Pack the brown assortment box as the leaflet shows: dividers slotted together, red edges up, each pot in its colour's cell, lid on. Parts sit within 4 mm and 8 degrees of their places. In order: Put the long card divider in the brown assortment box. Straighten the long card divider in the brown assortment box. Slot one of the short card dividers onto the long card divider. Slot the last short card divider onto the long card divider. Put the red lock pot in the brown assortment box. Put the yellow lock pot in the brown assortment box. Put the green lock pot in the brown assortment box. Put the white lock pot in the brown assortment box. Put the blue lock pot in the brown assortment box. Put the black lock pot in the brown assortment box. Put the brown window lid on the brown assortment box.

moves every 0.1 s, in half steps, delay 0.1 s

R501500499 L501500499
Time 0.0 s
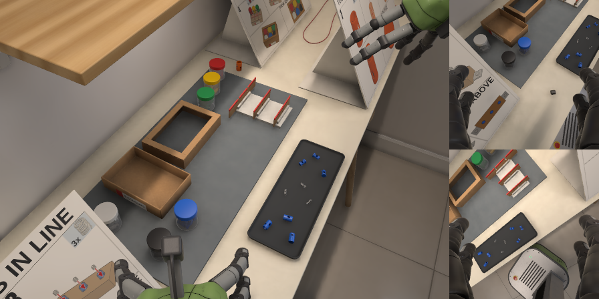C549 R572600402459588524586528542126t518426647i518574647m482574647r482426647e575569317 L487612298491568572599501512126t518574647i518426647m482426647r482574647e567575234

R499500501501496499500t500506500i500494500m500494500r500506500 L496494487
R491502505503488497500t500512500i500489500m500489500r500511500 L489488469
R486506511503478494500t500511500i500489500m500489500r500511500 L484482454500502500500
R480510514503468494500t500509499i500489499m500489499r500510499 L480480447
R477510517504464493500t500506500i500489500m500489500r500511500 L477478444
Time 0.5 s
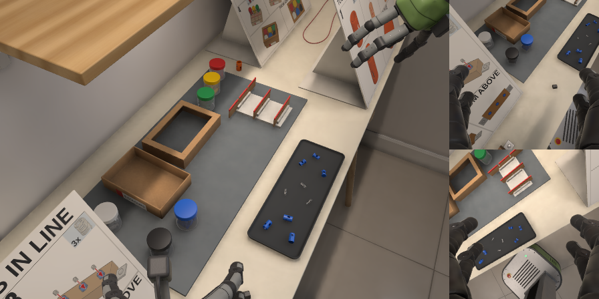C549 R569602404459589520580525555105t518439647i518561647m482561647r482439647e577569320 L484609289491568573599501511126t518574647i518426647m482426647r482574647e565574234

R476510518504464493500t500505500i500489500m500489500r500511500 L477478444
R476510518506464492500t500505500i500488500m500488500r500512500 L479478443500502500500
R476508518506462492500t500507500i500489500m500489500r500511500 L479478443
R474508516506462492500t500508500i500489500m500489500r500511500 L479476443
R476508518506464494500t500508500i500488500m500488500r500512500 L479478443500502500500
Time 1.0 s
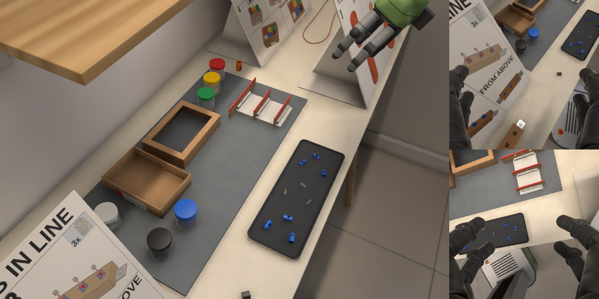C549 R562604408461591510558516580079t518449647i518544647m482544647r482456647e579571329 L478603274492568573599501510126t518574647i518426647m482426647r482574647e559572234

R476510518506464494500t500509500i500488500m500488500r500512500 L479478443
R474510516504462493500t500509500i500488500m500488500r500512500 L479478443
R474510516506462492500t500509500i500488500m500488500r500512500 L480480447497502500500
R477510517506464492500t500511500i500488500m500488500r500512500 L484482454
R477510517506464492500t500512500i500487500m500487500r500513500e495506535 L489486469
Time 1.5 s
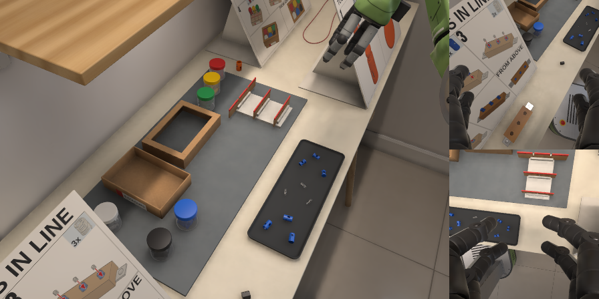C549 R555608413465594502529509595047t518463647i518526647m482526647r482474647e580571338 L473598260493568573600501508126t518574647i518426647m482426647r482574647e551569232

R476510518504464493500t500512500i500494500m500494500r500506500e494508537 L496494484500500500500e492498497
R474510516504464493500t500512500i500494500m500494500r500506500e497504523 Le496502499
R476508518506464492500t500512500
R477508517506462492500t500506498i500487496m500487496r500513496
R477508517506462494500t500502500i500499500m500499500r500502500
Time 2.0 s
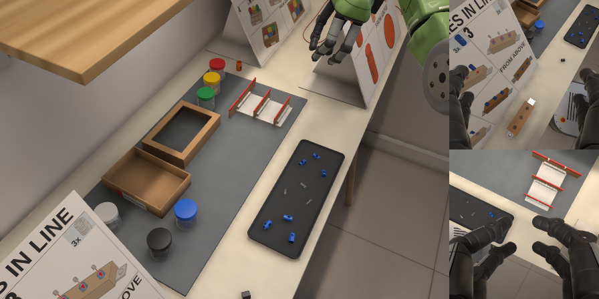C549 R548611417473596495495504600018t518481646i518515646m482515646r482484646e577571347 L472597258493568573600501508126t518574647i518426647m482426647r482574647e550569231

R476510515506464494500t500504499i500496499m500496499r500504499
R474510516506464492500t500511496i500489495m500489495r500511495
R474510516506464492500t500502501i500503501m500503501r500497501
R476508515504464493500r500494502
R481506512506470494500
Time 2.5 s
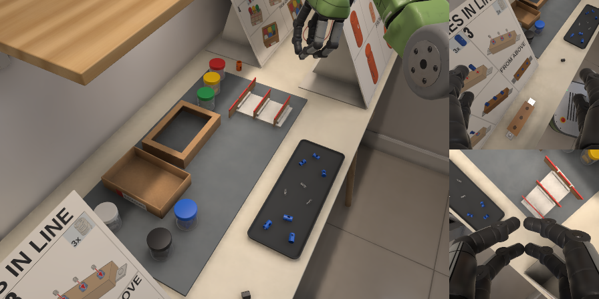C549 R541614422482598492463501593011t518485646i518512646m482512646r482488646e573571355 L472597258493568573600501508126t518574647i518426647m482426647r482574647e550569231

R487504510504478496500t500498500
R493502504503486497500
R497500500
hold
hold
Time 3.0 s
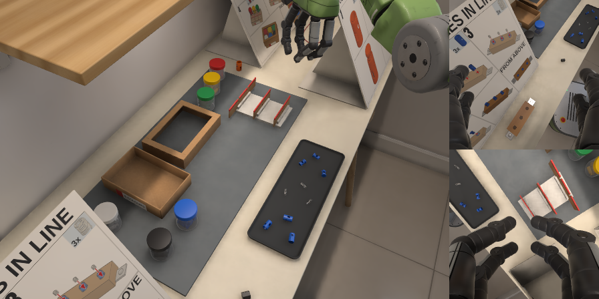C549 R539614423485599492452500588016t518483646i518516647m482516647r482484647e572571357 L472597258493568573600501508126t518574647i518426647m482426647r482574647e550569231

hold
hold
hold
R503498497 L503498497
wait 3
R503502497 L503504500
R503514497e500524503 L503514500e500516500
R501530499e500540503 L501530499e499532499
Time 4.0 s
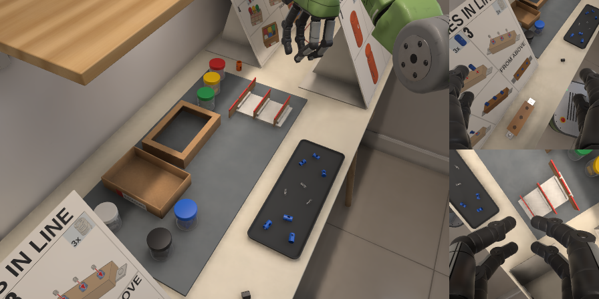C549 R539615423485598492453500588016t518483646i518516647m482516647r482484647e572573357 L472598258493568573600501508126t518574647i518426647m482426647r482574647e550570231

R501544499e500550503 L501544499e497546500
R501552499e500554500 L501552499e499554499
R501560499e500558500 L501560499e500556500
R503556500e500554500 L503558497e500552500
R501552499e501548499 L503554497e500550500
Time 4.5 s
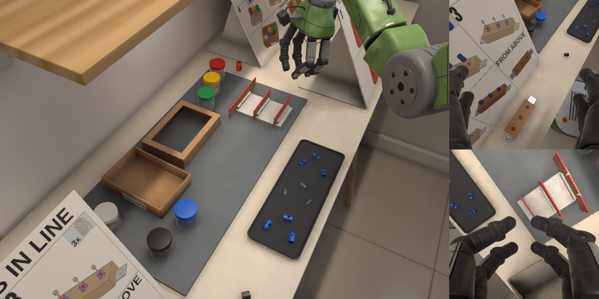C549 R539629423485599492452500588016t518483646i518516647m482516647r482484647e572587357 L472611258493568573600501508126t518574647i518426647m482426647r482574647e550583231

R501546499e500546500 L503546497e500548500
R501544499e500546500 L501544499e499546499
R503540497e500546500 L501542499e499544499
R501532499e499542501 L501534499e497542500
R501518499e499526501 L501518499e497528500
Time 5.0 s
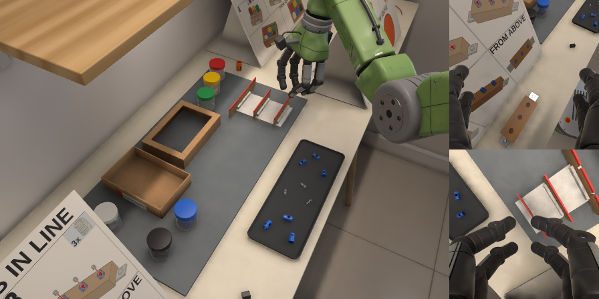C549 R539641423485599492452500588016t518483646i518516647m482516647r482484647e572599357 L472624258493568573600501508126t518574647i518426647m482426647r482574647e550596231

hold
hold
hold
hold
hold
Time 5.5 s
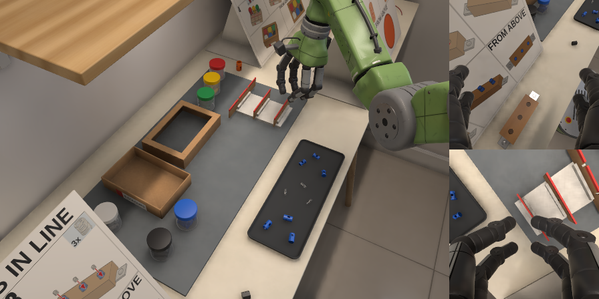C549 R539642423485598492453500588016t518483646i518516647m482516647r482484647e572600357 L472625258493568573600501508126t518574647i518426647m482426647r482574647e550597231

R490502504501494499500
R476504512503486497500
R461506520504478496500
R451510524506472494500
R446510527507468493500
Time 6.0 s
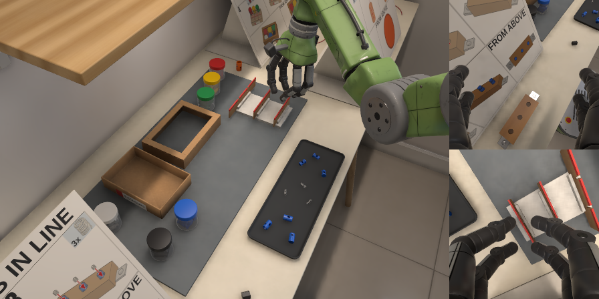C549 R532644427489599492440500580016t518483646i518516647m482516647r482484647e567599362 L472625258493568573600501508126t518574647i518426647m482426647r482574647e550597231

R444510529509466495500
R444510529509468495500
R444510529509468495500
R446508527509468495500
R450508526509470495500
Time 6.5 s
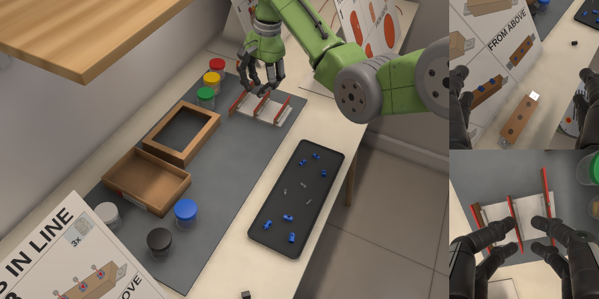C549 R517647435497600497419499559016t518483646i518516647m482516647r482484647e557595371 L472625258493568573600501508126t518574647i518426647m482426647r482574647e550597231

R461506520507476496500
R473504512506484497500
R487500504
R497498500
hold
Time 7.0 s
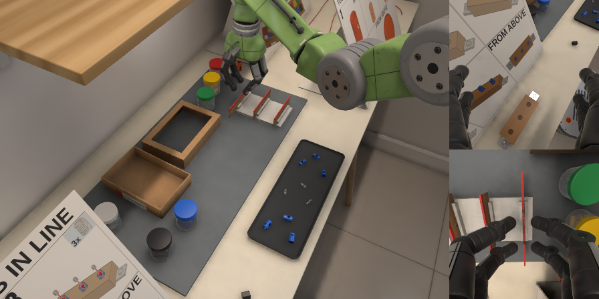C549 R510649438500600500412500548016t518483646i518516647m482516647r482484647e553593374 L472625258493568573600501508126t518574647i518426647m482426647r482574647e550597231

R501498499500500500500
hold
R501498499
R501500499
R503514497
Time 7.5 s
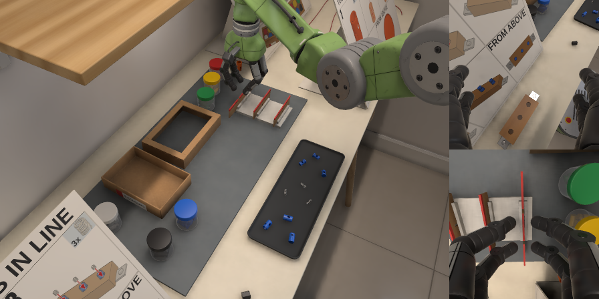C549 R510649439500600500412500548016t518483646i518516647m482516647r482484647e552593374 L472625258493568573600501508126t518574647i518426647m482426647r482574647e550597231

R503528497
R501534499
R501530499
R501518499
hold
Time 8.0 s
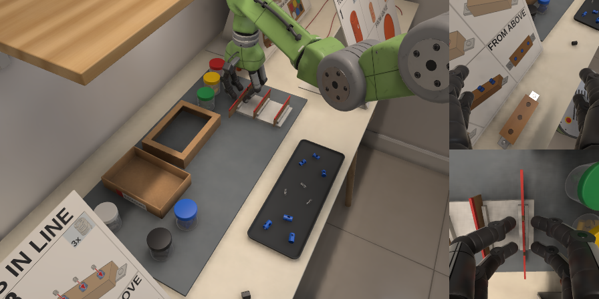C549 R510656438500600500412500548016t518483646i518516647m482516647r482484647e553593374 L472625258493569573600501508126t518574647i518426647m482426647r482574647e550597231

hold
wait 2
Rt500502500i500497500m500497500r500503500
Rt500504500i500495500m500495500r500505500
Ri500494500m500494500r500505500
Rt500504501i500494500m500494500r500505500
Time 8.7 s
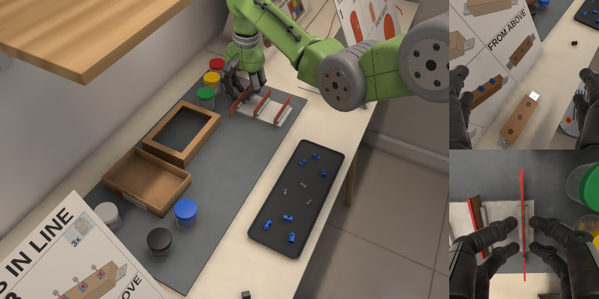C549 R510656439500600500412500548009t518487646i518512647m482512647r482488647e553593374 L472625258493568573600501508126t518574647i518426647m482426647r482574647e550597231

Rt500504501i500494500m500494500r500505500
Rt500505500i500494500m500494500r500505500
Rt500506500m500495500r500506500
Rt500502499i500498499m500497499r500502499
Rt500505497i500491495m500491495r500508495
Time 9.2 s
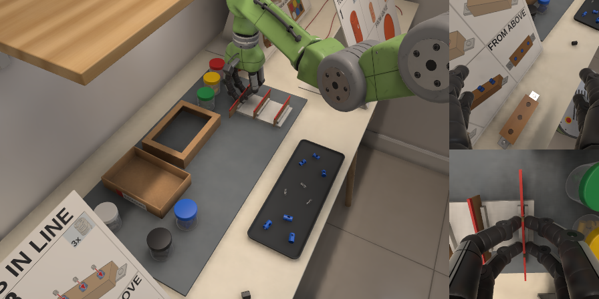C549 R510656439500600500412500548000t518491648i518507648m482507648r482492648e553593374 L472625258493568573600501508126t518574647i518426647m482426647r482574647e550597231

Rt500509495i500485492m500485492r500514492
Rt500512494i500483491m500483491r500517491
Rt500511495i500484492
hold
R503494497
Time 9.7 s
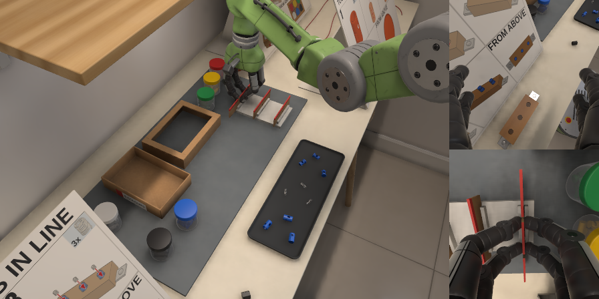C549 R510656439500600500412500548000t518492646i518506646m482506646r482492646e553593374 L472625258493568573600501508126t518574647i518426647m482426647r482574647e550597231

R503490497
R501474499
R499456496500502500500
R486454480500512500500
R473462460499522501500
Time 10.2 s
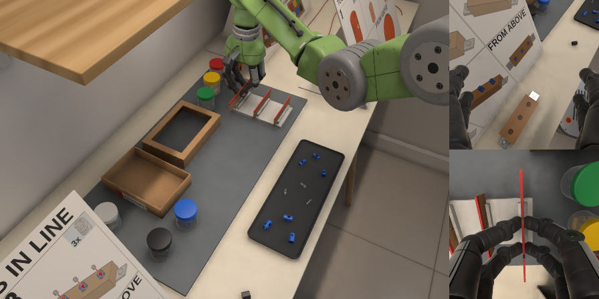C549 R509649437500600500414500551000t518492646i518506646m482506646r482492646e552593373 L472625258493569573600501508126t518574647i518426647m482426647r482574647e550597231

R461478445499532501500
R457490444499536501500
R456498443499538501500
R456498443500540503500e489510471
R456498443500540503500e491510473
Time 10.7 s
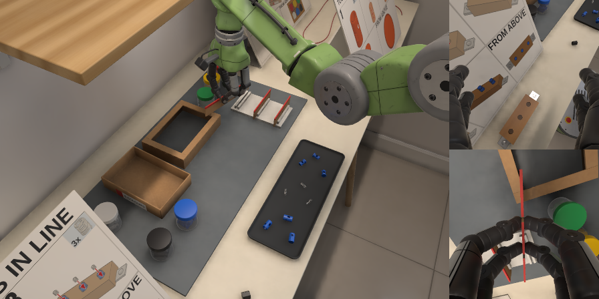C549 R498646423498600500435499576000t518492646i518506646m482506646r482492646e550595365 L472625258493569573600501508126t518574647i518426647m482426647r482574647e550597231

R456498443499540501500e488506476
R456498443499538501500e486504477
R457498444499538501500
R457500444500540503500
R457500441500540503500
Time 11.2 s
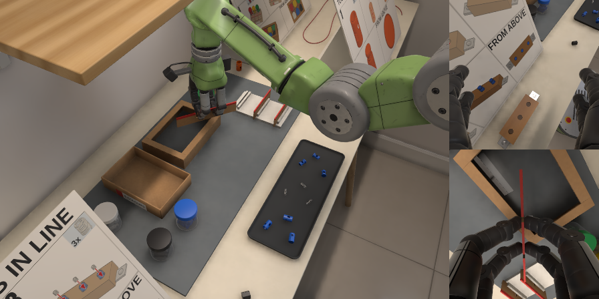C549 R486646408497600501466498594000t518492646i518506646m482506646r482492646e547596359 L472625258493568573600501508126t518574647i518426647m482426647r482574647e550597231

R457498441499540501500
R456496443497540503500
R457498444499538504500
R457500444500538503500
R457498444499540501500
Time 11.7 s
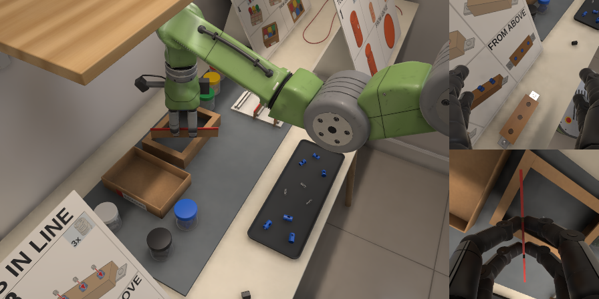C549 R475646393496600502501498600000t518492646i518506646m482506646r482492646e543595353 L472625258493568573600501508126t518574647i518426647m482426647r482574647e550597231

R456498443499540501500
R456498443500538503500
R457498444500538503500
R457498444499538504500
R460498447500538503500
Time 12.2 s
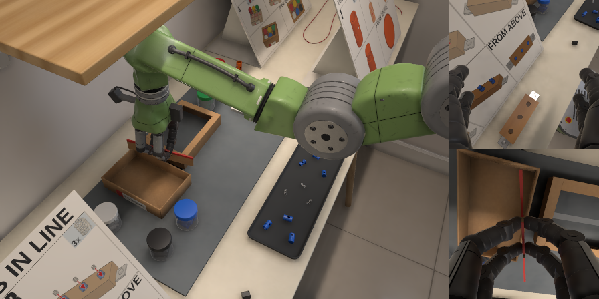C549 R463646378495600503536499593000t518492646i518506646m482506646r482492646e538592348 L472625258493568573600501508126t518574647i518426647m482426647r482574647e550597231

R467498457499530501500
R479498470499520501500
R490498484499510501500
hold
hold
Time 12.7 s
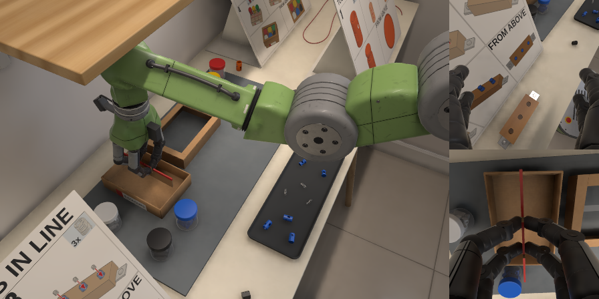C549 R457646371495600503551500586000t518492646i518506646m482506646r482492646e534591346 L472625258493568573600501508126t518574647i518426647m482426647r482574647e550597231

hold
hold
R501506501501502501500i500485493m500485493r500515494
R501512501t500509496i500487494m500487493r500513494
R503514500t500508496i500488494m500488494r500512495
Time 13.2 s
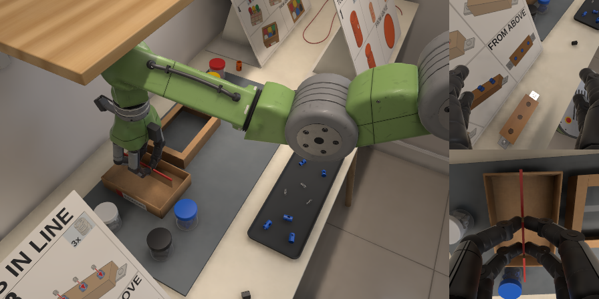C549 R457648371494600503551500586000t518492646i518506646m482506646r482492646e535591346 L472625258493568573600501508126t518574647i518426647m482426647r482574647e550597231

R504512499501500501500i500489495
R506510497t500507497m500489495r500511495
R506506497
R503502497i500490495
R504502499t500507497m500490495r500510496
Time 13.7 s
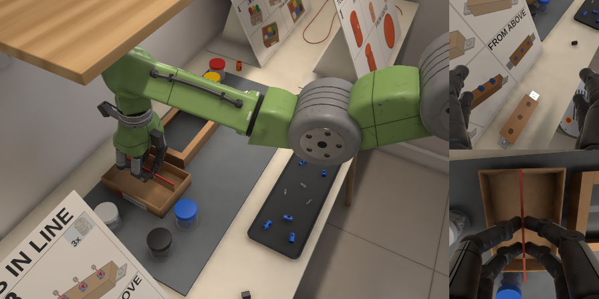C549 R458650371494600504551500586000t518492646i518506646m482506646r482492646e536592346 L472625258493568573600501508126t518574647i518426647m482426647r482574647e550597231

R503504500499500499500
R501506501497500497500i500490496
R499510501497500494500
R499512501497500494500
R499514501496500496500
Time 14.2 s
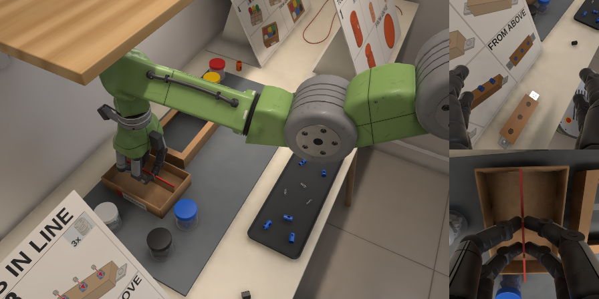C549 R458653371497600502551500586000t518492646i518506646m482506646r482492646e533591347 L472625258493568573600501508126t518574647i518426647m482426647r482574647e550597231

R500514500497500497500
R501514499
R503512500
R503510500
R503508500
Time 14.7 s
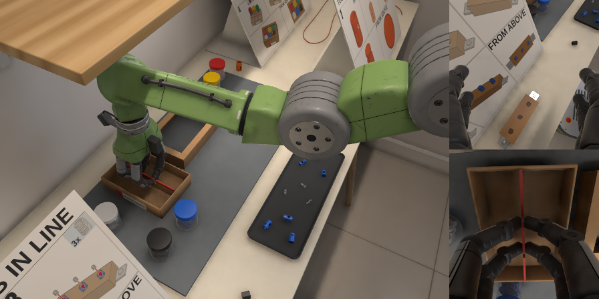C549 R458657371499600501551500586000t518492646i518506646m482506646r482492646e532591347 L472625258493568573600501508126t518574647i518426647m482426647r482574647e550597231

hold
hold
hold
Rt500503499i500495498m500495498r500505498
Rt500501500i500499500m500499500r500501500
Rt500499500i500501500m500501500r500499500
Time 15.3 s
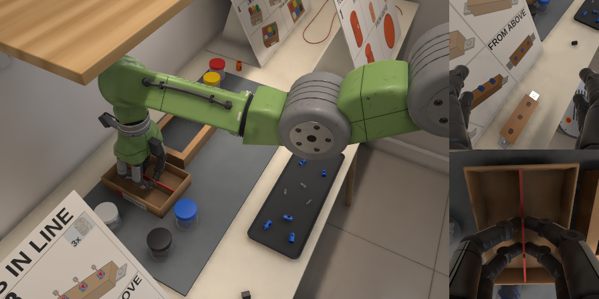C549 R458657371499600501551500586000t518491647i518507647m482507647r482491647e532591347 L472625258493568573600501508126t518574647i518426647m482426647r482574647e550597231

Rt500498500i500502500m500501500r500498500
Rt500498499i500502499m500502499r500498499
Rt500497500i500503500m500503500r500497500
Rt500496500i500506500m500506500r500496500
Rt500497500
hold
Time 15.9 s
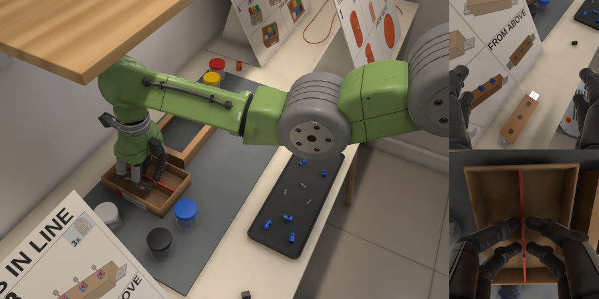C549 R458657371499600501551500586009t518487647i518511647m482512647r482488647e532591347 L472625258493568573600501508126t518574647i518426647m482426647r482574647e550597231

hold
hold
hold
R503474500t500498500i500503500m500503500r500497500
R506450503500498500500e501498501
R521444519500490500500i500502500m500502500e511502506
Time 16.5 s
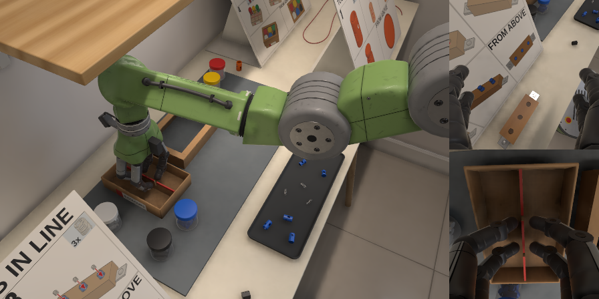C549 R458654371499600501551500586014t518485646i518515647m482515647r482485647e533591347 L472625258493568573600501508126t518574647i518426647m482426647r482574647e550597231

R539454535500478500500r500499500e522506509
R551472545500468500500e528508512
R556490549500464497500e531512512
R557500551500462497500e529514513
R556500549501460499500e531514512
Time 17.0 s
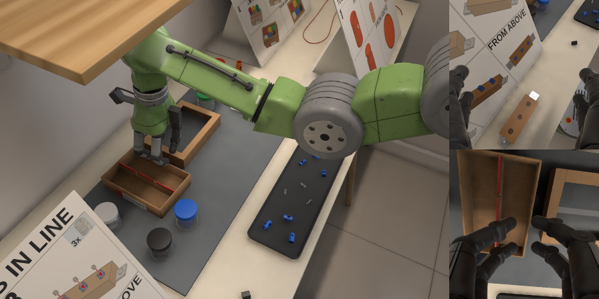C549 R469646381499600501529500596016t518484646i518516647m482516647r482483647e541594350 L472625258493568573600501508126t518574647i518426647m482426647r482574647e550597231

R556500549500460500500e529512510
R556498549500460500500e528510512
R557498551501460499500e525510512
R558500549501462499500e524510513
R557498551500462497500
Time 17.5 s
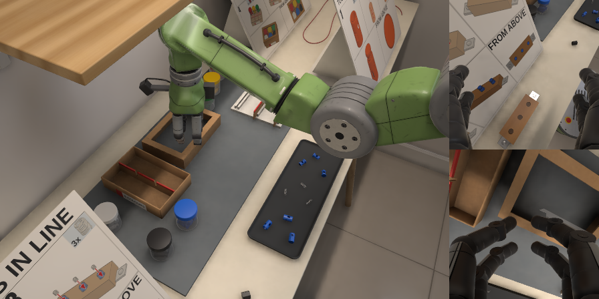C549 R483646395498600501493499600016t518484646i518516647m482516647r482483647e549597353 L472625258493568573600501508126t518574647i518426647m482426647r482574647e550598231

R556500549500460497500
R556498549501460499500
R557500548500460500500
R556498549500462500500
R557498551501462499500
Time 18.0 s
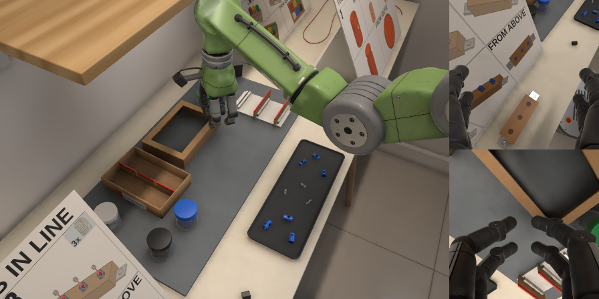C549 R498646408499600500458500591016t518484646i518516647m482516647r482483647e554599357 L472625258493568573600501508126t518574647i518426647m482426647r482574647e550598231

R557498551501460499500
R557498548501460499500
R556498549501460499500
R556500549500460500500
R554502548500462500500
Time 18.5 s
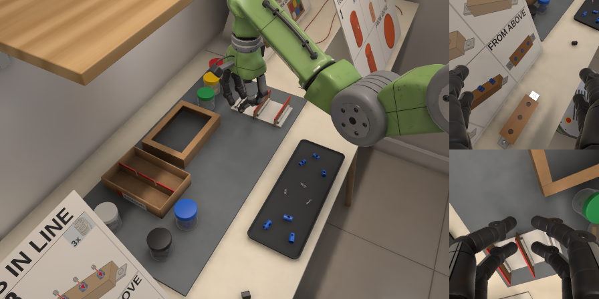C549 R512646422500600500428500570016t518484646i518516647m482516647r482483647e558599362 L472625258493568573600501508126t518574647i518426647m482426647r482574647e550598231

R551504545501464499500
R542510535501470499500
R529510525501478499500
R515506510
hold
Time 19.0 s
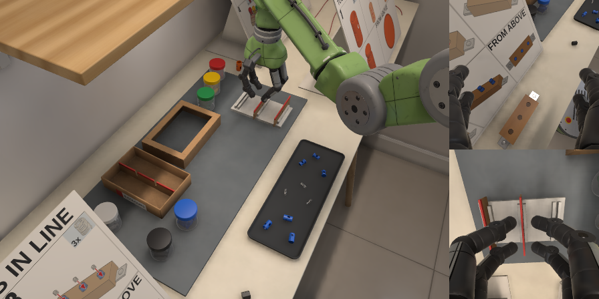C549 R522649432500600500413500548016t518484646i518516647m482516647r482483647e560599366 L472625258493568573600501508126t518574647i518426647m482426647r482574647e550598231

hold
hold
R501498499
R501500499
R501514499501498501500
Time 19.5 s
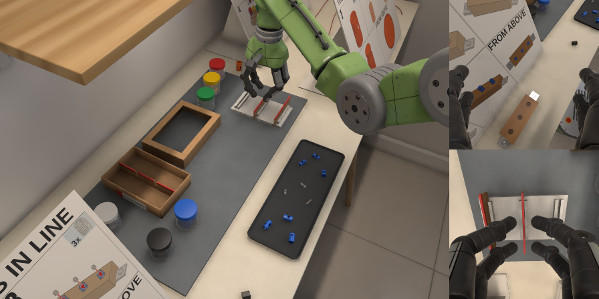C549 R523649432500600500413500548016t518484646i518516647m482516647r482483647e560599366 L472625258493568573600501508126t518574647i518426647m482426647r482574647e550598231

R503528497
R503534497
R501530499
R501516499
hold
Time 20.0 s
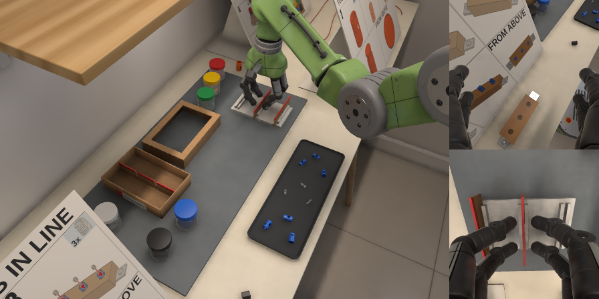C549 R523656432500600500412500548016t518484646i518516647m482516647r482483647e561601365 L472625258493568573600501508126t518574647i518426647m482426647r482574647e550598231

hold
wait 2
Rt500504500i500495500m500495500r500505500
hold
Rt500504500i500495500m500495500r500505500
Rt500504500i500495500m500494500r500505500
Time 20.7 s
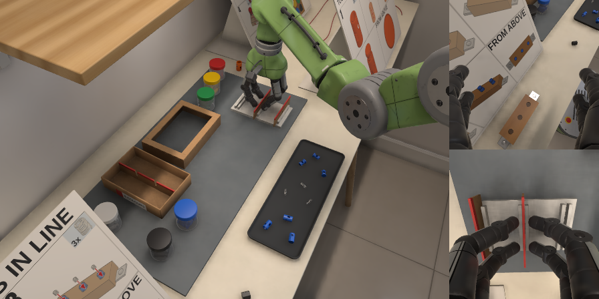C549 R523656432500600501412499548008t518488646i518512647m482512647r482488647e561601365 L472625258493568573600501508126t518574647i518426647m482426647r482574647e550598231

Rt500504500i500495500m500495500r500505500
Rt500504500i500495500m500494500r500505500
Rt500504500i500495500m500495500r500505500
Rt500501500i500498499m500498499r500501499
Rt500504498i500493496m500492496r500508496
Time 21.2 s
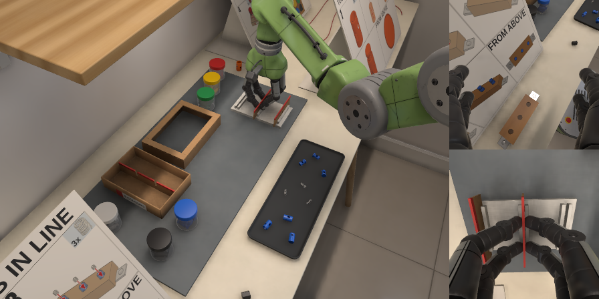C549 R523656432500600501412499548000t518492647i518508648m482508648r482492648e561601365 L472625258493568573600501508126t518574647i518426647m482426647r482574647e550598231

Rt500508496i500487493m500486493r500514493
R501500499t500511494i500483491m500483491r500518491
Rr500517492
Rt500510495i500484493
hold
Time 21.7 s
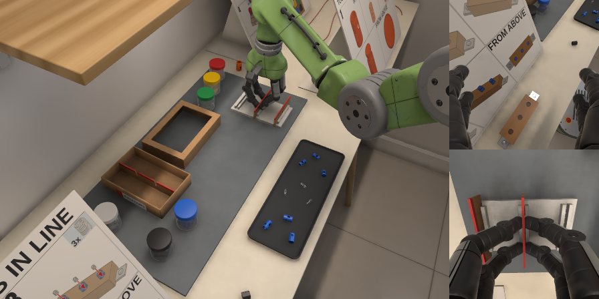C549 R523656432500600501412500548000t518493646i518506646m482506646r482493646e561601365 L472625258493568573600501508126t518574647i518426647m482426647r482574647e550598231

R500496497
R500494497
R500482497
R499464496
R478458480499500501500
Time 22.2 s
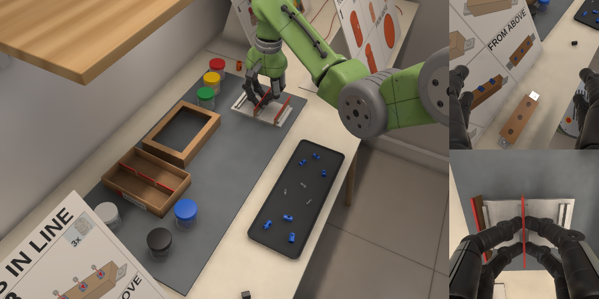C549 R522653431500600501412499548000t518493646i518506646m482506646r482493646e561600365 L472625258493568573600501508126t518574647i518426647m482426647r482574647e550598231

R446468455
R421484435497502500500
R412492426496502501500i500487493
R412494426
R414496428497500503500
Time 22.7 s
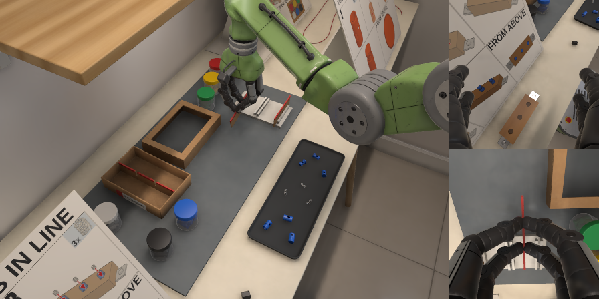C549 R503648416499600499413500549000t518494645i518505646m482506646r482493646e555599360 L472625258493569573600501508126t518574647i518426647m482426647r482574647e550598231

R412496426496502504500
R411494427
R411494427496502501500
R411494427496502501500
R411496427496502504500
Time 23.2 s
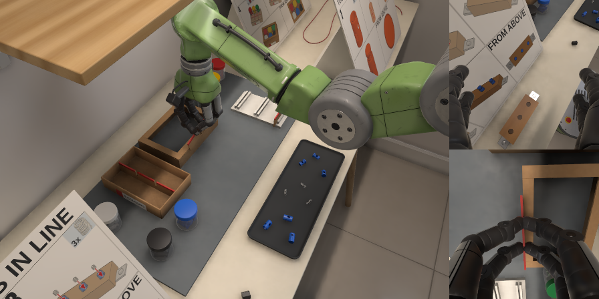C549 R479647396498600496413500550000t518495645i518504645m482506646r482493646e544595356 L472625258493569573600501508126t518574647i518426647m482426647r482574647e550598231

R412496429
R414494430497500503500
R414494428496500504500
R425496436
R444494454
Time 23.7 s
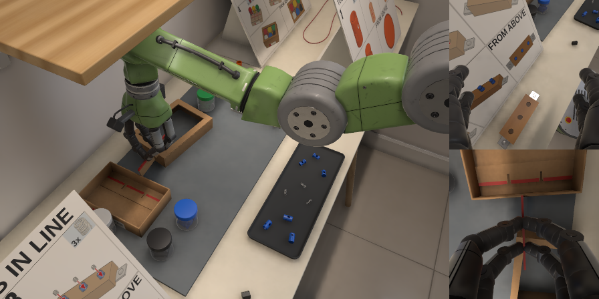C549 R457647378496600493414500550000t518494645i518504645m482506646r482493646e531589352 L472625258493568573600501508126t518574647i518426647m482426647r482574647e550598231

R468496472499502501500
R488496487
hold
R503498500
hold
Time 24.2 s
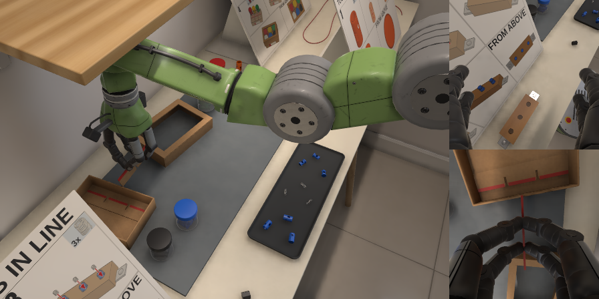C549 R452646374496600493414500551000t518494645i518504645m482506646r482493646e527587351 L472625258493568573600501508126t518574647i518426647m482426647r482574647e550598231

R513498502497500503500
R532496502496498504500
R554496504491498505500
R564494506490498507500
R571496510490498507500
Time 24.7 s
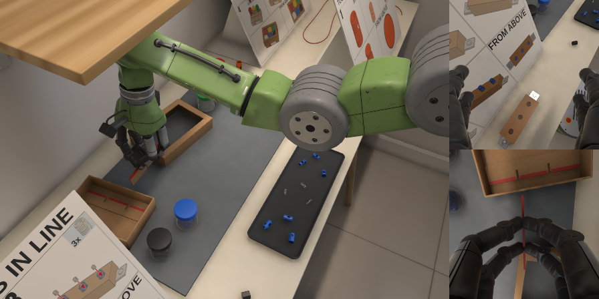C549 R461645375492599487414499550000t518494645i518504645m482506646r482493646e537592351 L472625258493568573600501508126t518574647i518426647m482426647r482574647e550598231

R575496517487496507500
R579498530489498505500t500506497i500490495m500488494r500512494
R578500544493498501500t500500499i500499499m500496498r500505498
R579502557497500500500
R578502569497500500500i500499499m500495498r500505498
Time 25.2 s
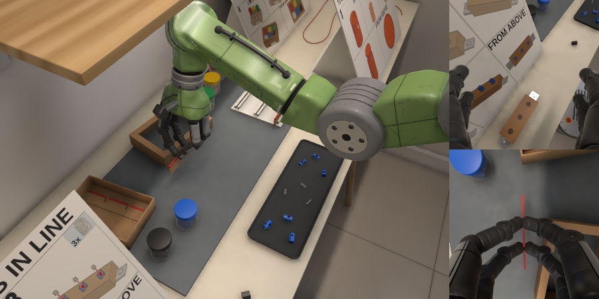C549 R481645384488597480413499549000t518492645i518505645m482507647r482493646e551597352 L472625258493568573600501508126t518574647i518426647m482426647r482574647e550598231

R576504574497500500500t500501500
R576504577497500500500
R578504578497500500500
R575502578499500501500
R573502576t500502499i500498499e516500534
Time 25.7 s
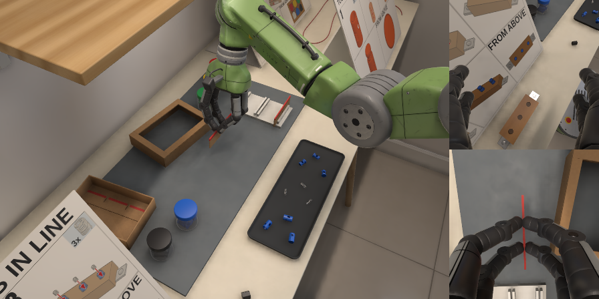C549 R501646405486596477413499549000t518492646i518505645m482507647r482493646e557596360 L472625258493568573600501508126t518574647i518426647m482426647r482574647e550598231

R571502574500500500500e512500538 Le497502500
R565504571i500497499
R558506566500500500500
R550508560t500502500
R543508556
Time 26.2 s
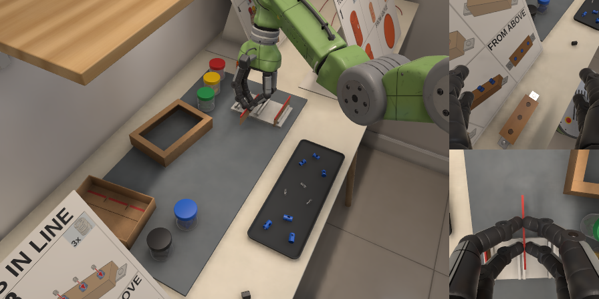C549 R517648423486596476413499549000t518492646i518505645m482507647r482493646e560595370 L472625258493568573600501508126t518574647i518426647m482426647r482574647e550598231

R536508549
R529506542
R521504527t500502499
R511500512
hold
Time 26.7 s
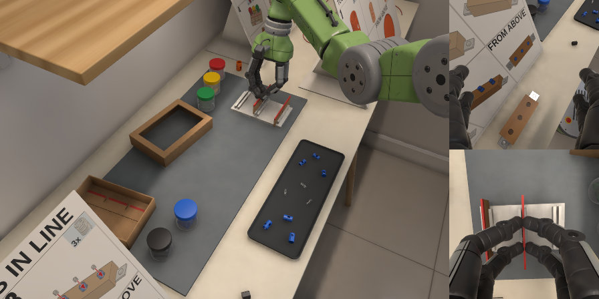C549 R523650433486596476413500549000t518492646i518506646m482507647r482493646e561593377 L472625259493569573600501508126t518574647i518426647m482426647r482574647e550598231

hold
hold
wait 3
R500496497
hold
hold
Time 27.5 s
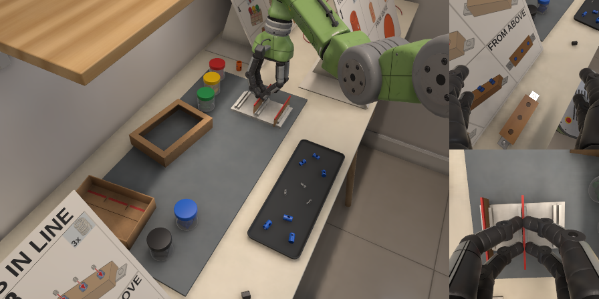C549 R523650433486596477413499549000t518492646i518506646m482507647r482493646e561593376 L472625258493569573600501508126t518574647i518426647m482426647r482574647e550598231

R501498499
hold
R503502497501498499500
R501504496
R501504496501498499500
R503504497
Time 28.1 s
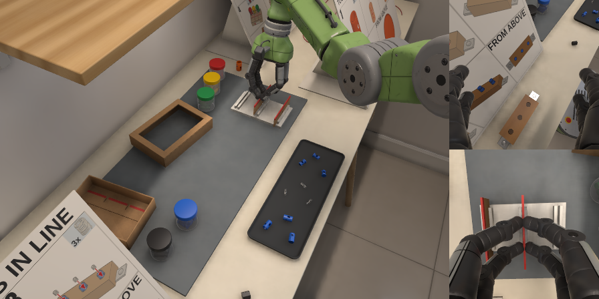C549 R523651433487596477412500548000t518492646i518506646m482507647r482493646e561593376 L472625258493568573600501508126t518574647i518426647m482426647r482574647e550598231

R503506497
R501506499
R501506499
R501506499
R501506499
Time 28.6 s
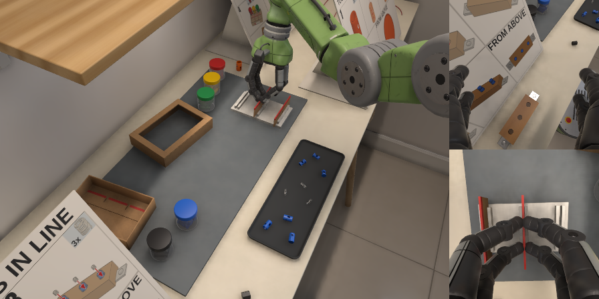C549 R523653433487597477412500548000t518492646i518506646m482507647r482493646e561594376 L472625258493568573600501508126t518574647i518426647m482426647r482574647e550598231

R501506499
R501504496
R500502497
hold
R501500499
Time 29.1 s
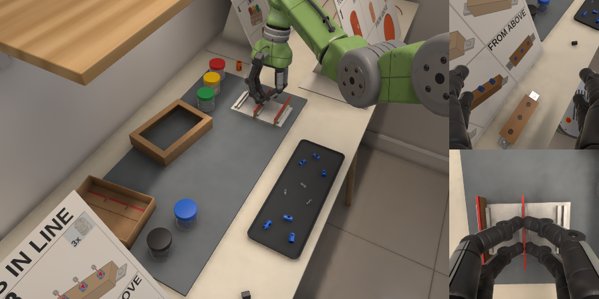C549 R523654433487597477412500548000t518492646i518506646m482507647r482493646e561594376 L472625258493568573600501508126t518574647i518426647m482426647r482574647e550598231

hold
hold
hold
Rt500498500i500502500m500499499r500500499
Rt500491501i500510501m500508500r500491500
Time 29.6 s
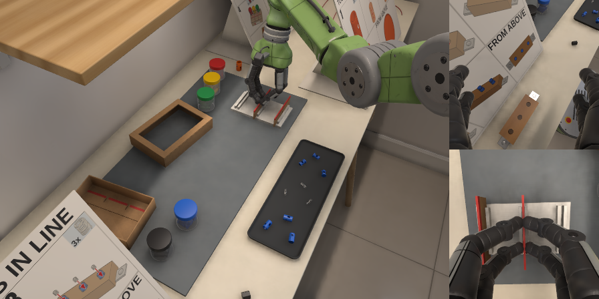C549 R523654433487597477412500548000t518492646i518506646m482507647r482492646e561594376 L472625258493568573600501508126t518574647i518426647m482426647r482574647e550598231

Rt500486501i500516501m500514500r500486500
Ri500515501m500514500r500487500
Rt500493500
Ri500504500r500496500
hold
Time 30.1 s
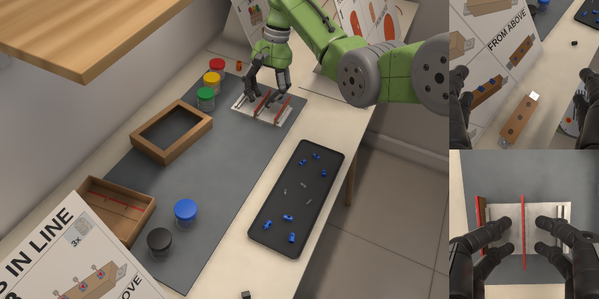C549 R523655433487597477412500548028t518478647i518522647m482522646r482478646e561594376 L472625258493568573600501508126t518574647i518426647m482426647r482574647e550598231

hold
R501496499
R500492497
R499474496
R493458490
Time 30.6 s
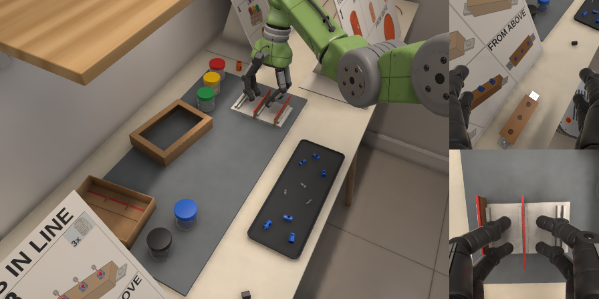C549 R523652433487597477412500548029t518477647i518522647m482522646r482478646e561594376 L472625258493569573600501508126t518574647i518426647m482426647r482574647e550598231

R470462465503498500500
R442478439
R425490422503496497500
R422494419503496497500
R422498419503496500500
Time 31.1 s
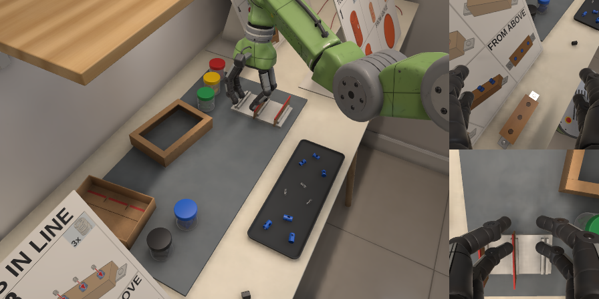C549 R508647418489597480411500546029t518477647i518522647m482522646r482478646e557595366 L472625258493569573600501508126t518574647i518426647m482426647r482574647e550598231

R424500421503496500500
R422498422
R422498422501498499500
R421498421501496499500
R422498419504496499500
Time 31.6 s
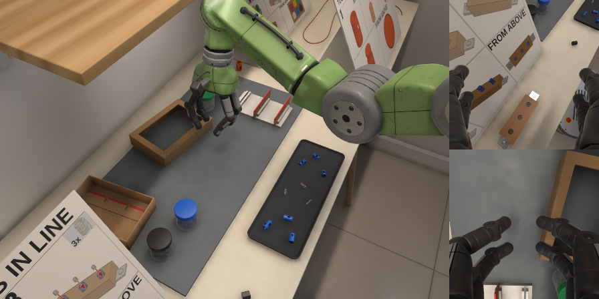C549 R487647397491598482410500543029t518477647i518522647m482522646r482478646e550595358 L472625258493569573600501508126t518574647i518426647m482426647r482574647e550598231

R424498421503496500500
R424498421503496500500
R422496422503496500500
R422496422503496500500
R422498422503496500500
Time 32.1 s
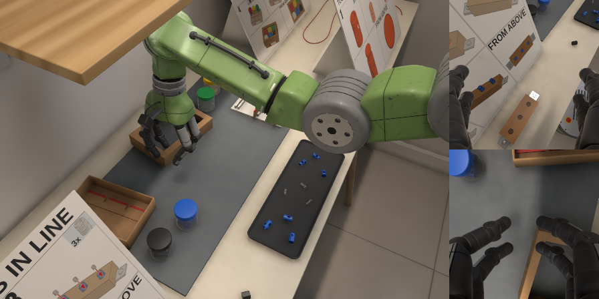C549 R467647376493599485408500540029t518477647i518522647m482522646r482478646e540593351 L472625258493568573600501508126t518574647i518426647m482426647r482574647e550598231

R422498422503496500500
R424498424503498500500
R428500428503498500500
R445506442503498500500
R461508460503498500500
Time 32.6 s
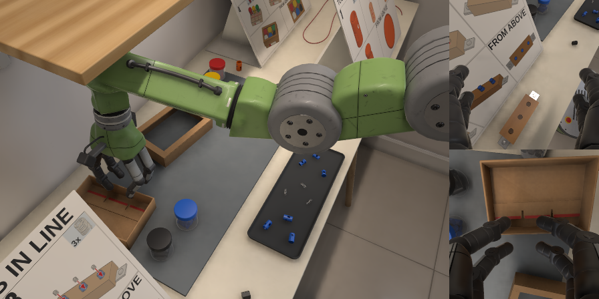C549 R448648357495599488407500537029t518477647i518522647m482522646r482478646e526586345 L472625258493568573600501508126t518574647i518426647m482426647r482574647e550598231

R483506480
hold
hold
hold
hold
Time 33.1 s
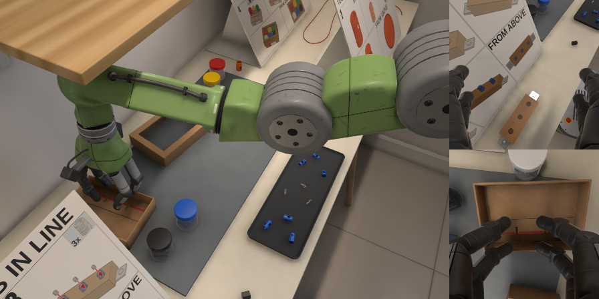C549 R445649354495599489407500537029t518477647i518522647m482522646r482478646e524585344 L472625258493568573600501508126t518574647i518426647m482426647r482574647e550598231

hold
hold
R501498501
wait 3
R503516500e499490501 Le500490500
R504532501e499492501
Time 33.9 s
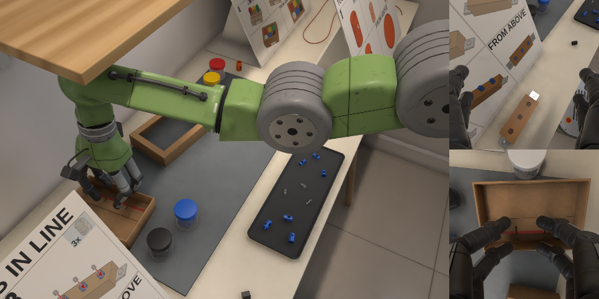C549 R445650355495599489407500537029t518477647i518522647m482522646r482478646e524584345 L472625258493568573600501508126t518574647i518426647m482426647r482574647e550597231

R506542500e499500501
R506542500e499508501
R507526507e501508504 Le497500500
R511510517
R519502523499502501500
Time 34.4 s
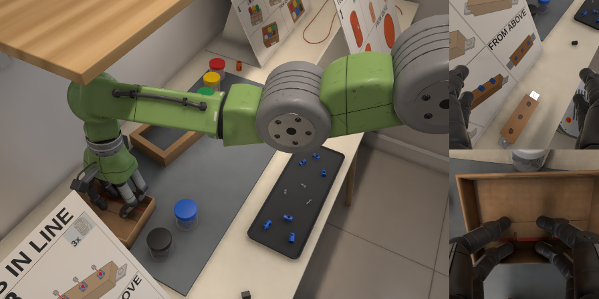C549 R447658356495599489407500537029t518477647i518522647m482522646r482478646e524585345 L472625258493568573600501508126t518574647i518426647m482426647r482574647e550597231

R525500526500506500500
R529498527500508500500
R529498527500508500500
R529498527500506500500
R529500527500506500500
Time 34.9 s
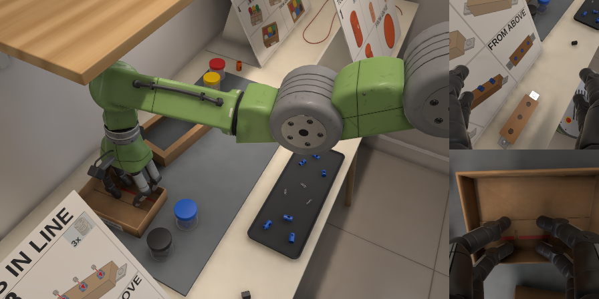C549 R453658364495599489409500542029t518477647i518522647m482522646r482478646e530589348 L472625258493568573600501508126t518574647i518426647m482426647r482574647e550597231

R529500527500508500500
R529500527500508500500
R529498527500508500500
R529498527500508500500
R525498526500506500500
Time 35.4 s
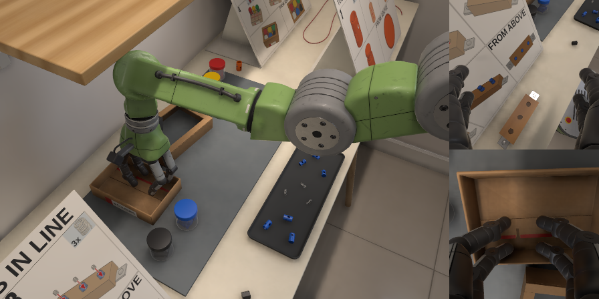C549 R460658371493599489413500549029t518477647i518522647m482522646r482478646e536592349 L472625258493568573600501508126t518574647i518426647m482426647r482574647e550597231

R524500522501506499500
R514500512
R504498501
hold
hold
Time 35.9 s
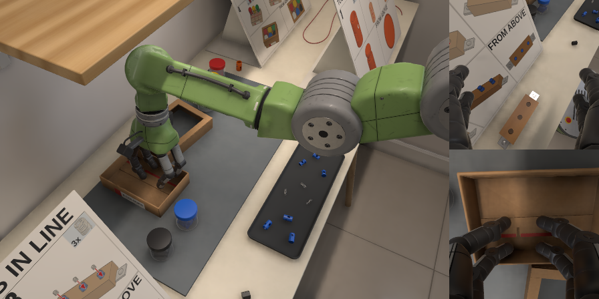C549 R463658374494599490414500551029t518477647i518522647m482522646r482478646e538592350 L472625258493568573600501508126t518574647i518426647m482426647r482574647e550597231

hold
R497500503
R493502504
R496502504
R501504501
R503504500
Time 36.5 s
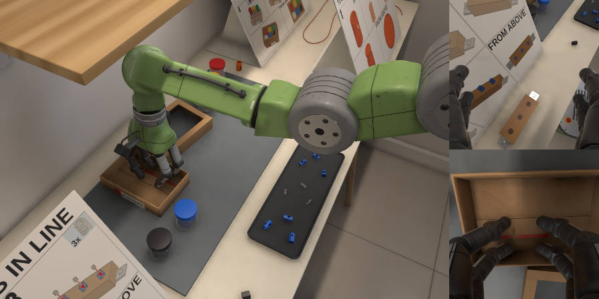C549 R462659375494599490414500551029t518477647i518522647m482522646r482478646e537592351 L472625258493568573600501508126t518574647i518426647m482426647r482574647e550597231

hold
hold
hold
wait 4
R499498496r500500501
R497498491
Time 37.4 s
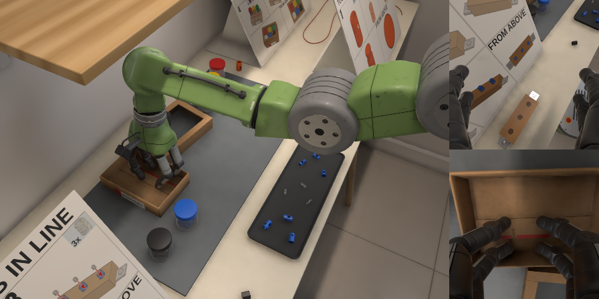C549 R462660374494599490414500551029t518477647i518522647m482522646r482477646e537592351 L472625258493568573600501508126t518574647i518426647m482426647r482574647e550597231

R497498491
R497500491
R497500491
R497500491
R497500491r500499500
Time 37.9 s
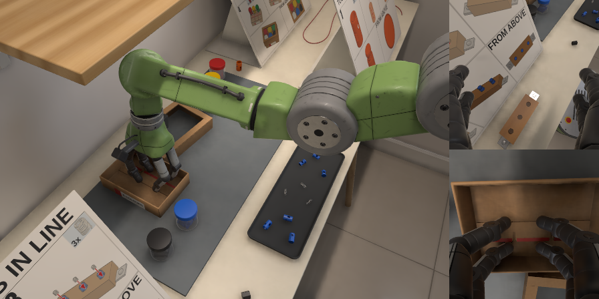C549 R461659372494599490414500551029t518477647i518522647m482522646r482478647e536591350 L472625258493568573600501508126t518574647i518426647m482426647r482574647e550597231

R496498493
R496498493
R497498491
hold
R501496499
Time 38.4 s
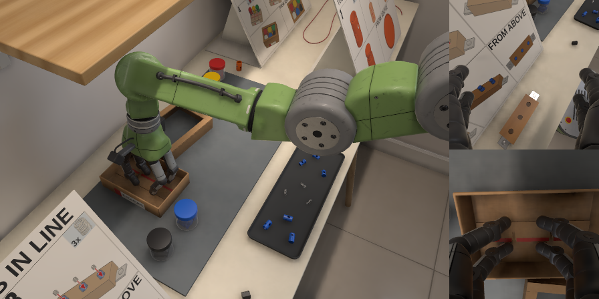C549 R459659370494599490414500551029t518477647i518522647m482522646r482478647e535591349 L472625258493568573600501508126t518574647i518426647m482426647r482574647e550597231

R501484501
R501468501
R499454501499502501500
R496448501500506503500
R497464503499518504500
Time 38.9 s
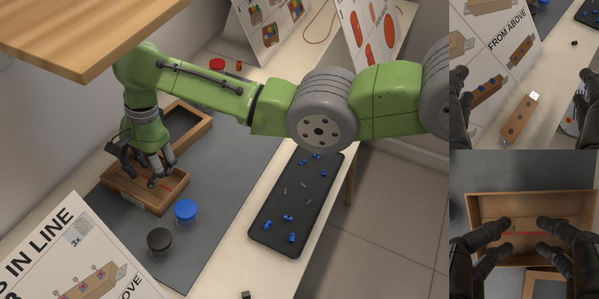C549 R459651371492599490415499553029t518477647i518522647m482522646r482477647e536589349 L472625258493568573600501508126t518574647i518426647m482426647r482574647e550597231

R499484501499528504500
R499496501497534506500
R499496501498536507500
R500496500498538507500
R500496500498538507500
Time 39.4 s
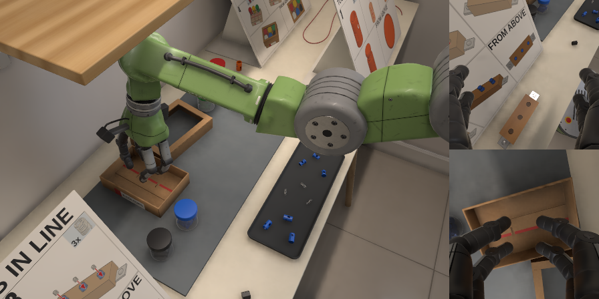C549 R458649372484598491435496576029t518477647i518522647m482522646r482477647e539591348 L472625258493568573600501508126t518574647i518426647m482426647r482574647e550597231

R500498500498536507500
R499498501498536507500
R499498501498536507500
R499498501497536508500
R499496501498536510500
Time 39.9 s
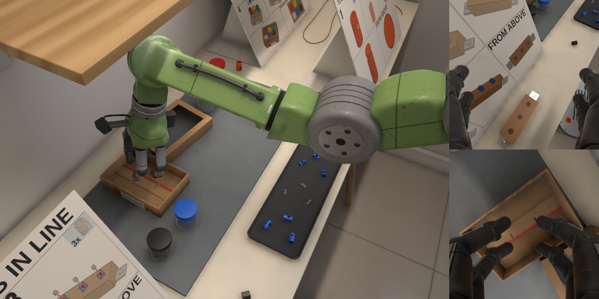C549 R457648372476597496464495593029t518477647i518522647m482522646r482477647e544593346 L472625258493568573600501508126t518574647i518426647m482426647r482574647e550597231

R499498501498536507500
R499498501498538507500
R497498500498538507500
R497498500498536507500
R497500500498536507500
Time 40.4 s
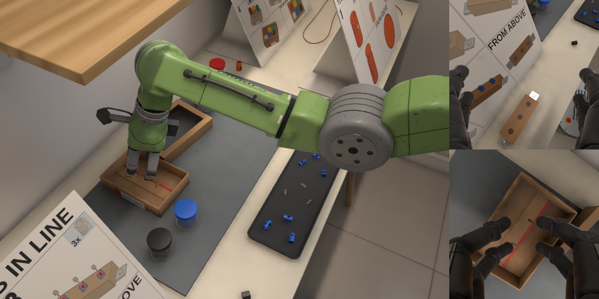C549 R455648373470595504497495600029t518477647i518522647m482522646r482477647e547594344 L472625258493568573600501508126t518574647i518426647m482426647r482574647e550597231

R499498501498536507500
R500498500498536507500
R500498500498536507500
R497498500500536508500
R497498500498536507500
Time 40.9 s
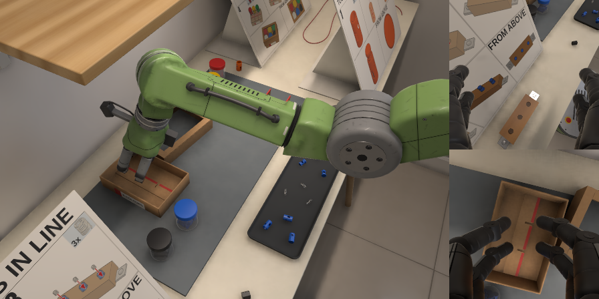C549 R454648373466593513530497595029t518477647i518522647m482522646r482477647e549595342 L472625258493568573600501508126t518574647i518426647m482426647r482574647e550597231

R497500500498534507500
R499498501500526506500
R500498500499518504500
R500498500500510503500
hold
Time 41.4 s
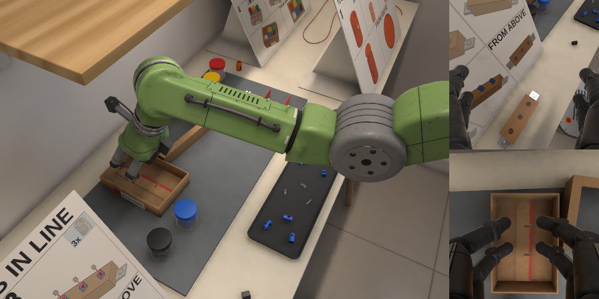C549 R454648373466592519550500587029t518477647i518522647m482522646r482477647e550595340 L472625258493568573600501508126t518574647i518426647m482426647r482574647e550597231

hold
hold
R503516500500502500500
R501532499499504499500
R500540500
R500538500
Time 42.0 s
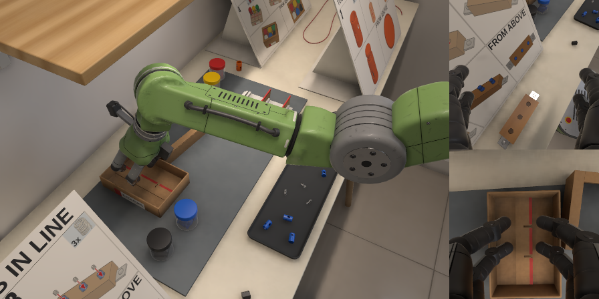C549 R454652373467592520552500586029t518477647i518522647m482522646r482477647e549596340 L472625258493568573600501508126t518574647i518426647m482426647r482574647e550597231

R503530500
R503520500
R503510500
hold
hold
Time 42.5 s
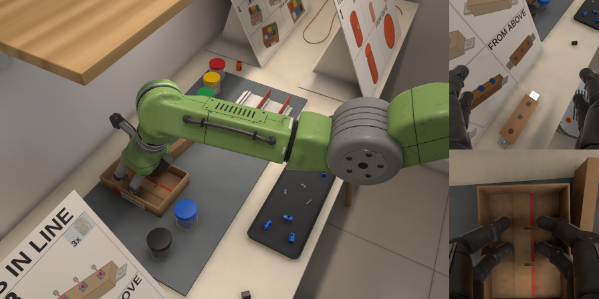C549 R453658373466592520552500586029t518477647i518522647m482522646r482478647e549597341 L472625258493568573600501508126t518574647i518426647m482426647r482574647e550597231

hold
hold
R503504500
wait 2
Rt500505500i500495500m500496501r500505500
Rm500496500
Rt500506500i500495500m500495500
Rt500505500i500495500m500495500r500505500
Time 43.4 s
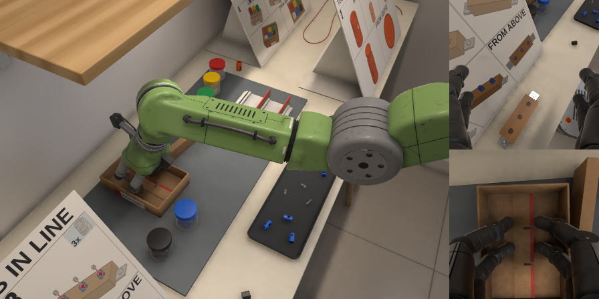C549 R454658374467592520552500586019t518482647i518518647m482521647r482481647e549597341 L472625258493568573600501508126t518574647i518426647m482426647r482574647e550597231

Ri500496500m500495500r500505500
Rm500495500
Rt500502499i500497499m500497499r500503499
Rt500501500i500499500m500496500r500502500
Rt500499500m500496500
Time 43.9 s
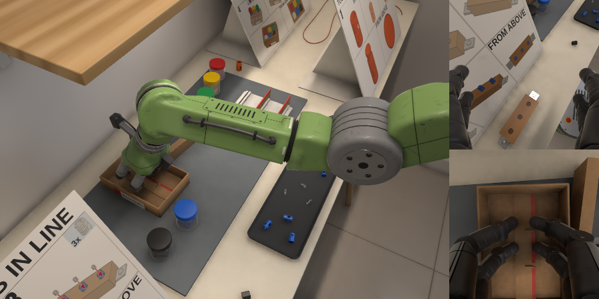C549 R453658374467592520551500586011t518486647i518514646m482516647r482485647e549597341 L472625258493568573600501508126t518574647i518426647m482426647r482574647e550597231

Rt500499500m500496500
Rm500495500
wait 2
R501498499m500495499
R501492499m500495499r500502499
R501486499m500495499
R501480499r500504499
R501476499m500496498
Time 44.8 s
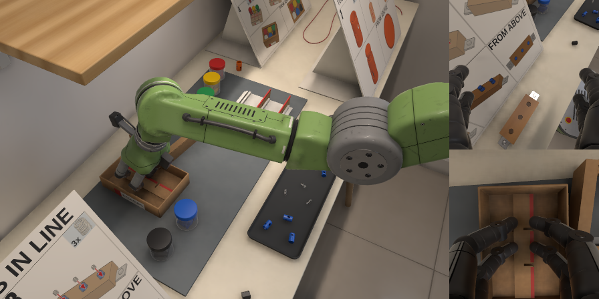C549 R454657373467592520552500586012t518486646i518514647m482514647r482484647e549596340 L472625258493568573600501508126t518574647i518426647m482426647r482574647e550597231

R503472500
R503470500m500496498r500505498
R501470501r500506498
R500470500
R501472499
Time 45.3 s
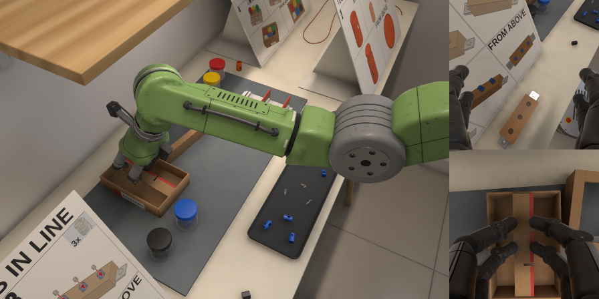C549 R454650373467592520552500586012t518486646i518514647m482514647r482484647e549595340 L472625258493568573600501508126t518574647i518426647m482426647r482574647e550597231

R501472499r500507497
R501474501
R501482501m500495498r500507497
hold
Rr500507497
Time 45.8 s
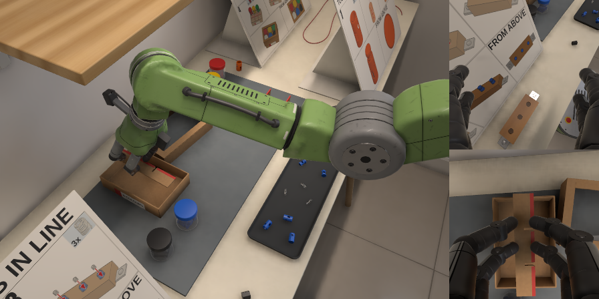C549 R454644373467592520552500586012t518486646i518514647m482515647r482485647e549594341 L472625258493568573600501508126t518574647i518426647m482426647r482574647e550597231

hold
R503498497m500493497
R516498488r500507498
R529500478m500492497
R540500470m500492497
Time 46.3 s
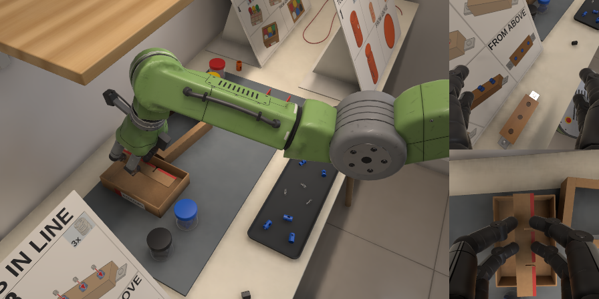C549 R456644372467592520552500586012t518486646i518514647m482516647r482485647e552594339 L472625258493568573600501508126t518574647i518426647m482426647r482574647e550597231

R543498467500500497500
R545500466m500491496
R545502466r500508497
R543500467497502497500
R543500467m500491497r500509497
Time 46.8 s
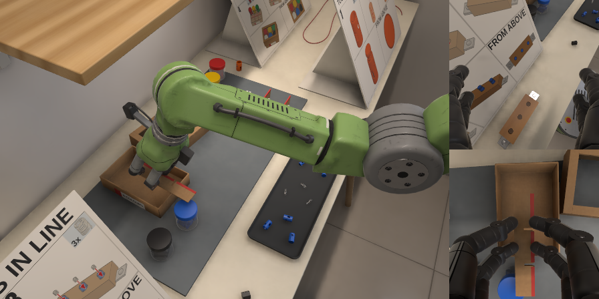C549 R467644363468593520552500586012t518486646i518514647m482515646r482485647e563596335 L472625258493568573600501508126t518574647i518426647m482426647r482574647e550597231

R543500467500500497500
R544500468500500497500
R540502470m500490497r500510496
R533508474499500499500
R519512485
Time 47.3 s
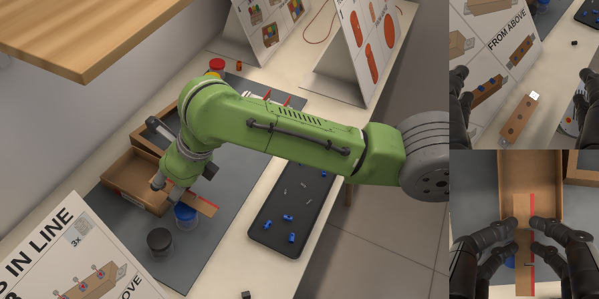C549 R478645355470593520552499585012t518486646i518514647m482515647r482485647e573597333 L472625258493568573600501508126t518574647i518426647m482426647r482574647e550597231

R507514496
R503512500
Rm500489496r500511496
hold
hold
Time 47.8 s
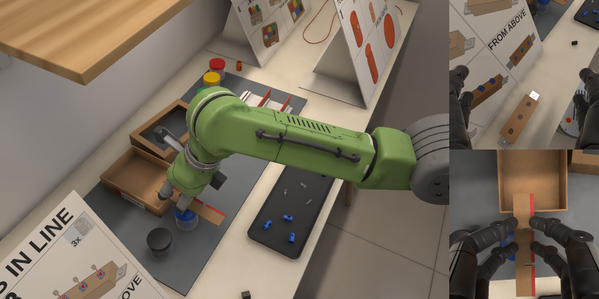C549 R479647354470593519552499585012t518486646i518514647m482515647r482485647e574597333 L472625258493568573600501508126t518574647i518426647m482426647r482574647e550597231

Rt500494500i500506500m500495496r500505496
Rt500492500i500509500m500499496r500501496
Rm500501496r500500496
Rm500502498r500499498
Rm500502500r500498500
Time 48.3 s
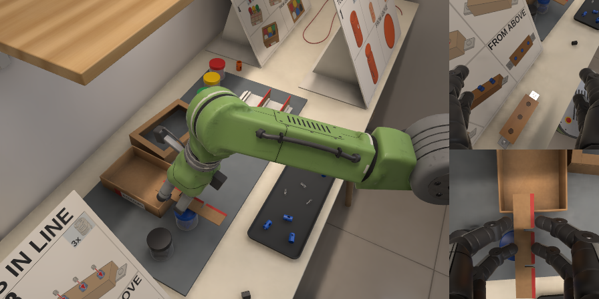C549 R479647354470593519552499585028t518478646i518522647m482517644r482484644e574597333 L472625258493568573600501508126t518574647i518426647m482426647r482574647e550597231

Rm500504501r500496501
Rm500505503r500495503
R501496499r500495502
R501488499r500497502
R501476501
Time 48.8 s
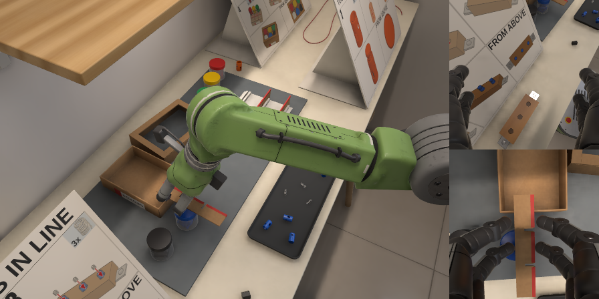C549 R479646354470593519552499585029t518478646i518523647m482522646r482478646e574597333 L472625258493568573600501508126t518574647i518426647m482426647r482574647e550597231

R501466501
R503464500499500499500
R503472500
hold
R500496500
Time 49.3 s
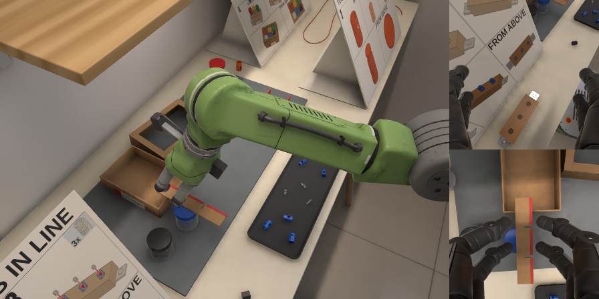C549 R479640354471594519552499585029t518478646i518523647m482522647r482478647e573595333 L472625258493568573600501508126t518574647i518426647m482426647r482574647e550597231

hold
hold
R504500501494498500500t500504500i500495500m500496500r500504500
R506502503484498501500t500503500i500495499m500495499r500506499
R508502503477496502500t500501500i500498500m500498500r500502500
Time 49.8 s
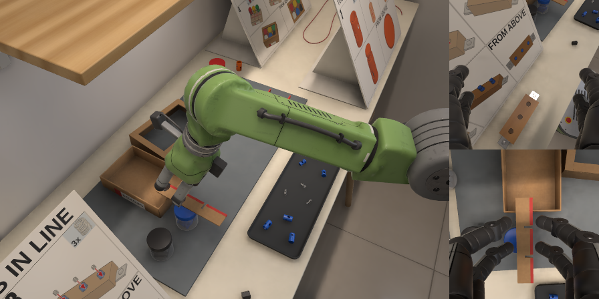C549 R479640354471595514551504586023t518480646i518520647m482520646r482480647e573595333 L472625258493568573600501508126t518574647i518426647m482426647r482574647e550597231

R510504504470494504500t500501499i500498499m500498499r500503499e500502506
R511504506466494502500t500505499i500493498m500493498r500507498e497502508
R511504506465496504500t500501500i500499500m500499500r500501500e493500510
R511504506465496504500t500503500i500495499m500495499r500505499e491498511
R511506506465494504500t500499501i500503501m500503501r500497501
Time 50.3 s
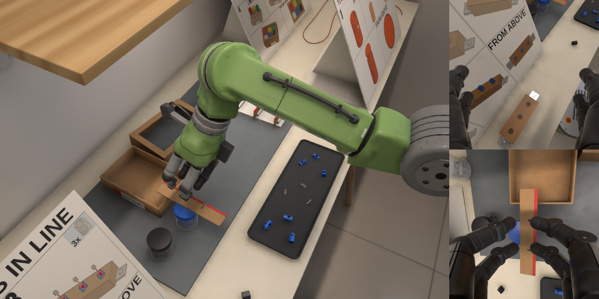C549 R482641354468593484547530583016t518483646i518516645m482515645r482485646e572595335 L472625258493568573600501508126t518574647i518426647m482426647r482574647e550597231

R510506504466494502500t500499501r500497501
R510506504466494502500i500503501m500503501
R510506504466496502500
R510506504467496504500
R508504503474496502500
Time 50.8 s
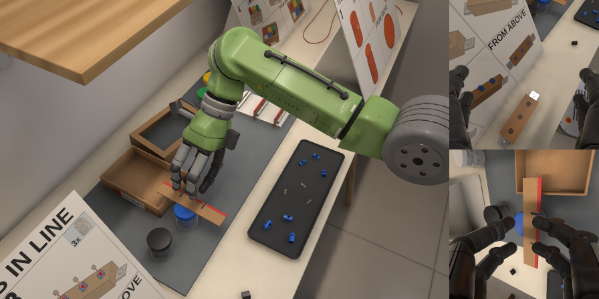C549 R484643355468583455542555572019t518482647i518518646m482518646r482482646e568594340 L472625258493568573600501508126t518574647i518426647m482426647r482574647e550597231

R506504503483496502500
R504514501492498500500
R503526500497500500500
R503534497
R500534497
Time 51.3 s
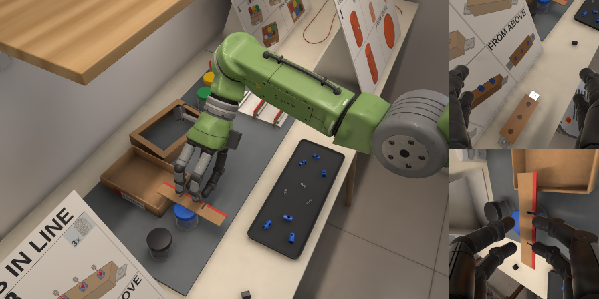C549 R484648355468579447541561567019t518482647i518518646m482518646r482482646e567595342 L472625258493568573600501508126t518574647i518426647m482426647r482574647e550597231

R496524493
R495512486
R493500484504500499500
R495494486507500496500
R495488489516500490500
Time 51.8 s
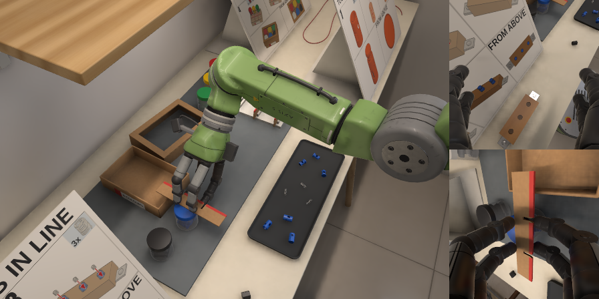C549 R483651352469581450542559569019t518482647i518518646m482518646r482482646e566596341 L472625258493568573600501508126t518574647i518426647m482426647r482574647e550597231

R496486490526500484500
R493484490532500481500
R495486489533500479500
R495488489533500479500
R495488489534500478500
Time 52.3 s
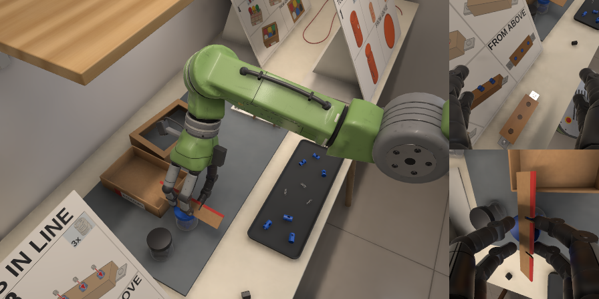C549 R481648350484595474549531581019t518482647i518518646m482518646r482482646e563593338 L472625258493568573600501508126t518574647i518426647m482426647r482574647e550597231

R495490489534500478500
R496492490532500481500e471494490
R497494494524500485500e475496491
R499496496517500489500
R500498497510500493500
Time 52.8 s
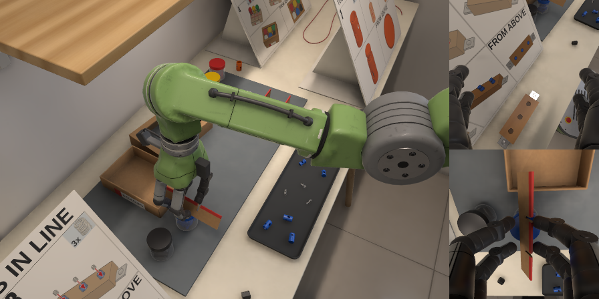C549 R480647348499600498552502585019t518482647i518518646m482518646r482482646e557590336 L472625258493568573600501508126t518574647i518426647m482426647r482574647e550597231

hold
hold
R503498500
hold
hold
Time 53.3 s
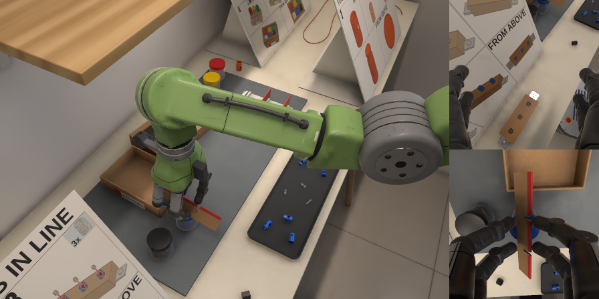C549 R480647348500600500552500585019t518482647i518518646m482518646r482482646e556590336 L472625258493568573600501508126t518574647i518426647m482426647r482574647e550597231

hold
hold
Rt500503500i500498500m500498500r500503500
Rt500505500i500496500m500496500r500505500
Rt500506500i500496500
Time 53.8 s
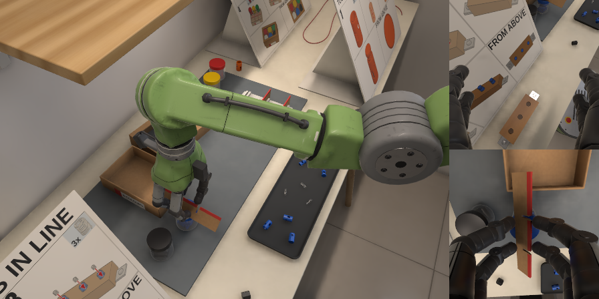C549 R480647348500600500552500585015t518485647i518516646m482516646r482484647e556590336 L472625258493568573600501508126t518574647i518426647m482426647r482574647e550597231

Rt500505500i500496500m500496500r500505500
Rt500505500i500496500m500496500r500505500
Rt500505500i500496500m500496500r500505500
Rt500505500i500496500m500496500r500505500
Rt500501500i500500501m500496500r500505500
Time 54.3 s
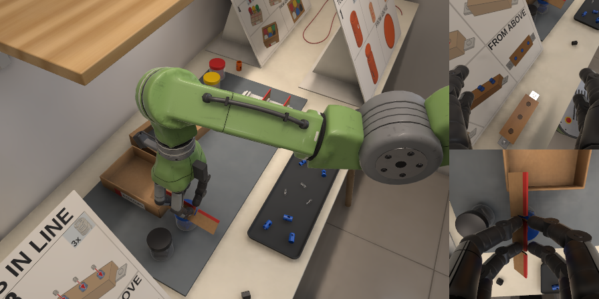C549 R480646348500600500552500585004t518492647i518512647m482511647r482490647e556590336 L472625258493568573600501508126t518574647i518426647m482426647r482574647e550597231

Rt500503498i500496498m500496498r500504498
Rt500506497i500490496m500491496r500509496
hold
Rt500504498
Rt500504498r500506497
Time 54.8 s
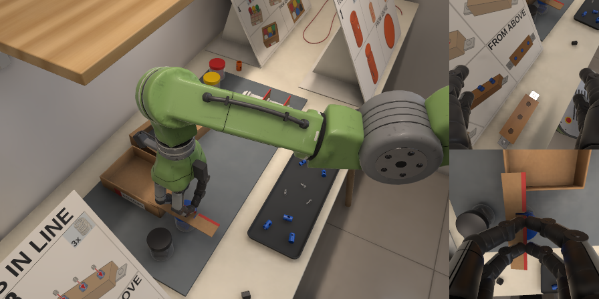C549 R481647348500600500552500585000t518495646i518508645m482507645r482495645e556590336 L472625258493568573600501508126t518574647i518426647m482426647r482574647e550597231

R500496500t500505498i500493497m500493497r500507497
R501494499t500506497i500491496m500491496r500508496
R503492500t500507497i500490496m500490496r500510496
R503494500t500508497i500489495m500489495r500511495
Rt500508496i500488494m500488495r500512494
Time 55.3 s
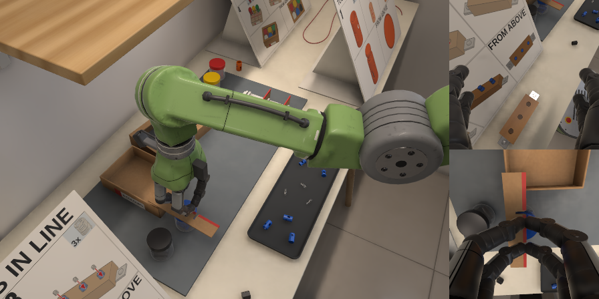C549 R481645348500600500552500585000t518496645i518507645m482507645r482495645e556590336 L472625258493568573600501508126t518574647i518426647m482426647r482574647e550597231

Rt500506497i500491496m500491496r500509496
R501498501t500501499i500498499m500499499r500501499
Ri500499499
Rt500500499m500499499r500501499
R501498499t500496500i500502500m500503500r500497500
Rt500488501i500510501m500510501r500489501
Rt500484501i500514501m500514501r500484501
Rt500486501i500513501m500512501r500485501
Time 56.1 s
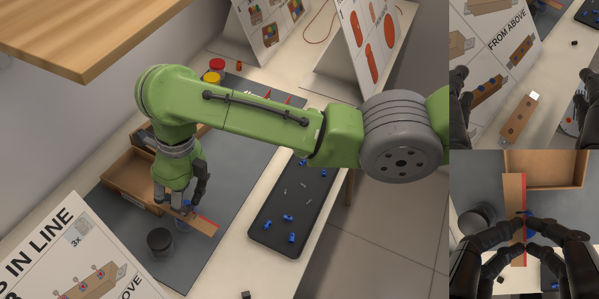C549 R480645348500600500552500585009t518487646i518513646m482513645r482489646e556590336 L472625258493568573600501508126t518574647i518426647m482426647r482574647e550597231

Rr500491501
Rt500498500i500503500
Rr500499500
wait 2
R501498499
R497502494
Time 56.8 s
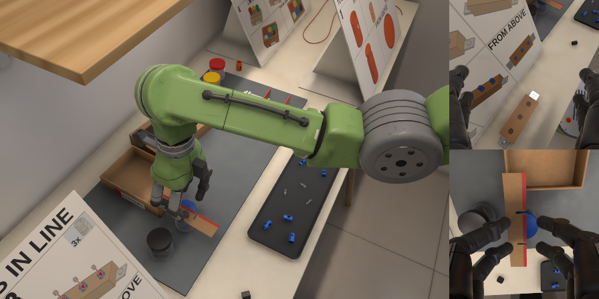C549 R480645348500600500552500585029t518477646i518523646m482523646r482477646e556589336 L472625258493568573600501508126t518574647i518426647m482426647r482574647e550597231

R493506487500502503500
R495508489
R497510494
R500512497
R501512499
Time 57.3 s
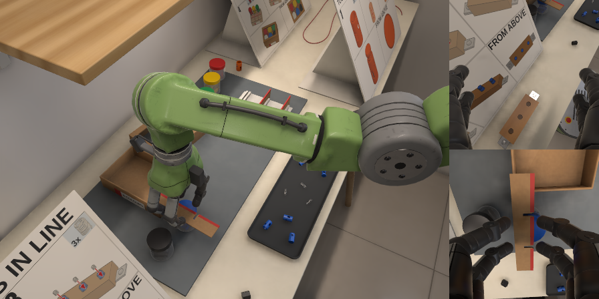C549 R479648346499600500553500585029t518477646i518523646m482523646r482477646e556590335 L472625258493568573600501508126t518574647i518426647m482426647r482574647e550597231

hold
hold
R504498504
R508498509
R508498511
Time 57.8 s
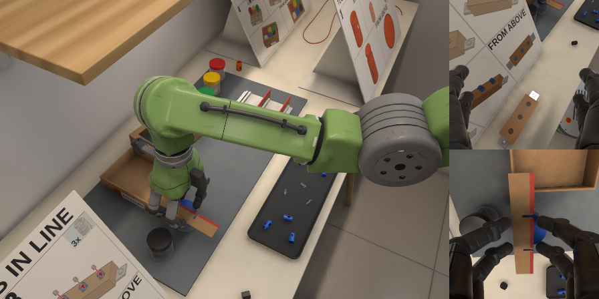C549 R479649347499600500553500585029t518477646i518523646m482523646r482477646e556591335 L472625258493568573600501508126t518574647i518426647m482426647r482574647e550597231

R508500511
R508500511
R510500510
R510500510
R510500510
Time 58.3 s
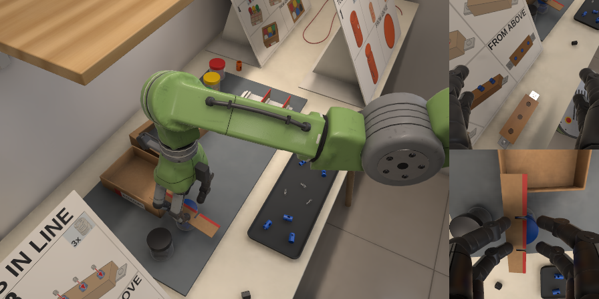C549 R481649350499600500553500585029t518477646i518523646m482523646r482477646e558591336 L472625258493568573600501508126t518574647i518426647m482426647r482574647e550597231

R508500511
R508500511
R508500511
R508500509
R506498506
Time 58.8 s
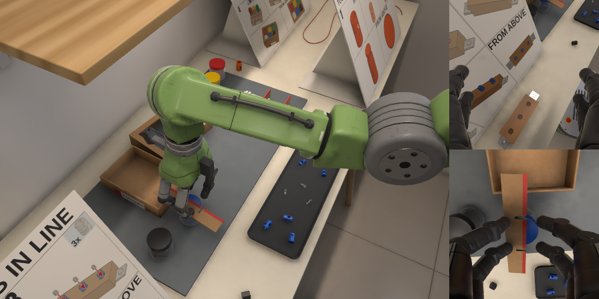C549 R483649352499600500553501585029t518477646i518523646m482523646r482477646e559591336 L472625258493568573600501508126t518574647i518426647m482426647r482574647e550597231

hold
hold
hold
R497492503t500497500i500503500m500503500r500497500
R490486504
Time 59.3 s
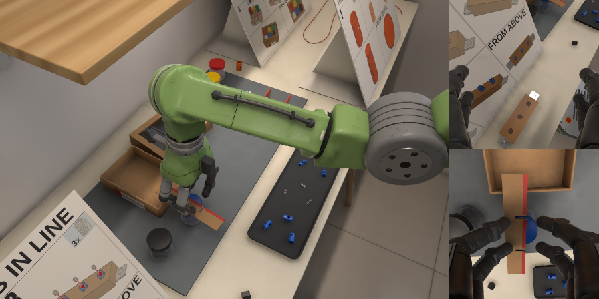C549 R483648353499600500553500585030t518477646i518523646m482523646r482477646e559591337 L472625258493568573600501508126t518574647i518426647m482426647r482574647e550597231

R480488508500502500500t500497500
R470496512500504500500
R464498515500504500500
R464500515500504500500
R470502512500504500500
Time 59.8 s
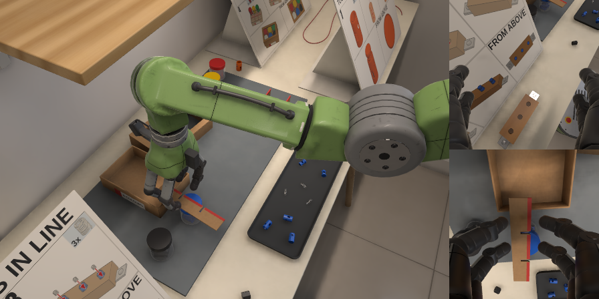C549 R475647356500600500555500583036t518474646i518526646m482526646r482474646e550589339 L472625258493568573600501508126t518574647i518426647m482426647r482574647e550597231

R479504509
R489508505
R496512501
R501516499
R503514500
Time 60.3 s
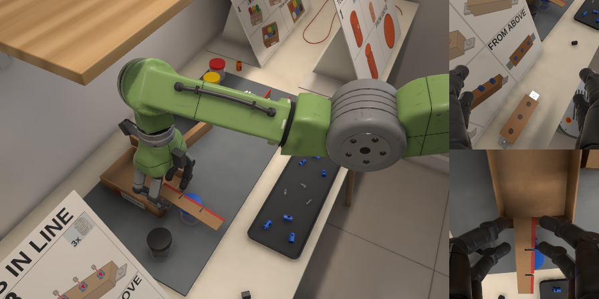C549 R471650357500600500556500583036t518474646i518526646m482526646r482474646e547589340 L472625258493568573600501508126t518574647i518426647m482426647r482574647e550597231

hold
hold
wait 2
Rt500505500i500495500m500496500r500505500
hold
Rt500505500m500496500
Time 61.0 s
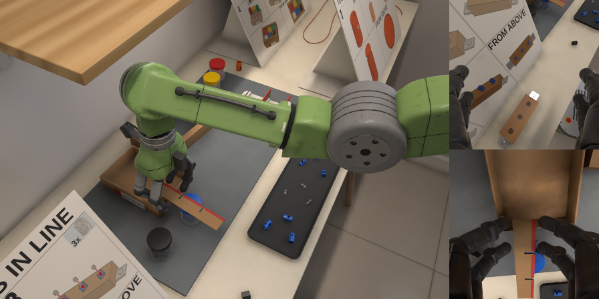C549 R471651357500600500556500583029t518478646i518523646m482523646r482477646e547589340 L472625258493568573600501508126t518574647i518426647m482426647r482574647e550597231

Rt500501500i500499500m500499500r500501500
Rt500503499i500495499m500495499r500505499
hold
Rt500503499
hold
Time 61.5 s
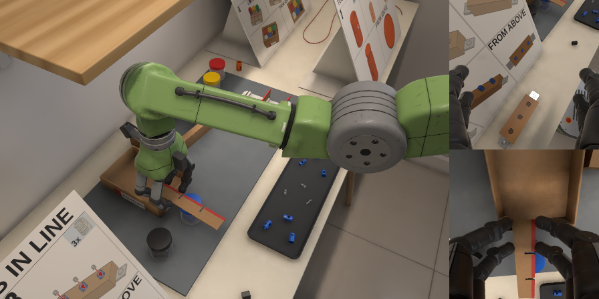C549 R471651357500600500556500583025t518479646i518520646m482521646r482480646e547589340 L472625258493568573600501508126t518574647i518426647m482426647r482574647e550597231

hold
R503496506500498500500
R503494511500496500500
R507496516500494500500
R510498519500494500500e503510506 Le499498499
R511500517500494500500
R508502514
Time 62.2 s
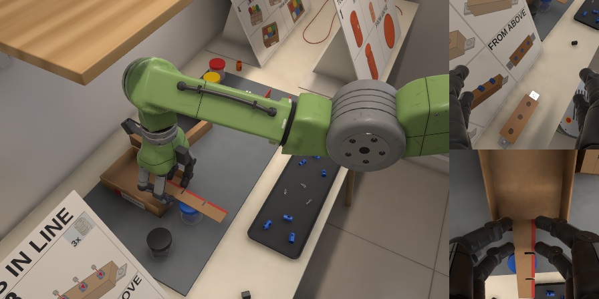C549 R472650361500600500552500585025t518479646i518520646m482521646r482480646e547590341 L472625258493568573600501508126t518574647i518426647m482426647r482574647e550597231

hold
R503500503
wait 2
Rt500501500i500498500m500498500r500502500
Rt500499500i500499500m500499500r500501500
Ri500501500m500501500r500499500
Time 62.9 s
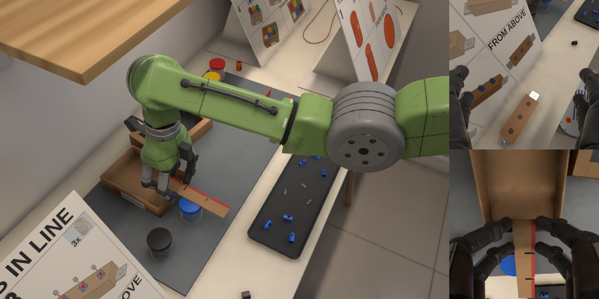C549 R473651362500600500552500586026t518479646i518521647m482521646r482479647e548590341 L472625258493568573600501508126t518574647i518426647m482426647r482574647e550597231

Rt500498500i500502500m500502500r500498500
Rt500498500m500502500r500498500
Ri500502500
Ri500502500m500501500r500498500
Rm500501500
Rm500501500
Rt500499500
R501494499
R501486499
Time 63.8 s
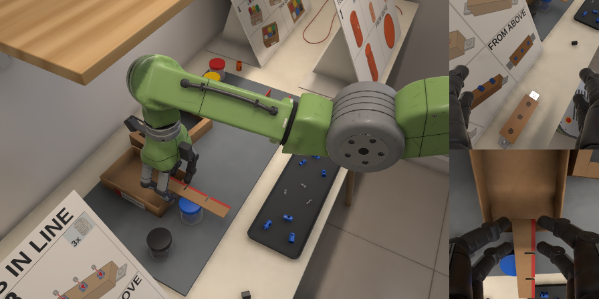C549 R473651362500600500552500586032t518476646i518524647m482524647r482476647e548590341 L472625258493568573600501508126t518574647i518426647m482426647r482574647e550597231

R503482500
R503482500
R503486500
hold
hold
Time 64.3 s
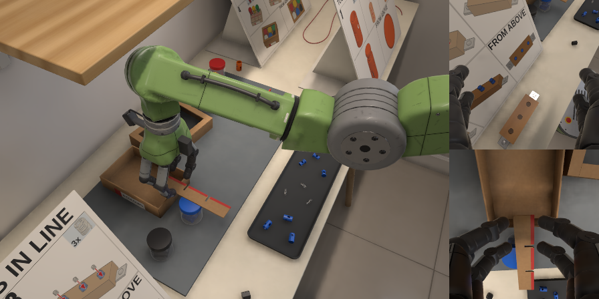C549 R473647362500600500552500586033t518475646i518524647m482524647r482476647e548589341 L472625258493568573600501508126t518574647i518426647m482426647r482574647e550597231

hold
R500498500
hold
hold
R510498499494498506500t500505500i500495500m500495500r500505500e513494502 Le500490500
R516496499486498511500e525496503
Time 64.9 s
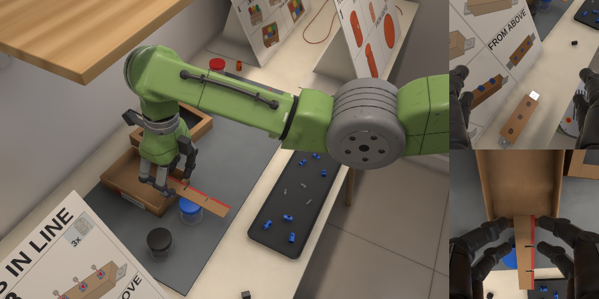C549 R473647362499600498551502586031t518476646i518523647m482523647r482477647e548589341 L472625258493568573600501508126t518574647i518426647m482426647r482574647e550596231

R523496498476500515500t500505500i500495500m500495500r500505500e537504506
R530496496470500518500i500496499m500497499r500504499
R530494496467500521500t500503499i500494498m500495498r500506498
R530496496466500522500t500501500i500498500m500498500r500502500
R530496496466500522500t500503499i500496499m500496499r500504499
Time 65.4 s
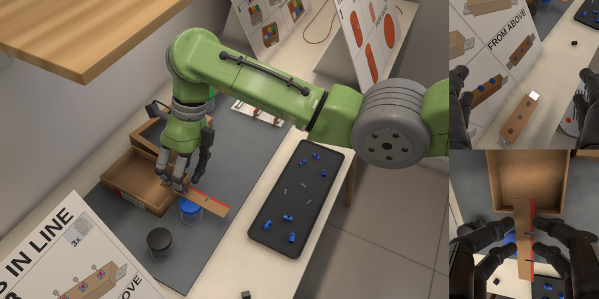C549 R480646361483595473548532581017t518482646i518516646m482516645r482484646e559590343 L472625258493568573600501508126t518574647i518426647m482426647r482574647e550595231

R530496496466500519500t500500501i500502501m500502501r500498501
R530498496467498518500m500502501
R527500496470498518500
R520510498480500514500
R513522496490500507500
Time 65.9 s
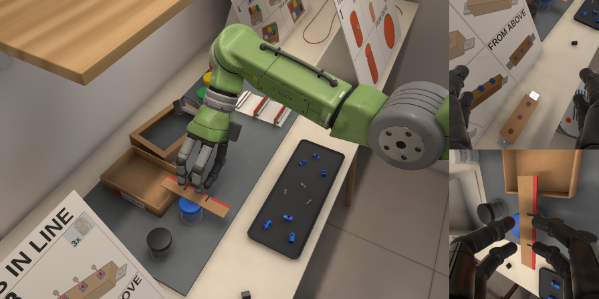C549 R486646359469580449540560569019t518482647i518517646m482518647r482483646e566592343 L472625258493568573600501508126t518574647i518426647m482426647r482574647e550595231

R506530497
R503530500
R503520500
hold
hold
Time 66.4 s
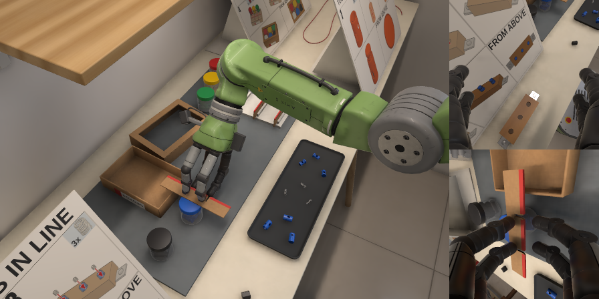C549 R487652359469579447540561568019t518482647i518517646m482518647r482482646e566594343 L472625258493568573600501508126t518574647i518426647m482426647r482574647e550595231

hold
R501498501493500504500
R501498501486500508500
R501498501483500511500
R503498500484500510500
R501498496
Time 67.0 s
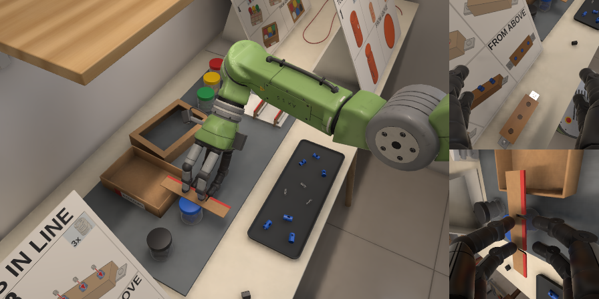C549 R486651359464572440536570562019t518482647i518517646m482518647r482482646e565594346 L472625258493568573600501508126t518574647i518426647m482426647r482574647e550595231

R497498491497500503500
R495498489
R495498489
R496500490
R497500491
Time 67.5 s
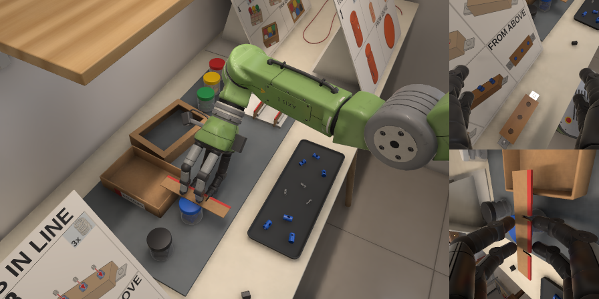C549 R485651357463569438535572560019t518482647i518517646m482518647r482482646e565594345 L472625258493568573600501508126t518574647i518426647m482426647r482574647e550595231

hold
R500496497
R501494499503500497500
R500492497507500496500
R500490497509502495500
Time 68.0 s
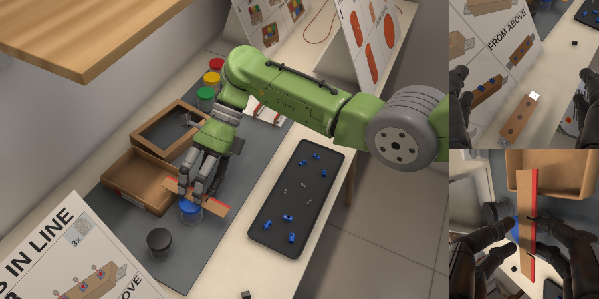C549 R485651356464571439536571561019t518482647i518517646m482518647r482482646e565594344 L472625258493568573600501508126t518574647i518426647m482426647r482574647e550595231

R500490497510502493500
R500490497516500490500
R499492496520498489500
R499492493523500486500e499498487
R497492491526500484500e497498489
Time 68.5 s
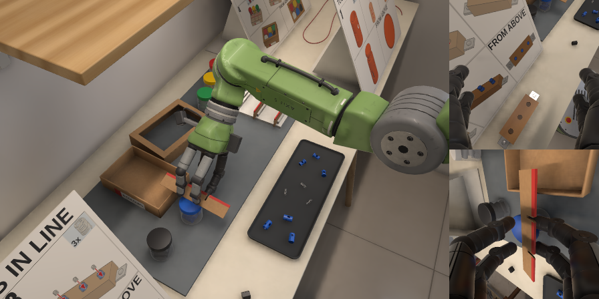C549 R484649356470581450541558570019t518482647i518518646m482518647r482482646e566593342 L472625258493568573600501508126t518574647i518426647m482426647r482574647e550595231

R497490491527500482500e493496490
R497492491530500482500e490494490
R497494491530500482500e489494491
R496494490529500484500
R495494491527500482500
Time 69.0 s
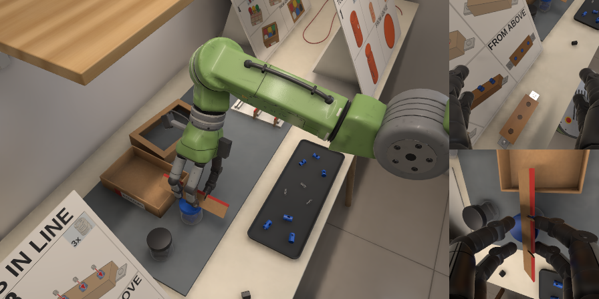C549 R484648354484595473548531582019t518482647i518518646m482518647r482482646e564591339 L472625258493568573600501508126t518574647i518426647m482426647r482574647e550595231

R496496490527500482500
R497496491527500485500
R497496491524500488500
R497498494517500489500
R499500496511500492500
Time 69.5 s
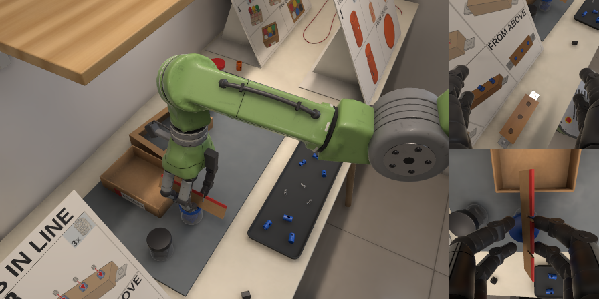C549 R483647352497600497551504586019t518482647i518518646m482518647r482482646e559589337 L472625258493568573600501508126t518574647i518426647m482426647r482574647e550595231

hold
hold
R503498500
hold
hold
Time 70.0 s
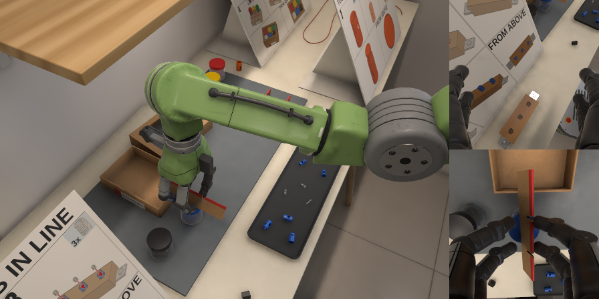C549 R482647352500600500551500586019t518482647i518518646m482518647r482482646e558589336 L472625258493568573600501508126t518574647i518426647m482426647r482574647e550595231

hold
hold
hold
hold
hold
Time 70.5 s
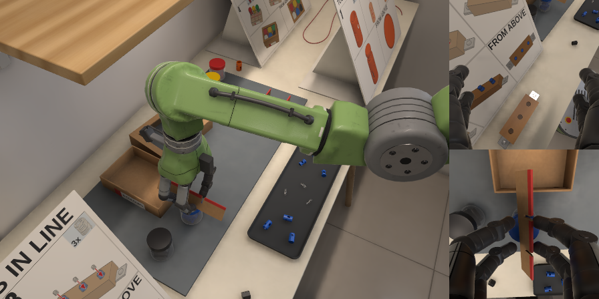C549 R482647352500600500551500586019t518482647i518518646m482518647r482482646e558589336 L472625258493568573600501508126t518574647i518426647m482426647r482574647e550595231

hold
hold
hold
hold
hold
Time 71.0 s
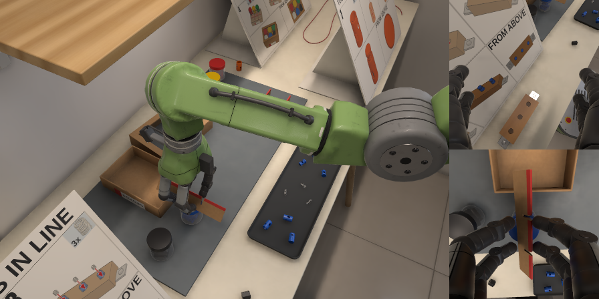C549 R482647352500600500551500586019t518482647i518518646m482518647r482482646e558589336 L472625258493568573600501508126t518574647i518426647m482426647r482574647e550595231

hold
hold
hold
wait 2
R501498499
R500496497
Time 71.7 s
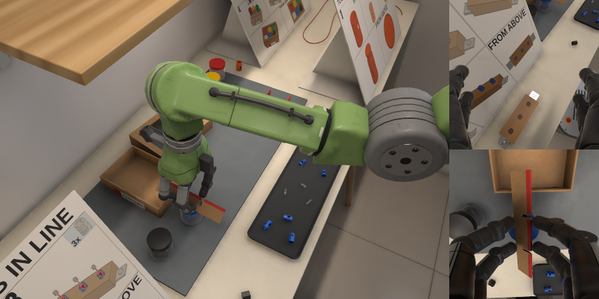C549 R482647352500600500551500586019t518482647i518518646m482518647r482482646e558589336 L472625258493568573600501508126t518574647i518426647m482426647r482574647e550595231

R500494494
R499494493
R499494493
R497494494
R497494494
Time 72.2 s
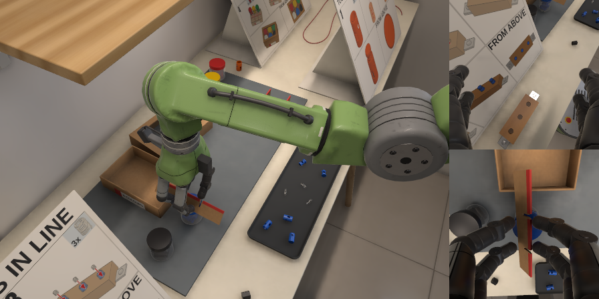C549 R482646351500600500551500586019t518482647i518518646m482518647r482482646e558589336 L472625258493568573600501508126t518574647i518426647m482426647r482574647e550595231

R497494494
R497496494
R497500494
R499506493
R499508493
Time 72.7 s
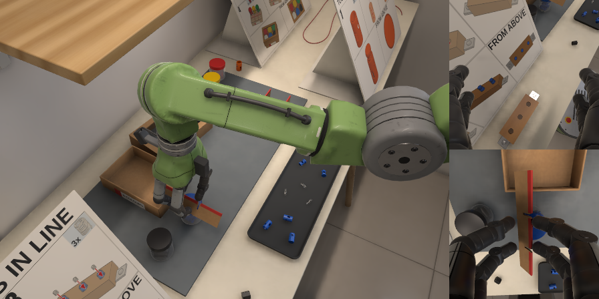C549 R481646349500600500551500586019t518482647i518518646m482518647r482482646e557588336 L472625258493568573600501508126t518574647i518426647m482426647r482574647e550595231

R499508496
R500506497
R500504497
hold
hold
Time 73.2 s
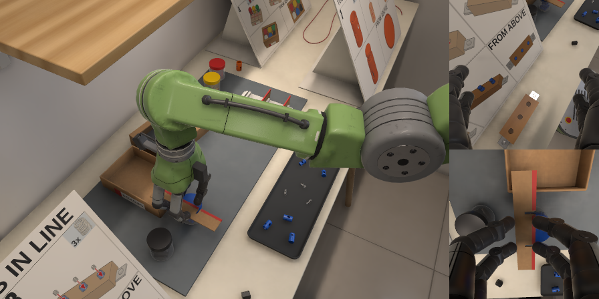C549 R480647348500600500551500586019t518482647i518518646m482518647r482482646e556589336 L472625258493568573600501508126t518574647i518426647m482426647r482574647e550595231

hold
R486498511t500495500i500506500m500505500r500494500
R468498522t500492500i500508500m500508500r500492500
R458498529
R458502529
R468506525i500502500r500498500
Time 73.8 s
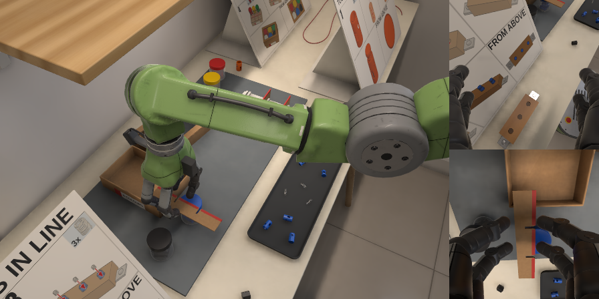C549 R473647353500600500551500586034t518475647i518525646m482525647r482475647e548587338 L472625258493568573600501508126t518574647i518426647m482426647r482574647e550595231

R480510517
R493514507
R500516500
hold
hold
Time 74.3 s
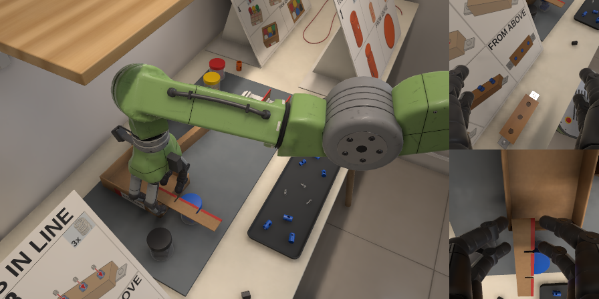C549 R469651355500600500551500586035t518474647i518526647m482526647r482474647e545587339 L472625258493568573600501508126t518574647i518426647m482426647r482574647e550595231

R501500501
hold
Rt500504500i500497500m500497500r500503500
Rt500506500i500495500m500495500r500505500
Rt500506500m500495500
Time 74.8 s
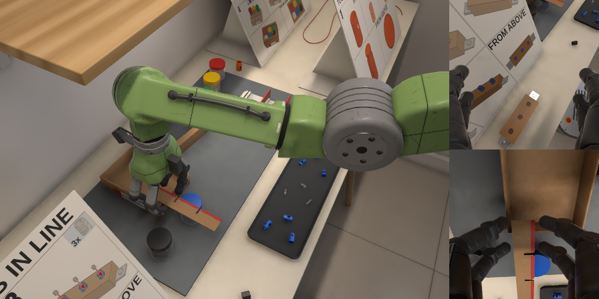C549 R469651356500600500551500586032t518476647i518525647m482525647r482475647e545587339 L472625258493568573600501508126t518574647i518426647m482426647r482574647e550595231

Ri500495500m500495500r500505500
Rt500504499i500495499m500495499r500505499
Ri500495498
Rt500504498
hold
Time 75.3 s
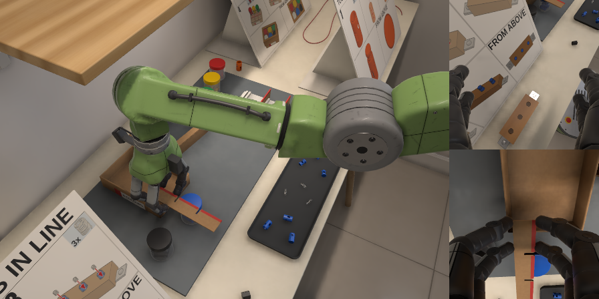C549 R469651355500600500551500586025t518480647i518521646m482521647r482479647e545587339 L472625258493568573600501508126t518574647i518426647m482426647r482574647e550595231

R506496506i500496499
R510496513t500503499
R511498517
R512500519
R515500519
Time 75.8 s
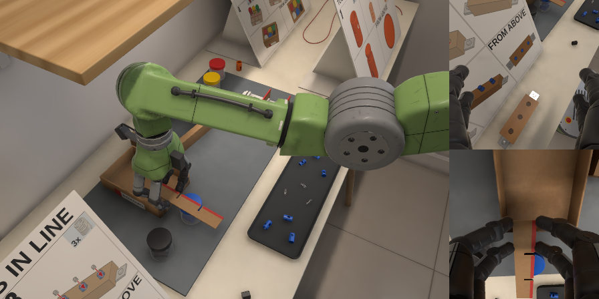C549 R470651358500600500551500586025t518481646i518521646m482521647r482479647e546588340 L472625258493568573600501508126t518574647i518426647m482426647r482574647e550595231

R515500519
R511498517500498500500
R508498514
R507500507500500500500
hold
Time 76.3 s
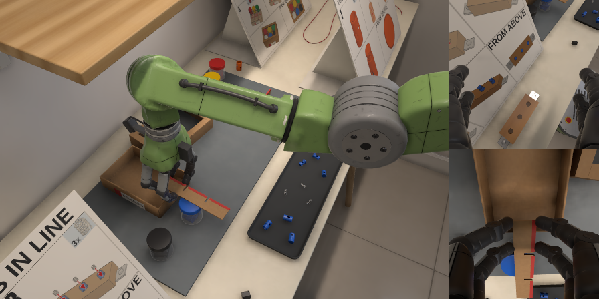C549 R473651363500600500550500586025t518481646i518521646m482521647r482479647e548588341 L472625258493568573600501508126t518574647i518426647m482426647r482574647e550595231

hold
hold
Rt500501499i500498499m500498499r500502499
Rt500500499i500499500m500499500r500501500
Rt500499500i500501500m500501500r500499500
Rt500498500i500502500m500502500r500498500
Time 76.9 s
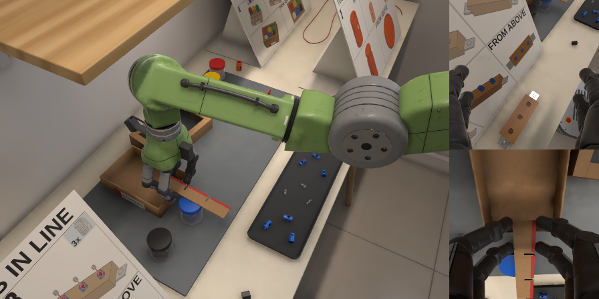C549 R473651363500600500551500586026t518479646i518522646m482521647r482479647e548588341 L472625258493568573600501508126t518574647i518426647m482426647r482574647e550595231

Rt500498500i500503500m500503500r500497500
Rt500498500
Rt500498500i500501500m500502500r500498500
hold
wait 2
R503484500
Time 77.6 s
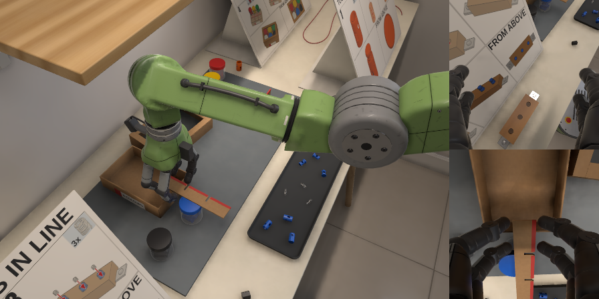C549 R473651363500600500551500586032t518476646i518524646m482524647r482476647e548588341 L472625258493568573600501508126t518574647i518426647m482426647r482574647e550595231

R504470499497500503500e501496501
R510474499487500507500t500499500e513502504
R517488500479500512500
R521494502471500516500
R521496502468502519500
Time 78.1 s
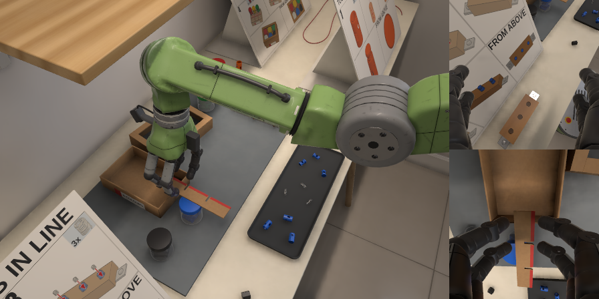C549 R476647362492599486550516585033t518475646i518524646m482524647r482476647e553589343 L472625258493568573600501508126t518574647i518426647m482426647r482574647e550596231

R523496500467502518500
R521496499467500518500
R521496499468500519500
R521496499468502519500
R521496499468502519500
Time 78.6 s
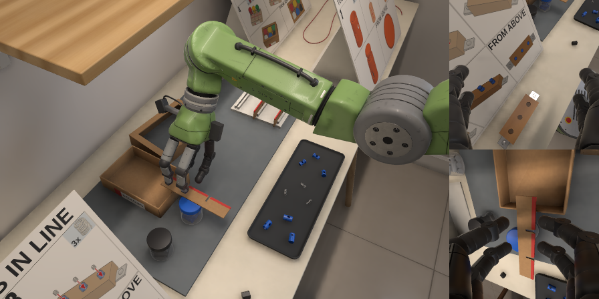C549 R481645361476588459546548575033t518475646i518524646m482524647r482476647e560590345 L472625258493568573600501508126t518574647i518426647m482426647r482574647e550596231

R521498499467500518500
R523498500468500519500
R523498500468500519500
R521502499468500519500
R518508499467500518500
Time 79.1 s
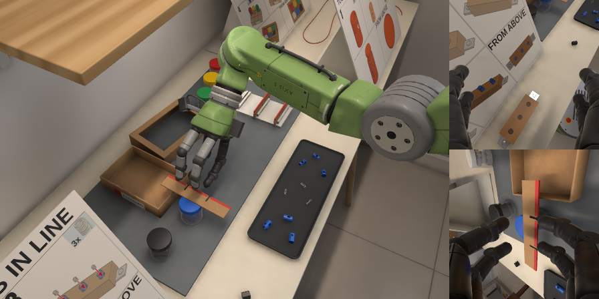C549 R486645361462567436535574557033t518475646i518524646m482524647r482476647e564592348 L472625258493568573600501508126t518574647i518426647m482426647r482574647e550596231

R516516502467500518500
R511522503468500519500
R506522503473500518500
R503520500477500514500
R500512494486502508500
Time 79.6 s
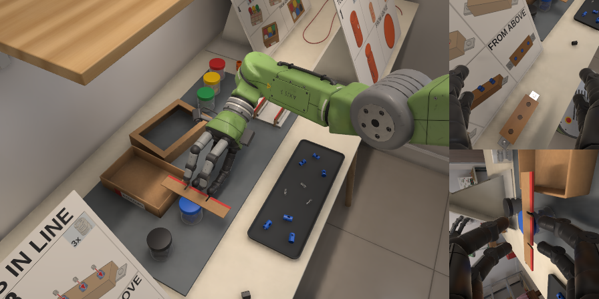C549 R487649361454541421522591534033t518475646i518524646m482524647r482476647e561594355 L472625258493568573600501508126t518574647i518426647m482426647r482574647e550596231

R496506487493500504500
R493502484499500501500
R492500483
hold
hold
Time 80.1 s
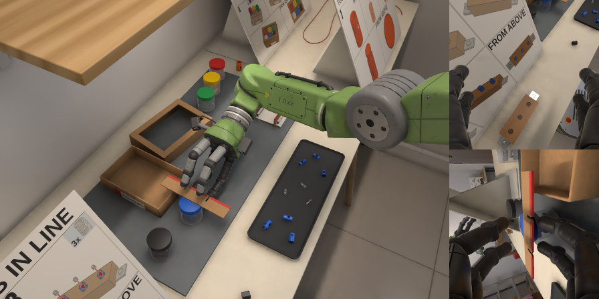C549 R486650358453537420521593531033t518475646i518524646m482524647r482476647e561594354 L472625258493568573600501508126t518574647i518426647m482426647r482574647e550596231

R501498499
hold
Rt500502500i500498500m500497500r500503500
Rt500504500i500496500m500495500r500505500
Ri500496500m500495500r500505500
Rt500504500i500496500m500495500r500505500
Rt500504500i500496500m500495500r500505500
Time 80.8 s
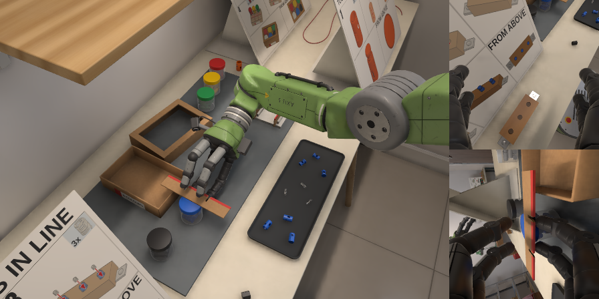C549 R486650358453537420521593531025t518479646i518520646m482519647r482481647e561594354 L472625258493568573600501508126t518574647i518426647m482426647r482574647e550596231

Ri500496500m500495500r500505500
Rt500504501i500496500m500494500r500505500
Rt500504501i500496500m500494500r500505500
Rt500504500i500496500m500494500r500505500
Rt500506500i500496500m500494500r500505500
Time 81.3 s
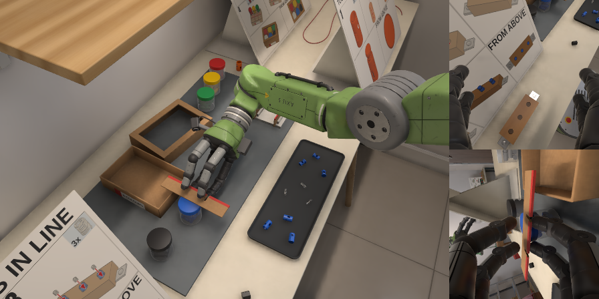C549 R486650358453537420521593531013t518486647i518515646m482512647r482488647e561594354 L472625258493568573600501508126t518574647i518426647m482426647r482574647e550596231

Rt500506500i500496500m500494500r500505500
Rt500505500i500496500m500494500r500505500
Rt500505500i500496501r500505500
Rt500505500i500496500m500499499r500501499
Ri500495500
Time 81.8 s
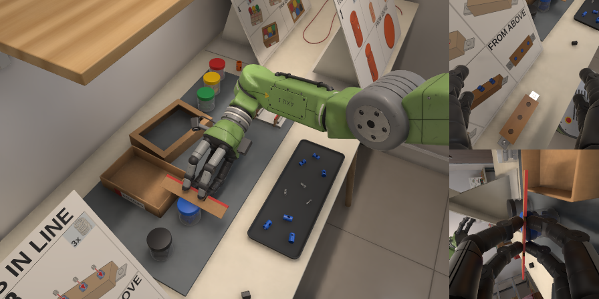C549 R486650358453537420521593531001t518493647i518510647m482507648r482491648e561594354 L472625258493568573600501508126t518574647i518426647m482426647r482574647e550596231

Rt500502499i500496499m500494498r500506498
Rt500506497i500490496m500487495r500512496
Rt500510494i500484492m500481492r500518493
Rt500512494i500483491m500480490r500519491
hold
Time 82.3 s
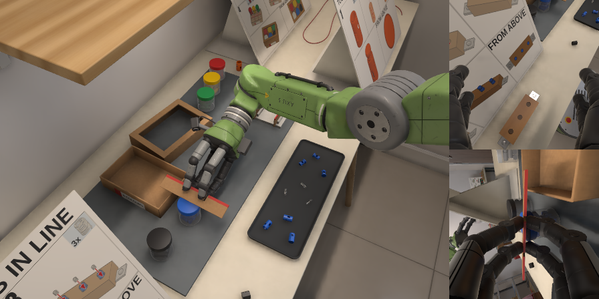C549 R486650358453537420521593531000t518495646i518508647m482506647r482493647e561594354 L472625258493568573600501508126t518574647i518426647m482426647r482574647e550596231

hold
R507486513
R509476527503500500500e501494510
R498478530513500493500e497494506
R481486521524498488500e492492497
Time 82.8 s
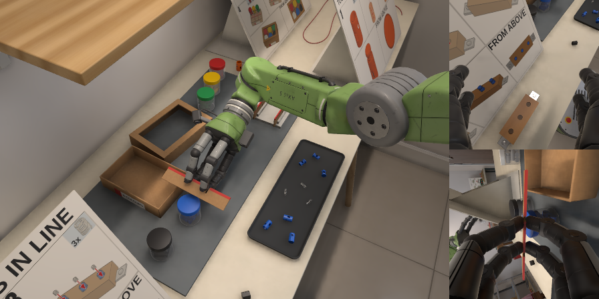C549 R486647362453541422523591535000t518495646i518508646m482506647r482493647e561594355 L472625258493568573600501508126t518574647i518426647m482426647r482574647e550596231

R471490516531498484500e489490494
R469494516534500484500e485490493
R467494518536500482500e483490494
R467494518536498482500e479492495 Le500498500
R466494516536500482500
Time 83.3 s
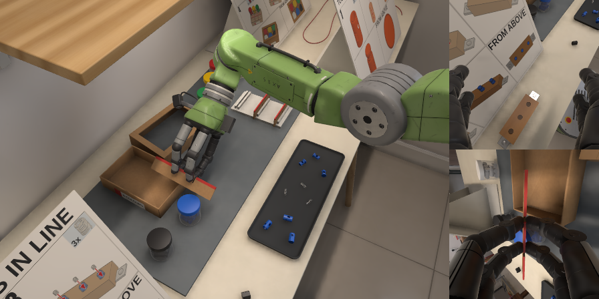C549 R478646367463569438534572560000t518495646i518508646m482506647r482493647e557591354 L472625258493568573600501508126t518574647i518426647m482426647r482574647e550596231

R467494515534500481500
R467494515534500481500
R467494515536500482500
R466496513536498482500
R466496511536498482500
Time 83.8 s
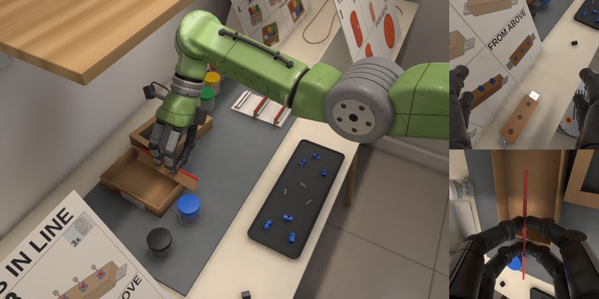C549 R469646372477590463544543579000t518495646i518508646m482506647r482493647e548588353 L472625258493568573600501508126t518574647i518426647m482426647r482574647e550595231

R463496505536500482500
R462498498534500484500
R463498491534498484500
R466498488534498484500
R472498488527500488500
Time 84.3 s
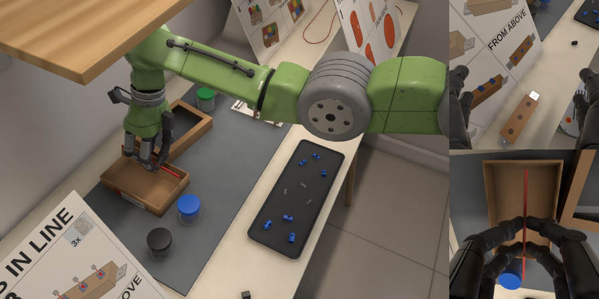C549 R459646372492599493547510588000t518495646i518508646m482506647r482493647e536583349 L472625258493568573600501508126t518574647i518426647m482426647r482574647e550595231

R482500490519500490500
R493500496
R499498499504500499500
R503498500
hold
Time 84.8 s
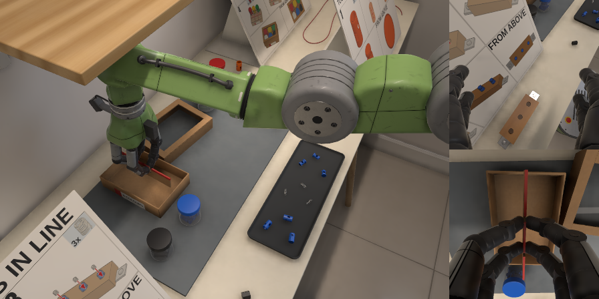C549 R456646371497600503547499588000t518495646i518508646m482506647r482493647e533582347 L472625258493568573600501508126t518574647i518426647m482426647r482574647e550595231

hold
hold
R501504499504500499500t500510495i500486493m500483491r500516492
R501510499507500496500t500509496i500488494m500484492r500515493
R501512499t500508496m500485493r500514493
R501512499i500489495m500486493r500514494
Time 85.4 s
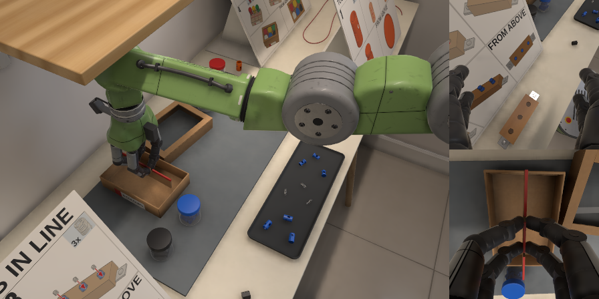C549 R457648371498600506547496588000t518495646i518508646m482506647r482493647e532582346 L472625258493568573600501508126t518574647i518426647m482426647r482574647e550595231

R506510497t500507496r500513494
R509506497m500487494
R506502497t500507497i500490496
R504502499
R501504499500500497500r500512495
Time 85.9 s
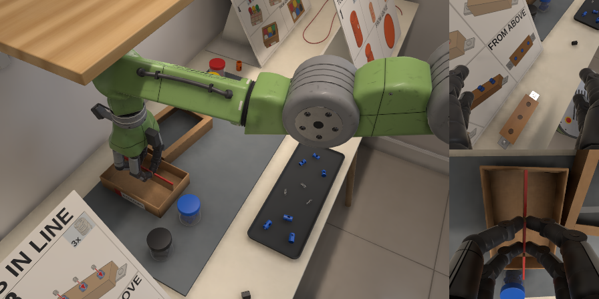C549 R457650371498600506547496588000t518494646i518508646m482506647r482493647e533583346 L472625258493568573600501508126t518574647i518426647m482426647r482574647e550595231

R500508500499502496500
R499510501496500496500
R500512503496500496500
R501514501
R499512501499500499500
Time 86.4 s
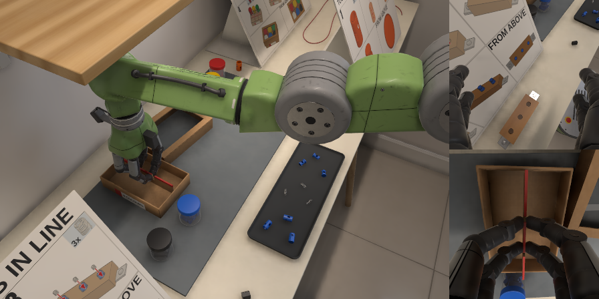C549 R457653371502600503547496588000t518494646i518508647m482506647r482493647e529582347 L472625258493568573600501508126t518574647i518426647m482426647r482574647e550595231

R501514499
R500512500
R503512500
R503506500
hold
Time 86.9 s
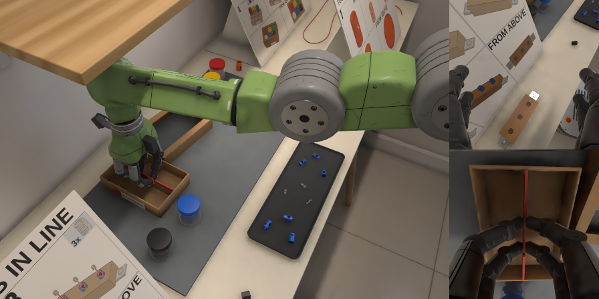C549 R457656371503600503547496588000t518494646i518508647m482506647r482493647e528582347 L472625258493568573600501508126t518574647i518426647m482426647r482574647e550595231

R501500499
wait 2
Rt500505498i500493497m500491496r500509496
Rt500502499i500498499m500497499r500503499
Rt500499500i500501500m500501500r500499500
Rt500499500i500501500m500501500r500499500
Rt500498500i500502500m500502500r500498500
Rt500498500i500502500m500502500r500498500
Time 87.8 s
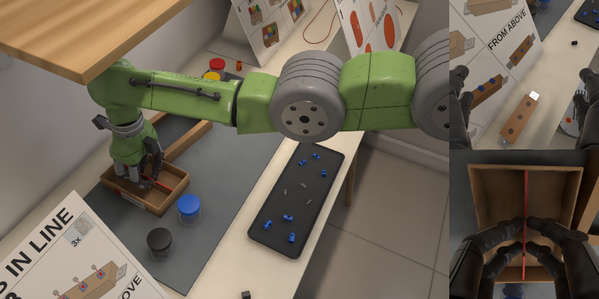C549 R457657371503600503547496588002t518492647i518511647m482509648r482490648e528582347 L472625258493568573600501508126t518574647i518426647m482426647r482574647e550595231

Rt500495500i500505500m500507500r500494500
Rt500494500m500506499r500495499
Ri500502500
hold
hold
hold
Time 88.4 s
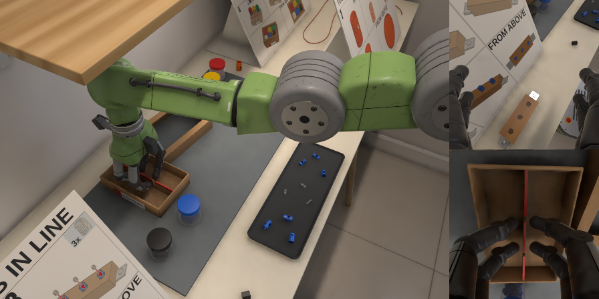C549 R457657371503600503547496588012t518486647i518514647m482515647r482485647e528582347 L472625258493568573600501508126t518574647i518426647m482426647r482574647e550595231

R503474500t500498500i500502500m500502500r500498500
R507452504500498500500
R522444517500490500500
R539452532499480499500
R551472545499470499500
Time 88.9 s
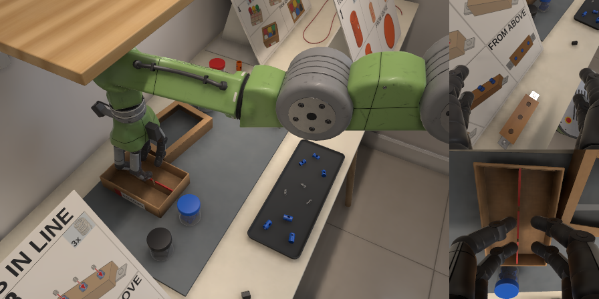C549 R461647375502600503541496591016t518484647i518516647m482516647r482484647e533581348 L472625258493568573600501508126t518574647i518426647m482426647r482574647e550595231

R556490549499464499500
R558500549499462499500
R557498551500462500500
R557498551500462500500
R560500551499462499500
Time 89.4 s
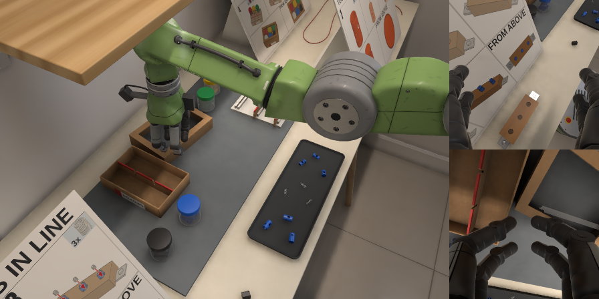C549 R475646388501600503508497600016t518484647i518516647m482517647r482484647e543585351 L472625258493568573600501508126t518574647i518426647m482426647r482574647e550595231

R560500551499462499500
R557498551500462500500
R558498549500462500500
R558500549500462500500
R558500549499462499500
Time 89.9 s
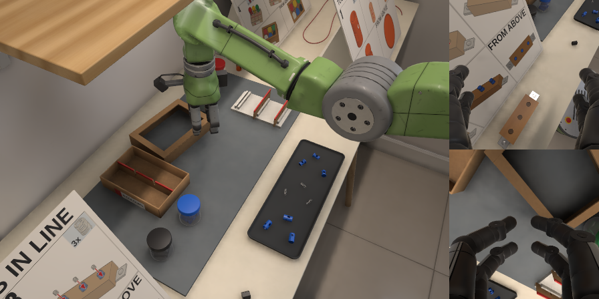C549 R490646402500600502473498596016t518484647i518516647m482517647r482484647e551589354 L472625258493568573600501508126t518574647i518426647m482426647r482574647e550595231

R558500549499460499500
R558498549500460500500
R557498551500462500500
R556498549500462500500
R556498549500462500500
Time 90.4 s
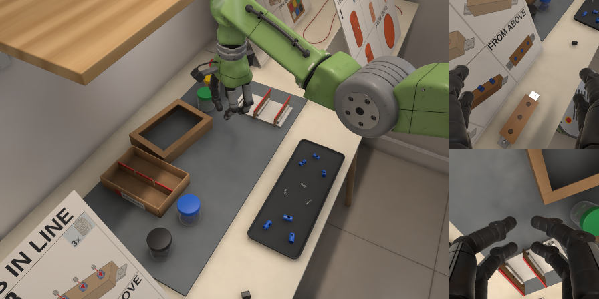C549 R505646416500600501441499581016t518484647i518516647m482517647r482484647e556590358 L472625258493568573600501508126t518574647i518426647m482426647r482574647e550595231

R558500549499462499500
R558500549499462499500
R557502548500462500500
R554506545501464499500
R542510535501472499500
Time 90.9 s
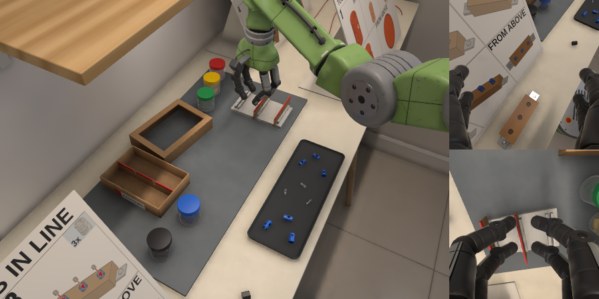C549 R519647429500600500417500556016t518484647i518516647m482517647r482483647e560591364 L472625258493568573600501508126t518574647i518426647m482426647r482574647e550595231

R528510523500480500500
R515506510500488500500
hold
hold
hold
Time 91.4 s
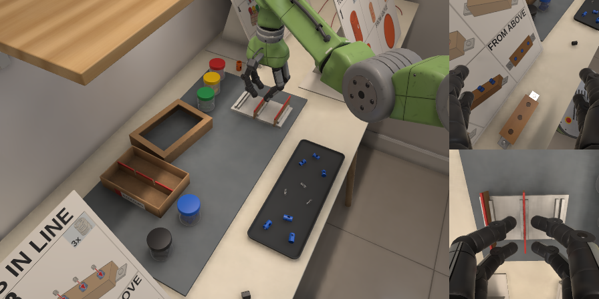C549 R523649432500600500412500548016t518484647i518516647m482517647r482483647e561592365 L472625258493568573600501508126t518574647i518426647m482426647r482574647e550595231

hold
hold
R500498497
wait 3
R501514499
R501530499
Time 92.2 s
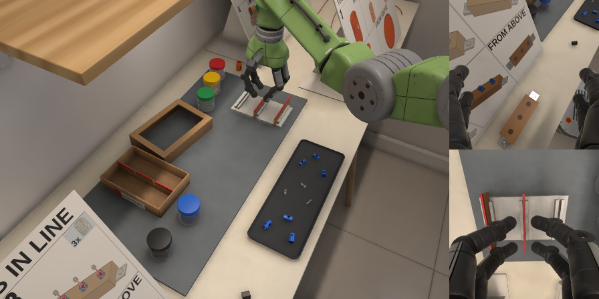C549 R523649432500600500412500548016t518484647i518516647m482517647r482483647e561592365 L472625258493568573600501508126t518574647i518426647m482426647r482574647e550595231

R501536499
R500530500
R501516499
R501504499
R501498499501500501500
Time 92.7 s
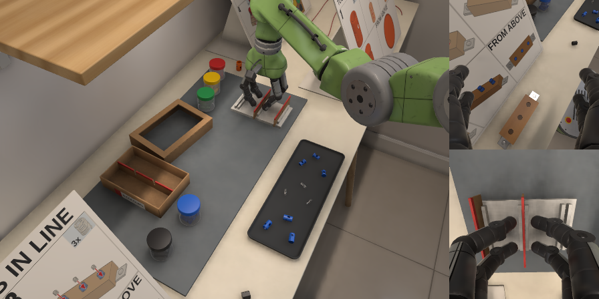C549 R523656432500600499412500548016t518484647i518516647m482517647r482483647e561594365 L472625258493568573600501508126t518574647i518426647m482426647r482574647e550595231

hold
hold
Rt500503500i500496500m500496500r500503500
Rt500505500i500494500m500494500r500505500
Rt500505500r500505500
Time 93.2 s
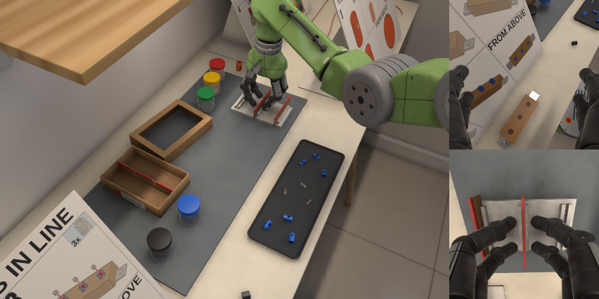C549 R523656432500600500412500548013t518485647i518515647m482515647r482485647e561594365 L472625258493568573600501508126t518574647i518426647m482426647r482574647e550595231

Rt500505500i500494500m500494500r500505500
Rt500505500i500494500m500494500r500505500
Rt500505500i500494500m500494500r500505500
Rt500505500m500495500r500506500
Rt500503498i500495497m500496498r500504498
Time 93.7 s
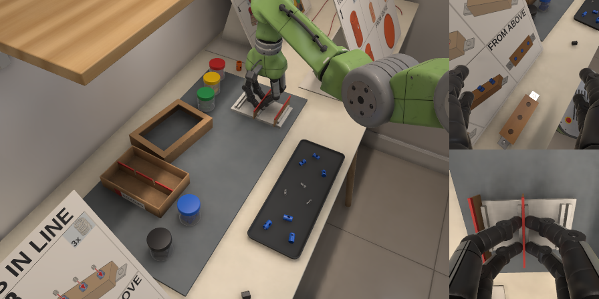C549 R523656432500600500412500548000t518492647i518508648m482507648r482491647e561594365 L472625258493568573600501508126t518574647i518426647m482426647r482574647e550595231

Rt500507496i500488494m500489494r500510495
R501498499t500511494i500482491m500483491r500515492
R501492499t500512494i500482491m500483491r500516492
R501476499i500483491
R499462493m500484492
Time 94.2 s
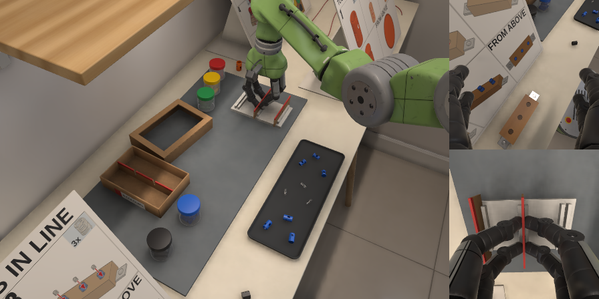C549 R523655432500600500412500548000t518493646i518506647m482506646r482493646e561593365 L472625258493568573600501508126t518574647i518426647m482426647r482574647e550595231

R485454476
R468456456
R452470435500502500500
R442488422
R439498417499502499500
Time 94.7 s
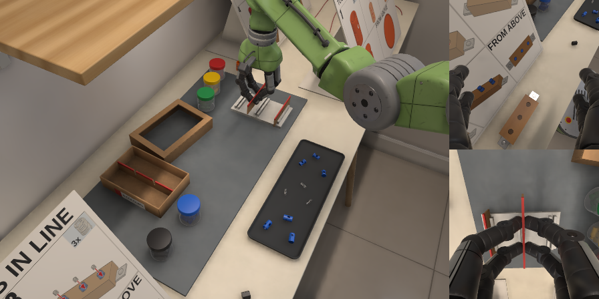C549 R515646422500600501413499549000t518493646i518506647m482506646r482493646e560592358 L472625258493569573600501508126t518574647i518426647m482426647r482574647e550595231

R439500417
R438498418499502501500
R439498420499504501500
R442498420
R444498424e485502478
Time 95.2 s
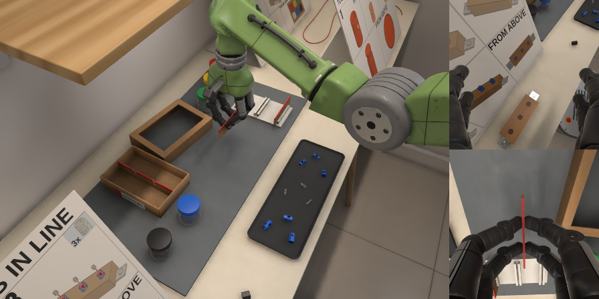C549 R499646400500600500414500551000t518493646i518506647m482506646r482493646e557591350 L472625258493568573600501508126t518574647i518426647m482426647r482574647e550595231

R456500440499502501500
R470498460
R486498480
hold
hold
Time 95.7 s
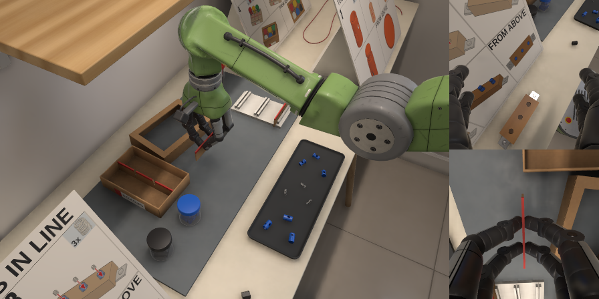C549 R490646388500600500414500551000t518493646i518506647m482506646r482493646e555591347 L472625258493568573600501508126t518574647i518426647m482426647r482574647e550596231

hold
hold
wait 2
R501500501
hold
hold
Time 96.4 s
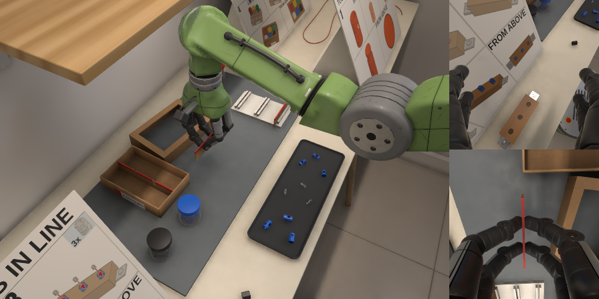C549 R490646389500600500414500551000t518493646i518506647m482506646r482493646e555591348 L472625258493568573600501508126t518574647i518426647m482426647r482574647e550596231

hold
R485498493
R464498485
R441498479
R428500475
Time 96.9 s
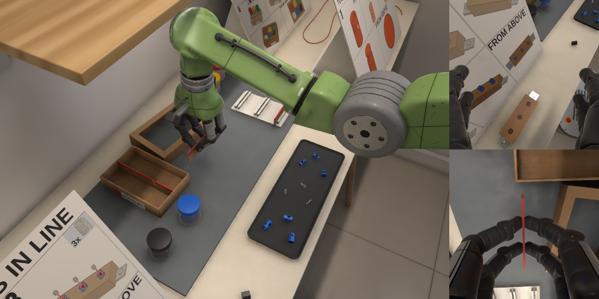C549 R483646386500600500414500551000t518493646i518506647m482506646r482493646e550590349 L472625258493568573600501508126t518574647i518426647m482426647r482574647e550596231

R424498473
R426498472
R428496475
R430498476497500503500
R437500478494500506500
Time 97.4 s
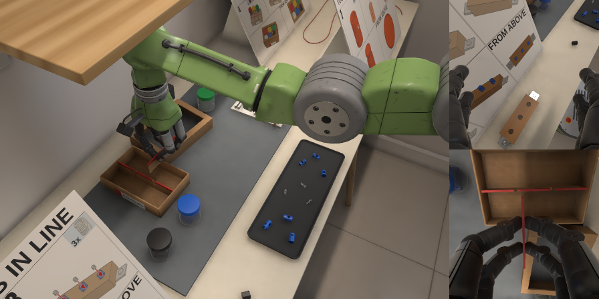C549 R463646379500600499414501551000t518493646i518506647m482506646r482493646e534584350 L472625258493568573600501508126t518574647i518426647m482426647r482574647e550596231

R442500480491498508500
R454500484491498508500
R463498488493500507500
R480500491496500504500
R494498497
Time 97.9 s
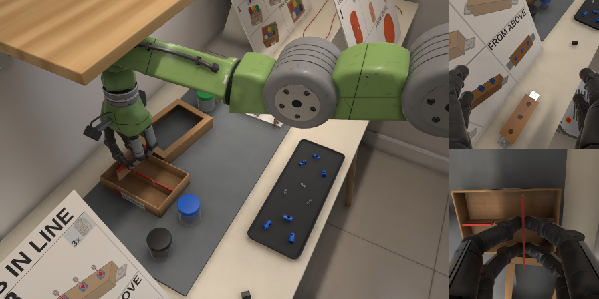C549 R451646375496600493414500551000t518493646i518506647m482506646r482493646e526580352 L472625258493568573600501508126t518574647i518426647m482426647r482574647e550596231

hold
hold
R503504500499500501500t500510495i500485493m500486493r500515493
R503510500i500486494m500487494r500513494
R504514501t500509496i500487494m500488494r500512494
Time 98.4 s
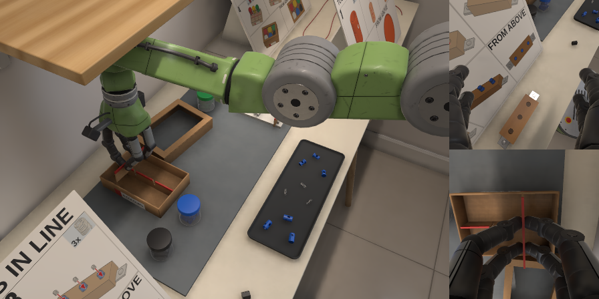C549 R451648375495600492414500551000t518493646i518506647m482506646r482493646e527580352 L472625258493568573600501508126t518574647i518426647m482426647r482574647e550596231

R504512501t500508496i500488494m500489495r500511495
R504508501m500490495
R503504503r500510495
R504502504t500507497i500489495
R504502501m500490496
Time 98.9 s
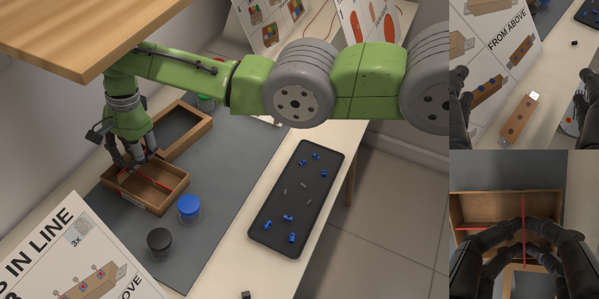C549 R452650376495600492414500551000t518493646i518506647m482506646r482492646e527581353 L472625258493568573600501508126t518574647i518426647m482426647r482574647e550596231

R501504499504500499500
R500508497506500497500i500490495m500491496r500509496
R500510494507500496500
R499512493509500495500
R500514494507500496500
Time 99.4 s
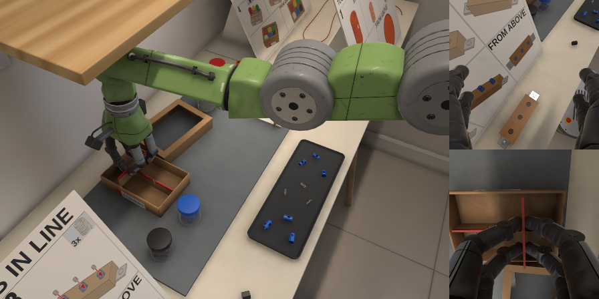C549 R451653375498600497414500551000t518493646i518506647m482506647r482492646e525581351 L472625258493568573600501508126t518574647i518426647m482426647r482574647e550596231

R500514497506500497500
R503514497
R501512499
R503512500
R501508499
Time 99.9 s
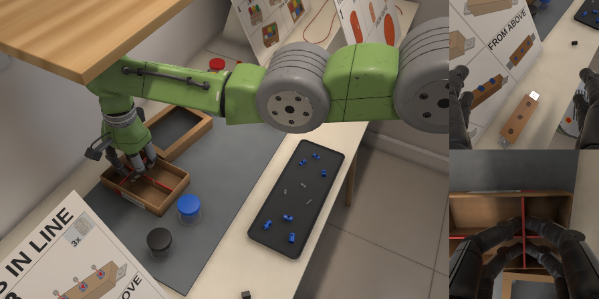C549 R451657375499600499414500551000t518493646i518506647m482506647r482492646e524581351 L472625258493568573600501508126t518574647i518426647m482426647r482574647e550596231

hold
R501500499
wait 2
Rt500505498i500492497m500493497r500507497
Rt500502499i500497499m500498499r500502499
Rt500499500i500501500m500501500r500499500
Rt500499500i500501500m500501500r500499500
Rt500498500i500502500m500502500r500498500
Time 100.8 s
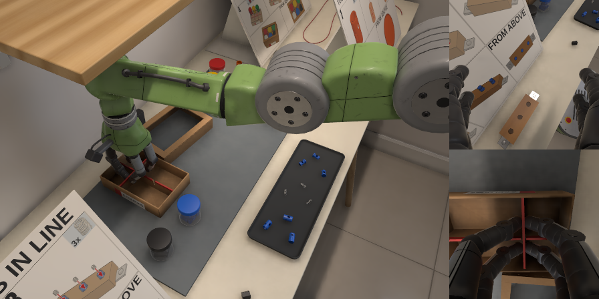C549 R451657375499600499414500551001t518491647i518508647m482508647r482491646e524581351 L472625258493568573600501508126t518574647i518426647m482426647r482574647e550596231

Rt500498500i500502500m500502500r500498500
Rt500494500i500507500m500507500r500494500
Rt500494500i500508500m500508500r500494500
Rt500495500
hold
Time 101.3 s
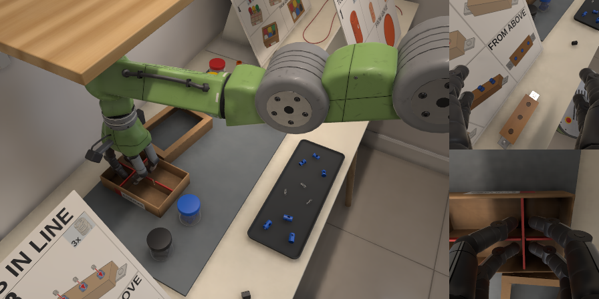C549 R451657375499600499414500551015t518484647i518515647m482515647r482485646e524581351 L472625258493568573600501508126t518574647i518426647m482426647r482574647e550596231

hold
hold
R503492500
R503474500
R508454503
R534446518
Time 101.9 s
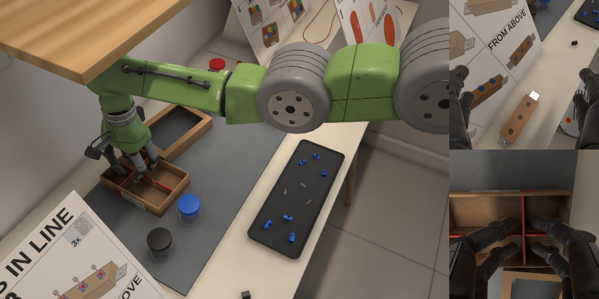C549 R452652375499600499414499551017t518484647i518517647m482517647r482484646e525581351 L472625258493568573600501508126t518574647i518426647m482426647r482574647e550596231

R563454534e548518507
R585472548e561528508
R595490556e565530510
R601500559499498499500
R601502559
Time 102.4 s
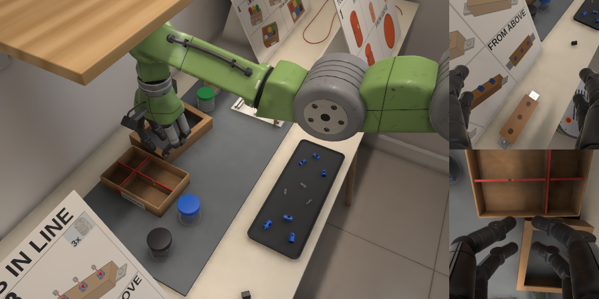C549 R472646387498600499413499550017t518484647i518517647m482517647r482484646e542587352 L472625258493568573600501508126t518574647i518426647m482426647r482574647e550595231

R599502557
R598500556501500499500
R599500557501498499500
R599500557
R599500557
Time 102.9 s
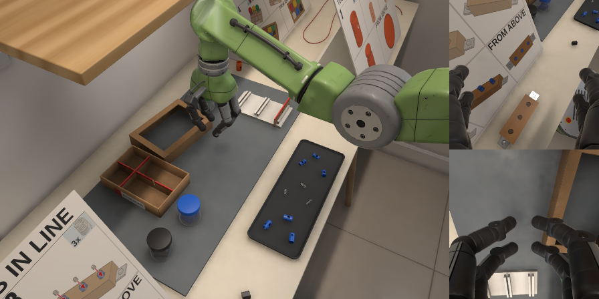C549 R498646403499600499413499549017t518484647i518517647m482517647r482484646e556592353 L472625258493568573600501508126t518574647i518426647m482426647r482574647e550595231

R598500556
R598500556
R598500556501498499500
R598500556
R592502553
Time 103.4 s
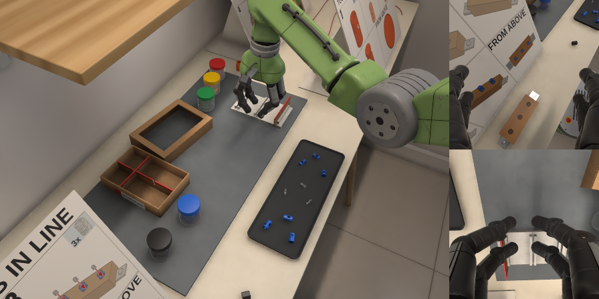C549 R523647419498600499412499548017t518484647i518517647m482517647r482484646e566593354 L472625258493568573600501508126t518574647i518426647m482426647r482574647e550595231

R574508540
R550512526
R525508515
hold
R501500499501500499500
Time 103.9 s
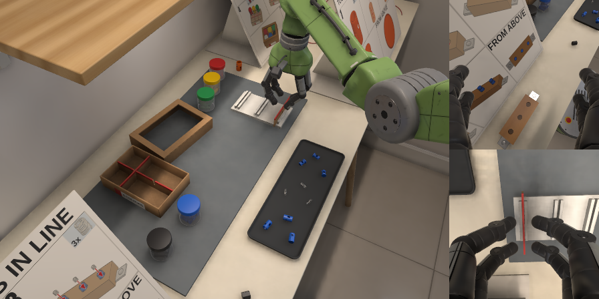C549 R535649425499600499412499548017t518484647i518517647m482517647r482484646e568594356 L472625258493568573600501508126t518574647i518426647m482426647r482574647e550595231

hold
R500500497
R500512497e499512499 Le500498500
R501528499501500499500
R501534499
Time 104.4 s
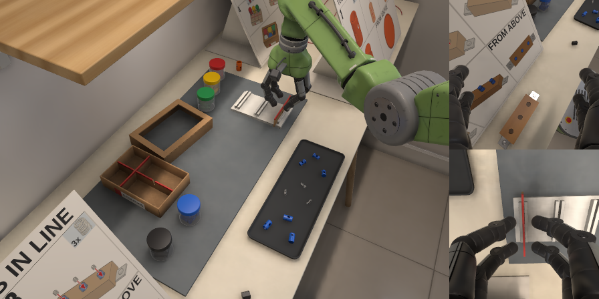C549 R535652425500600500412500548017t518484647i518517647m482517647r482484646e568596356 L472625258493568573600501508126t518574647i518426647m482426647r482574647e550595231

R501528499
R501516499
R501506499
hold
hold
hold
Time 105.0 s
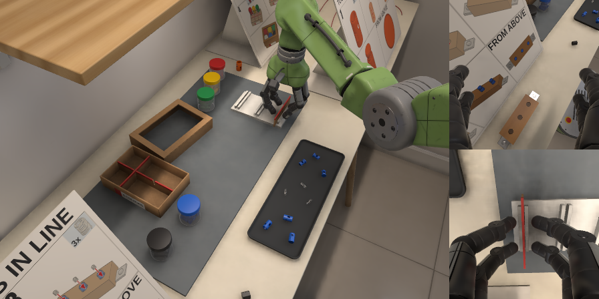C549 R535656425500600500412500548017t518484647i518517647m482517647r482484646e568597356 L472625258493568573600501508126t518574647i518426647m482426647r482574647e550595231

hold
Rt500505500i500494500m500495500r500504500
hold
Rt500505500i500494500m500495500r500504500
Rt500505500i500494499m500494500r500505500
Rt500505500i500494500m500494500
Rt500505500i500494500m500494500r500505500
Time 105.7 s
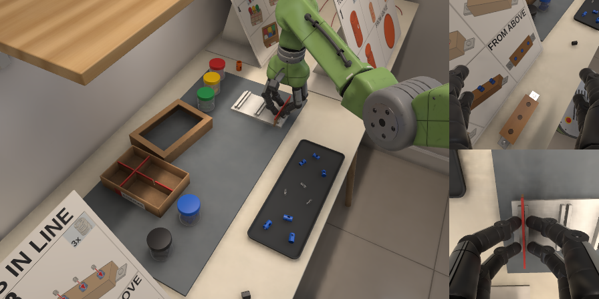C549 R535656425500600500412500548001t518491647i518509647m482509647r482490647e568597356 L472625258493568573600501508126t518574647i518426647m482426647r482574647e550595231

Rt500503500i500498500m500495500r500505500
Rt500500499i500500499m500499499r500502500
Rt500506497i500492496m500493496r500506497
Rt500510495i500485493m500486493r500511494
Rt500513494i500481491m500482491r500516492
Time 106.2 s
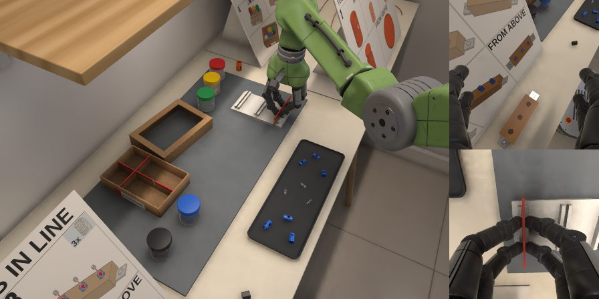C549 R535656425500600500412500548000t518493646i518507647m482507646r482492646e568597356 L472625258493568573600501508126t518574647i518426647m482426647r482574647e550595231

hold
Rm500484492
hold
R501496499
hold
R501484499
R501466499
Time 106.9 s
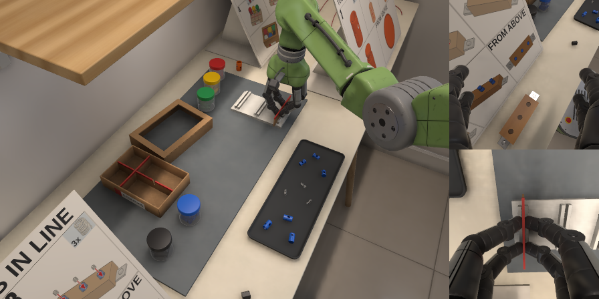C549 R535655425500600500412500548000t518493646i518506646m482506646r482493646e568597356 L472625258493568573600501508126t518574647i518426647m482426647r482574647e550595231

R489454488
R467454468
R443466449
R429484438500502500500
R421496432
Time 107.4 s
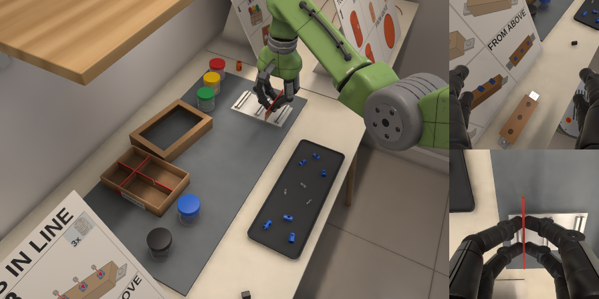C549 R524646416500600501413500549000t518493646i518506646m482506646r482493646e566594352 L472625258493568573600501508126t518574647i518426647m482426647r482574647e550595231

R419498430499502501500
R419498430499502501500
R421500429499504501500
R422500431
R422498433499502501500e469498494 Le500498500
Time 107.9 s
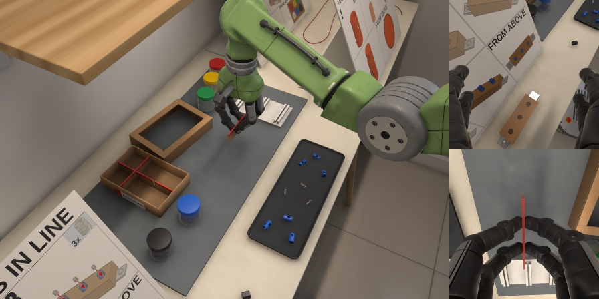C549 R503646397501600501414500551000t518493646i518506646m482506646r482493646e561592348 L472625258493568573600501508126t518574647i518426647m482426647r482574647e550595231

R432498443
R450498457
R471498473499502501500
R489498488
hold
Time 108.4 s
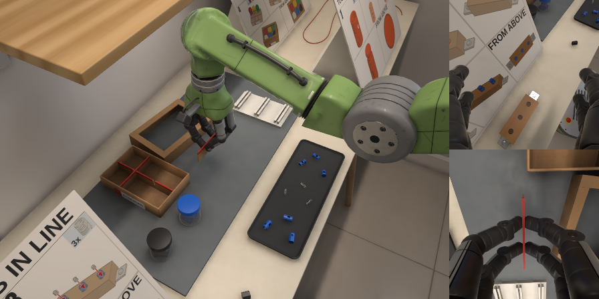C549 R491646387500600500414500552000t518493646i518506646m482506646r482493646e556592347 L472625258493568573600501508126t518574647i518426647m482426647r482574647e550595231

hold
hold
R483498488e490488501 Le500488500
R465498475
R447498462
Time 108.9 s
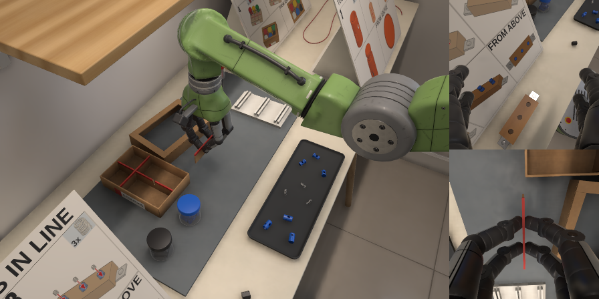C549 R487646385500600500414500552000t518493646i518506646m482506646r482493646e554590347 L472625258493568573600501508126t518574647i518426647m482426647r482574647e550593231

R437502455
R430498453
R432498455
R440498458494498506500
R447500462489498508500
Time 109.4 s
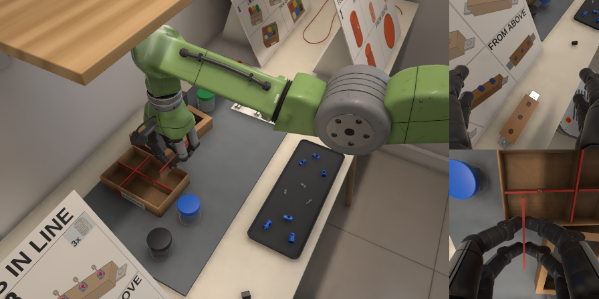C549 R470646373500600499414500551000t518493646i518506646m482506646r482493646e543586346 L472625258493568573600501508126t518574647i518426647m482426647r482574647e551593231

R457500469487498510500
R465500478490498507500
R482500487494498506500
R494498494
hold
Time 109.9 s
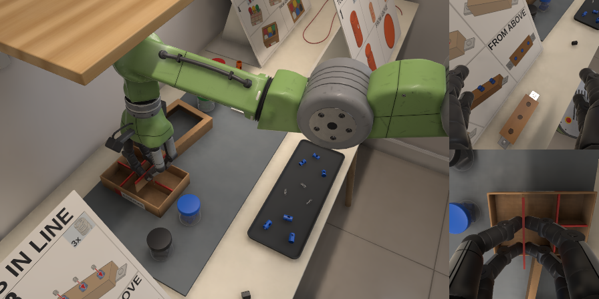C549 R462647368495600492413500550000t518493646i518506646m482506646r482493646e538585347 L472625258493568573600501508126t518574647i518426647m482426647r482574647e551593231

hold
R503506500t500511495i500484493m500485493
R503512503t500510495i500486494m500487494r500514493
R503514503t500509496i500487495m500488495r500513494
R501510501m500489495r500512494
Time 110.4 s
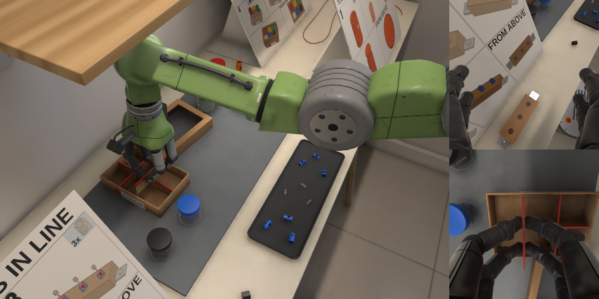C549 R462649368495600492413500550000t518493646i518507647m482506646r482493646e538586347 L472625258493568573600501508126t518574647i518426647m482426647r482574647e551593231

R503508500t500508496i500488495r500511495
R506504503m500489495
R504502504i500489495r500510495
R503502503t500508497m500490496
R501506499503500497500
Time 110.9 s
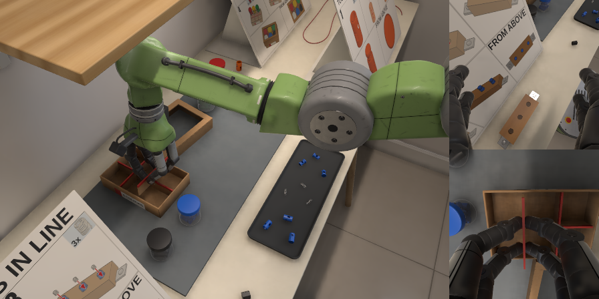C549 R463650369495600492413500550000t518493647i518507647m482506647r482492646e539586347 L472625258493568573600501508126t518574647i518426647m482426647r482574647e551593231

R500508497507500496500
R499508496507500496500
R500512494507500496500
R500514494507500496500
R500514497506500497500
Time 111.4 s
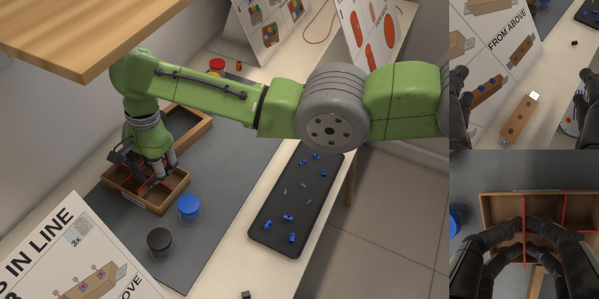C549 R462654368499600498413500550000t518493647i518507647m482506647r482493646e537587346 L472625258493568573600501508126t518574647i518426647m482426647r482574647e551593231

R500514500
R503514500
R503512500
R501508499
R501504499
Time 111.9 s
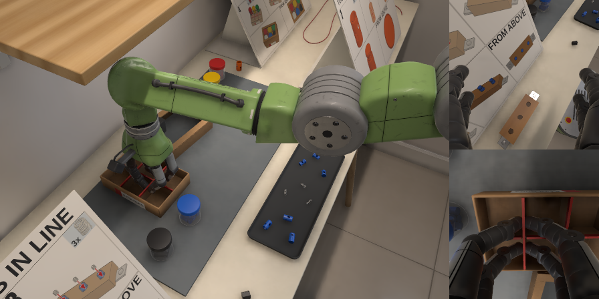C549 R462657368499600499413500550000t518493647i518507647m482506647r482493646e536587346 L472625258493568573600501508126t518574647i518426647m482426647r482574647e551593231

hold
hold
Rt500504498i500495498m500495498r500505498
Rt500499500i500499500m500499500r500501500
Ri500501500m500501500r500499500
Rt500499500i500502500m500502500r500499500
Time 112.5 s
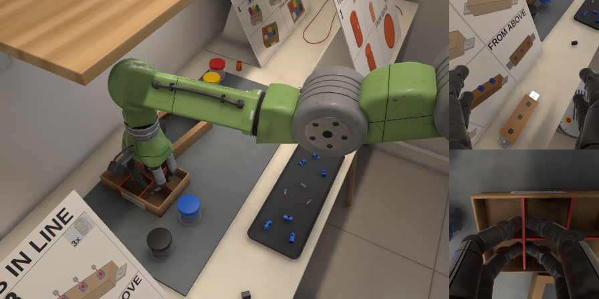C549 R462657368499600499413500550001t518491647i518508648m482508647r482491647e536587346 L472625258493568573600501508126t518574647i518426647m482426647r482574647e551593231

Rt500498500i500502500m500502500r500498500
Rt500497500i500503500m500503500r500497500
Rt500495500i500506500m500506500r500494500
Ri500505499r500496500
Rr500498500
hold
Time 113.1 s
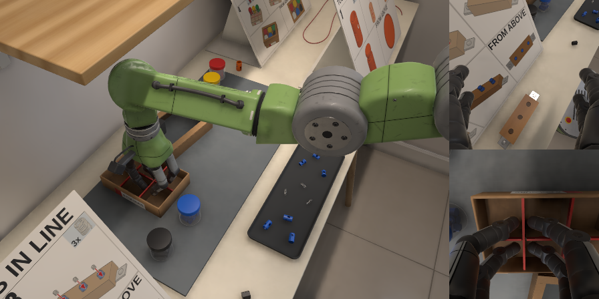C549 R462657368499600499413500550011t518486647i518513647m482513647r482486646e536587346 L472625258493568573600501508126t518574647i518426647m482426647r482574647e551593231

hold
hold
R501474501t500495499i500505500m500505499r500495500
R504450507500502500500t500490499i500510500m500510499r500489500
R509444524500510503500t500485500i500515500m500515500r500485500
R517452544500520508500t500485500i500516500m500516500r500484500
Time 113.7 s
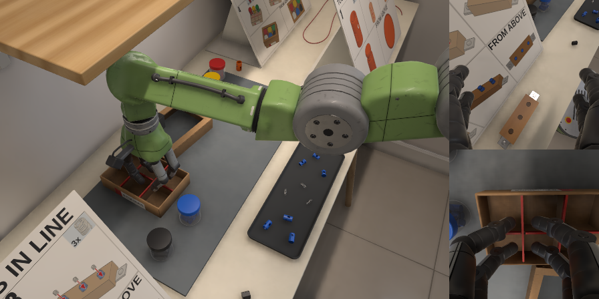C549 R463651369499600499414499551025t518479646i518520647m482520646r482480646e537585346 L472625258493568573600501508126t518574647i518426647m482426647r482574647e551593231

R521470557500530511500
R523486564498536513500
R523496567500536514500e525516517 Le497498500
R523498567500536514500
R524498566500536514500
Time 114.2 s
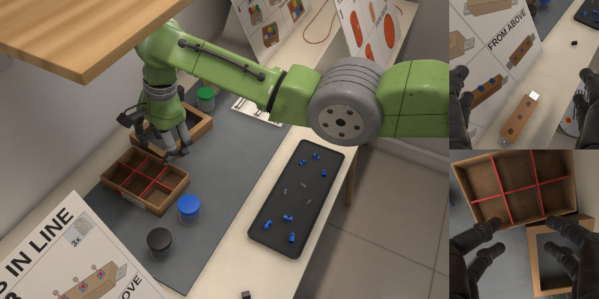C549 R467646385487599500433491573051t518466646i518534647m482534646r482466647e545588351 L472625258493568573600501508126t518574647i518426647m482426647r482574647e551593231

R523496564500538514500
R524498563500536514500
R524498566501536516500
R523496567501536516500
R523496564500536514500
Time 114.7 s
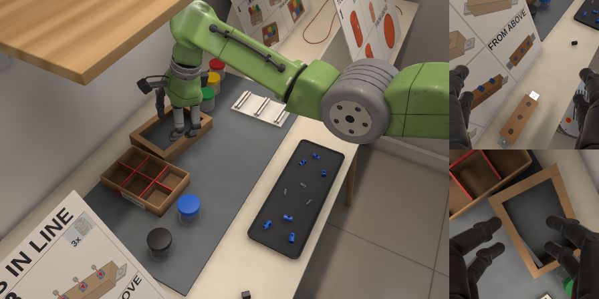C549 R472645403475597505462485591052t518466646i518534647m482534646r482466646e551590354 L472625258493568573600501508126t518574647i518426647m482426647r482574647e551593231

R523496564500538514500
R523498564501538513500
R523498564503536514500
R521496563501536516500
R523496564501536516500
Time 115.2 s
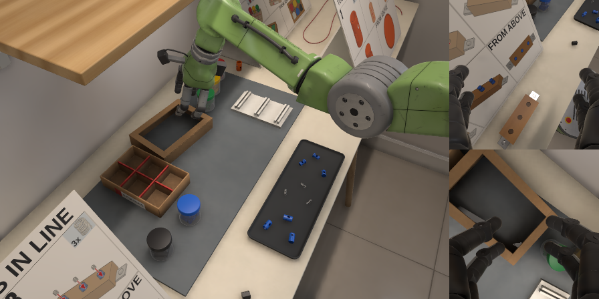C549 R478645421466593515497483598052t518466646i518534647m482534646r482466646e554590358 L472625258493568573600501508126t518574647i518426647m482426647r482574647e551593231

R523496564500536514500
R523496564500538514500
R521494563501538516500
R523498561501536516500
R523498564501536513500
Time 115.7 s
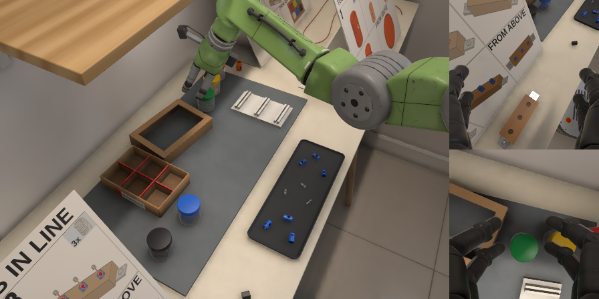C549 R483644438461588526532486594052t518466646i518534647m482534646r482466646e556590362 L472625258493568573600501508126t518574647i518426647m482426647r482574647e551593231

R521496563501536513500
R521494563500536514500
R521496563501538516500
R520494564501538516500
R523498561500536514500
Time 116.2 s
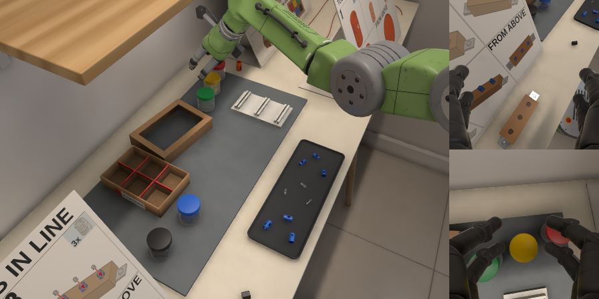C549 R488644456461583539563493578052t518466646i518534647m482534646r482466646e556589368 L472625258493568573600501508126t518574647i518426647m482426647r482574647e551593231

R521494560501534513500
R517496547501528510500
R511498531501520507500
R505496514501510504500
hold
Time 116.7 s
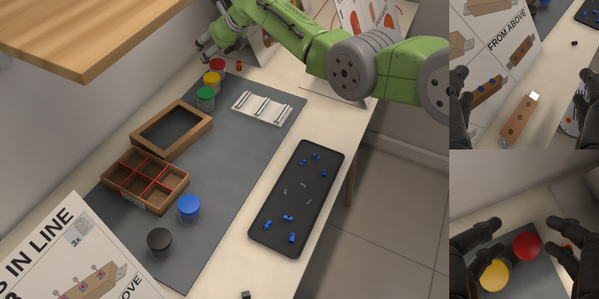C549 R492643469464580548580500560052t518466646i518534647m482534646r482466646e554587373 L472625258493568573600501508126t518574647i518426647m482426647r482574647e551593231

R501496499
hold
R501500499t500497500i500502500m500503500r500497500
R501512499
R501526499i500502500m500502500r500498500
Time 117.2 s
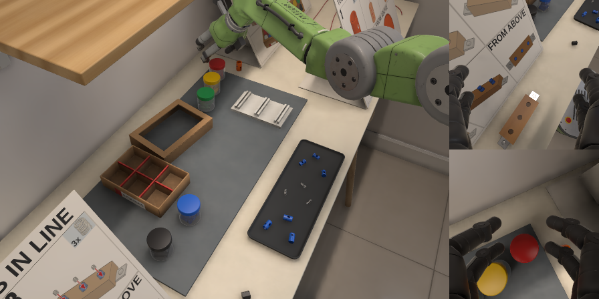C549 R492644469464580548580500560055t518464646i518535647m482536646r482464646e554587373 L472625258493568573600501508126t518574647i518426647m482426647r482574647e551593231

R500530497
R500526497
R503516497
R503504497
hold
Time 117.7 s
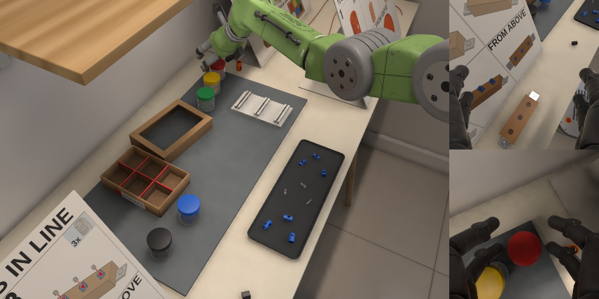C549 R492650469464580548580500560056t518464646i518536647m482536646r482464646e554588374 L472625258493568573600501508126t518574647i518426647m482426647r482574647e551593231

hold
hold
hold
R500496497
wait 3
Rt500505500i500495500m500495500r500505500
hold
Rt500505500i500495500r500505500
Rt500505500i500495500m500495500r500505500
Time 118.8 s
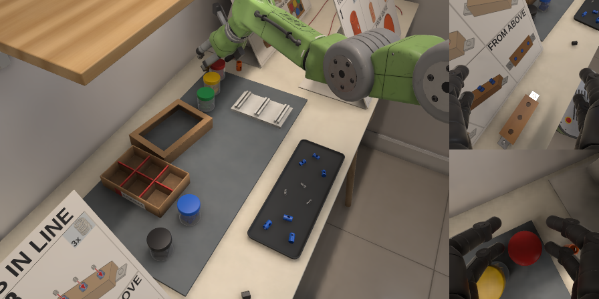C549 R492650469464580548580500560048t518468646i518532647m482533646r482468647e554588374 L472625258493568573600501508126t518574647i518426647m482426647r482574647e551593231

Rt500501500i500498500m500499500r500502500
Rt500505499i500493499m500493499r500507499
Rt500502500i500498500m500498500r500502500
Rt500502500i500497500m500497500r500503500
R501496499t500504499i500494498m500492498r500508498
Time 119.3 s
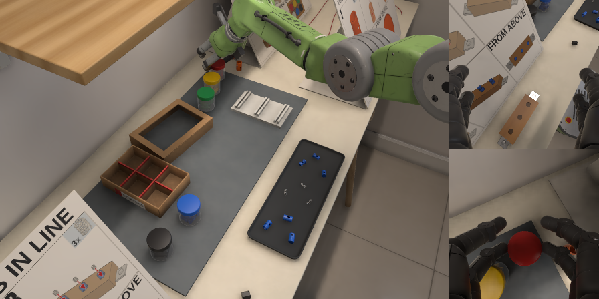C549 R492650469464580548580500560038t518473646i518527646m482529646r482471647e554588374 L472625258493568573600501508126t518574647i518426647m482426647r482574647e551593231

Rt500499500i500501500m500498500r500501500
R501484499r500501500
R501462499t500498501
R501440496m500497501r500502500
R502422493m500497500
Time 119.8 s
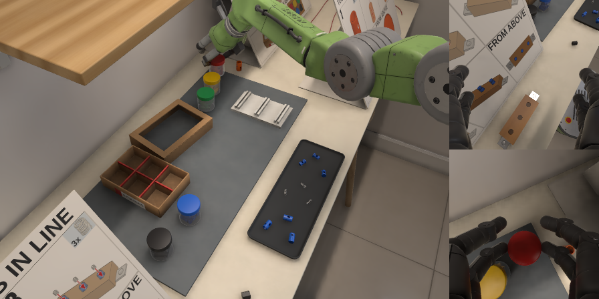C549 R492643469464580548580500560039t518472647i518527646m482529647r482471647e555587373 L472625258493569572600501508126t518574647i518426647m482426647r482574647e551593231

R489426474500498500500r500503500e500498486 Le499498499
R471454441500492500500m500497499
R456482414500486500500m500497499
R450492404500482500500r500504499
R448498403500482500500m500497499
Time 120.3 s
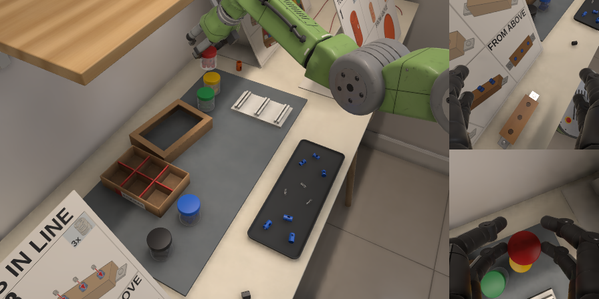C549 R483633453460580546575500566039t518472647i518527646m482529647r482471647e555589364 L472625258493569572600501508126t518574647i518426647m482426647r482574647e551593231

R448498403499482501500m500496499
R448498403499482501500r500504499
R451500403500482500500
R451500403500482500500
R450498404499482501500
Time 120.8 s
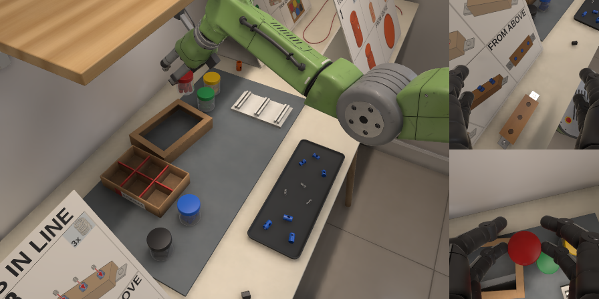C549 R470633428453579539563499577039t518472647i518527646m482529647r482471647e557592352 L472625258493568573600501508126t518574647i518426647m482426647r482574647e551593231

R448498403497482500500r500505499
R448498403499482499500m500495499
R450500404500484500500
R450500404499482501500
R451502406499482501500r500505498
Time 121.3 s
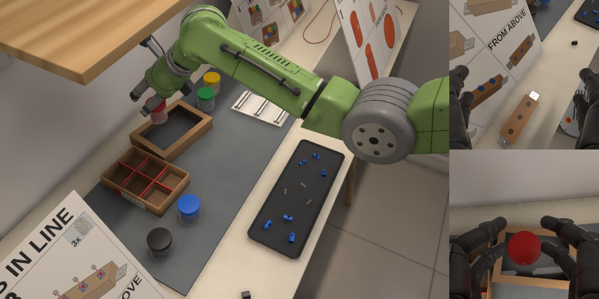C549 R456633402448580531551500586039t518472647i518527646m482529647r482471647e556593345 L472625258493568573600501508126t518574647i518426647m482426647r482574647e551593231

R452508407500482500500
R461518421500486500500m500494499r500505498
R474526447499488501500
R486524471r500506499
R496510490
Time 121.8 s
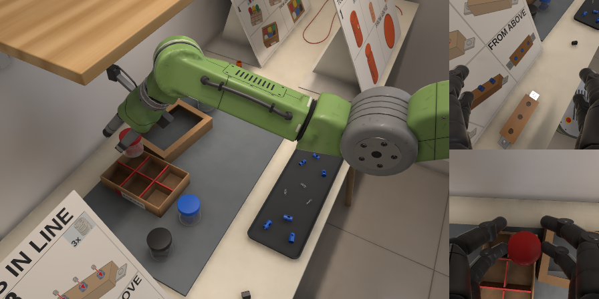C549 R447638384445580525540500591039t518472647i518527646m482528647r482472646e554593342 L472625258493568573600501508126t518574647i518426647m482426647r482574647e551593231

Rm500494499
Rr500506500
hold
hold
Rm500493499
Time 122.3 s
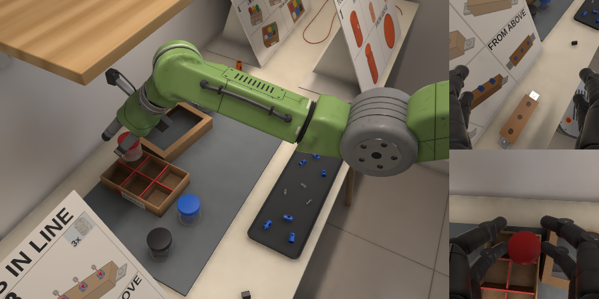C549 R447638384445580524540500592039t518472647i518527646m482528647r482472647e554593342 L472625258493568573600501508126t518574647i518426647m482426647r482574647e551593231

R501500501r500507499
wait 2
Rm500493498r500507498
hold
R503500500
R503514500
R503530500500498500500r500508498
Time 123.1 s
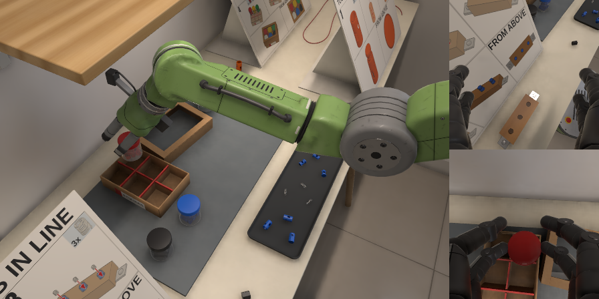C549 R447639384445580524540500592039t518472647i518527646m482528647r482472647e554594342 L472625258493568573600501508126t518574647i518426647m482426647r482574647e551593231

R503538500
R503538500
R503530500
R503522500
R503512500m500492498
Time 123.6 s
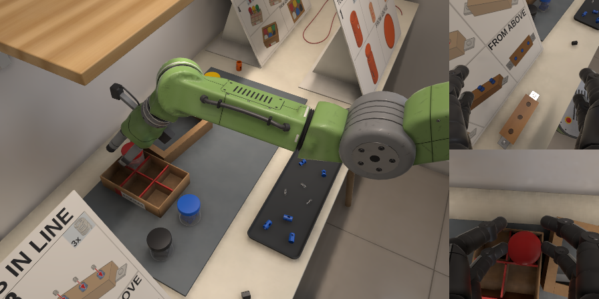C549 R447648385445580524539500592039t518472647i518527646m482528647r482472647e554596342 L472625258493568573600501508126t518574647i518426647m482426647r482574647e551593231

hold
hold
Rt500497500i500503500m500495499r500505498
Rt500494500i500507500m500500499r500501499
Rt500494500i500506500m500501499r500500499
R501498499m500501499r500499499
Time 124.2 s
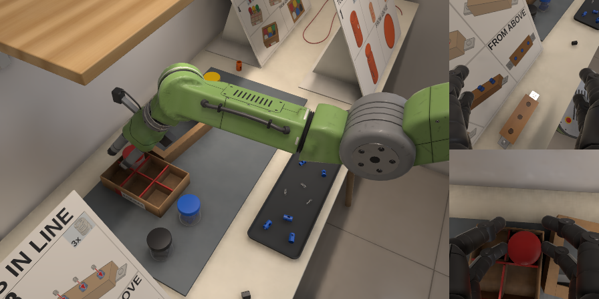C549 R447649385445580524539500592047t518468647i518531646m482529646r482471646e554596342 L472625258493568573600501508126t518574647i518426647m482426647r482574647e551593231

Rm500502500r500498500
Rm500502500r500498500
Rm500503500r500497500
Rm500503501r500497501
R500494500r500497501
R501476501
R506456506500502500500
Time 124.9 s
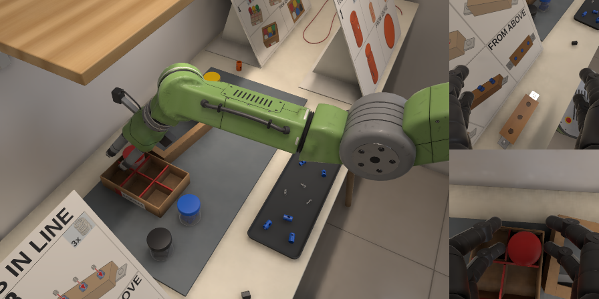C549 R447648384445580524540500592051t518466647i518534646m482534647r482466647e554595342 L472625258493568573600501508126t518574647i518426647m482426647r482574647e551593231

R521448527500506500500
R536452552500510500500
R547468574500514500500
R553488587500518500500
R558498592500520500500
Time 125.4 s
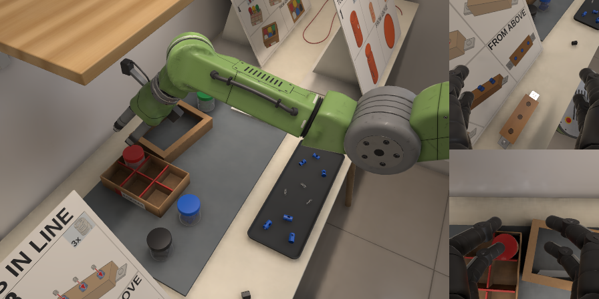C549 R454638397447580528547500588051t518466647i518534646m482534647r482466647e557594344 L472625258493568573600501508126t518574647i518426647m482426647r482574647e551593231

R558500592500522500500
R558498589501522499500
R558498589501522499500
R556498590500520500500
R558498592500520500500
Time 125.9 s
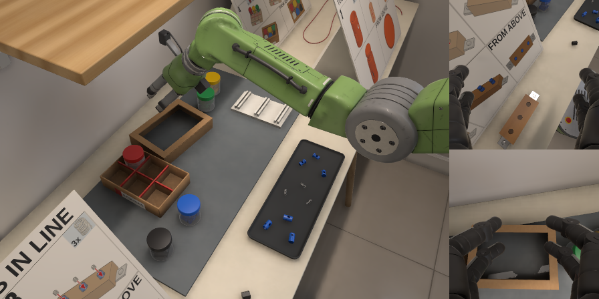C549 R469638422453580538563500578051t518466647i518534646m482534647r482466647e558593350 L472625258493568573600501508126t518574647i518426647m482426647r482574647e551593231

R559498590501520499500
R558498592503522500500
R556506587501522499500
R552512580500520500500
R540520562500516500500
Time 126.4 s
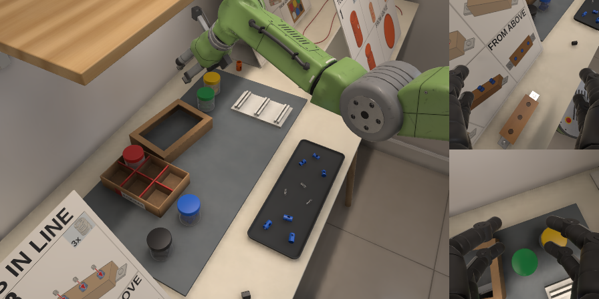C549 R484639446461580545576500565051t518466647i518534646m482534647r482466647e558591359 L472625258493568573600501508126t518574647i518426647m482426647r482574647e551593231

R526524539503510500500
R512516516503506500500
hold
hold
hold
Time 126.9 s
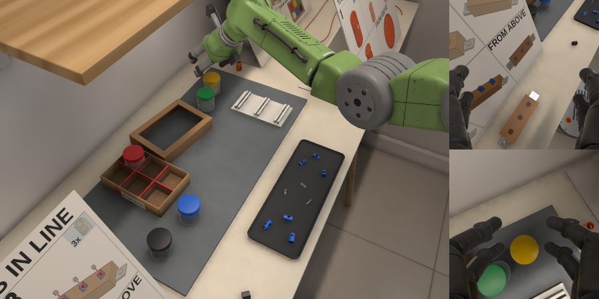C549 R488643454464580548580500560051t518466647i518534646m482534647r482466647e557591362 L472625258493568573600501508126t518574647i518426647m482426647r482574647e551593231

hold
R501498499
R501506499t500497500i500503500m500503500r500497500
R503520497
R503530497t500498500
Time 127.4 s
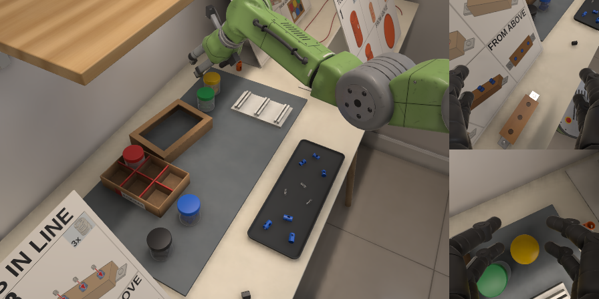C549 R488645453464580549580500560055t518464647i518535646m482535647r482464647e557592361 L472625258493568573600501508126t518574647i518426647m482426647r482574647e551593231

R503530497500500500500r500499500
R501522499
R501508499
hold
hold
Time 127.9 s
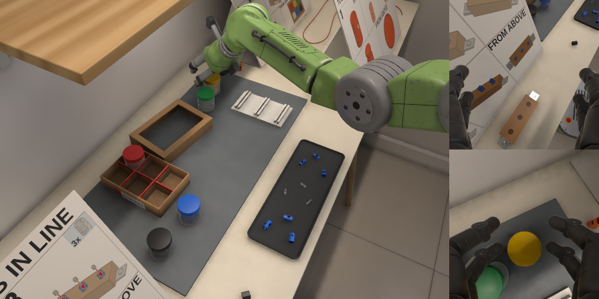C549 R488650453464580548580500560056t518464647i518536646m482536647r482464647e557593362 L472625258493568573600501508126t518574647i518426647m482426647r482574647e551593231

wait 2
Rt500503500i500497500m500497500r500503500
Rt500505500i500495500m500495500r500505500
Rt500505500m500495500r500505500
Rt500505500i500495500m500495500r500505500
Rt500504500i500495500m500495500r500505500
Rm500496499r500504499
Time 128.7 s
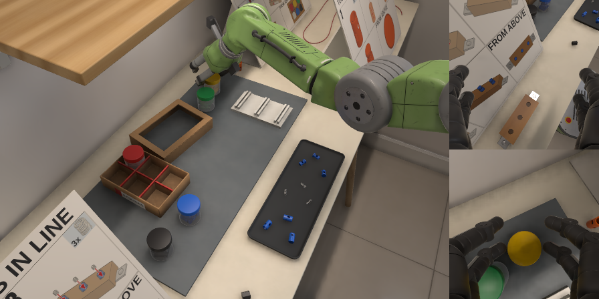C549 R488650453464580548580500560045t518470647i518531646m482531647r482469647e557593362 L472625258493568573600501508126t518574647i518426647m482426647r482574647e551593231

Rt500506499i500491499m500491498r500509498
Rt500509497i500488497m500486496r500514496
Rt500499500i500501500m500499500r500501500
Rt500496501i500505501
R501492499m500499501
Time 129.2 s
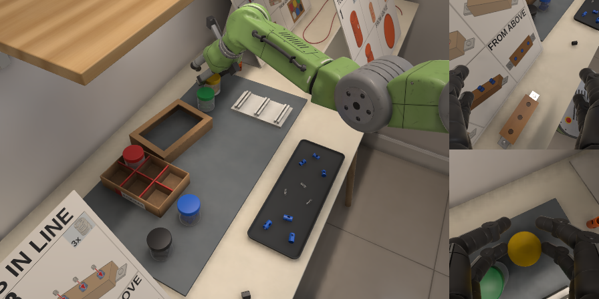C549 R488650453464580548580500560031t518475646i518523645m482529646r482471646e557593362 L472625258493568573600501508126t518574647i518426647m482426647r482574647e551593231

R501476499
R501454499m500497500r500502500
R501432499
R499422490500498500500m500497499r500503500
R487440463500494500500m500496499
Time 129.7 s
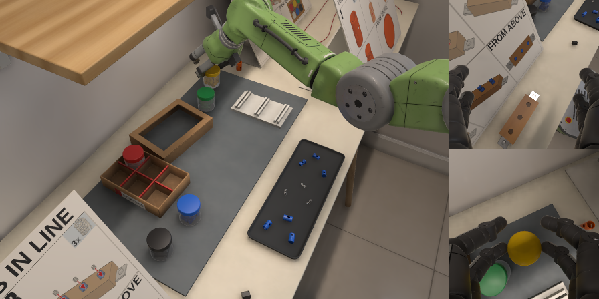C549 R488640453464580549580500560039t518472647i518527646m482529647r482471647e558590361 L472625258493568573600501508126t518574647i518426647m482426647r482574647e551593231

R472464430500488500500
R464484410500482500500r500504500
R462494403500480500500
R461500402499480499500m500496499
R461500402497480500500r500505499
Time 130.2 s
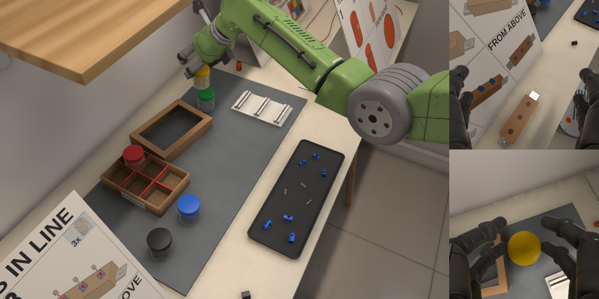C549 R480633433458580544572499570039t518472647i518527646m482529647r482471647e561592350 L472625258493568573600501508126t518574647i518426647m482426647r482574647e551593231

R462498403499480501500
R462500403499480501500
R461500402500478500500m500495499
R460498403500478500500r500505498
R460498403499480501500
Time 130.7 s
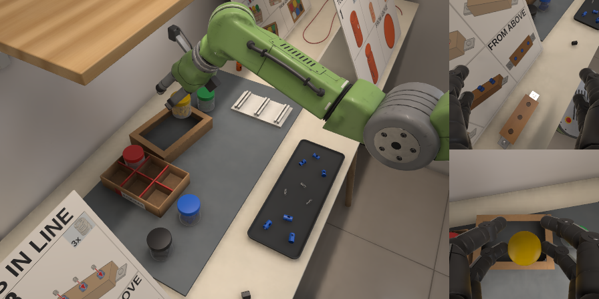C549 R470633407451580535558499582039t518472647i518527646m482529647r482471647e564593342 L472625258493568573600501508126t518574647i518426647m482426647r482574647e551593231

R462500403499480501500r500505498
R462502406499480501500r500506499
R465504412500482500500m500494499
R472506430500484500500
R483510453499488501500
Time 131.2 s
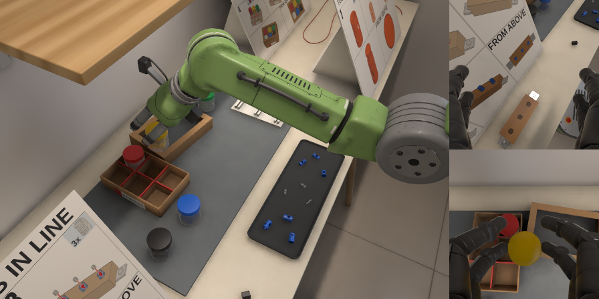C549 R460634382446580527543499590039t518472647i518527646m482529647r482472647e565593338 L472625258493568573600501508126t518574647i518426647m482426647r482574647e551593231

R492508477
hold
Rm500493498
hold
R503498500r500507499
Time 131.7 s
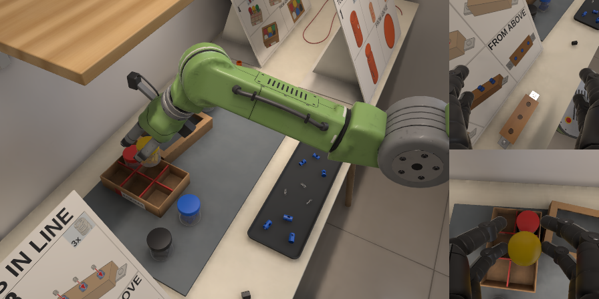C549 R458635378444580524540500592039t518472647i518527646m482528647r482471647e565593337 L472625258493568573600501508126t518574647i518426647m482426647r482574647e551593231

hold
R503500500
R501514501
R501528501
R501536501m500493499
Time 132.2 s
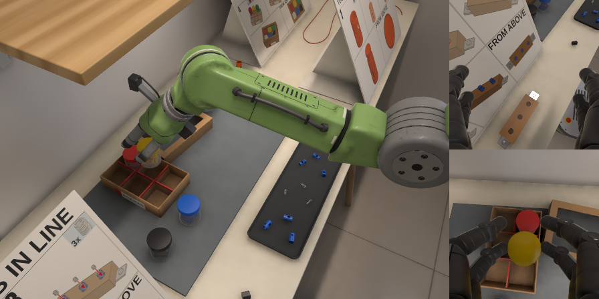C549 R458638378445580524540500592039t518472647i518527646m482528646r482471647e565594337 L472625258493568573600501508126t518574647i518426647m482426647r482574647e551593231

R500538500r500508498
R501538499
R503534497500500500500
R503528500
R503520500m500492498
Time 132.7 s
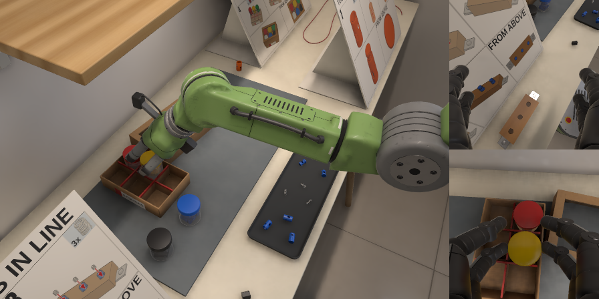C549 R458648378445580524540500592039t518472647i518527646m482529647r482472647e565596337 L472625258493568573600501508126t518574647i518426647m482426647r482574647e551593231

hold
hold
hold
Rt500497500i500503500m500495498r500505498
Rt500494500i500507500m500499499r500501499
Ri500506500m500500499r500500499
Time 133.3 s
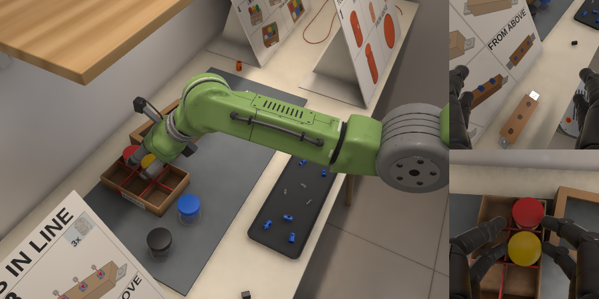C549 R458649378445580524540500592044t518469647i518530646m482529646r482471646e565596337 L472625258493568573600501508126t518574647i518426647m482426647r482574647e551593231

Rm500500499r500499499
Rm500501500r500498500
Rm500502500r500498500
Rm500503500r500497500
Rm500503501r500497501
R500496500m500503501
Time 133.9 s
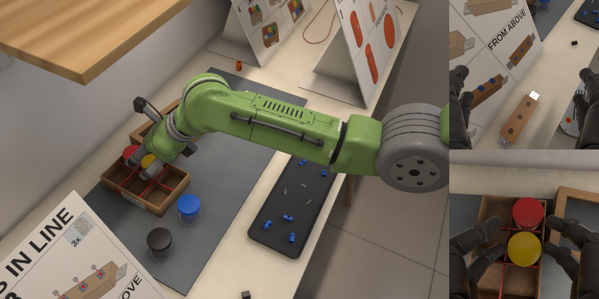C549 R458649378445580524540500592051t518466646i518534646m482532646r482468646e565596337 L472625258493568573600501508126t518574647i518426647m482426647r482574647e551593231

R501478501
R504458504
R514448526499504499500
R526450550499506499500
R535468571497508497500
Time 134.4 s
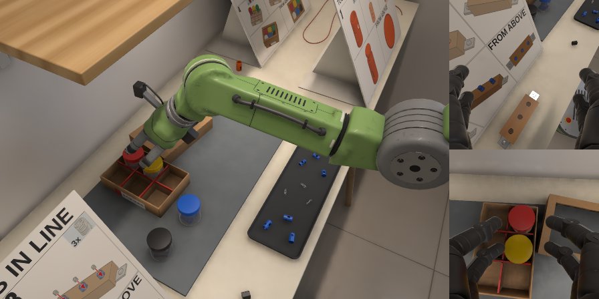C549 R460640383446580525542500591051t518466646i518534646m482534647r482466647e566594338 L472625258493568573600501508126t518574647i518426647m482426647r482574647e551593231

R541488586499510496500
R542496596499512496500
R543500594499512496500
R545498593499514496500
R546498591499514496500
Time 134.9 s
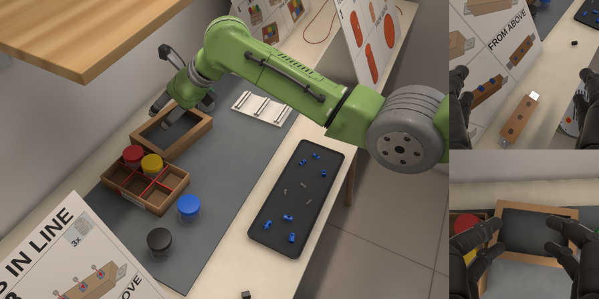C549 R471638408451583528551501586051t518466646i518534646m482534647r482466647e564592344 L472625258493568573600501508126t518574647i518426647m482426647r482574647e551593231

R545496593500512497500
R545500593500512497500
R542508590499512496500
R539514581499512496500
R530520560500510497500
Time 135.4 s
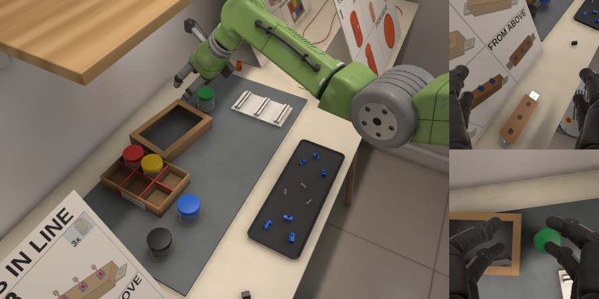C549 R482640432457585532560500580051t518466646i518534646m482534647r482466647e560590354 L472625258493568573600501508126t518574647i518426647m482426647r482574647e551593231

R520522536500508497500
R510514516
R504502504
hold
hold
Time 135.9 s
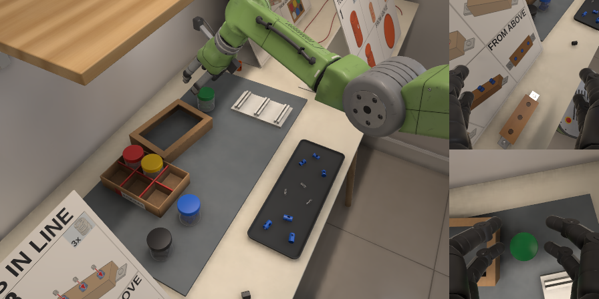C549 R484643437459585533562500578051t518466646i518534646m482534647r482466647e559590357 L472625258493568573600501508126t518574647i518426647m482426647r482574647e551593231

hold
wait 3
R500498497
hold
hold
hold
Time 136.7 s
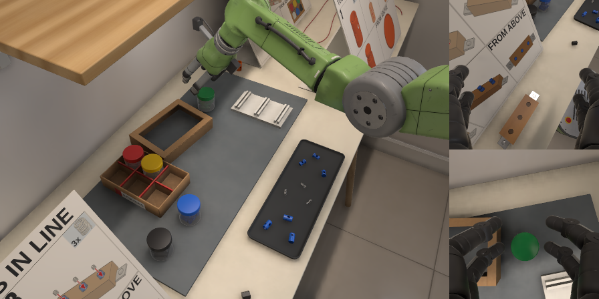C549 R484643437459585533562500578051t518466646i518534646m482534647r482466647e559590357 L472625258493568573600501508126t518574647i518426647m482426647r482574647e551593231

R503514500500500503500t500497500i500503500m500503500r500497500
R504528499
R503534497
R501528499m500501500
R501516499
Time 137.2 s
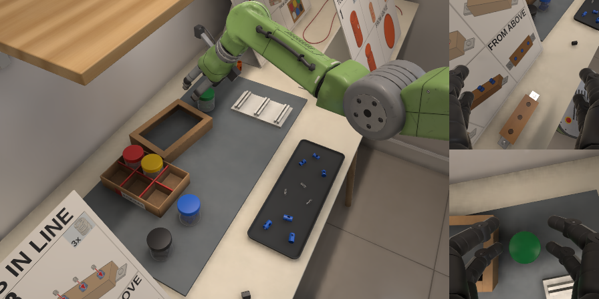C549 R484650437458585533562501578056t518464646i518536646m482536647r482464647e559592357 L472625258493568573600501508126t518574647i518426647m482426647r482574647e551593231

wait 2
R501498499
Rt500503500i500497500m500497500r500503500
Rt500505500i500495500m500495500r500505500
Rt500505500m500495500r500505500
Rt500505500i500495500m500495500r500505500
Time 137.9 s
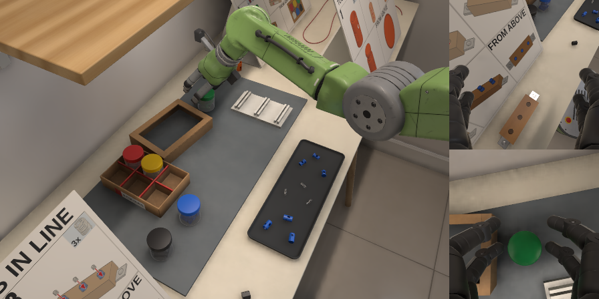C549 R484650437458585533562500578050t518467647i518533646m482533647r482467647e559592357 L472625258493568573600501508126t518574647i518426647m482426647r482574647e551593231

Rt500505500i500496500m500495500r500505500
Rt500502500
Rt500506499i500492499m500491498r500509498
Rt500508498i500487497m500486496r500513496
Rt500507498i500490498m500488497r500512497
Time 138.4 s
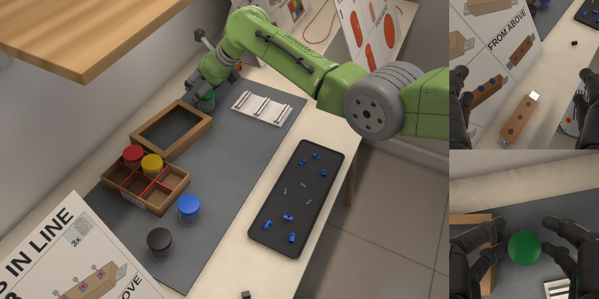C549 R484650437458585533562500578036t518474646i518526646m482529647r482472646e559592357 L472625258493568573600501508126t518574647i518426647m482426647r482574647e551593231

Rt500497501i500504501m500499500r500501500
R501492499
R501476499
R502456493
R495442472500498500500t500499500r500502500
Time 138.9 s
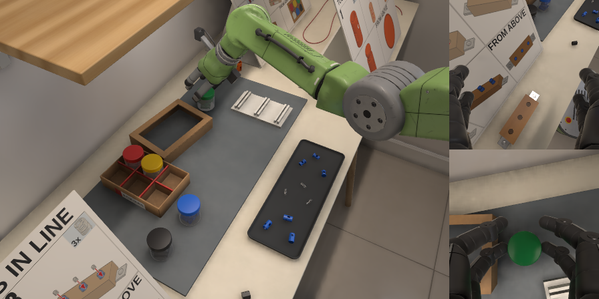C549 R484647437458585533562500578037t518473647i518527646m482529647r482471647e560591356 L472625258493568573600501508126t518574647i518426647m482426647r482574647e551593231

R488444445500494500500m500497500
R482460420500492500500
R478480405500488500500r500503500
R477492398500488500500
R475496396499488499500m500497499r500504500e519510459
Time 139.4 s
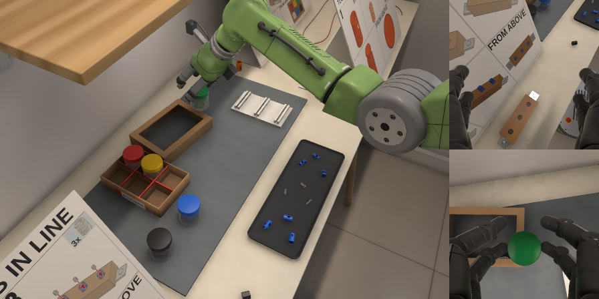C549 R480637419456584531557500582039t518472647i518527646m482529647r482471647e564591346 L472625258493568573600501508126t518574647i518426647m482426647r482574647e551593231

R475496396499488499500m500496499e519508465
R474494398499486501500r500504499e519504468
R475494399499486501500e520502472
R477496398499488501500m500496499
R477494398499488501500r500505499
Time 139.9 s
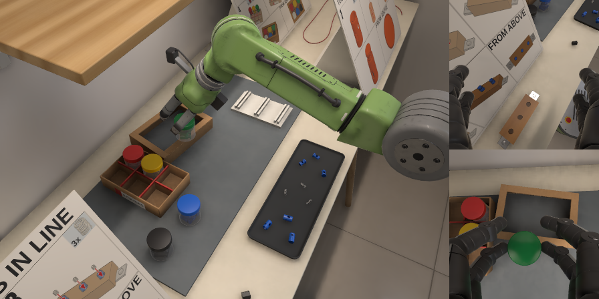C549 R473636392453585526548500588039t518472647i518527646m482529647r482471647e570592337 L472625258493568573600501508126t518574647i518426647m482426647r482574647e551593231

R478494405500488500500
R482496426499490499500m500495499
R490498449497492500500
R495498474r500505498
hold
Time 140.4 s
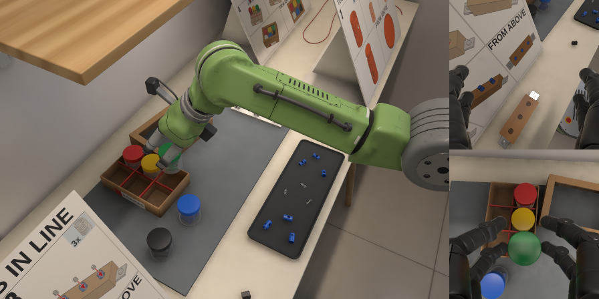C549 R469636372451585521540500592039t518472647i518527646m482529647r482471647e572592335 L472625258493568573600501508126t518574647i518426647m482426647r482574647e551593231

Rr500506498
R503498500m500494499
R501500499
R500514500r500506499
R501528501
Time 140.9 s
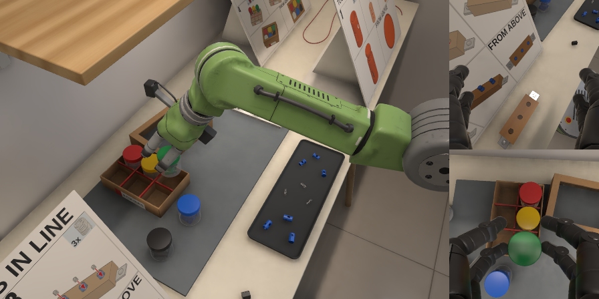C549 R469636371451585521540501592039t518472647i518527646m482529647r482472646e572592335 L472625258493568573600501508126t518574647i518426647m482426647r482574647e551593231

R501538501m500494498
R501540501
R503538500m500493498
R501532499501500501500
R501526499
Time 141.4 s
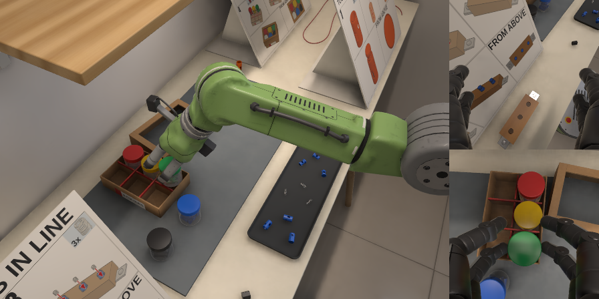C549 R468646372451585521540500592039t518472647i518527646m482528646r482472646e572595334 L472625258493568573600501508126t518574647i518426647m482426647r482574647e551593231

R503520500m500493499
R503512500r500507500
hold
hold
hold
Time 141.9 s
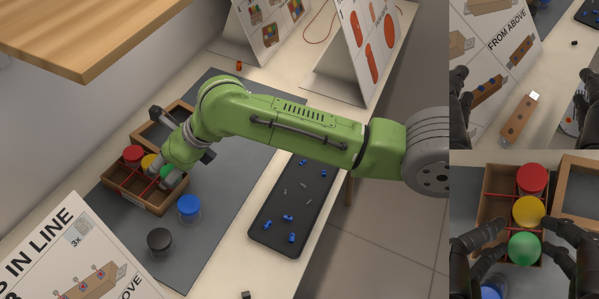C549 R468649372451584521540500592039t518472647i518527646m482529647r482472647e573595334 L472625258493568573600501508126t518574647i518426647m482426647r482574647e551593231

Rt500494500i500506500m500499499r500501499
Ri500507500m500500499r500499499
Rt500495500m500501499r500498499
Rm500501500r500498499
Rm500502500r500497499
Rm500503500r500497500
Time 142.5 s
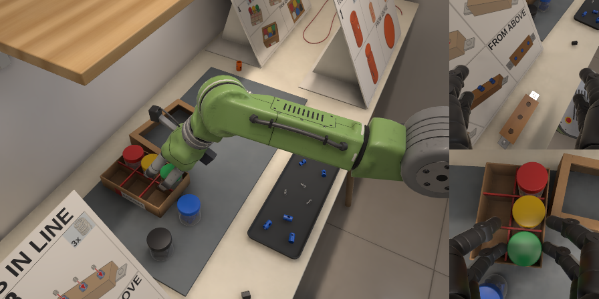C549 R468650372451585521540500592051t518466647i518534646m482530646r482469646e573595334 L472625258493568573600501508126t518574647i518426647m482426647r482574647e551593231

Rm500503500
R501496499m500503501r500498501
R501486499
R500466500
R490460490501492499500
R481470474501480499500
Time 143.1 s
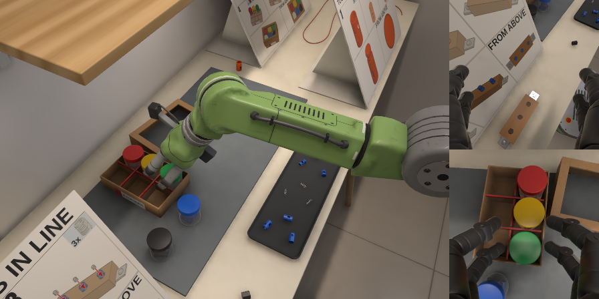C549 R468645371451584521539500592051t518466647i518534646m482534647r482466647e572594334 L472625258493568573600501508126t518574647i518426647m482426647r482574647e551593231

R470482463501470499500
R464492460500466497500
R463498458501464496500
R464498457501462499500
R464498457501462499500
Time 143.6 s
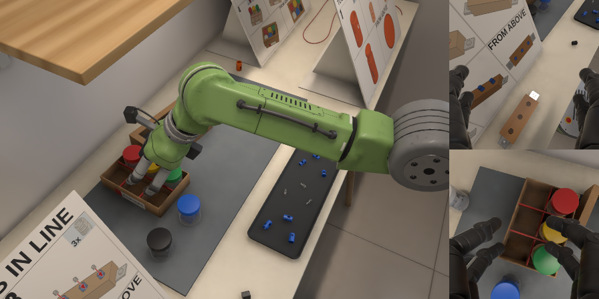C549 R459642361449586508512498599051t518466647i518534646m482534647r482466647e565593336 L472625258493568573600501508126t518574647i518426647m482426647r482574647e551593231

R465498458501464499500
R465498458501464499500
R465498458500464497500
R463498458500464497500
R463496458501464499500
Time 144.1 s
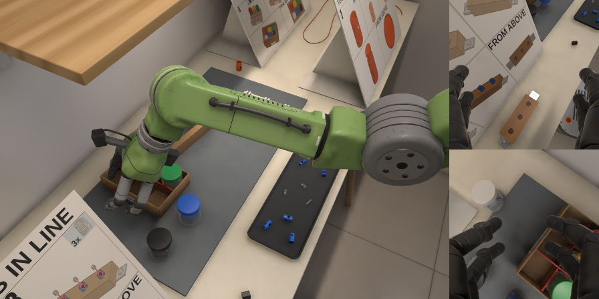C549 R450642349451587492478496598051t518466647i518534646m482534647r482466647e555591337 L472625258493568573600501508126t518574647i518426647m482426647r482574647e551593231

R463498458501462499500
R464498457501462499500
R464498457500464497500
R464498460500464497500
R464500460501464499500
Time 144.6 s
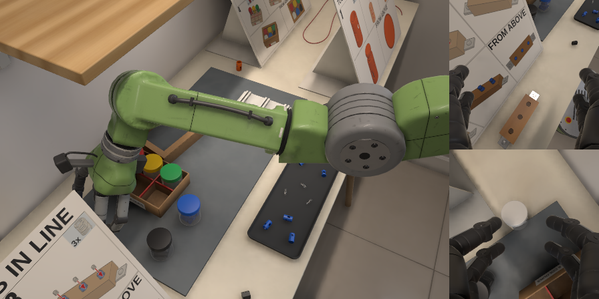C549 R440642337458588478447496585051t518466647i518534646m482534647r482466647e541587338 L472625258493568573600501508126t518574647i518426647m482426647r482574647e551593231

R464506460501464499500
R470508465501470499500
R479506476501478499500
R490504484500486500500
hold
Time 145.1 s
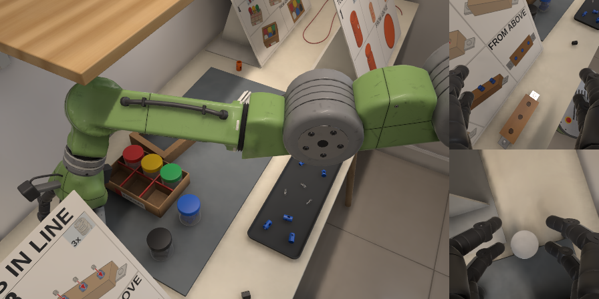C549 R432644328467589469427496568051t518466647i518534646m482534647r482466647e529582338 L472625258493568573600501508126t518574647i518426647m482426647r482574647e551593231

hold
hold
hold
R501500501
R503500503
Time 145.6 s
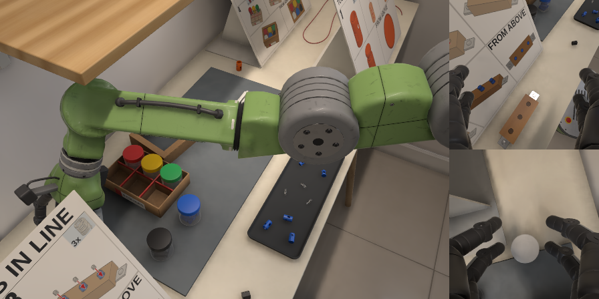C549 R432644328467589468426496567051t518466647i518534646m482534647r482466647e529582338 L472625258493568573600501508126t518574647i518426647m482426647r482574647e551593231

hold
hold
hold
R503514503t500497500i500503500m500502500r500497500
R506528506
R506532506r500498500
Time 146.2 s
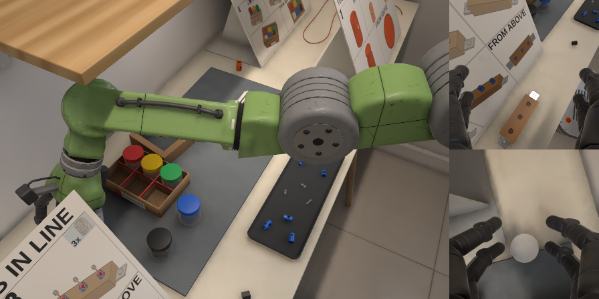C549 R432647328467589468426496567054t518465647i518535646m482535647r482465647e529583339 L472625258493568573600501508126t518574647i518426647m482426647r482574647e551593231

R504526504
R504516501
hold
R503498500
hold
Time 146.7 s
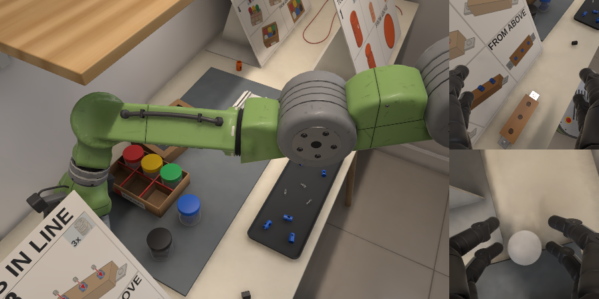C549 R433652329467589468426496567057t518464646i518537646m482536647r482464647e529584339 L472625258493568573600501508126t518574647i518426647m482426647r482574647e551593231

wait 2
Rt500505500i500495500m500495500r500505500
hold
Rt500505500m500495500r500505500
Rt500505500i500495500m500495500r500505500
Rr500504500
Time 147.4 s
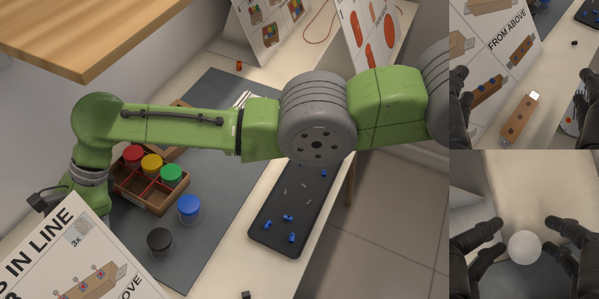C549 R433651329467589468426496567046t518469647i518532646m482531647r482469647e529584339 L472625258493568573600501508126t518574647i518426647m482426647r482574647e551593231

Rm500496499r500504499
Rt500505499i500493499m500491498r500509498
Rt500508498i500489498m500487497r500513497
Rt500499500i500500501m500499500r500501500
Rt500497501i500503501
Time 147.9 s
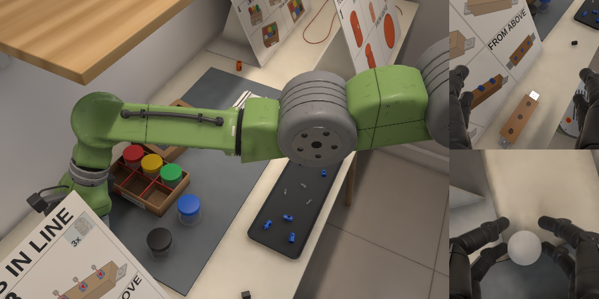C549 R433652329467589468426496567029t518477645i518522645m482528647r482472646e529584339 L472625258493568573600501508126t518574647i518426647m482426647r482574647e551593231

R501486501m500499500
R501470501r500502500
R507460519i500501500
R515460550496502501500m500497500
R518464577491504505500r500503500
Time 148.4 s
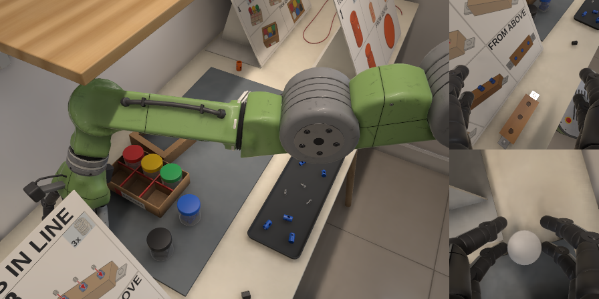C549 R434645334466588468426496567038t518473647i518527646m482529647r482471647e531583341 L472625258493568573600501508126t518574647i518426647m482426647r482574647e551593231

R522472590490504507500m500497499
R524476594490504507500m500497499
R522478595490504504500r500504499
R521480591491504505500m500497499e503496544
R521478588491504505500e503498544 Le497502500
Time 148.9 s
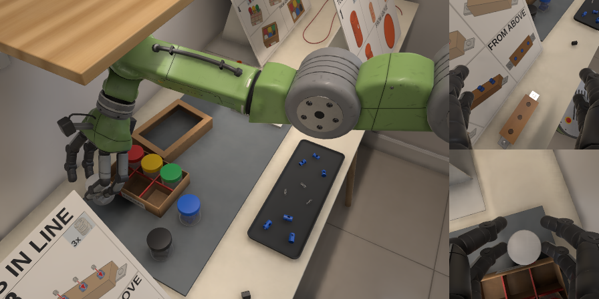C549 R438638358460583461429499570038t518473647i518527646m482529647r482471647e534582352 L472625258493568573600501508126t518574647i518426647m482426647r482574647e551593231

R520482575491502505500m500496499r500504499
R513484557496502504500
R509492533497502503500r500504499
Rm500495499
R503498500r500505499
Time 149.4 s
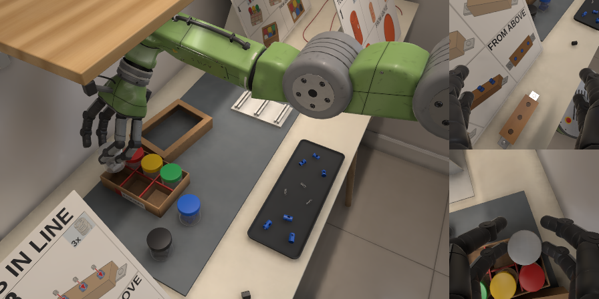C549 R441635371456580458430500572038t518473647i518527646m482529647r482471647e535581358 L472625258493568573600501508126t518574647i518426647m482426647r482574647e551593231

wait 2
Rm500494499
hold
R501498499
hold
Rm500494499r500506499
R503498497
hold
Rm500493499
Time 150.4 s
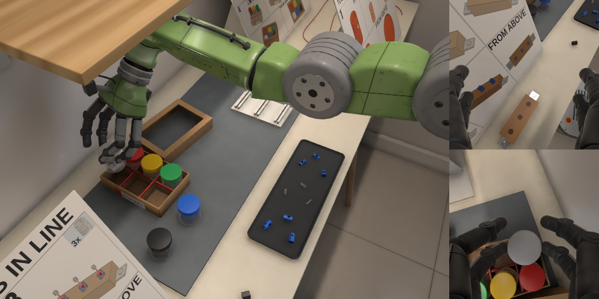C549 R441635371457580458430500572038t518473647i518527646m482529647r482472647e535582358 L472625258493568573600501508126t518574647i518426647m482426647r482574647e551593231

hold
R501500499e496488501 Le500490500
R501512501e494490503
R503526503r500507498e494498503
R506540500e494512503 Le497500500
R503536500
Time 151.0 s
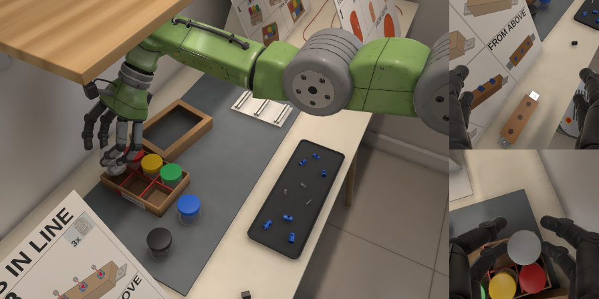C549 R441639371457580458430500572038t518473647i518527646m482528647r482472647e535581358 L472625258493568573600501508126t518574647i518426647m482426647r482574647e551592231

R501538499
R501534499
R501526499m500492499
R503520500r500507499
Rm500492498
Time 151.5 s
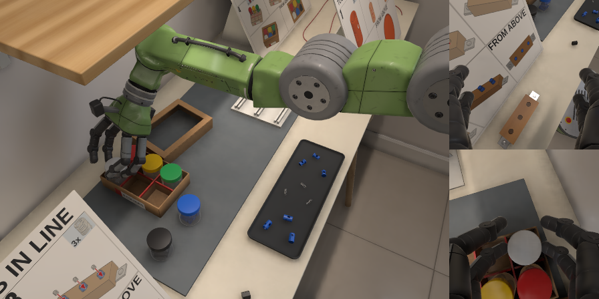C549 R441648371457580458430500572038t518473647i518527646m482528647r482472646e534583359 L472625258493568573600501508126t518574647i518426647m482426647r482574647e551592231

R503502500
hold
hold
Rt500497500i500503500m500495498r500505499
Rt500493500i500507500m500500499r500501499
Ri500506500m500501499r500500499
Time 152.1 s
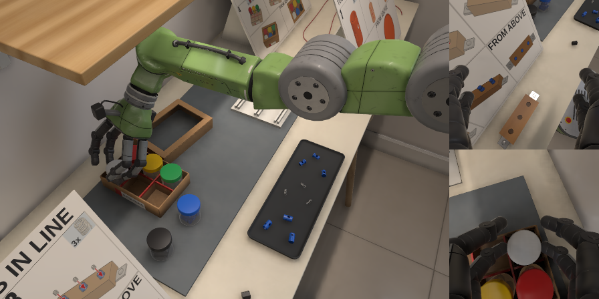C549 R441649371456580458430500572041t518471647i518529647m482528646r482471647e534583359 L472625258493568573600501508126t518574647i518426647m482426647r482574647e551592231

R501498499m500502499r500499499
Rr500498499
Rm500502500r500498500
Rm500503501r500497501
Rm500503501r500497501
R501494499
R503476497
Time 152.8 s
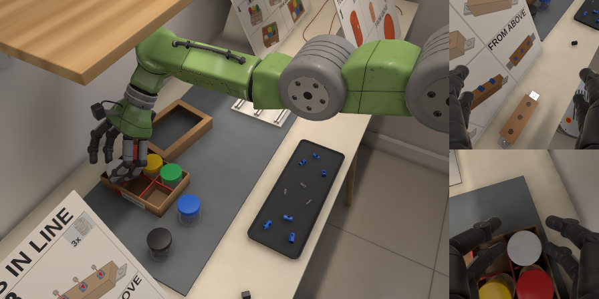C549 R441649371457580458430500572051t518466647i518534646m482533646r482467646e534583359 L472625258493568573600501508126t518574647i518426647m482426647r482574647e551592231

R507456496500498500500m500501500r500499500
R529448484500496500500
R554450470500492500500
R577470456500486500500
R587486449499482499500
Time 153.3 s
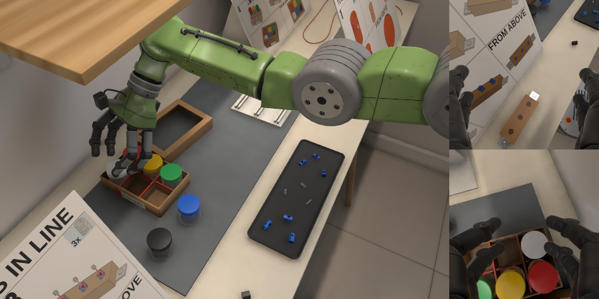C549 R449639367458580457428499569051t518466647i518534646m482534646r482466646e544585353 L472625258493568573600501508126t518574647i518426647m482426647r482574647e551592231

R593500447499482499500
R593502447499482499500
R593508447499482499500e566522462 Le497498500
R586512451499482499500
R566520462499484499500
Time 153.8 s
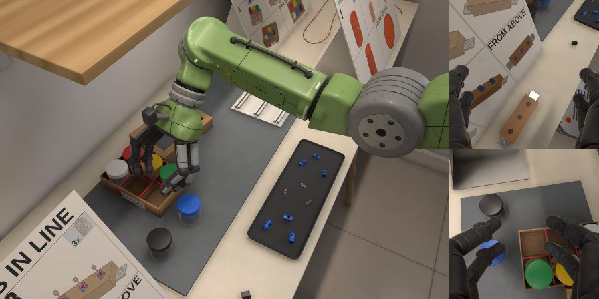C549 R473639354465580452418499557051t518466647i518534646m482534646r482466646e562590343 L472625258493568573600501508126t518574647i518426647m482426647r482574647e551592231

R543524475497488500500
R521518488
hold
R501500499
hold
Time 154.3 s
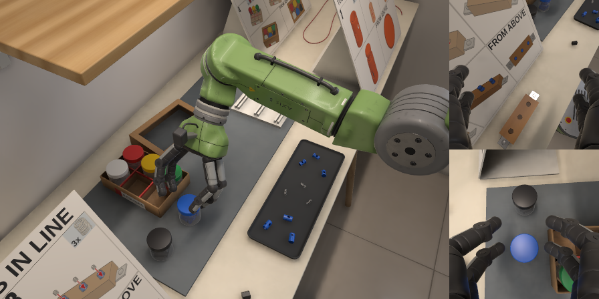C549 R480643349469580448414500552051t518466647i518534646m482534646r482466646e566591341 L472625258493568573600501508126t518574647i518426647m482426647r482574647e551592231

R501502499t500498500i500503500m500503500r500497500
R503514500
R503526500t500498500
R503532500
R503528500
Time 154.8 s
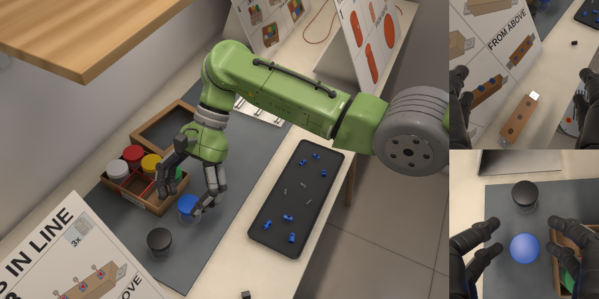C549 R480648349469580448414500551056t518464647i518536646m482536646r482464646e565592341 L472625258493568573600501508126t518574647i518426647m482426647r482574647e551592231

R503518500
hold
hold
hold
Rt500505500i500495500m500495500r500505500
hold
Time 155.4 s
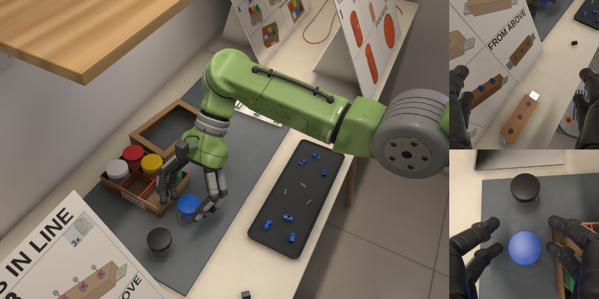C549 R481650349469580448414500552055t518465647i518536646m482536646r482464646e565593341 L472625258493568573600501508126t518574647i518426647m482426647r482574647e551592231

Rt500505500i500495500m500495500
Rt500505500i500495500m500495500r500505500
Rt500501500i500499500m500499500r500501500
Rt500505499i500493499m500493499r500507499
Rt500502500i500498500m500498500r500502500
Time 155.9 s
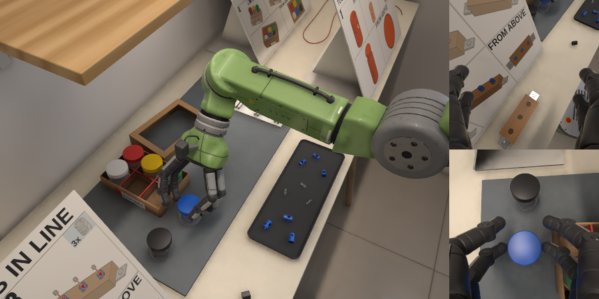C549 R481650349469580448414500552042t518471646i518529646m482530646r482470646e565593341 L472625258493568573600501508126t518574647i518426647m482426647r482574647e551592231

Rt500503500i500496500m500496500r500504500
Rt500505499i500494498m500492498r500508498
R501496499t500499500i500501500m500498500r500502500
R501484499
R500464500
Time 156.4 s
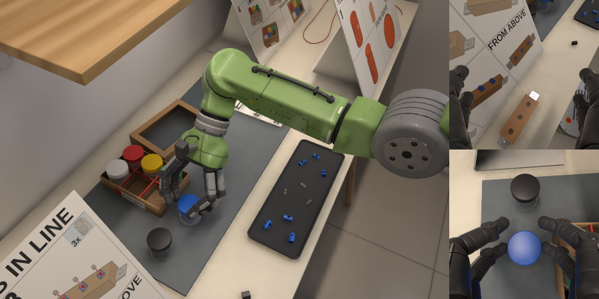C549 R481649349469580448414500552036t518474646i518526646m482529647r482471647e566593341 L472625258493568573600501508126t518574647i518426647m482426647r482574647e551592231

R494444506
R483428511501504499500r500503500
R471434516500512500500m500497500
R464456520500526500500
R460476522500534500500
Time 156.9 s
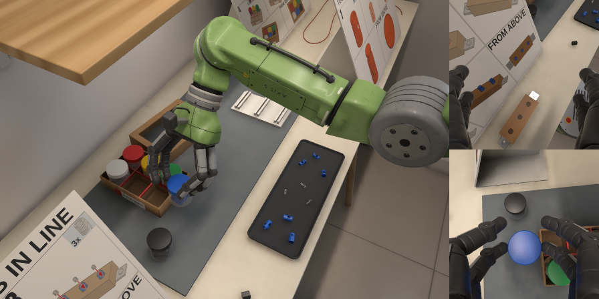C549 R475635352464580452420500560039t518472646i518528646m482529647r482471647e563588342 L472625258493568573600501508126t518574647i518426647m482426647r482574647e551592231

R459486523500538500500m500496499r500503499
R459494523500538500500r500504499
R459498523500540500500
R457500525501540501500m500496499
R457500525501540501500
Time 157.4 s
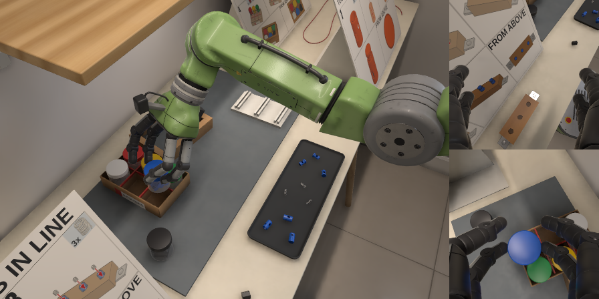C549 R463633359450580467445501584039t518472646i518528646m482529647r482471647e561588342 L472625258493568573600501508126t518574647i518426647m482426647r482574647e551592231

R457502522501538501500r500505499
R459504523500538503500
R466508519501534501500
R474510514501526501500m500495499
R484506507501516501500r500505499
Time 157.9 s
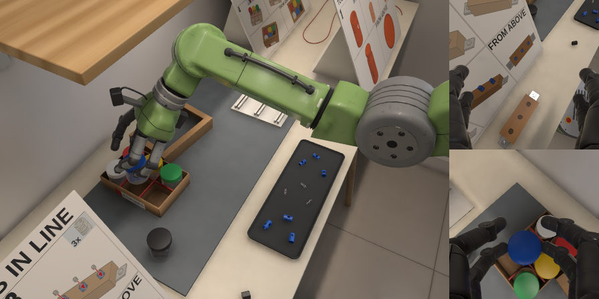C549 R452635365442580484473500596039t518472646i518528646m482529647r482471647e558589342 L472625258493568573600501508126t518574647i518426647m482426647r482574647e551592231

hold
hold
Rr500506499
hold
R503508500
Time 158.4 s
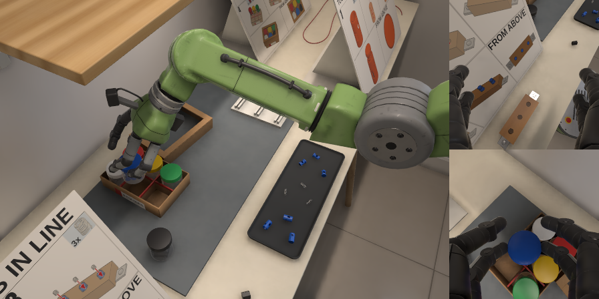C549 R451635365442580486476500597039t518472646i518528646m482529647r482472647e558589342 L472625258493568573600501508126t518574647i518426647m482426647r482574647e551592231

R504522501m500494498
R504532501
R503538500
R503538500m500494499r500506498
R501536499
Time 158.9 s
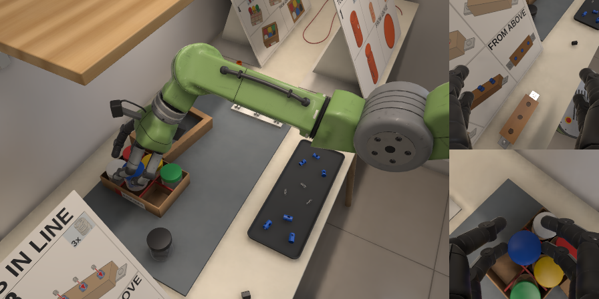C549 R452644365442580486475500597039t518472646i518528646m482528646r482472647e558591342 L472625258493568573600501508126t518574647i518426647m482426647r482574647e551592231

R501528499r500507498
R503524500
R503514500m500493499
R503506500
hold
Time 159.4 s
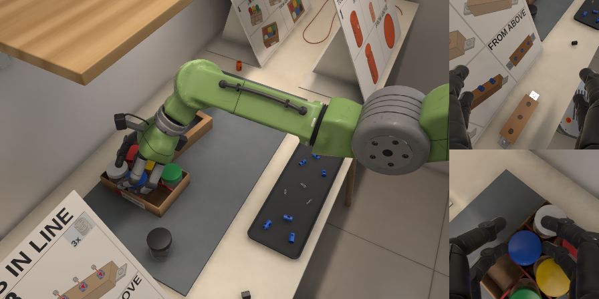C549 R451649365442580486476500597039t518472646i518528646m482529647r482472646e558593342 L472625258493568573600501508126t518574647i518426647m482426647r482574647e551592231

hold
Rt500494500i500506500m500499499r500500499
Rm500500499r500499499
Rm500501499r500498499
Rm500502500r500498500
Rm500503500r500497500
Rm500504500r500497501
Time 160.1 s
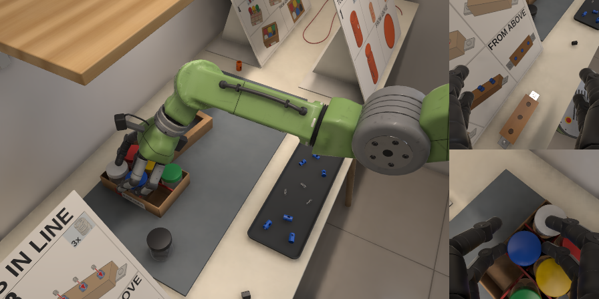C549 R452649365442580486476500597051t518467646i518533646m482532646r482468646e558593342 L472625258493568573600501508126t518574647i518426647m482426647r482574647e551592231

Rr500497501
Rm500502501
R501484499
R503462497
R510448479499498499500
R524450450500496497500
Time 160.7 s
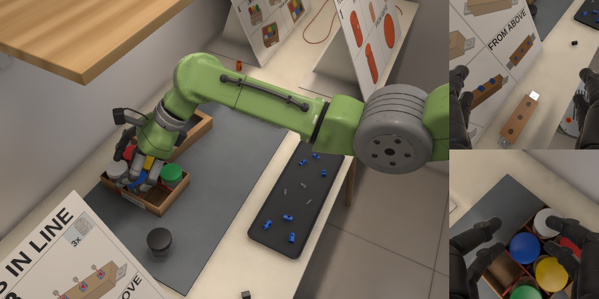C549 R452643364442580485475500597051t518467646i518534646m482534647r482466647e559591341 L472625258493568573600501508126t518574647i518426647m482426647r482574647e551592231

R536462422501492496500
R544482405502490493500
R546498398502488493500
R546510398502488493500
R539518413502488493500
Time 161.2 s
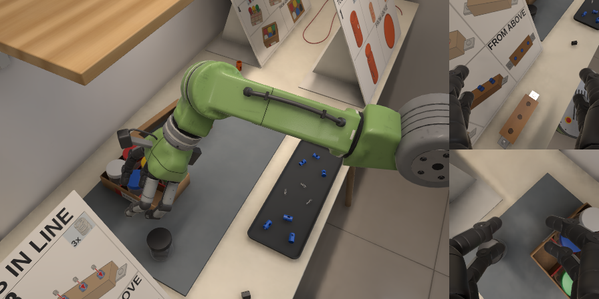C549 R463639340447583483467499594051t518467646i518534646m482534647r482466647e571590334 L472625258493568573600501508126t518574647i518426647m482426647r482574647e551592231

R527526441500490494500
R516524468
R507514487499498499500
R503502497
hold
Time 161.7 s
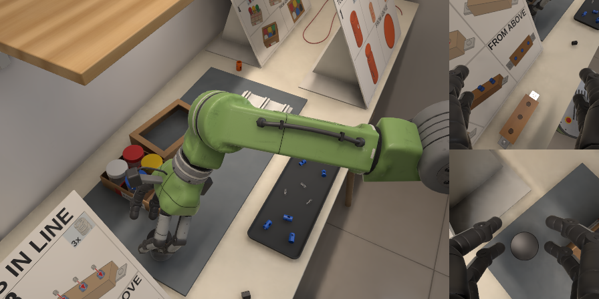C549 R467643332451585481463500593051t518467646i518534646m482534647r482466647e574591333 L472625258493568573600501508126t518574647i518426647m482426647r482574647e551592231

hold
R503514500t500497500i500503500m500503500r500497500
R503528500
R500532500
R500528500
hold
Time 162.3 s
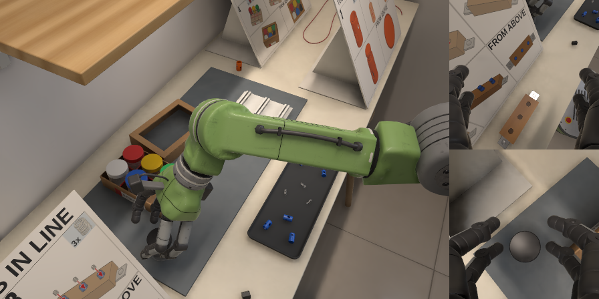C549 R467649331451585480463500593056t518464646i518536646m482536647r482464647e574593333 L472625258493568573600501508126t518574647i518426647m482426647r482574647e551592231

R503506500
hold
hold
Rt500503500i500498500m500497500r500503500
Rt500505500i500495500m500495500r500505500
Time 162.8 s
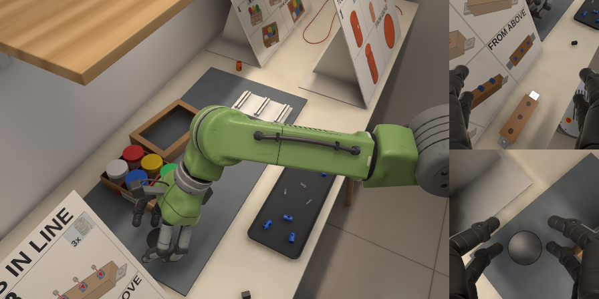C549 R467650331451585481463500593056t518464646i518536646m482536647r482464647e574593333 L472625258493568573600501508126t518574647i518426647m482426647r482574647e551592231

Rm500495500
Rt500505500i500495500m500495500r500505500
Rt500504500i500496500m500495500r500505500
Rt500501500i500498500m500497499r500503500
Rt500505499i500492499m500491498r500508498
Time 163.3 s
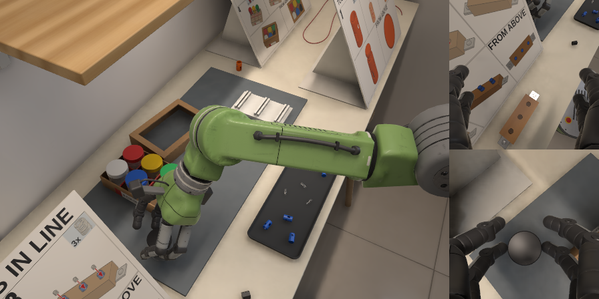C549 R467650331451585481463500593043t518471646i518530646m482530647r482471647e574593333 L472625258493568573600501508126t518574647i518426647m482426647r482574647e551592231

Rt500508498i500488497m500487496r500513497
Rt500509498i500487497m500486497r500514497
Rt500498501i500504501m500500501r500501500
R503494500
R503480500r500501500
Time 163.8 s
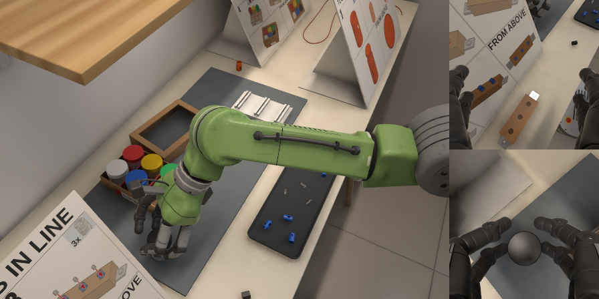C549 R467650331451585481463500593034t518475646i518524646m482530647r482471646e574593333 L472625258493568573600501508126t518574647i518426647m482426647r482574647e551592231

R501464504
R500452520500502500500t500499500m500497499
R494448539500506500500r500502500
R489460563500508500500m500497499
R487474582500510500500m500497499
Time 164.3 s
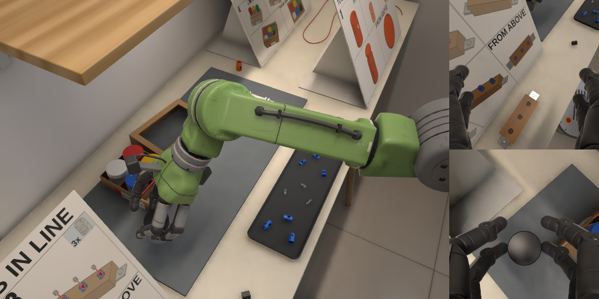C549 R466639339450585482466500594039t518472646i518528646m482529647r482471647e572590334 L472625258493568573600501508126t518574647i518426647m482426647r482574647e551592231

R487480587500512500500r500503500
R487482582500512500500m500497499
R490488562501510499500r500504499
R493490542500508500500r500504499
R498494521m500496500
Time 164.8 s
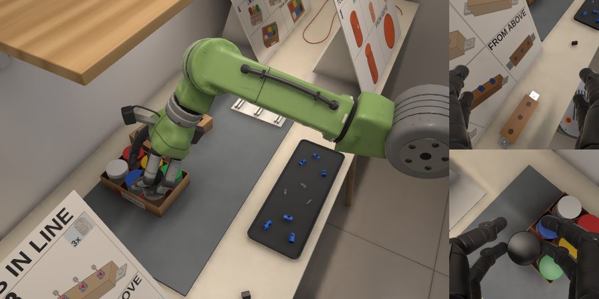C549 R462636358449585486475501597039t518472646i518528646m482529646r482471647e566588338 L472625258493568573600501508126t518574647i518426647m482426647r482574647e551592231

Rr500504499
hold
Rr500505499
R501502499
R501514499m500495499
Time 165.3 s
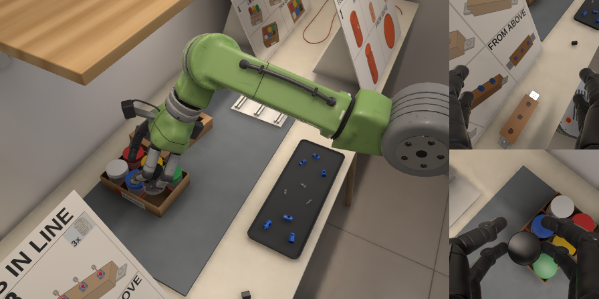C549 R462636359448585487476500597039t518472646i518528646m482529647r482471647e565588338 L472625258493568573600501508126t518574647i518426647m482426647r482574647e551592231

R503528497503500500500
R503536500r500505499
R503538500
R501536501
R501532499m500494498r500506499
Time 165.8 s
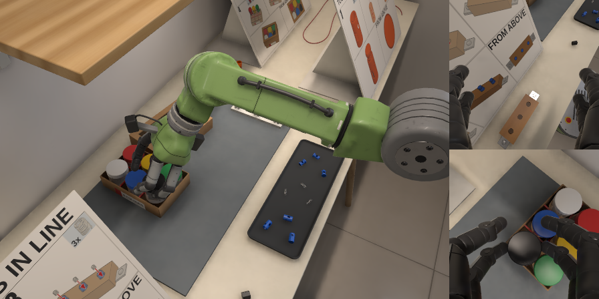C549 R462645359449585488476499597039t518472646i518528646m482529647r482471647e566591338 L472625258493568573600501508126t518574647i518426647m482426647r482574647e551592231

R501526499
R503520500m500494499
R503510500
hold
hold
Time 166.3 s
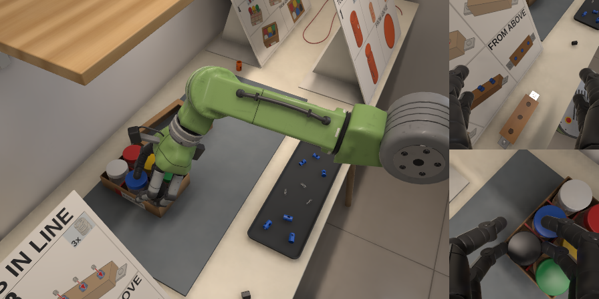C549 R462649359448585488476499597039t518472646i518528646m482529647r482472647e566592338 L472625258493568573600501508126t518574647i518426647m482426647r482574647e551592231

Rt500494500i500506500m500500499r500500499
Rm500502499r500498499
Rt500495500m500502499r500497499
Rm500502499
Rm500503500r500497500
Rm500503501r500497501
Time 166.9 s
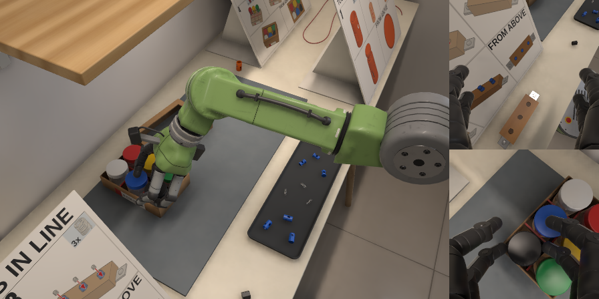C549 R462649359449585488476499597051t518466646i518534646m482533646r482467646e566592338 L472625258493568573600501508126t518574647i518426647m482426647r482574647e551592231

hold
R500496500
R500490500
R501478499
R503472500
R503472500
R503478500
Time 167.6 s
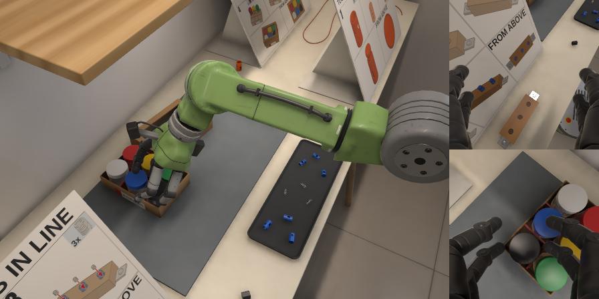C549 R462645359448585488476499597051t518466646i518534646m482534647r482466647e566591338 L472625258493568573600501508126t518574647i518426647m482426647r482574647e551592231

hold
hold
hold
R501484513500496500500t500494500i500506500m500506500r500494500
R504472530500490497500t500488500i500512500m500511500r500489500
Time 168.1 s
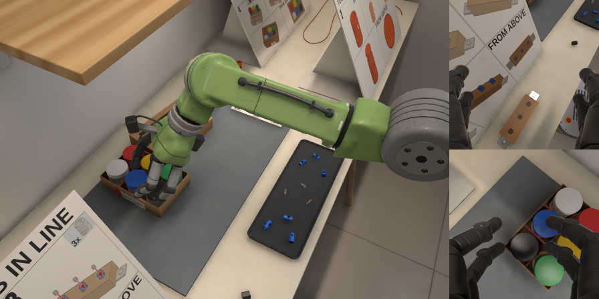C549 R462643359449585488475499597051t518466646i518534646m482534647r482466647e565590338 L472625258493568573600501508126t518574647i518426647m482426647r482574647e551592231

R506476561501480496500t500484500i500516500m500516500r500484500
R510492588503468494500t500483500i500518500m500518500r500482500
R509498602503462494500t500483500i500518500m500519500r500481500
R509498605503462494500t500484500i500519500m500519499r500481499
R509498605504462493500t500481500i500518500m500518499r500482499
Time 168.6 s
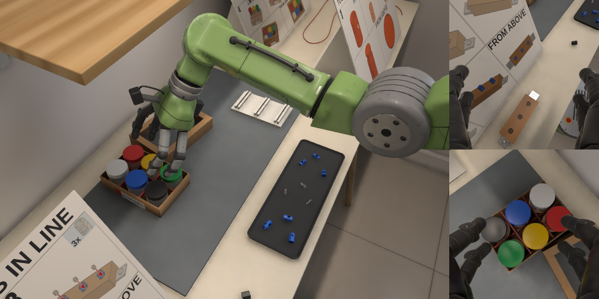C549 R463640378456587477452499588100t518442647i518558647m482558647r482442647e553585351 L472625258493568573600501508126t518574647i518426647m482426647r482574647e551592231

R509500602504462493500t500490501i500513500m500513500r500487500
R509516596506464494500t500494500i500507500r500493500
R508532584506466494500t500496499m500502500
R507538560506472494500t500498499
R504534535504480496500
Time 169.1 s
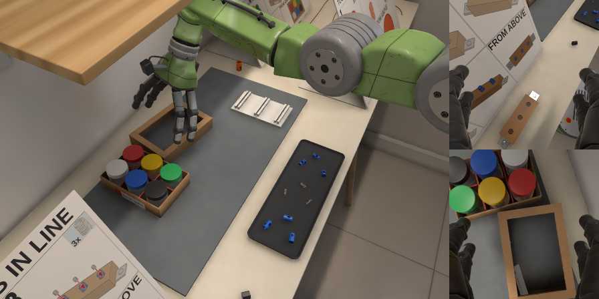C549 R465645403471590467426500567126t518426647i518574647m482574647r482426647e538576372 L472625258493568573600501508126t518574647i518426647m482426647r482574647e551592231

R501520513
R500504503503498500500
hold
hold
hold
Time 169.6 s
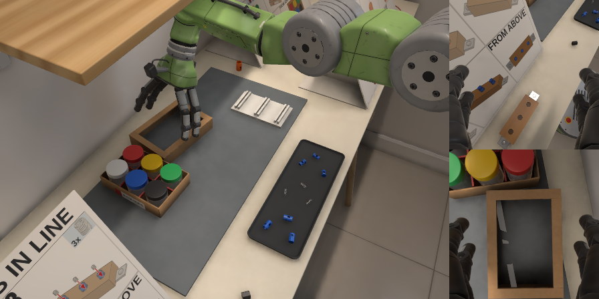C549 R466648406474591467422500562126t518426646i518574647m482574646r482426647e536576374 L472625258493568573600501508126t518574647i518426647m482426647r482574647e551592231

hold
R501512499
R501524499
R501532499
R501532499
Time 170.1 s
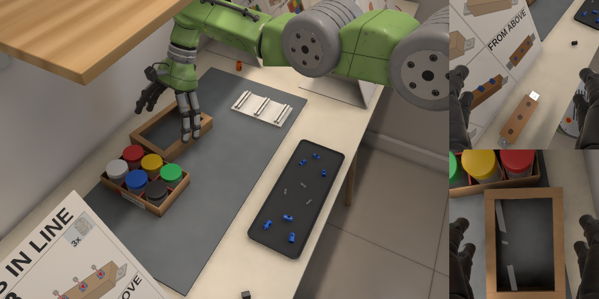C549 R466652406474591467422500562126t518426646i518574647m482574646r482426647e536577375 L472625258493568573600501508126t518574647i518426647m482426647r482574647e551592231

R501528499
R501524499501500501500
R501512499
R503504497
hold
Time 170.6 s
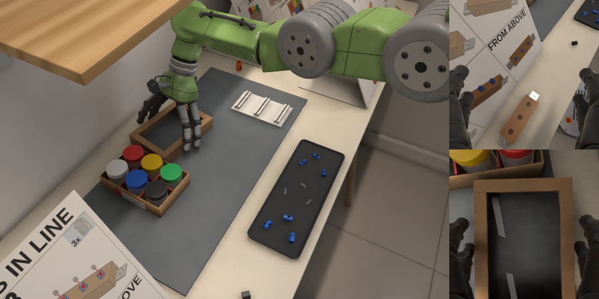C549 R465658406474591467422500562126t518426646i518574647m482574646r482426647e535578375 L472625258493568573600501508126t518574647i518426647m482426647r482574647e551592231

hold
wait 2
Rt500506500i500494500m500494500r500506500
Rt500512500i500489500m500488500r500511500
Ri500489500r500511500
Rt500502501i500496501m500496501r500504501
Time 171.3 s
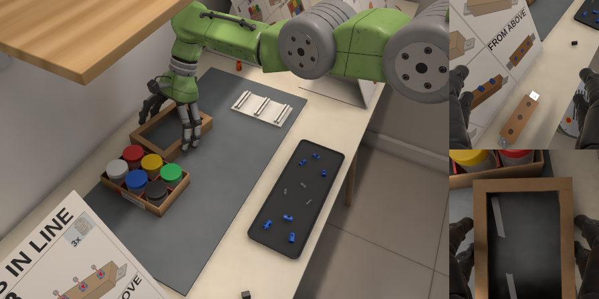C549 R465659406473591467422500562112t518436646i518564647m482564647r482436647e535578375 L472625258493568573600501508126t518574647i518426647m482426647r482574647e551592231

Rt500504502i500492503m500492503r500508503
Rt500505502m500491503
R501496499t500506501i500491502m500490502r500509502
Rr500509501
R501488499
R501472499e504500496
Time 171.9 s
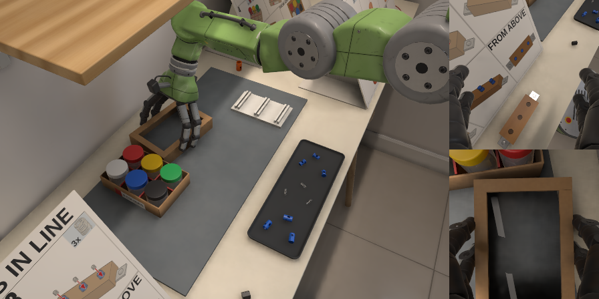C549 R466658406474591467422500562110t518437648i518563648m482563648r482437648e535578375 L472625258493568573600501508126t518574647i518426647m482426647r482574647e551592231

R501452499i500493501e507498493
R503436497m500492501e507494493
R503436497 Le497506500
R503450497
R500468497
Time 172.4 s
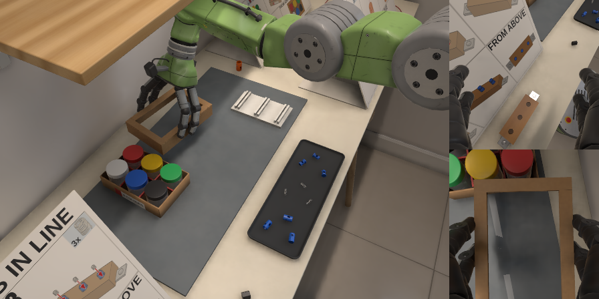C549 R466645406473591467422499562110t518437648i518563648m482563648r482437648e538577373 L472625258493568573600501508126t518574647i518426647m482426647r482574647e551592231

R499484499
R501494499
hold
hold
R500498492500508500500
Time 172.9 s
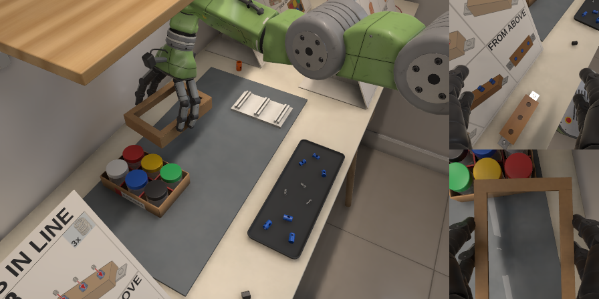C549 R466642406473591467422500562110t518437648i518563648m482563648r482437648e537576373 L472625258493568573600501508126t518574647i518426647m482426647r482574647e551592231

R498498483500518500500
R495498474500528500500
R492496469500536500500
R492498466500538500500
R492498466500538500500
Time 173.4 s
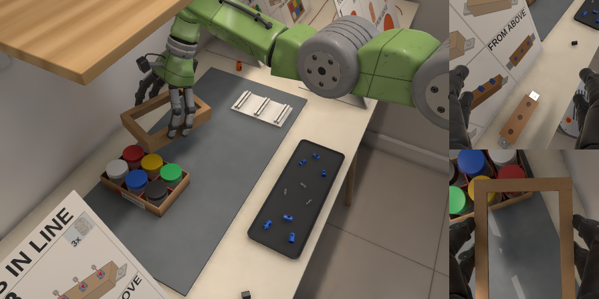C549 R464642400466591475440500580110t518437648i518563648m482563648r482437648e543581365 L472625258493568573600501508126t518574647i518426647m482426647r482574647e551592231

R492498466499540501500
R492498466500540503500
R491498464501538501500
R491498464500538500500
R491498467500540500500
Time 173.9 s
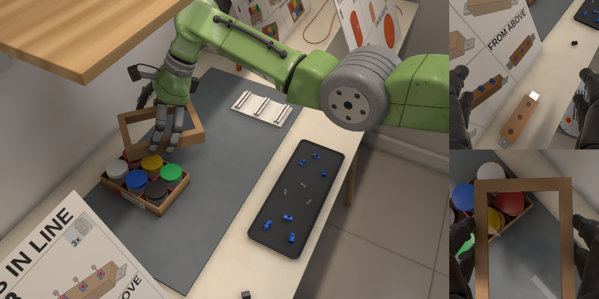C549 R461642391459591489473500596110t518437648i518563648m482563648r482437648e549586354 L472625258493568573600501508126t518574647i518426647m482426647r482574647e551592231

R491498467500540500500
R491498467499538501500
R492498466499538501500
R492498466501538501500
R489498466501538501500
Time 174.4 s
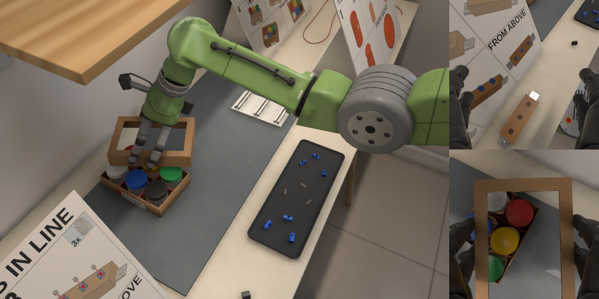C549 R458642383457590504508500600110t518437648i518563648m482563648r482437648e554588345 L472625258493568573600501508126t518574647i518426647m482426647r482574647e551592231

R489500466500540500500
R491498467500540500500
R491498467500538500500
R492500469500536500500
R492498474500530500500
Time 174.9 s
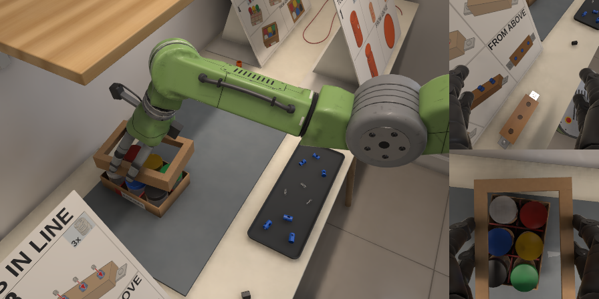C549 R455642375461590519542499591110t518437648i518563648m482563648r482437648e553587340 L472625258493568573600501508126t518574647i518426647m482426647r482574647e551592231

R496496482499522501500
R499498490
R503500497500504500500
hold
hold
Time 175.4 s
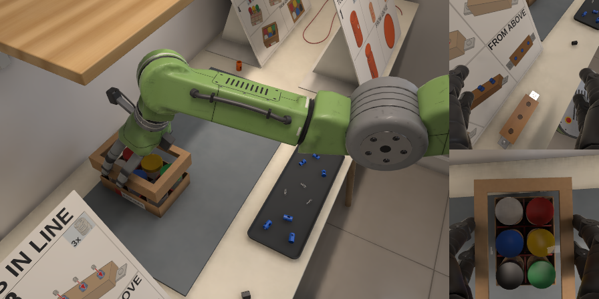C549 R455642373463590523552500586110t518437648i518563648m482563648r482437648e553587339 L472625258493568573600501508126t518574647i518426647m482426647r482574647e551592231

R500512500
R500524500
R501528501
R501524501
R501520501
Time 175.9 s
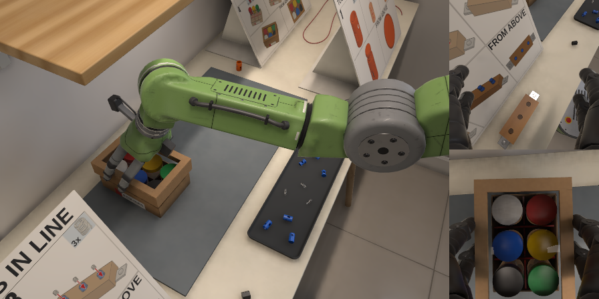C549 R454647373463590522552500586110t518437648i518563648m482563648r482437648e552588339 L472625258493568573600501508126t518574647i518426647m482426647r482574647e551592231

R503518500
R503514500
R501512499
R501512499
R501512499
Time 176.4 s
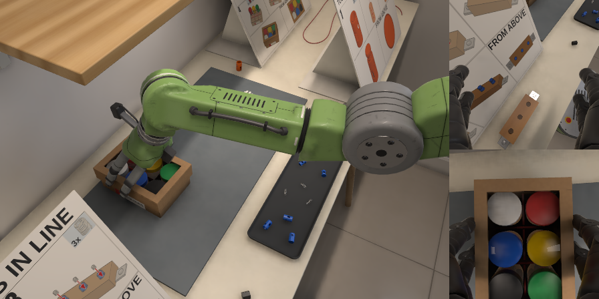C549 R454652373463590522552500586110t518437648i518563648m482563648r482437648e552589339 L472625258493568573600501508126t518574647i518426647m482426647r482574647e551592231

R503506500
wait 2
Rt500503501i500497501m500496501r500504501
Rt500499500i500500501m500500501r500500501
Ri500501500m500501500r500499500
Rt500498500i500501500m500501500r500498500
Rt500498500i500502500m500502500r500498500
Rt500497500i500503500m500503500r500497500
Rt500492500i500506500m500507500r500493500
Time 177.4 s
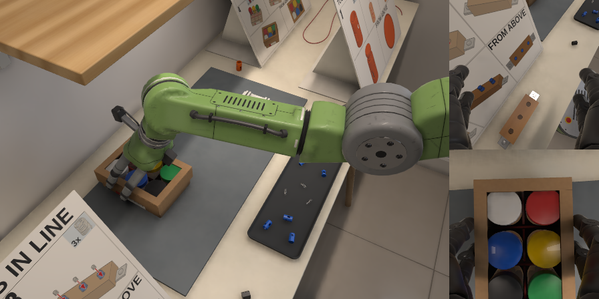C549 R455653373463590522552500586117t518433647i518566648m482566648r482433648e552590339 L472625258493568573600501508126t518574647i518426647m482426647r482574647e551592231

Rt500493499i500506499m500507499r500494499
Rt500495499i500505499r500495499
Ri500503499
hold
Rm500501500
R500488500
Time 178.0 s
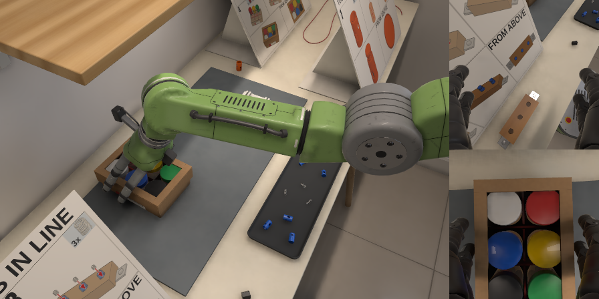C549 R455653373463590522552500586126t518426647i518573647m482573647r482427647e552590339 L472625258493568573600501508126t518574647i518426647m482426647r482574647e551592231

R501470499
R507448499
R516432496
R533434491501500504500
R561454480507500510500
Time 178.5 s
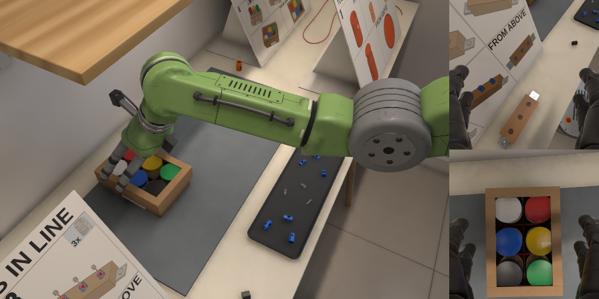C549 R457640372462590523551500586126t518426647i518573647m482574647r482426647e556587338 L472625258493568573600501508126t518574647i518426647m482426647r482574647e551592231

R571472476508500511500
R560484481505500509500
R536492491503500506500
R516500496
hold
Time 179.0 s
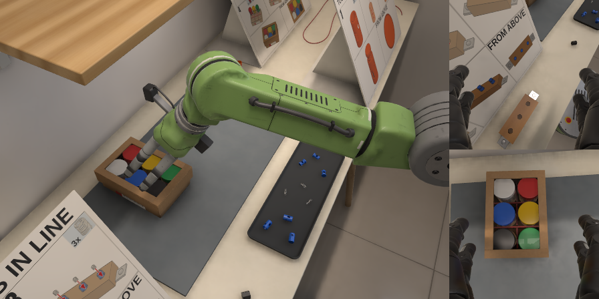C549 R469635368455585527551500586126t518426647i518573647m482574647r482426647e572588334 L472625258493568573600501508126t518574647i518426647m482426647r482574647e551592231

R500500500
hold
R507498513500502500500
R513502534500506500500
R519506563500510500500
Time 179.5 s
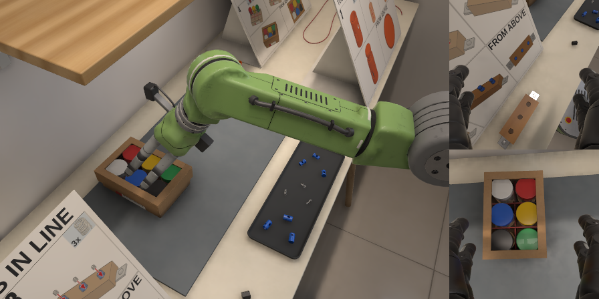C549 R470636372456586527553500585126t518426647i518573647m482574647r482426647e572588334 L472625258493568573600501508126t518574647i518426647m482426647r482574647e551592231

R524508591501514501500
R528508607501518501500
R530508610501518501500
R530506610501518501500
R530508610501518501500
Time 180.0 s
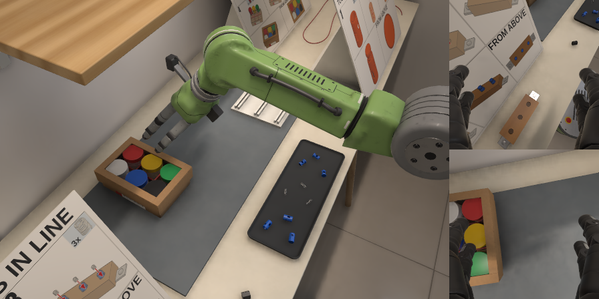C549 R477638399460585533565501576126t518426647i518573647m482574647r482426647e568589339 L472625258493568573600501508126t518574647i518426647m482426647r482574647e551592231

R525506595503516500500
R520504573503512500500
R515502544
hold
R503498503
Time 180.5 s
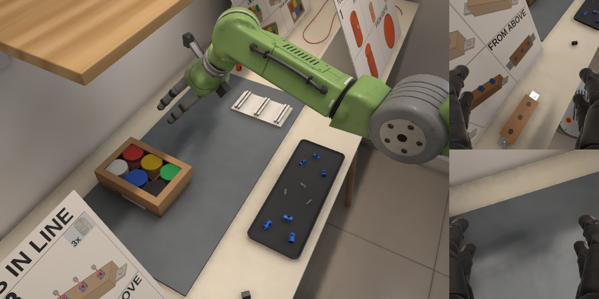C549 R481640415463585537571500571126t518426647i518573647m482574647r482426647e565589344 L472625258493568573600501508126t518574647i518426647m482426647r482574647e551592231

hold
hold
hold
hold
R501498499
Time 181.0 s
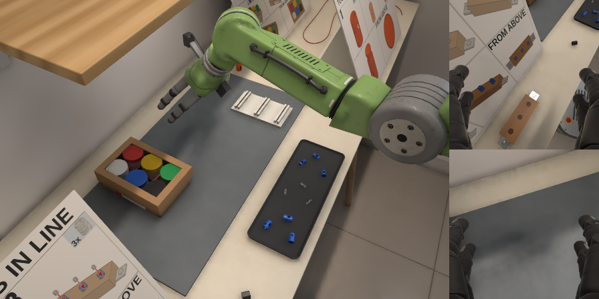C549 R481640415463585537571500571126t518426647i518573647m482574647r482426647e565589344 L472625258493568573600501508126t518574647i518426647m482426647r482574647e551592231

hold
hold
hold
hold
hold
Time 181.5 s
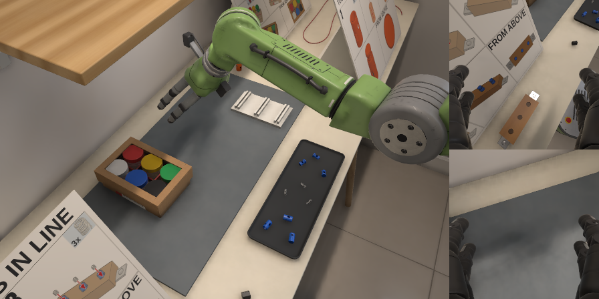C549 R481640415463585537571500571126t518426647i518573647m482574647r482426647e565589344 L472625258493568573600501508126t518574647i518426647m482426647r482574647e551592231

done
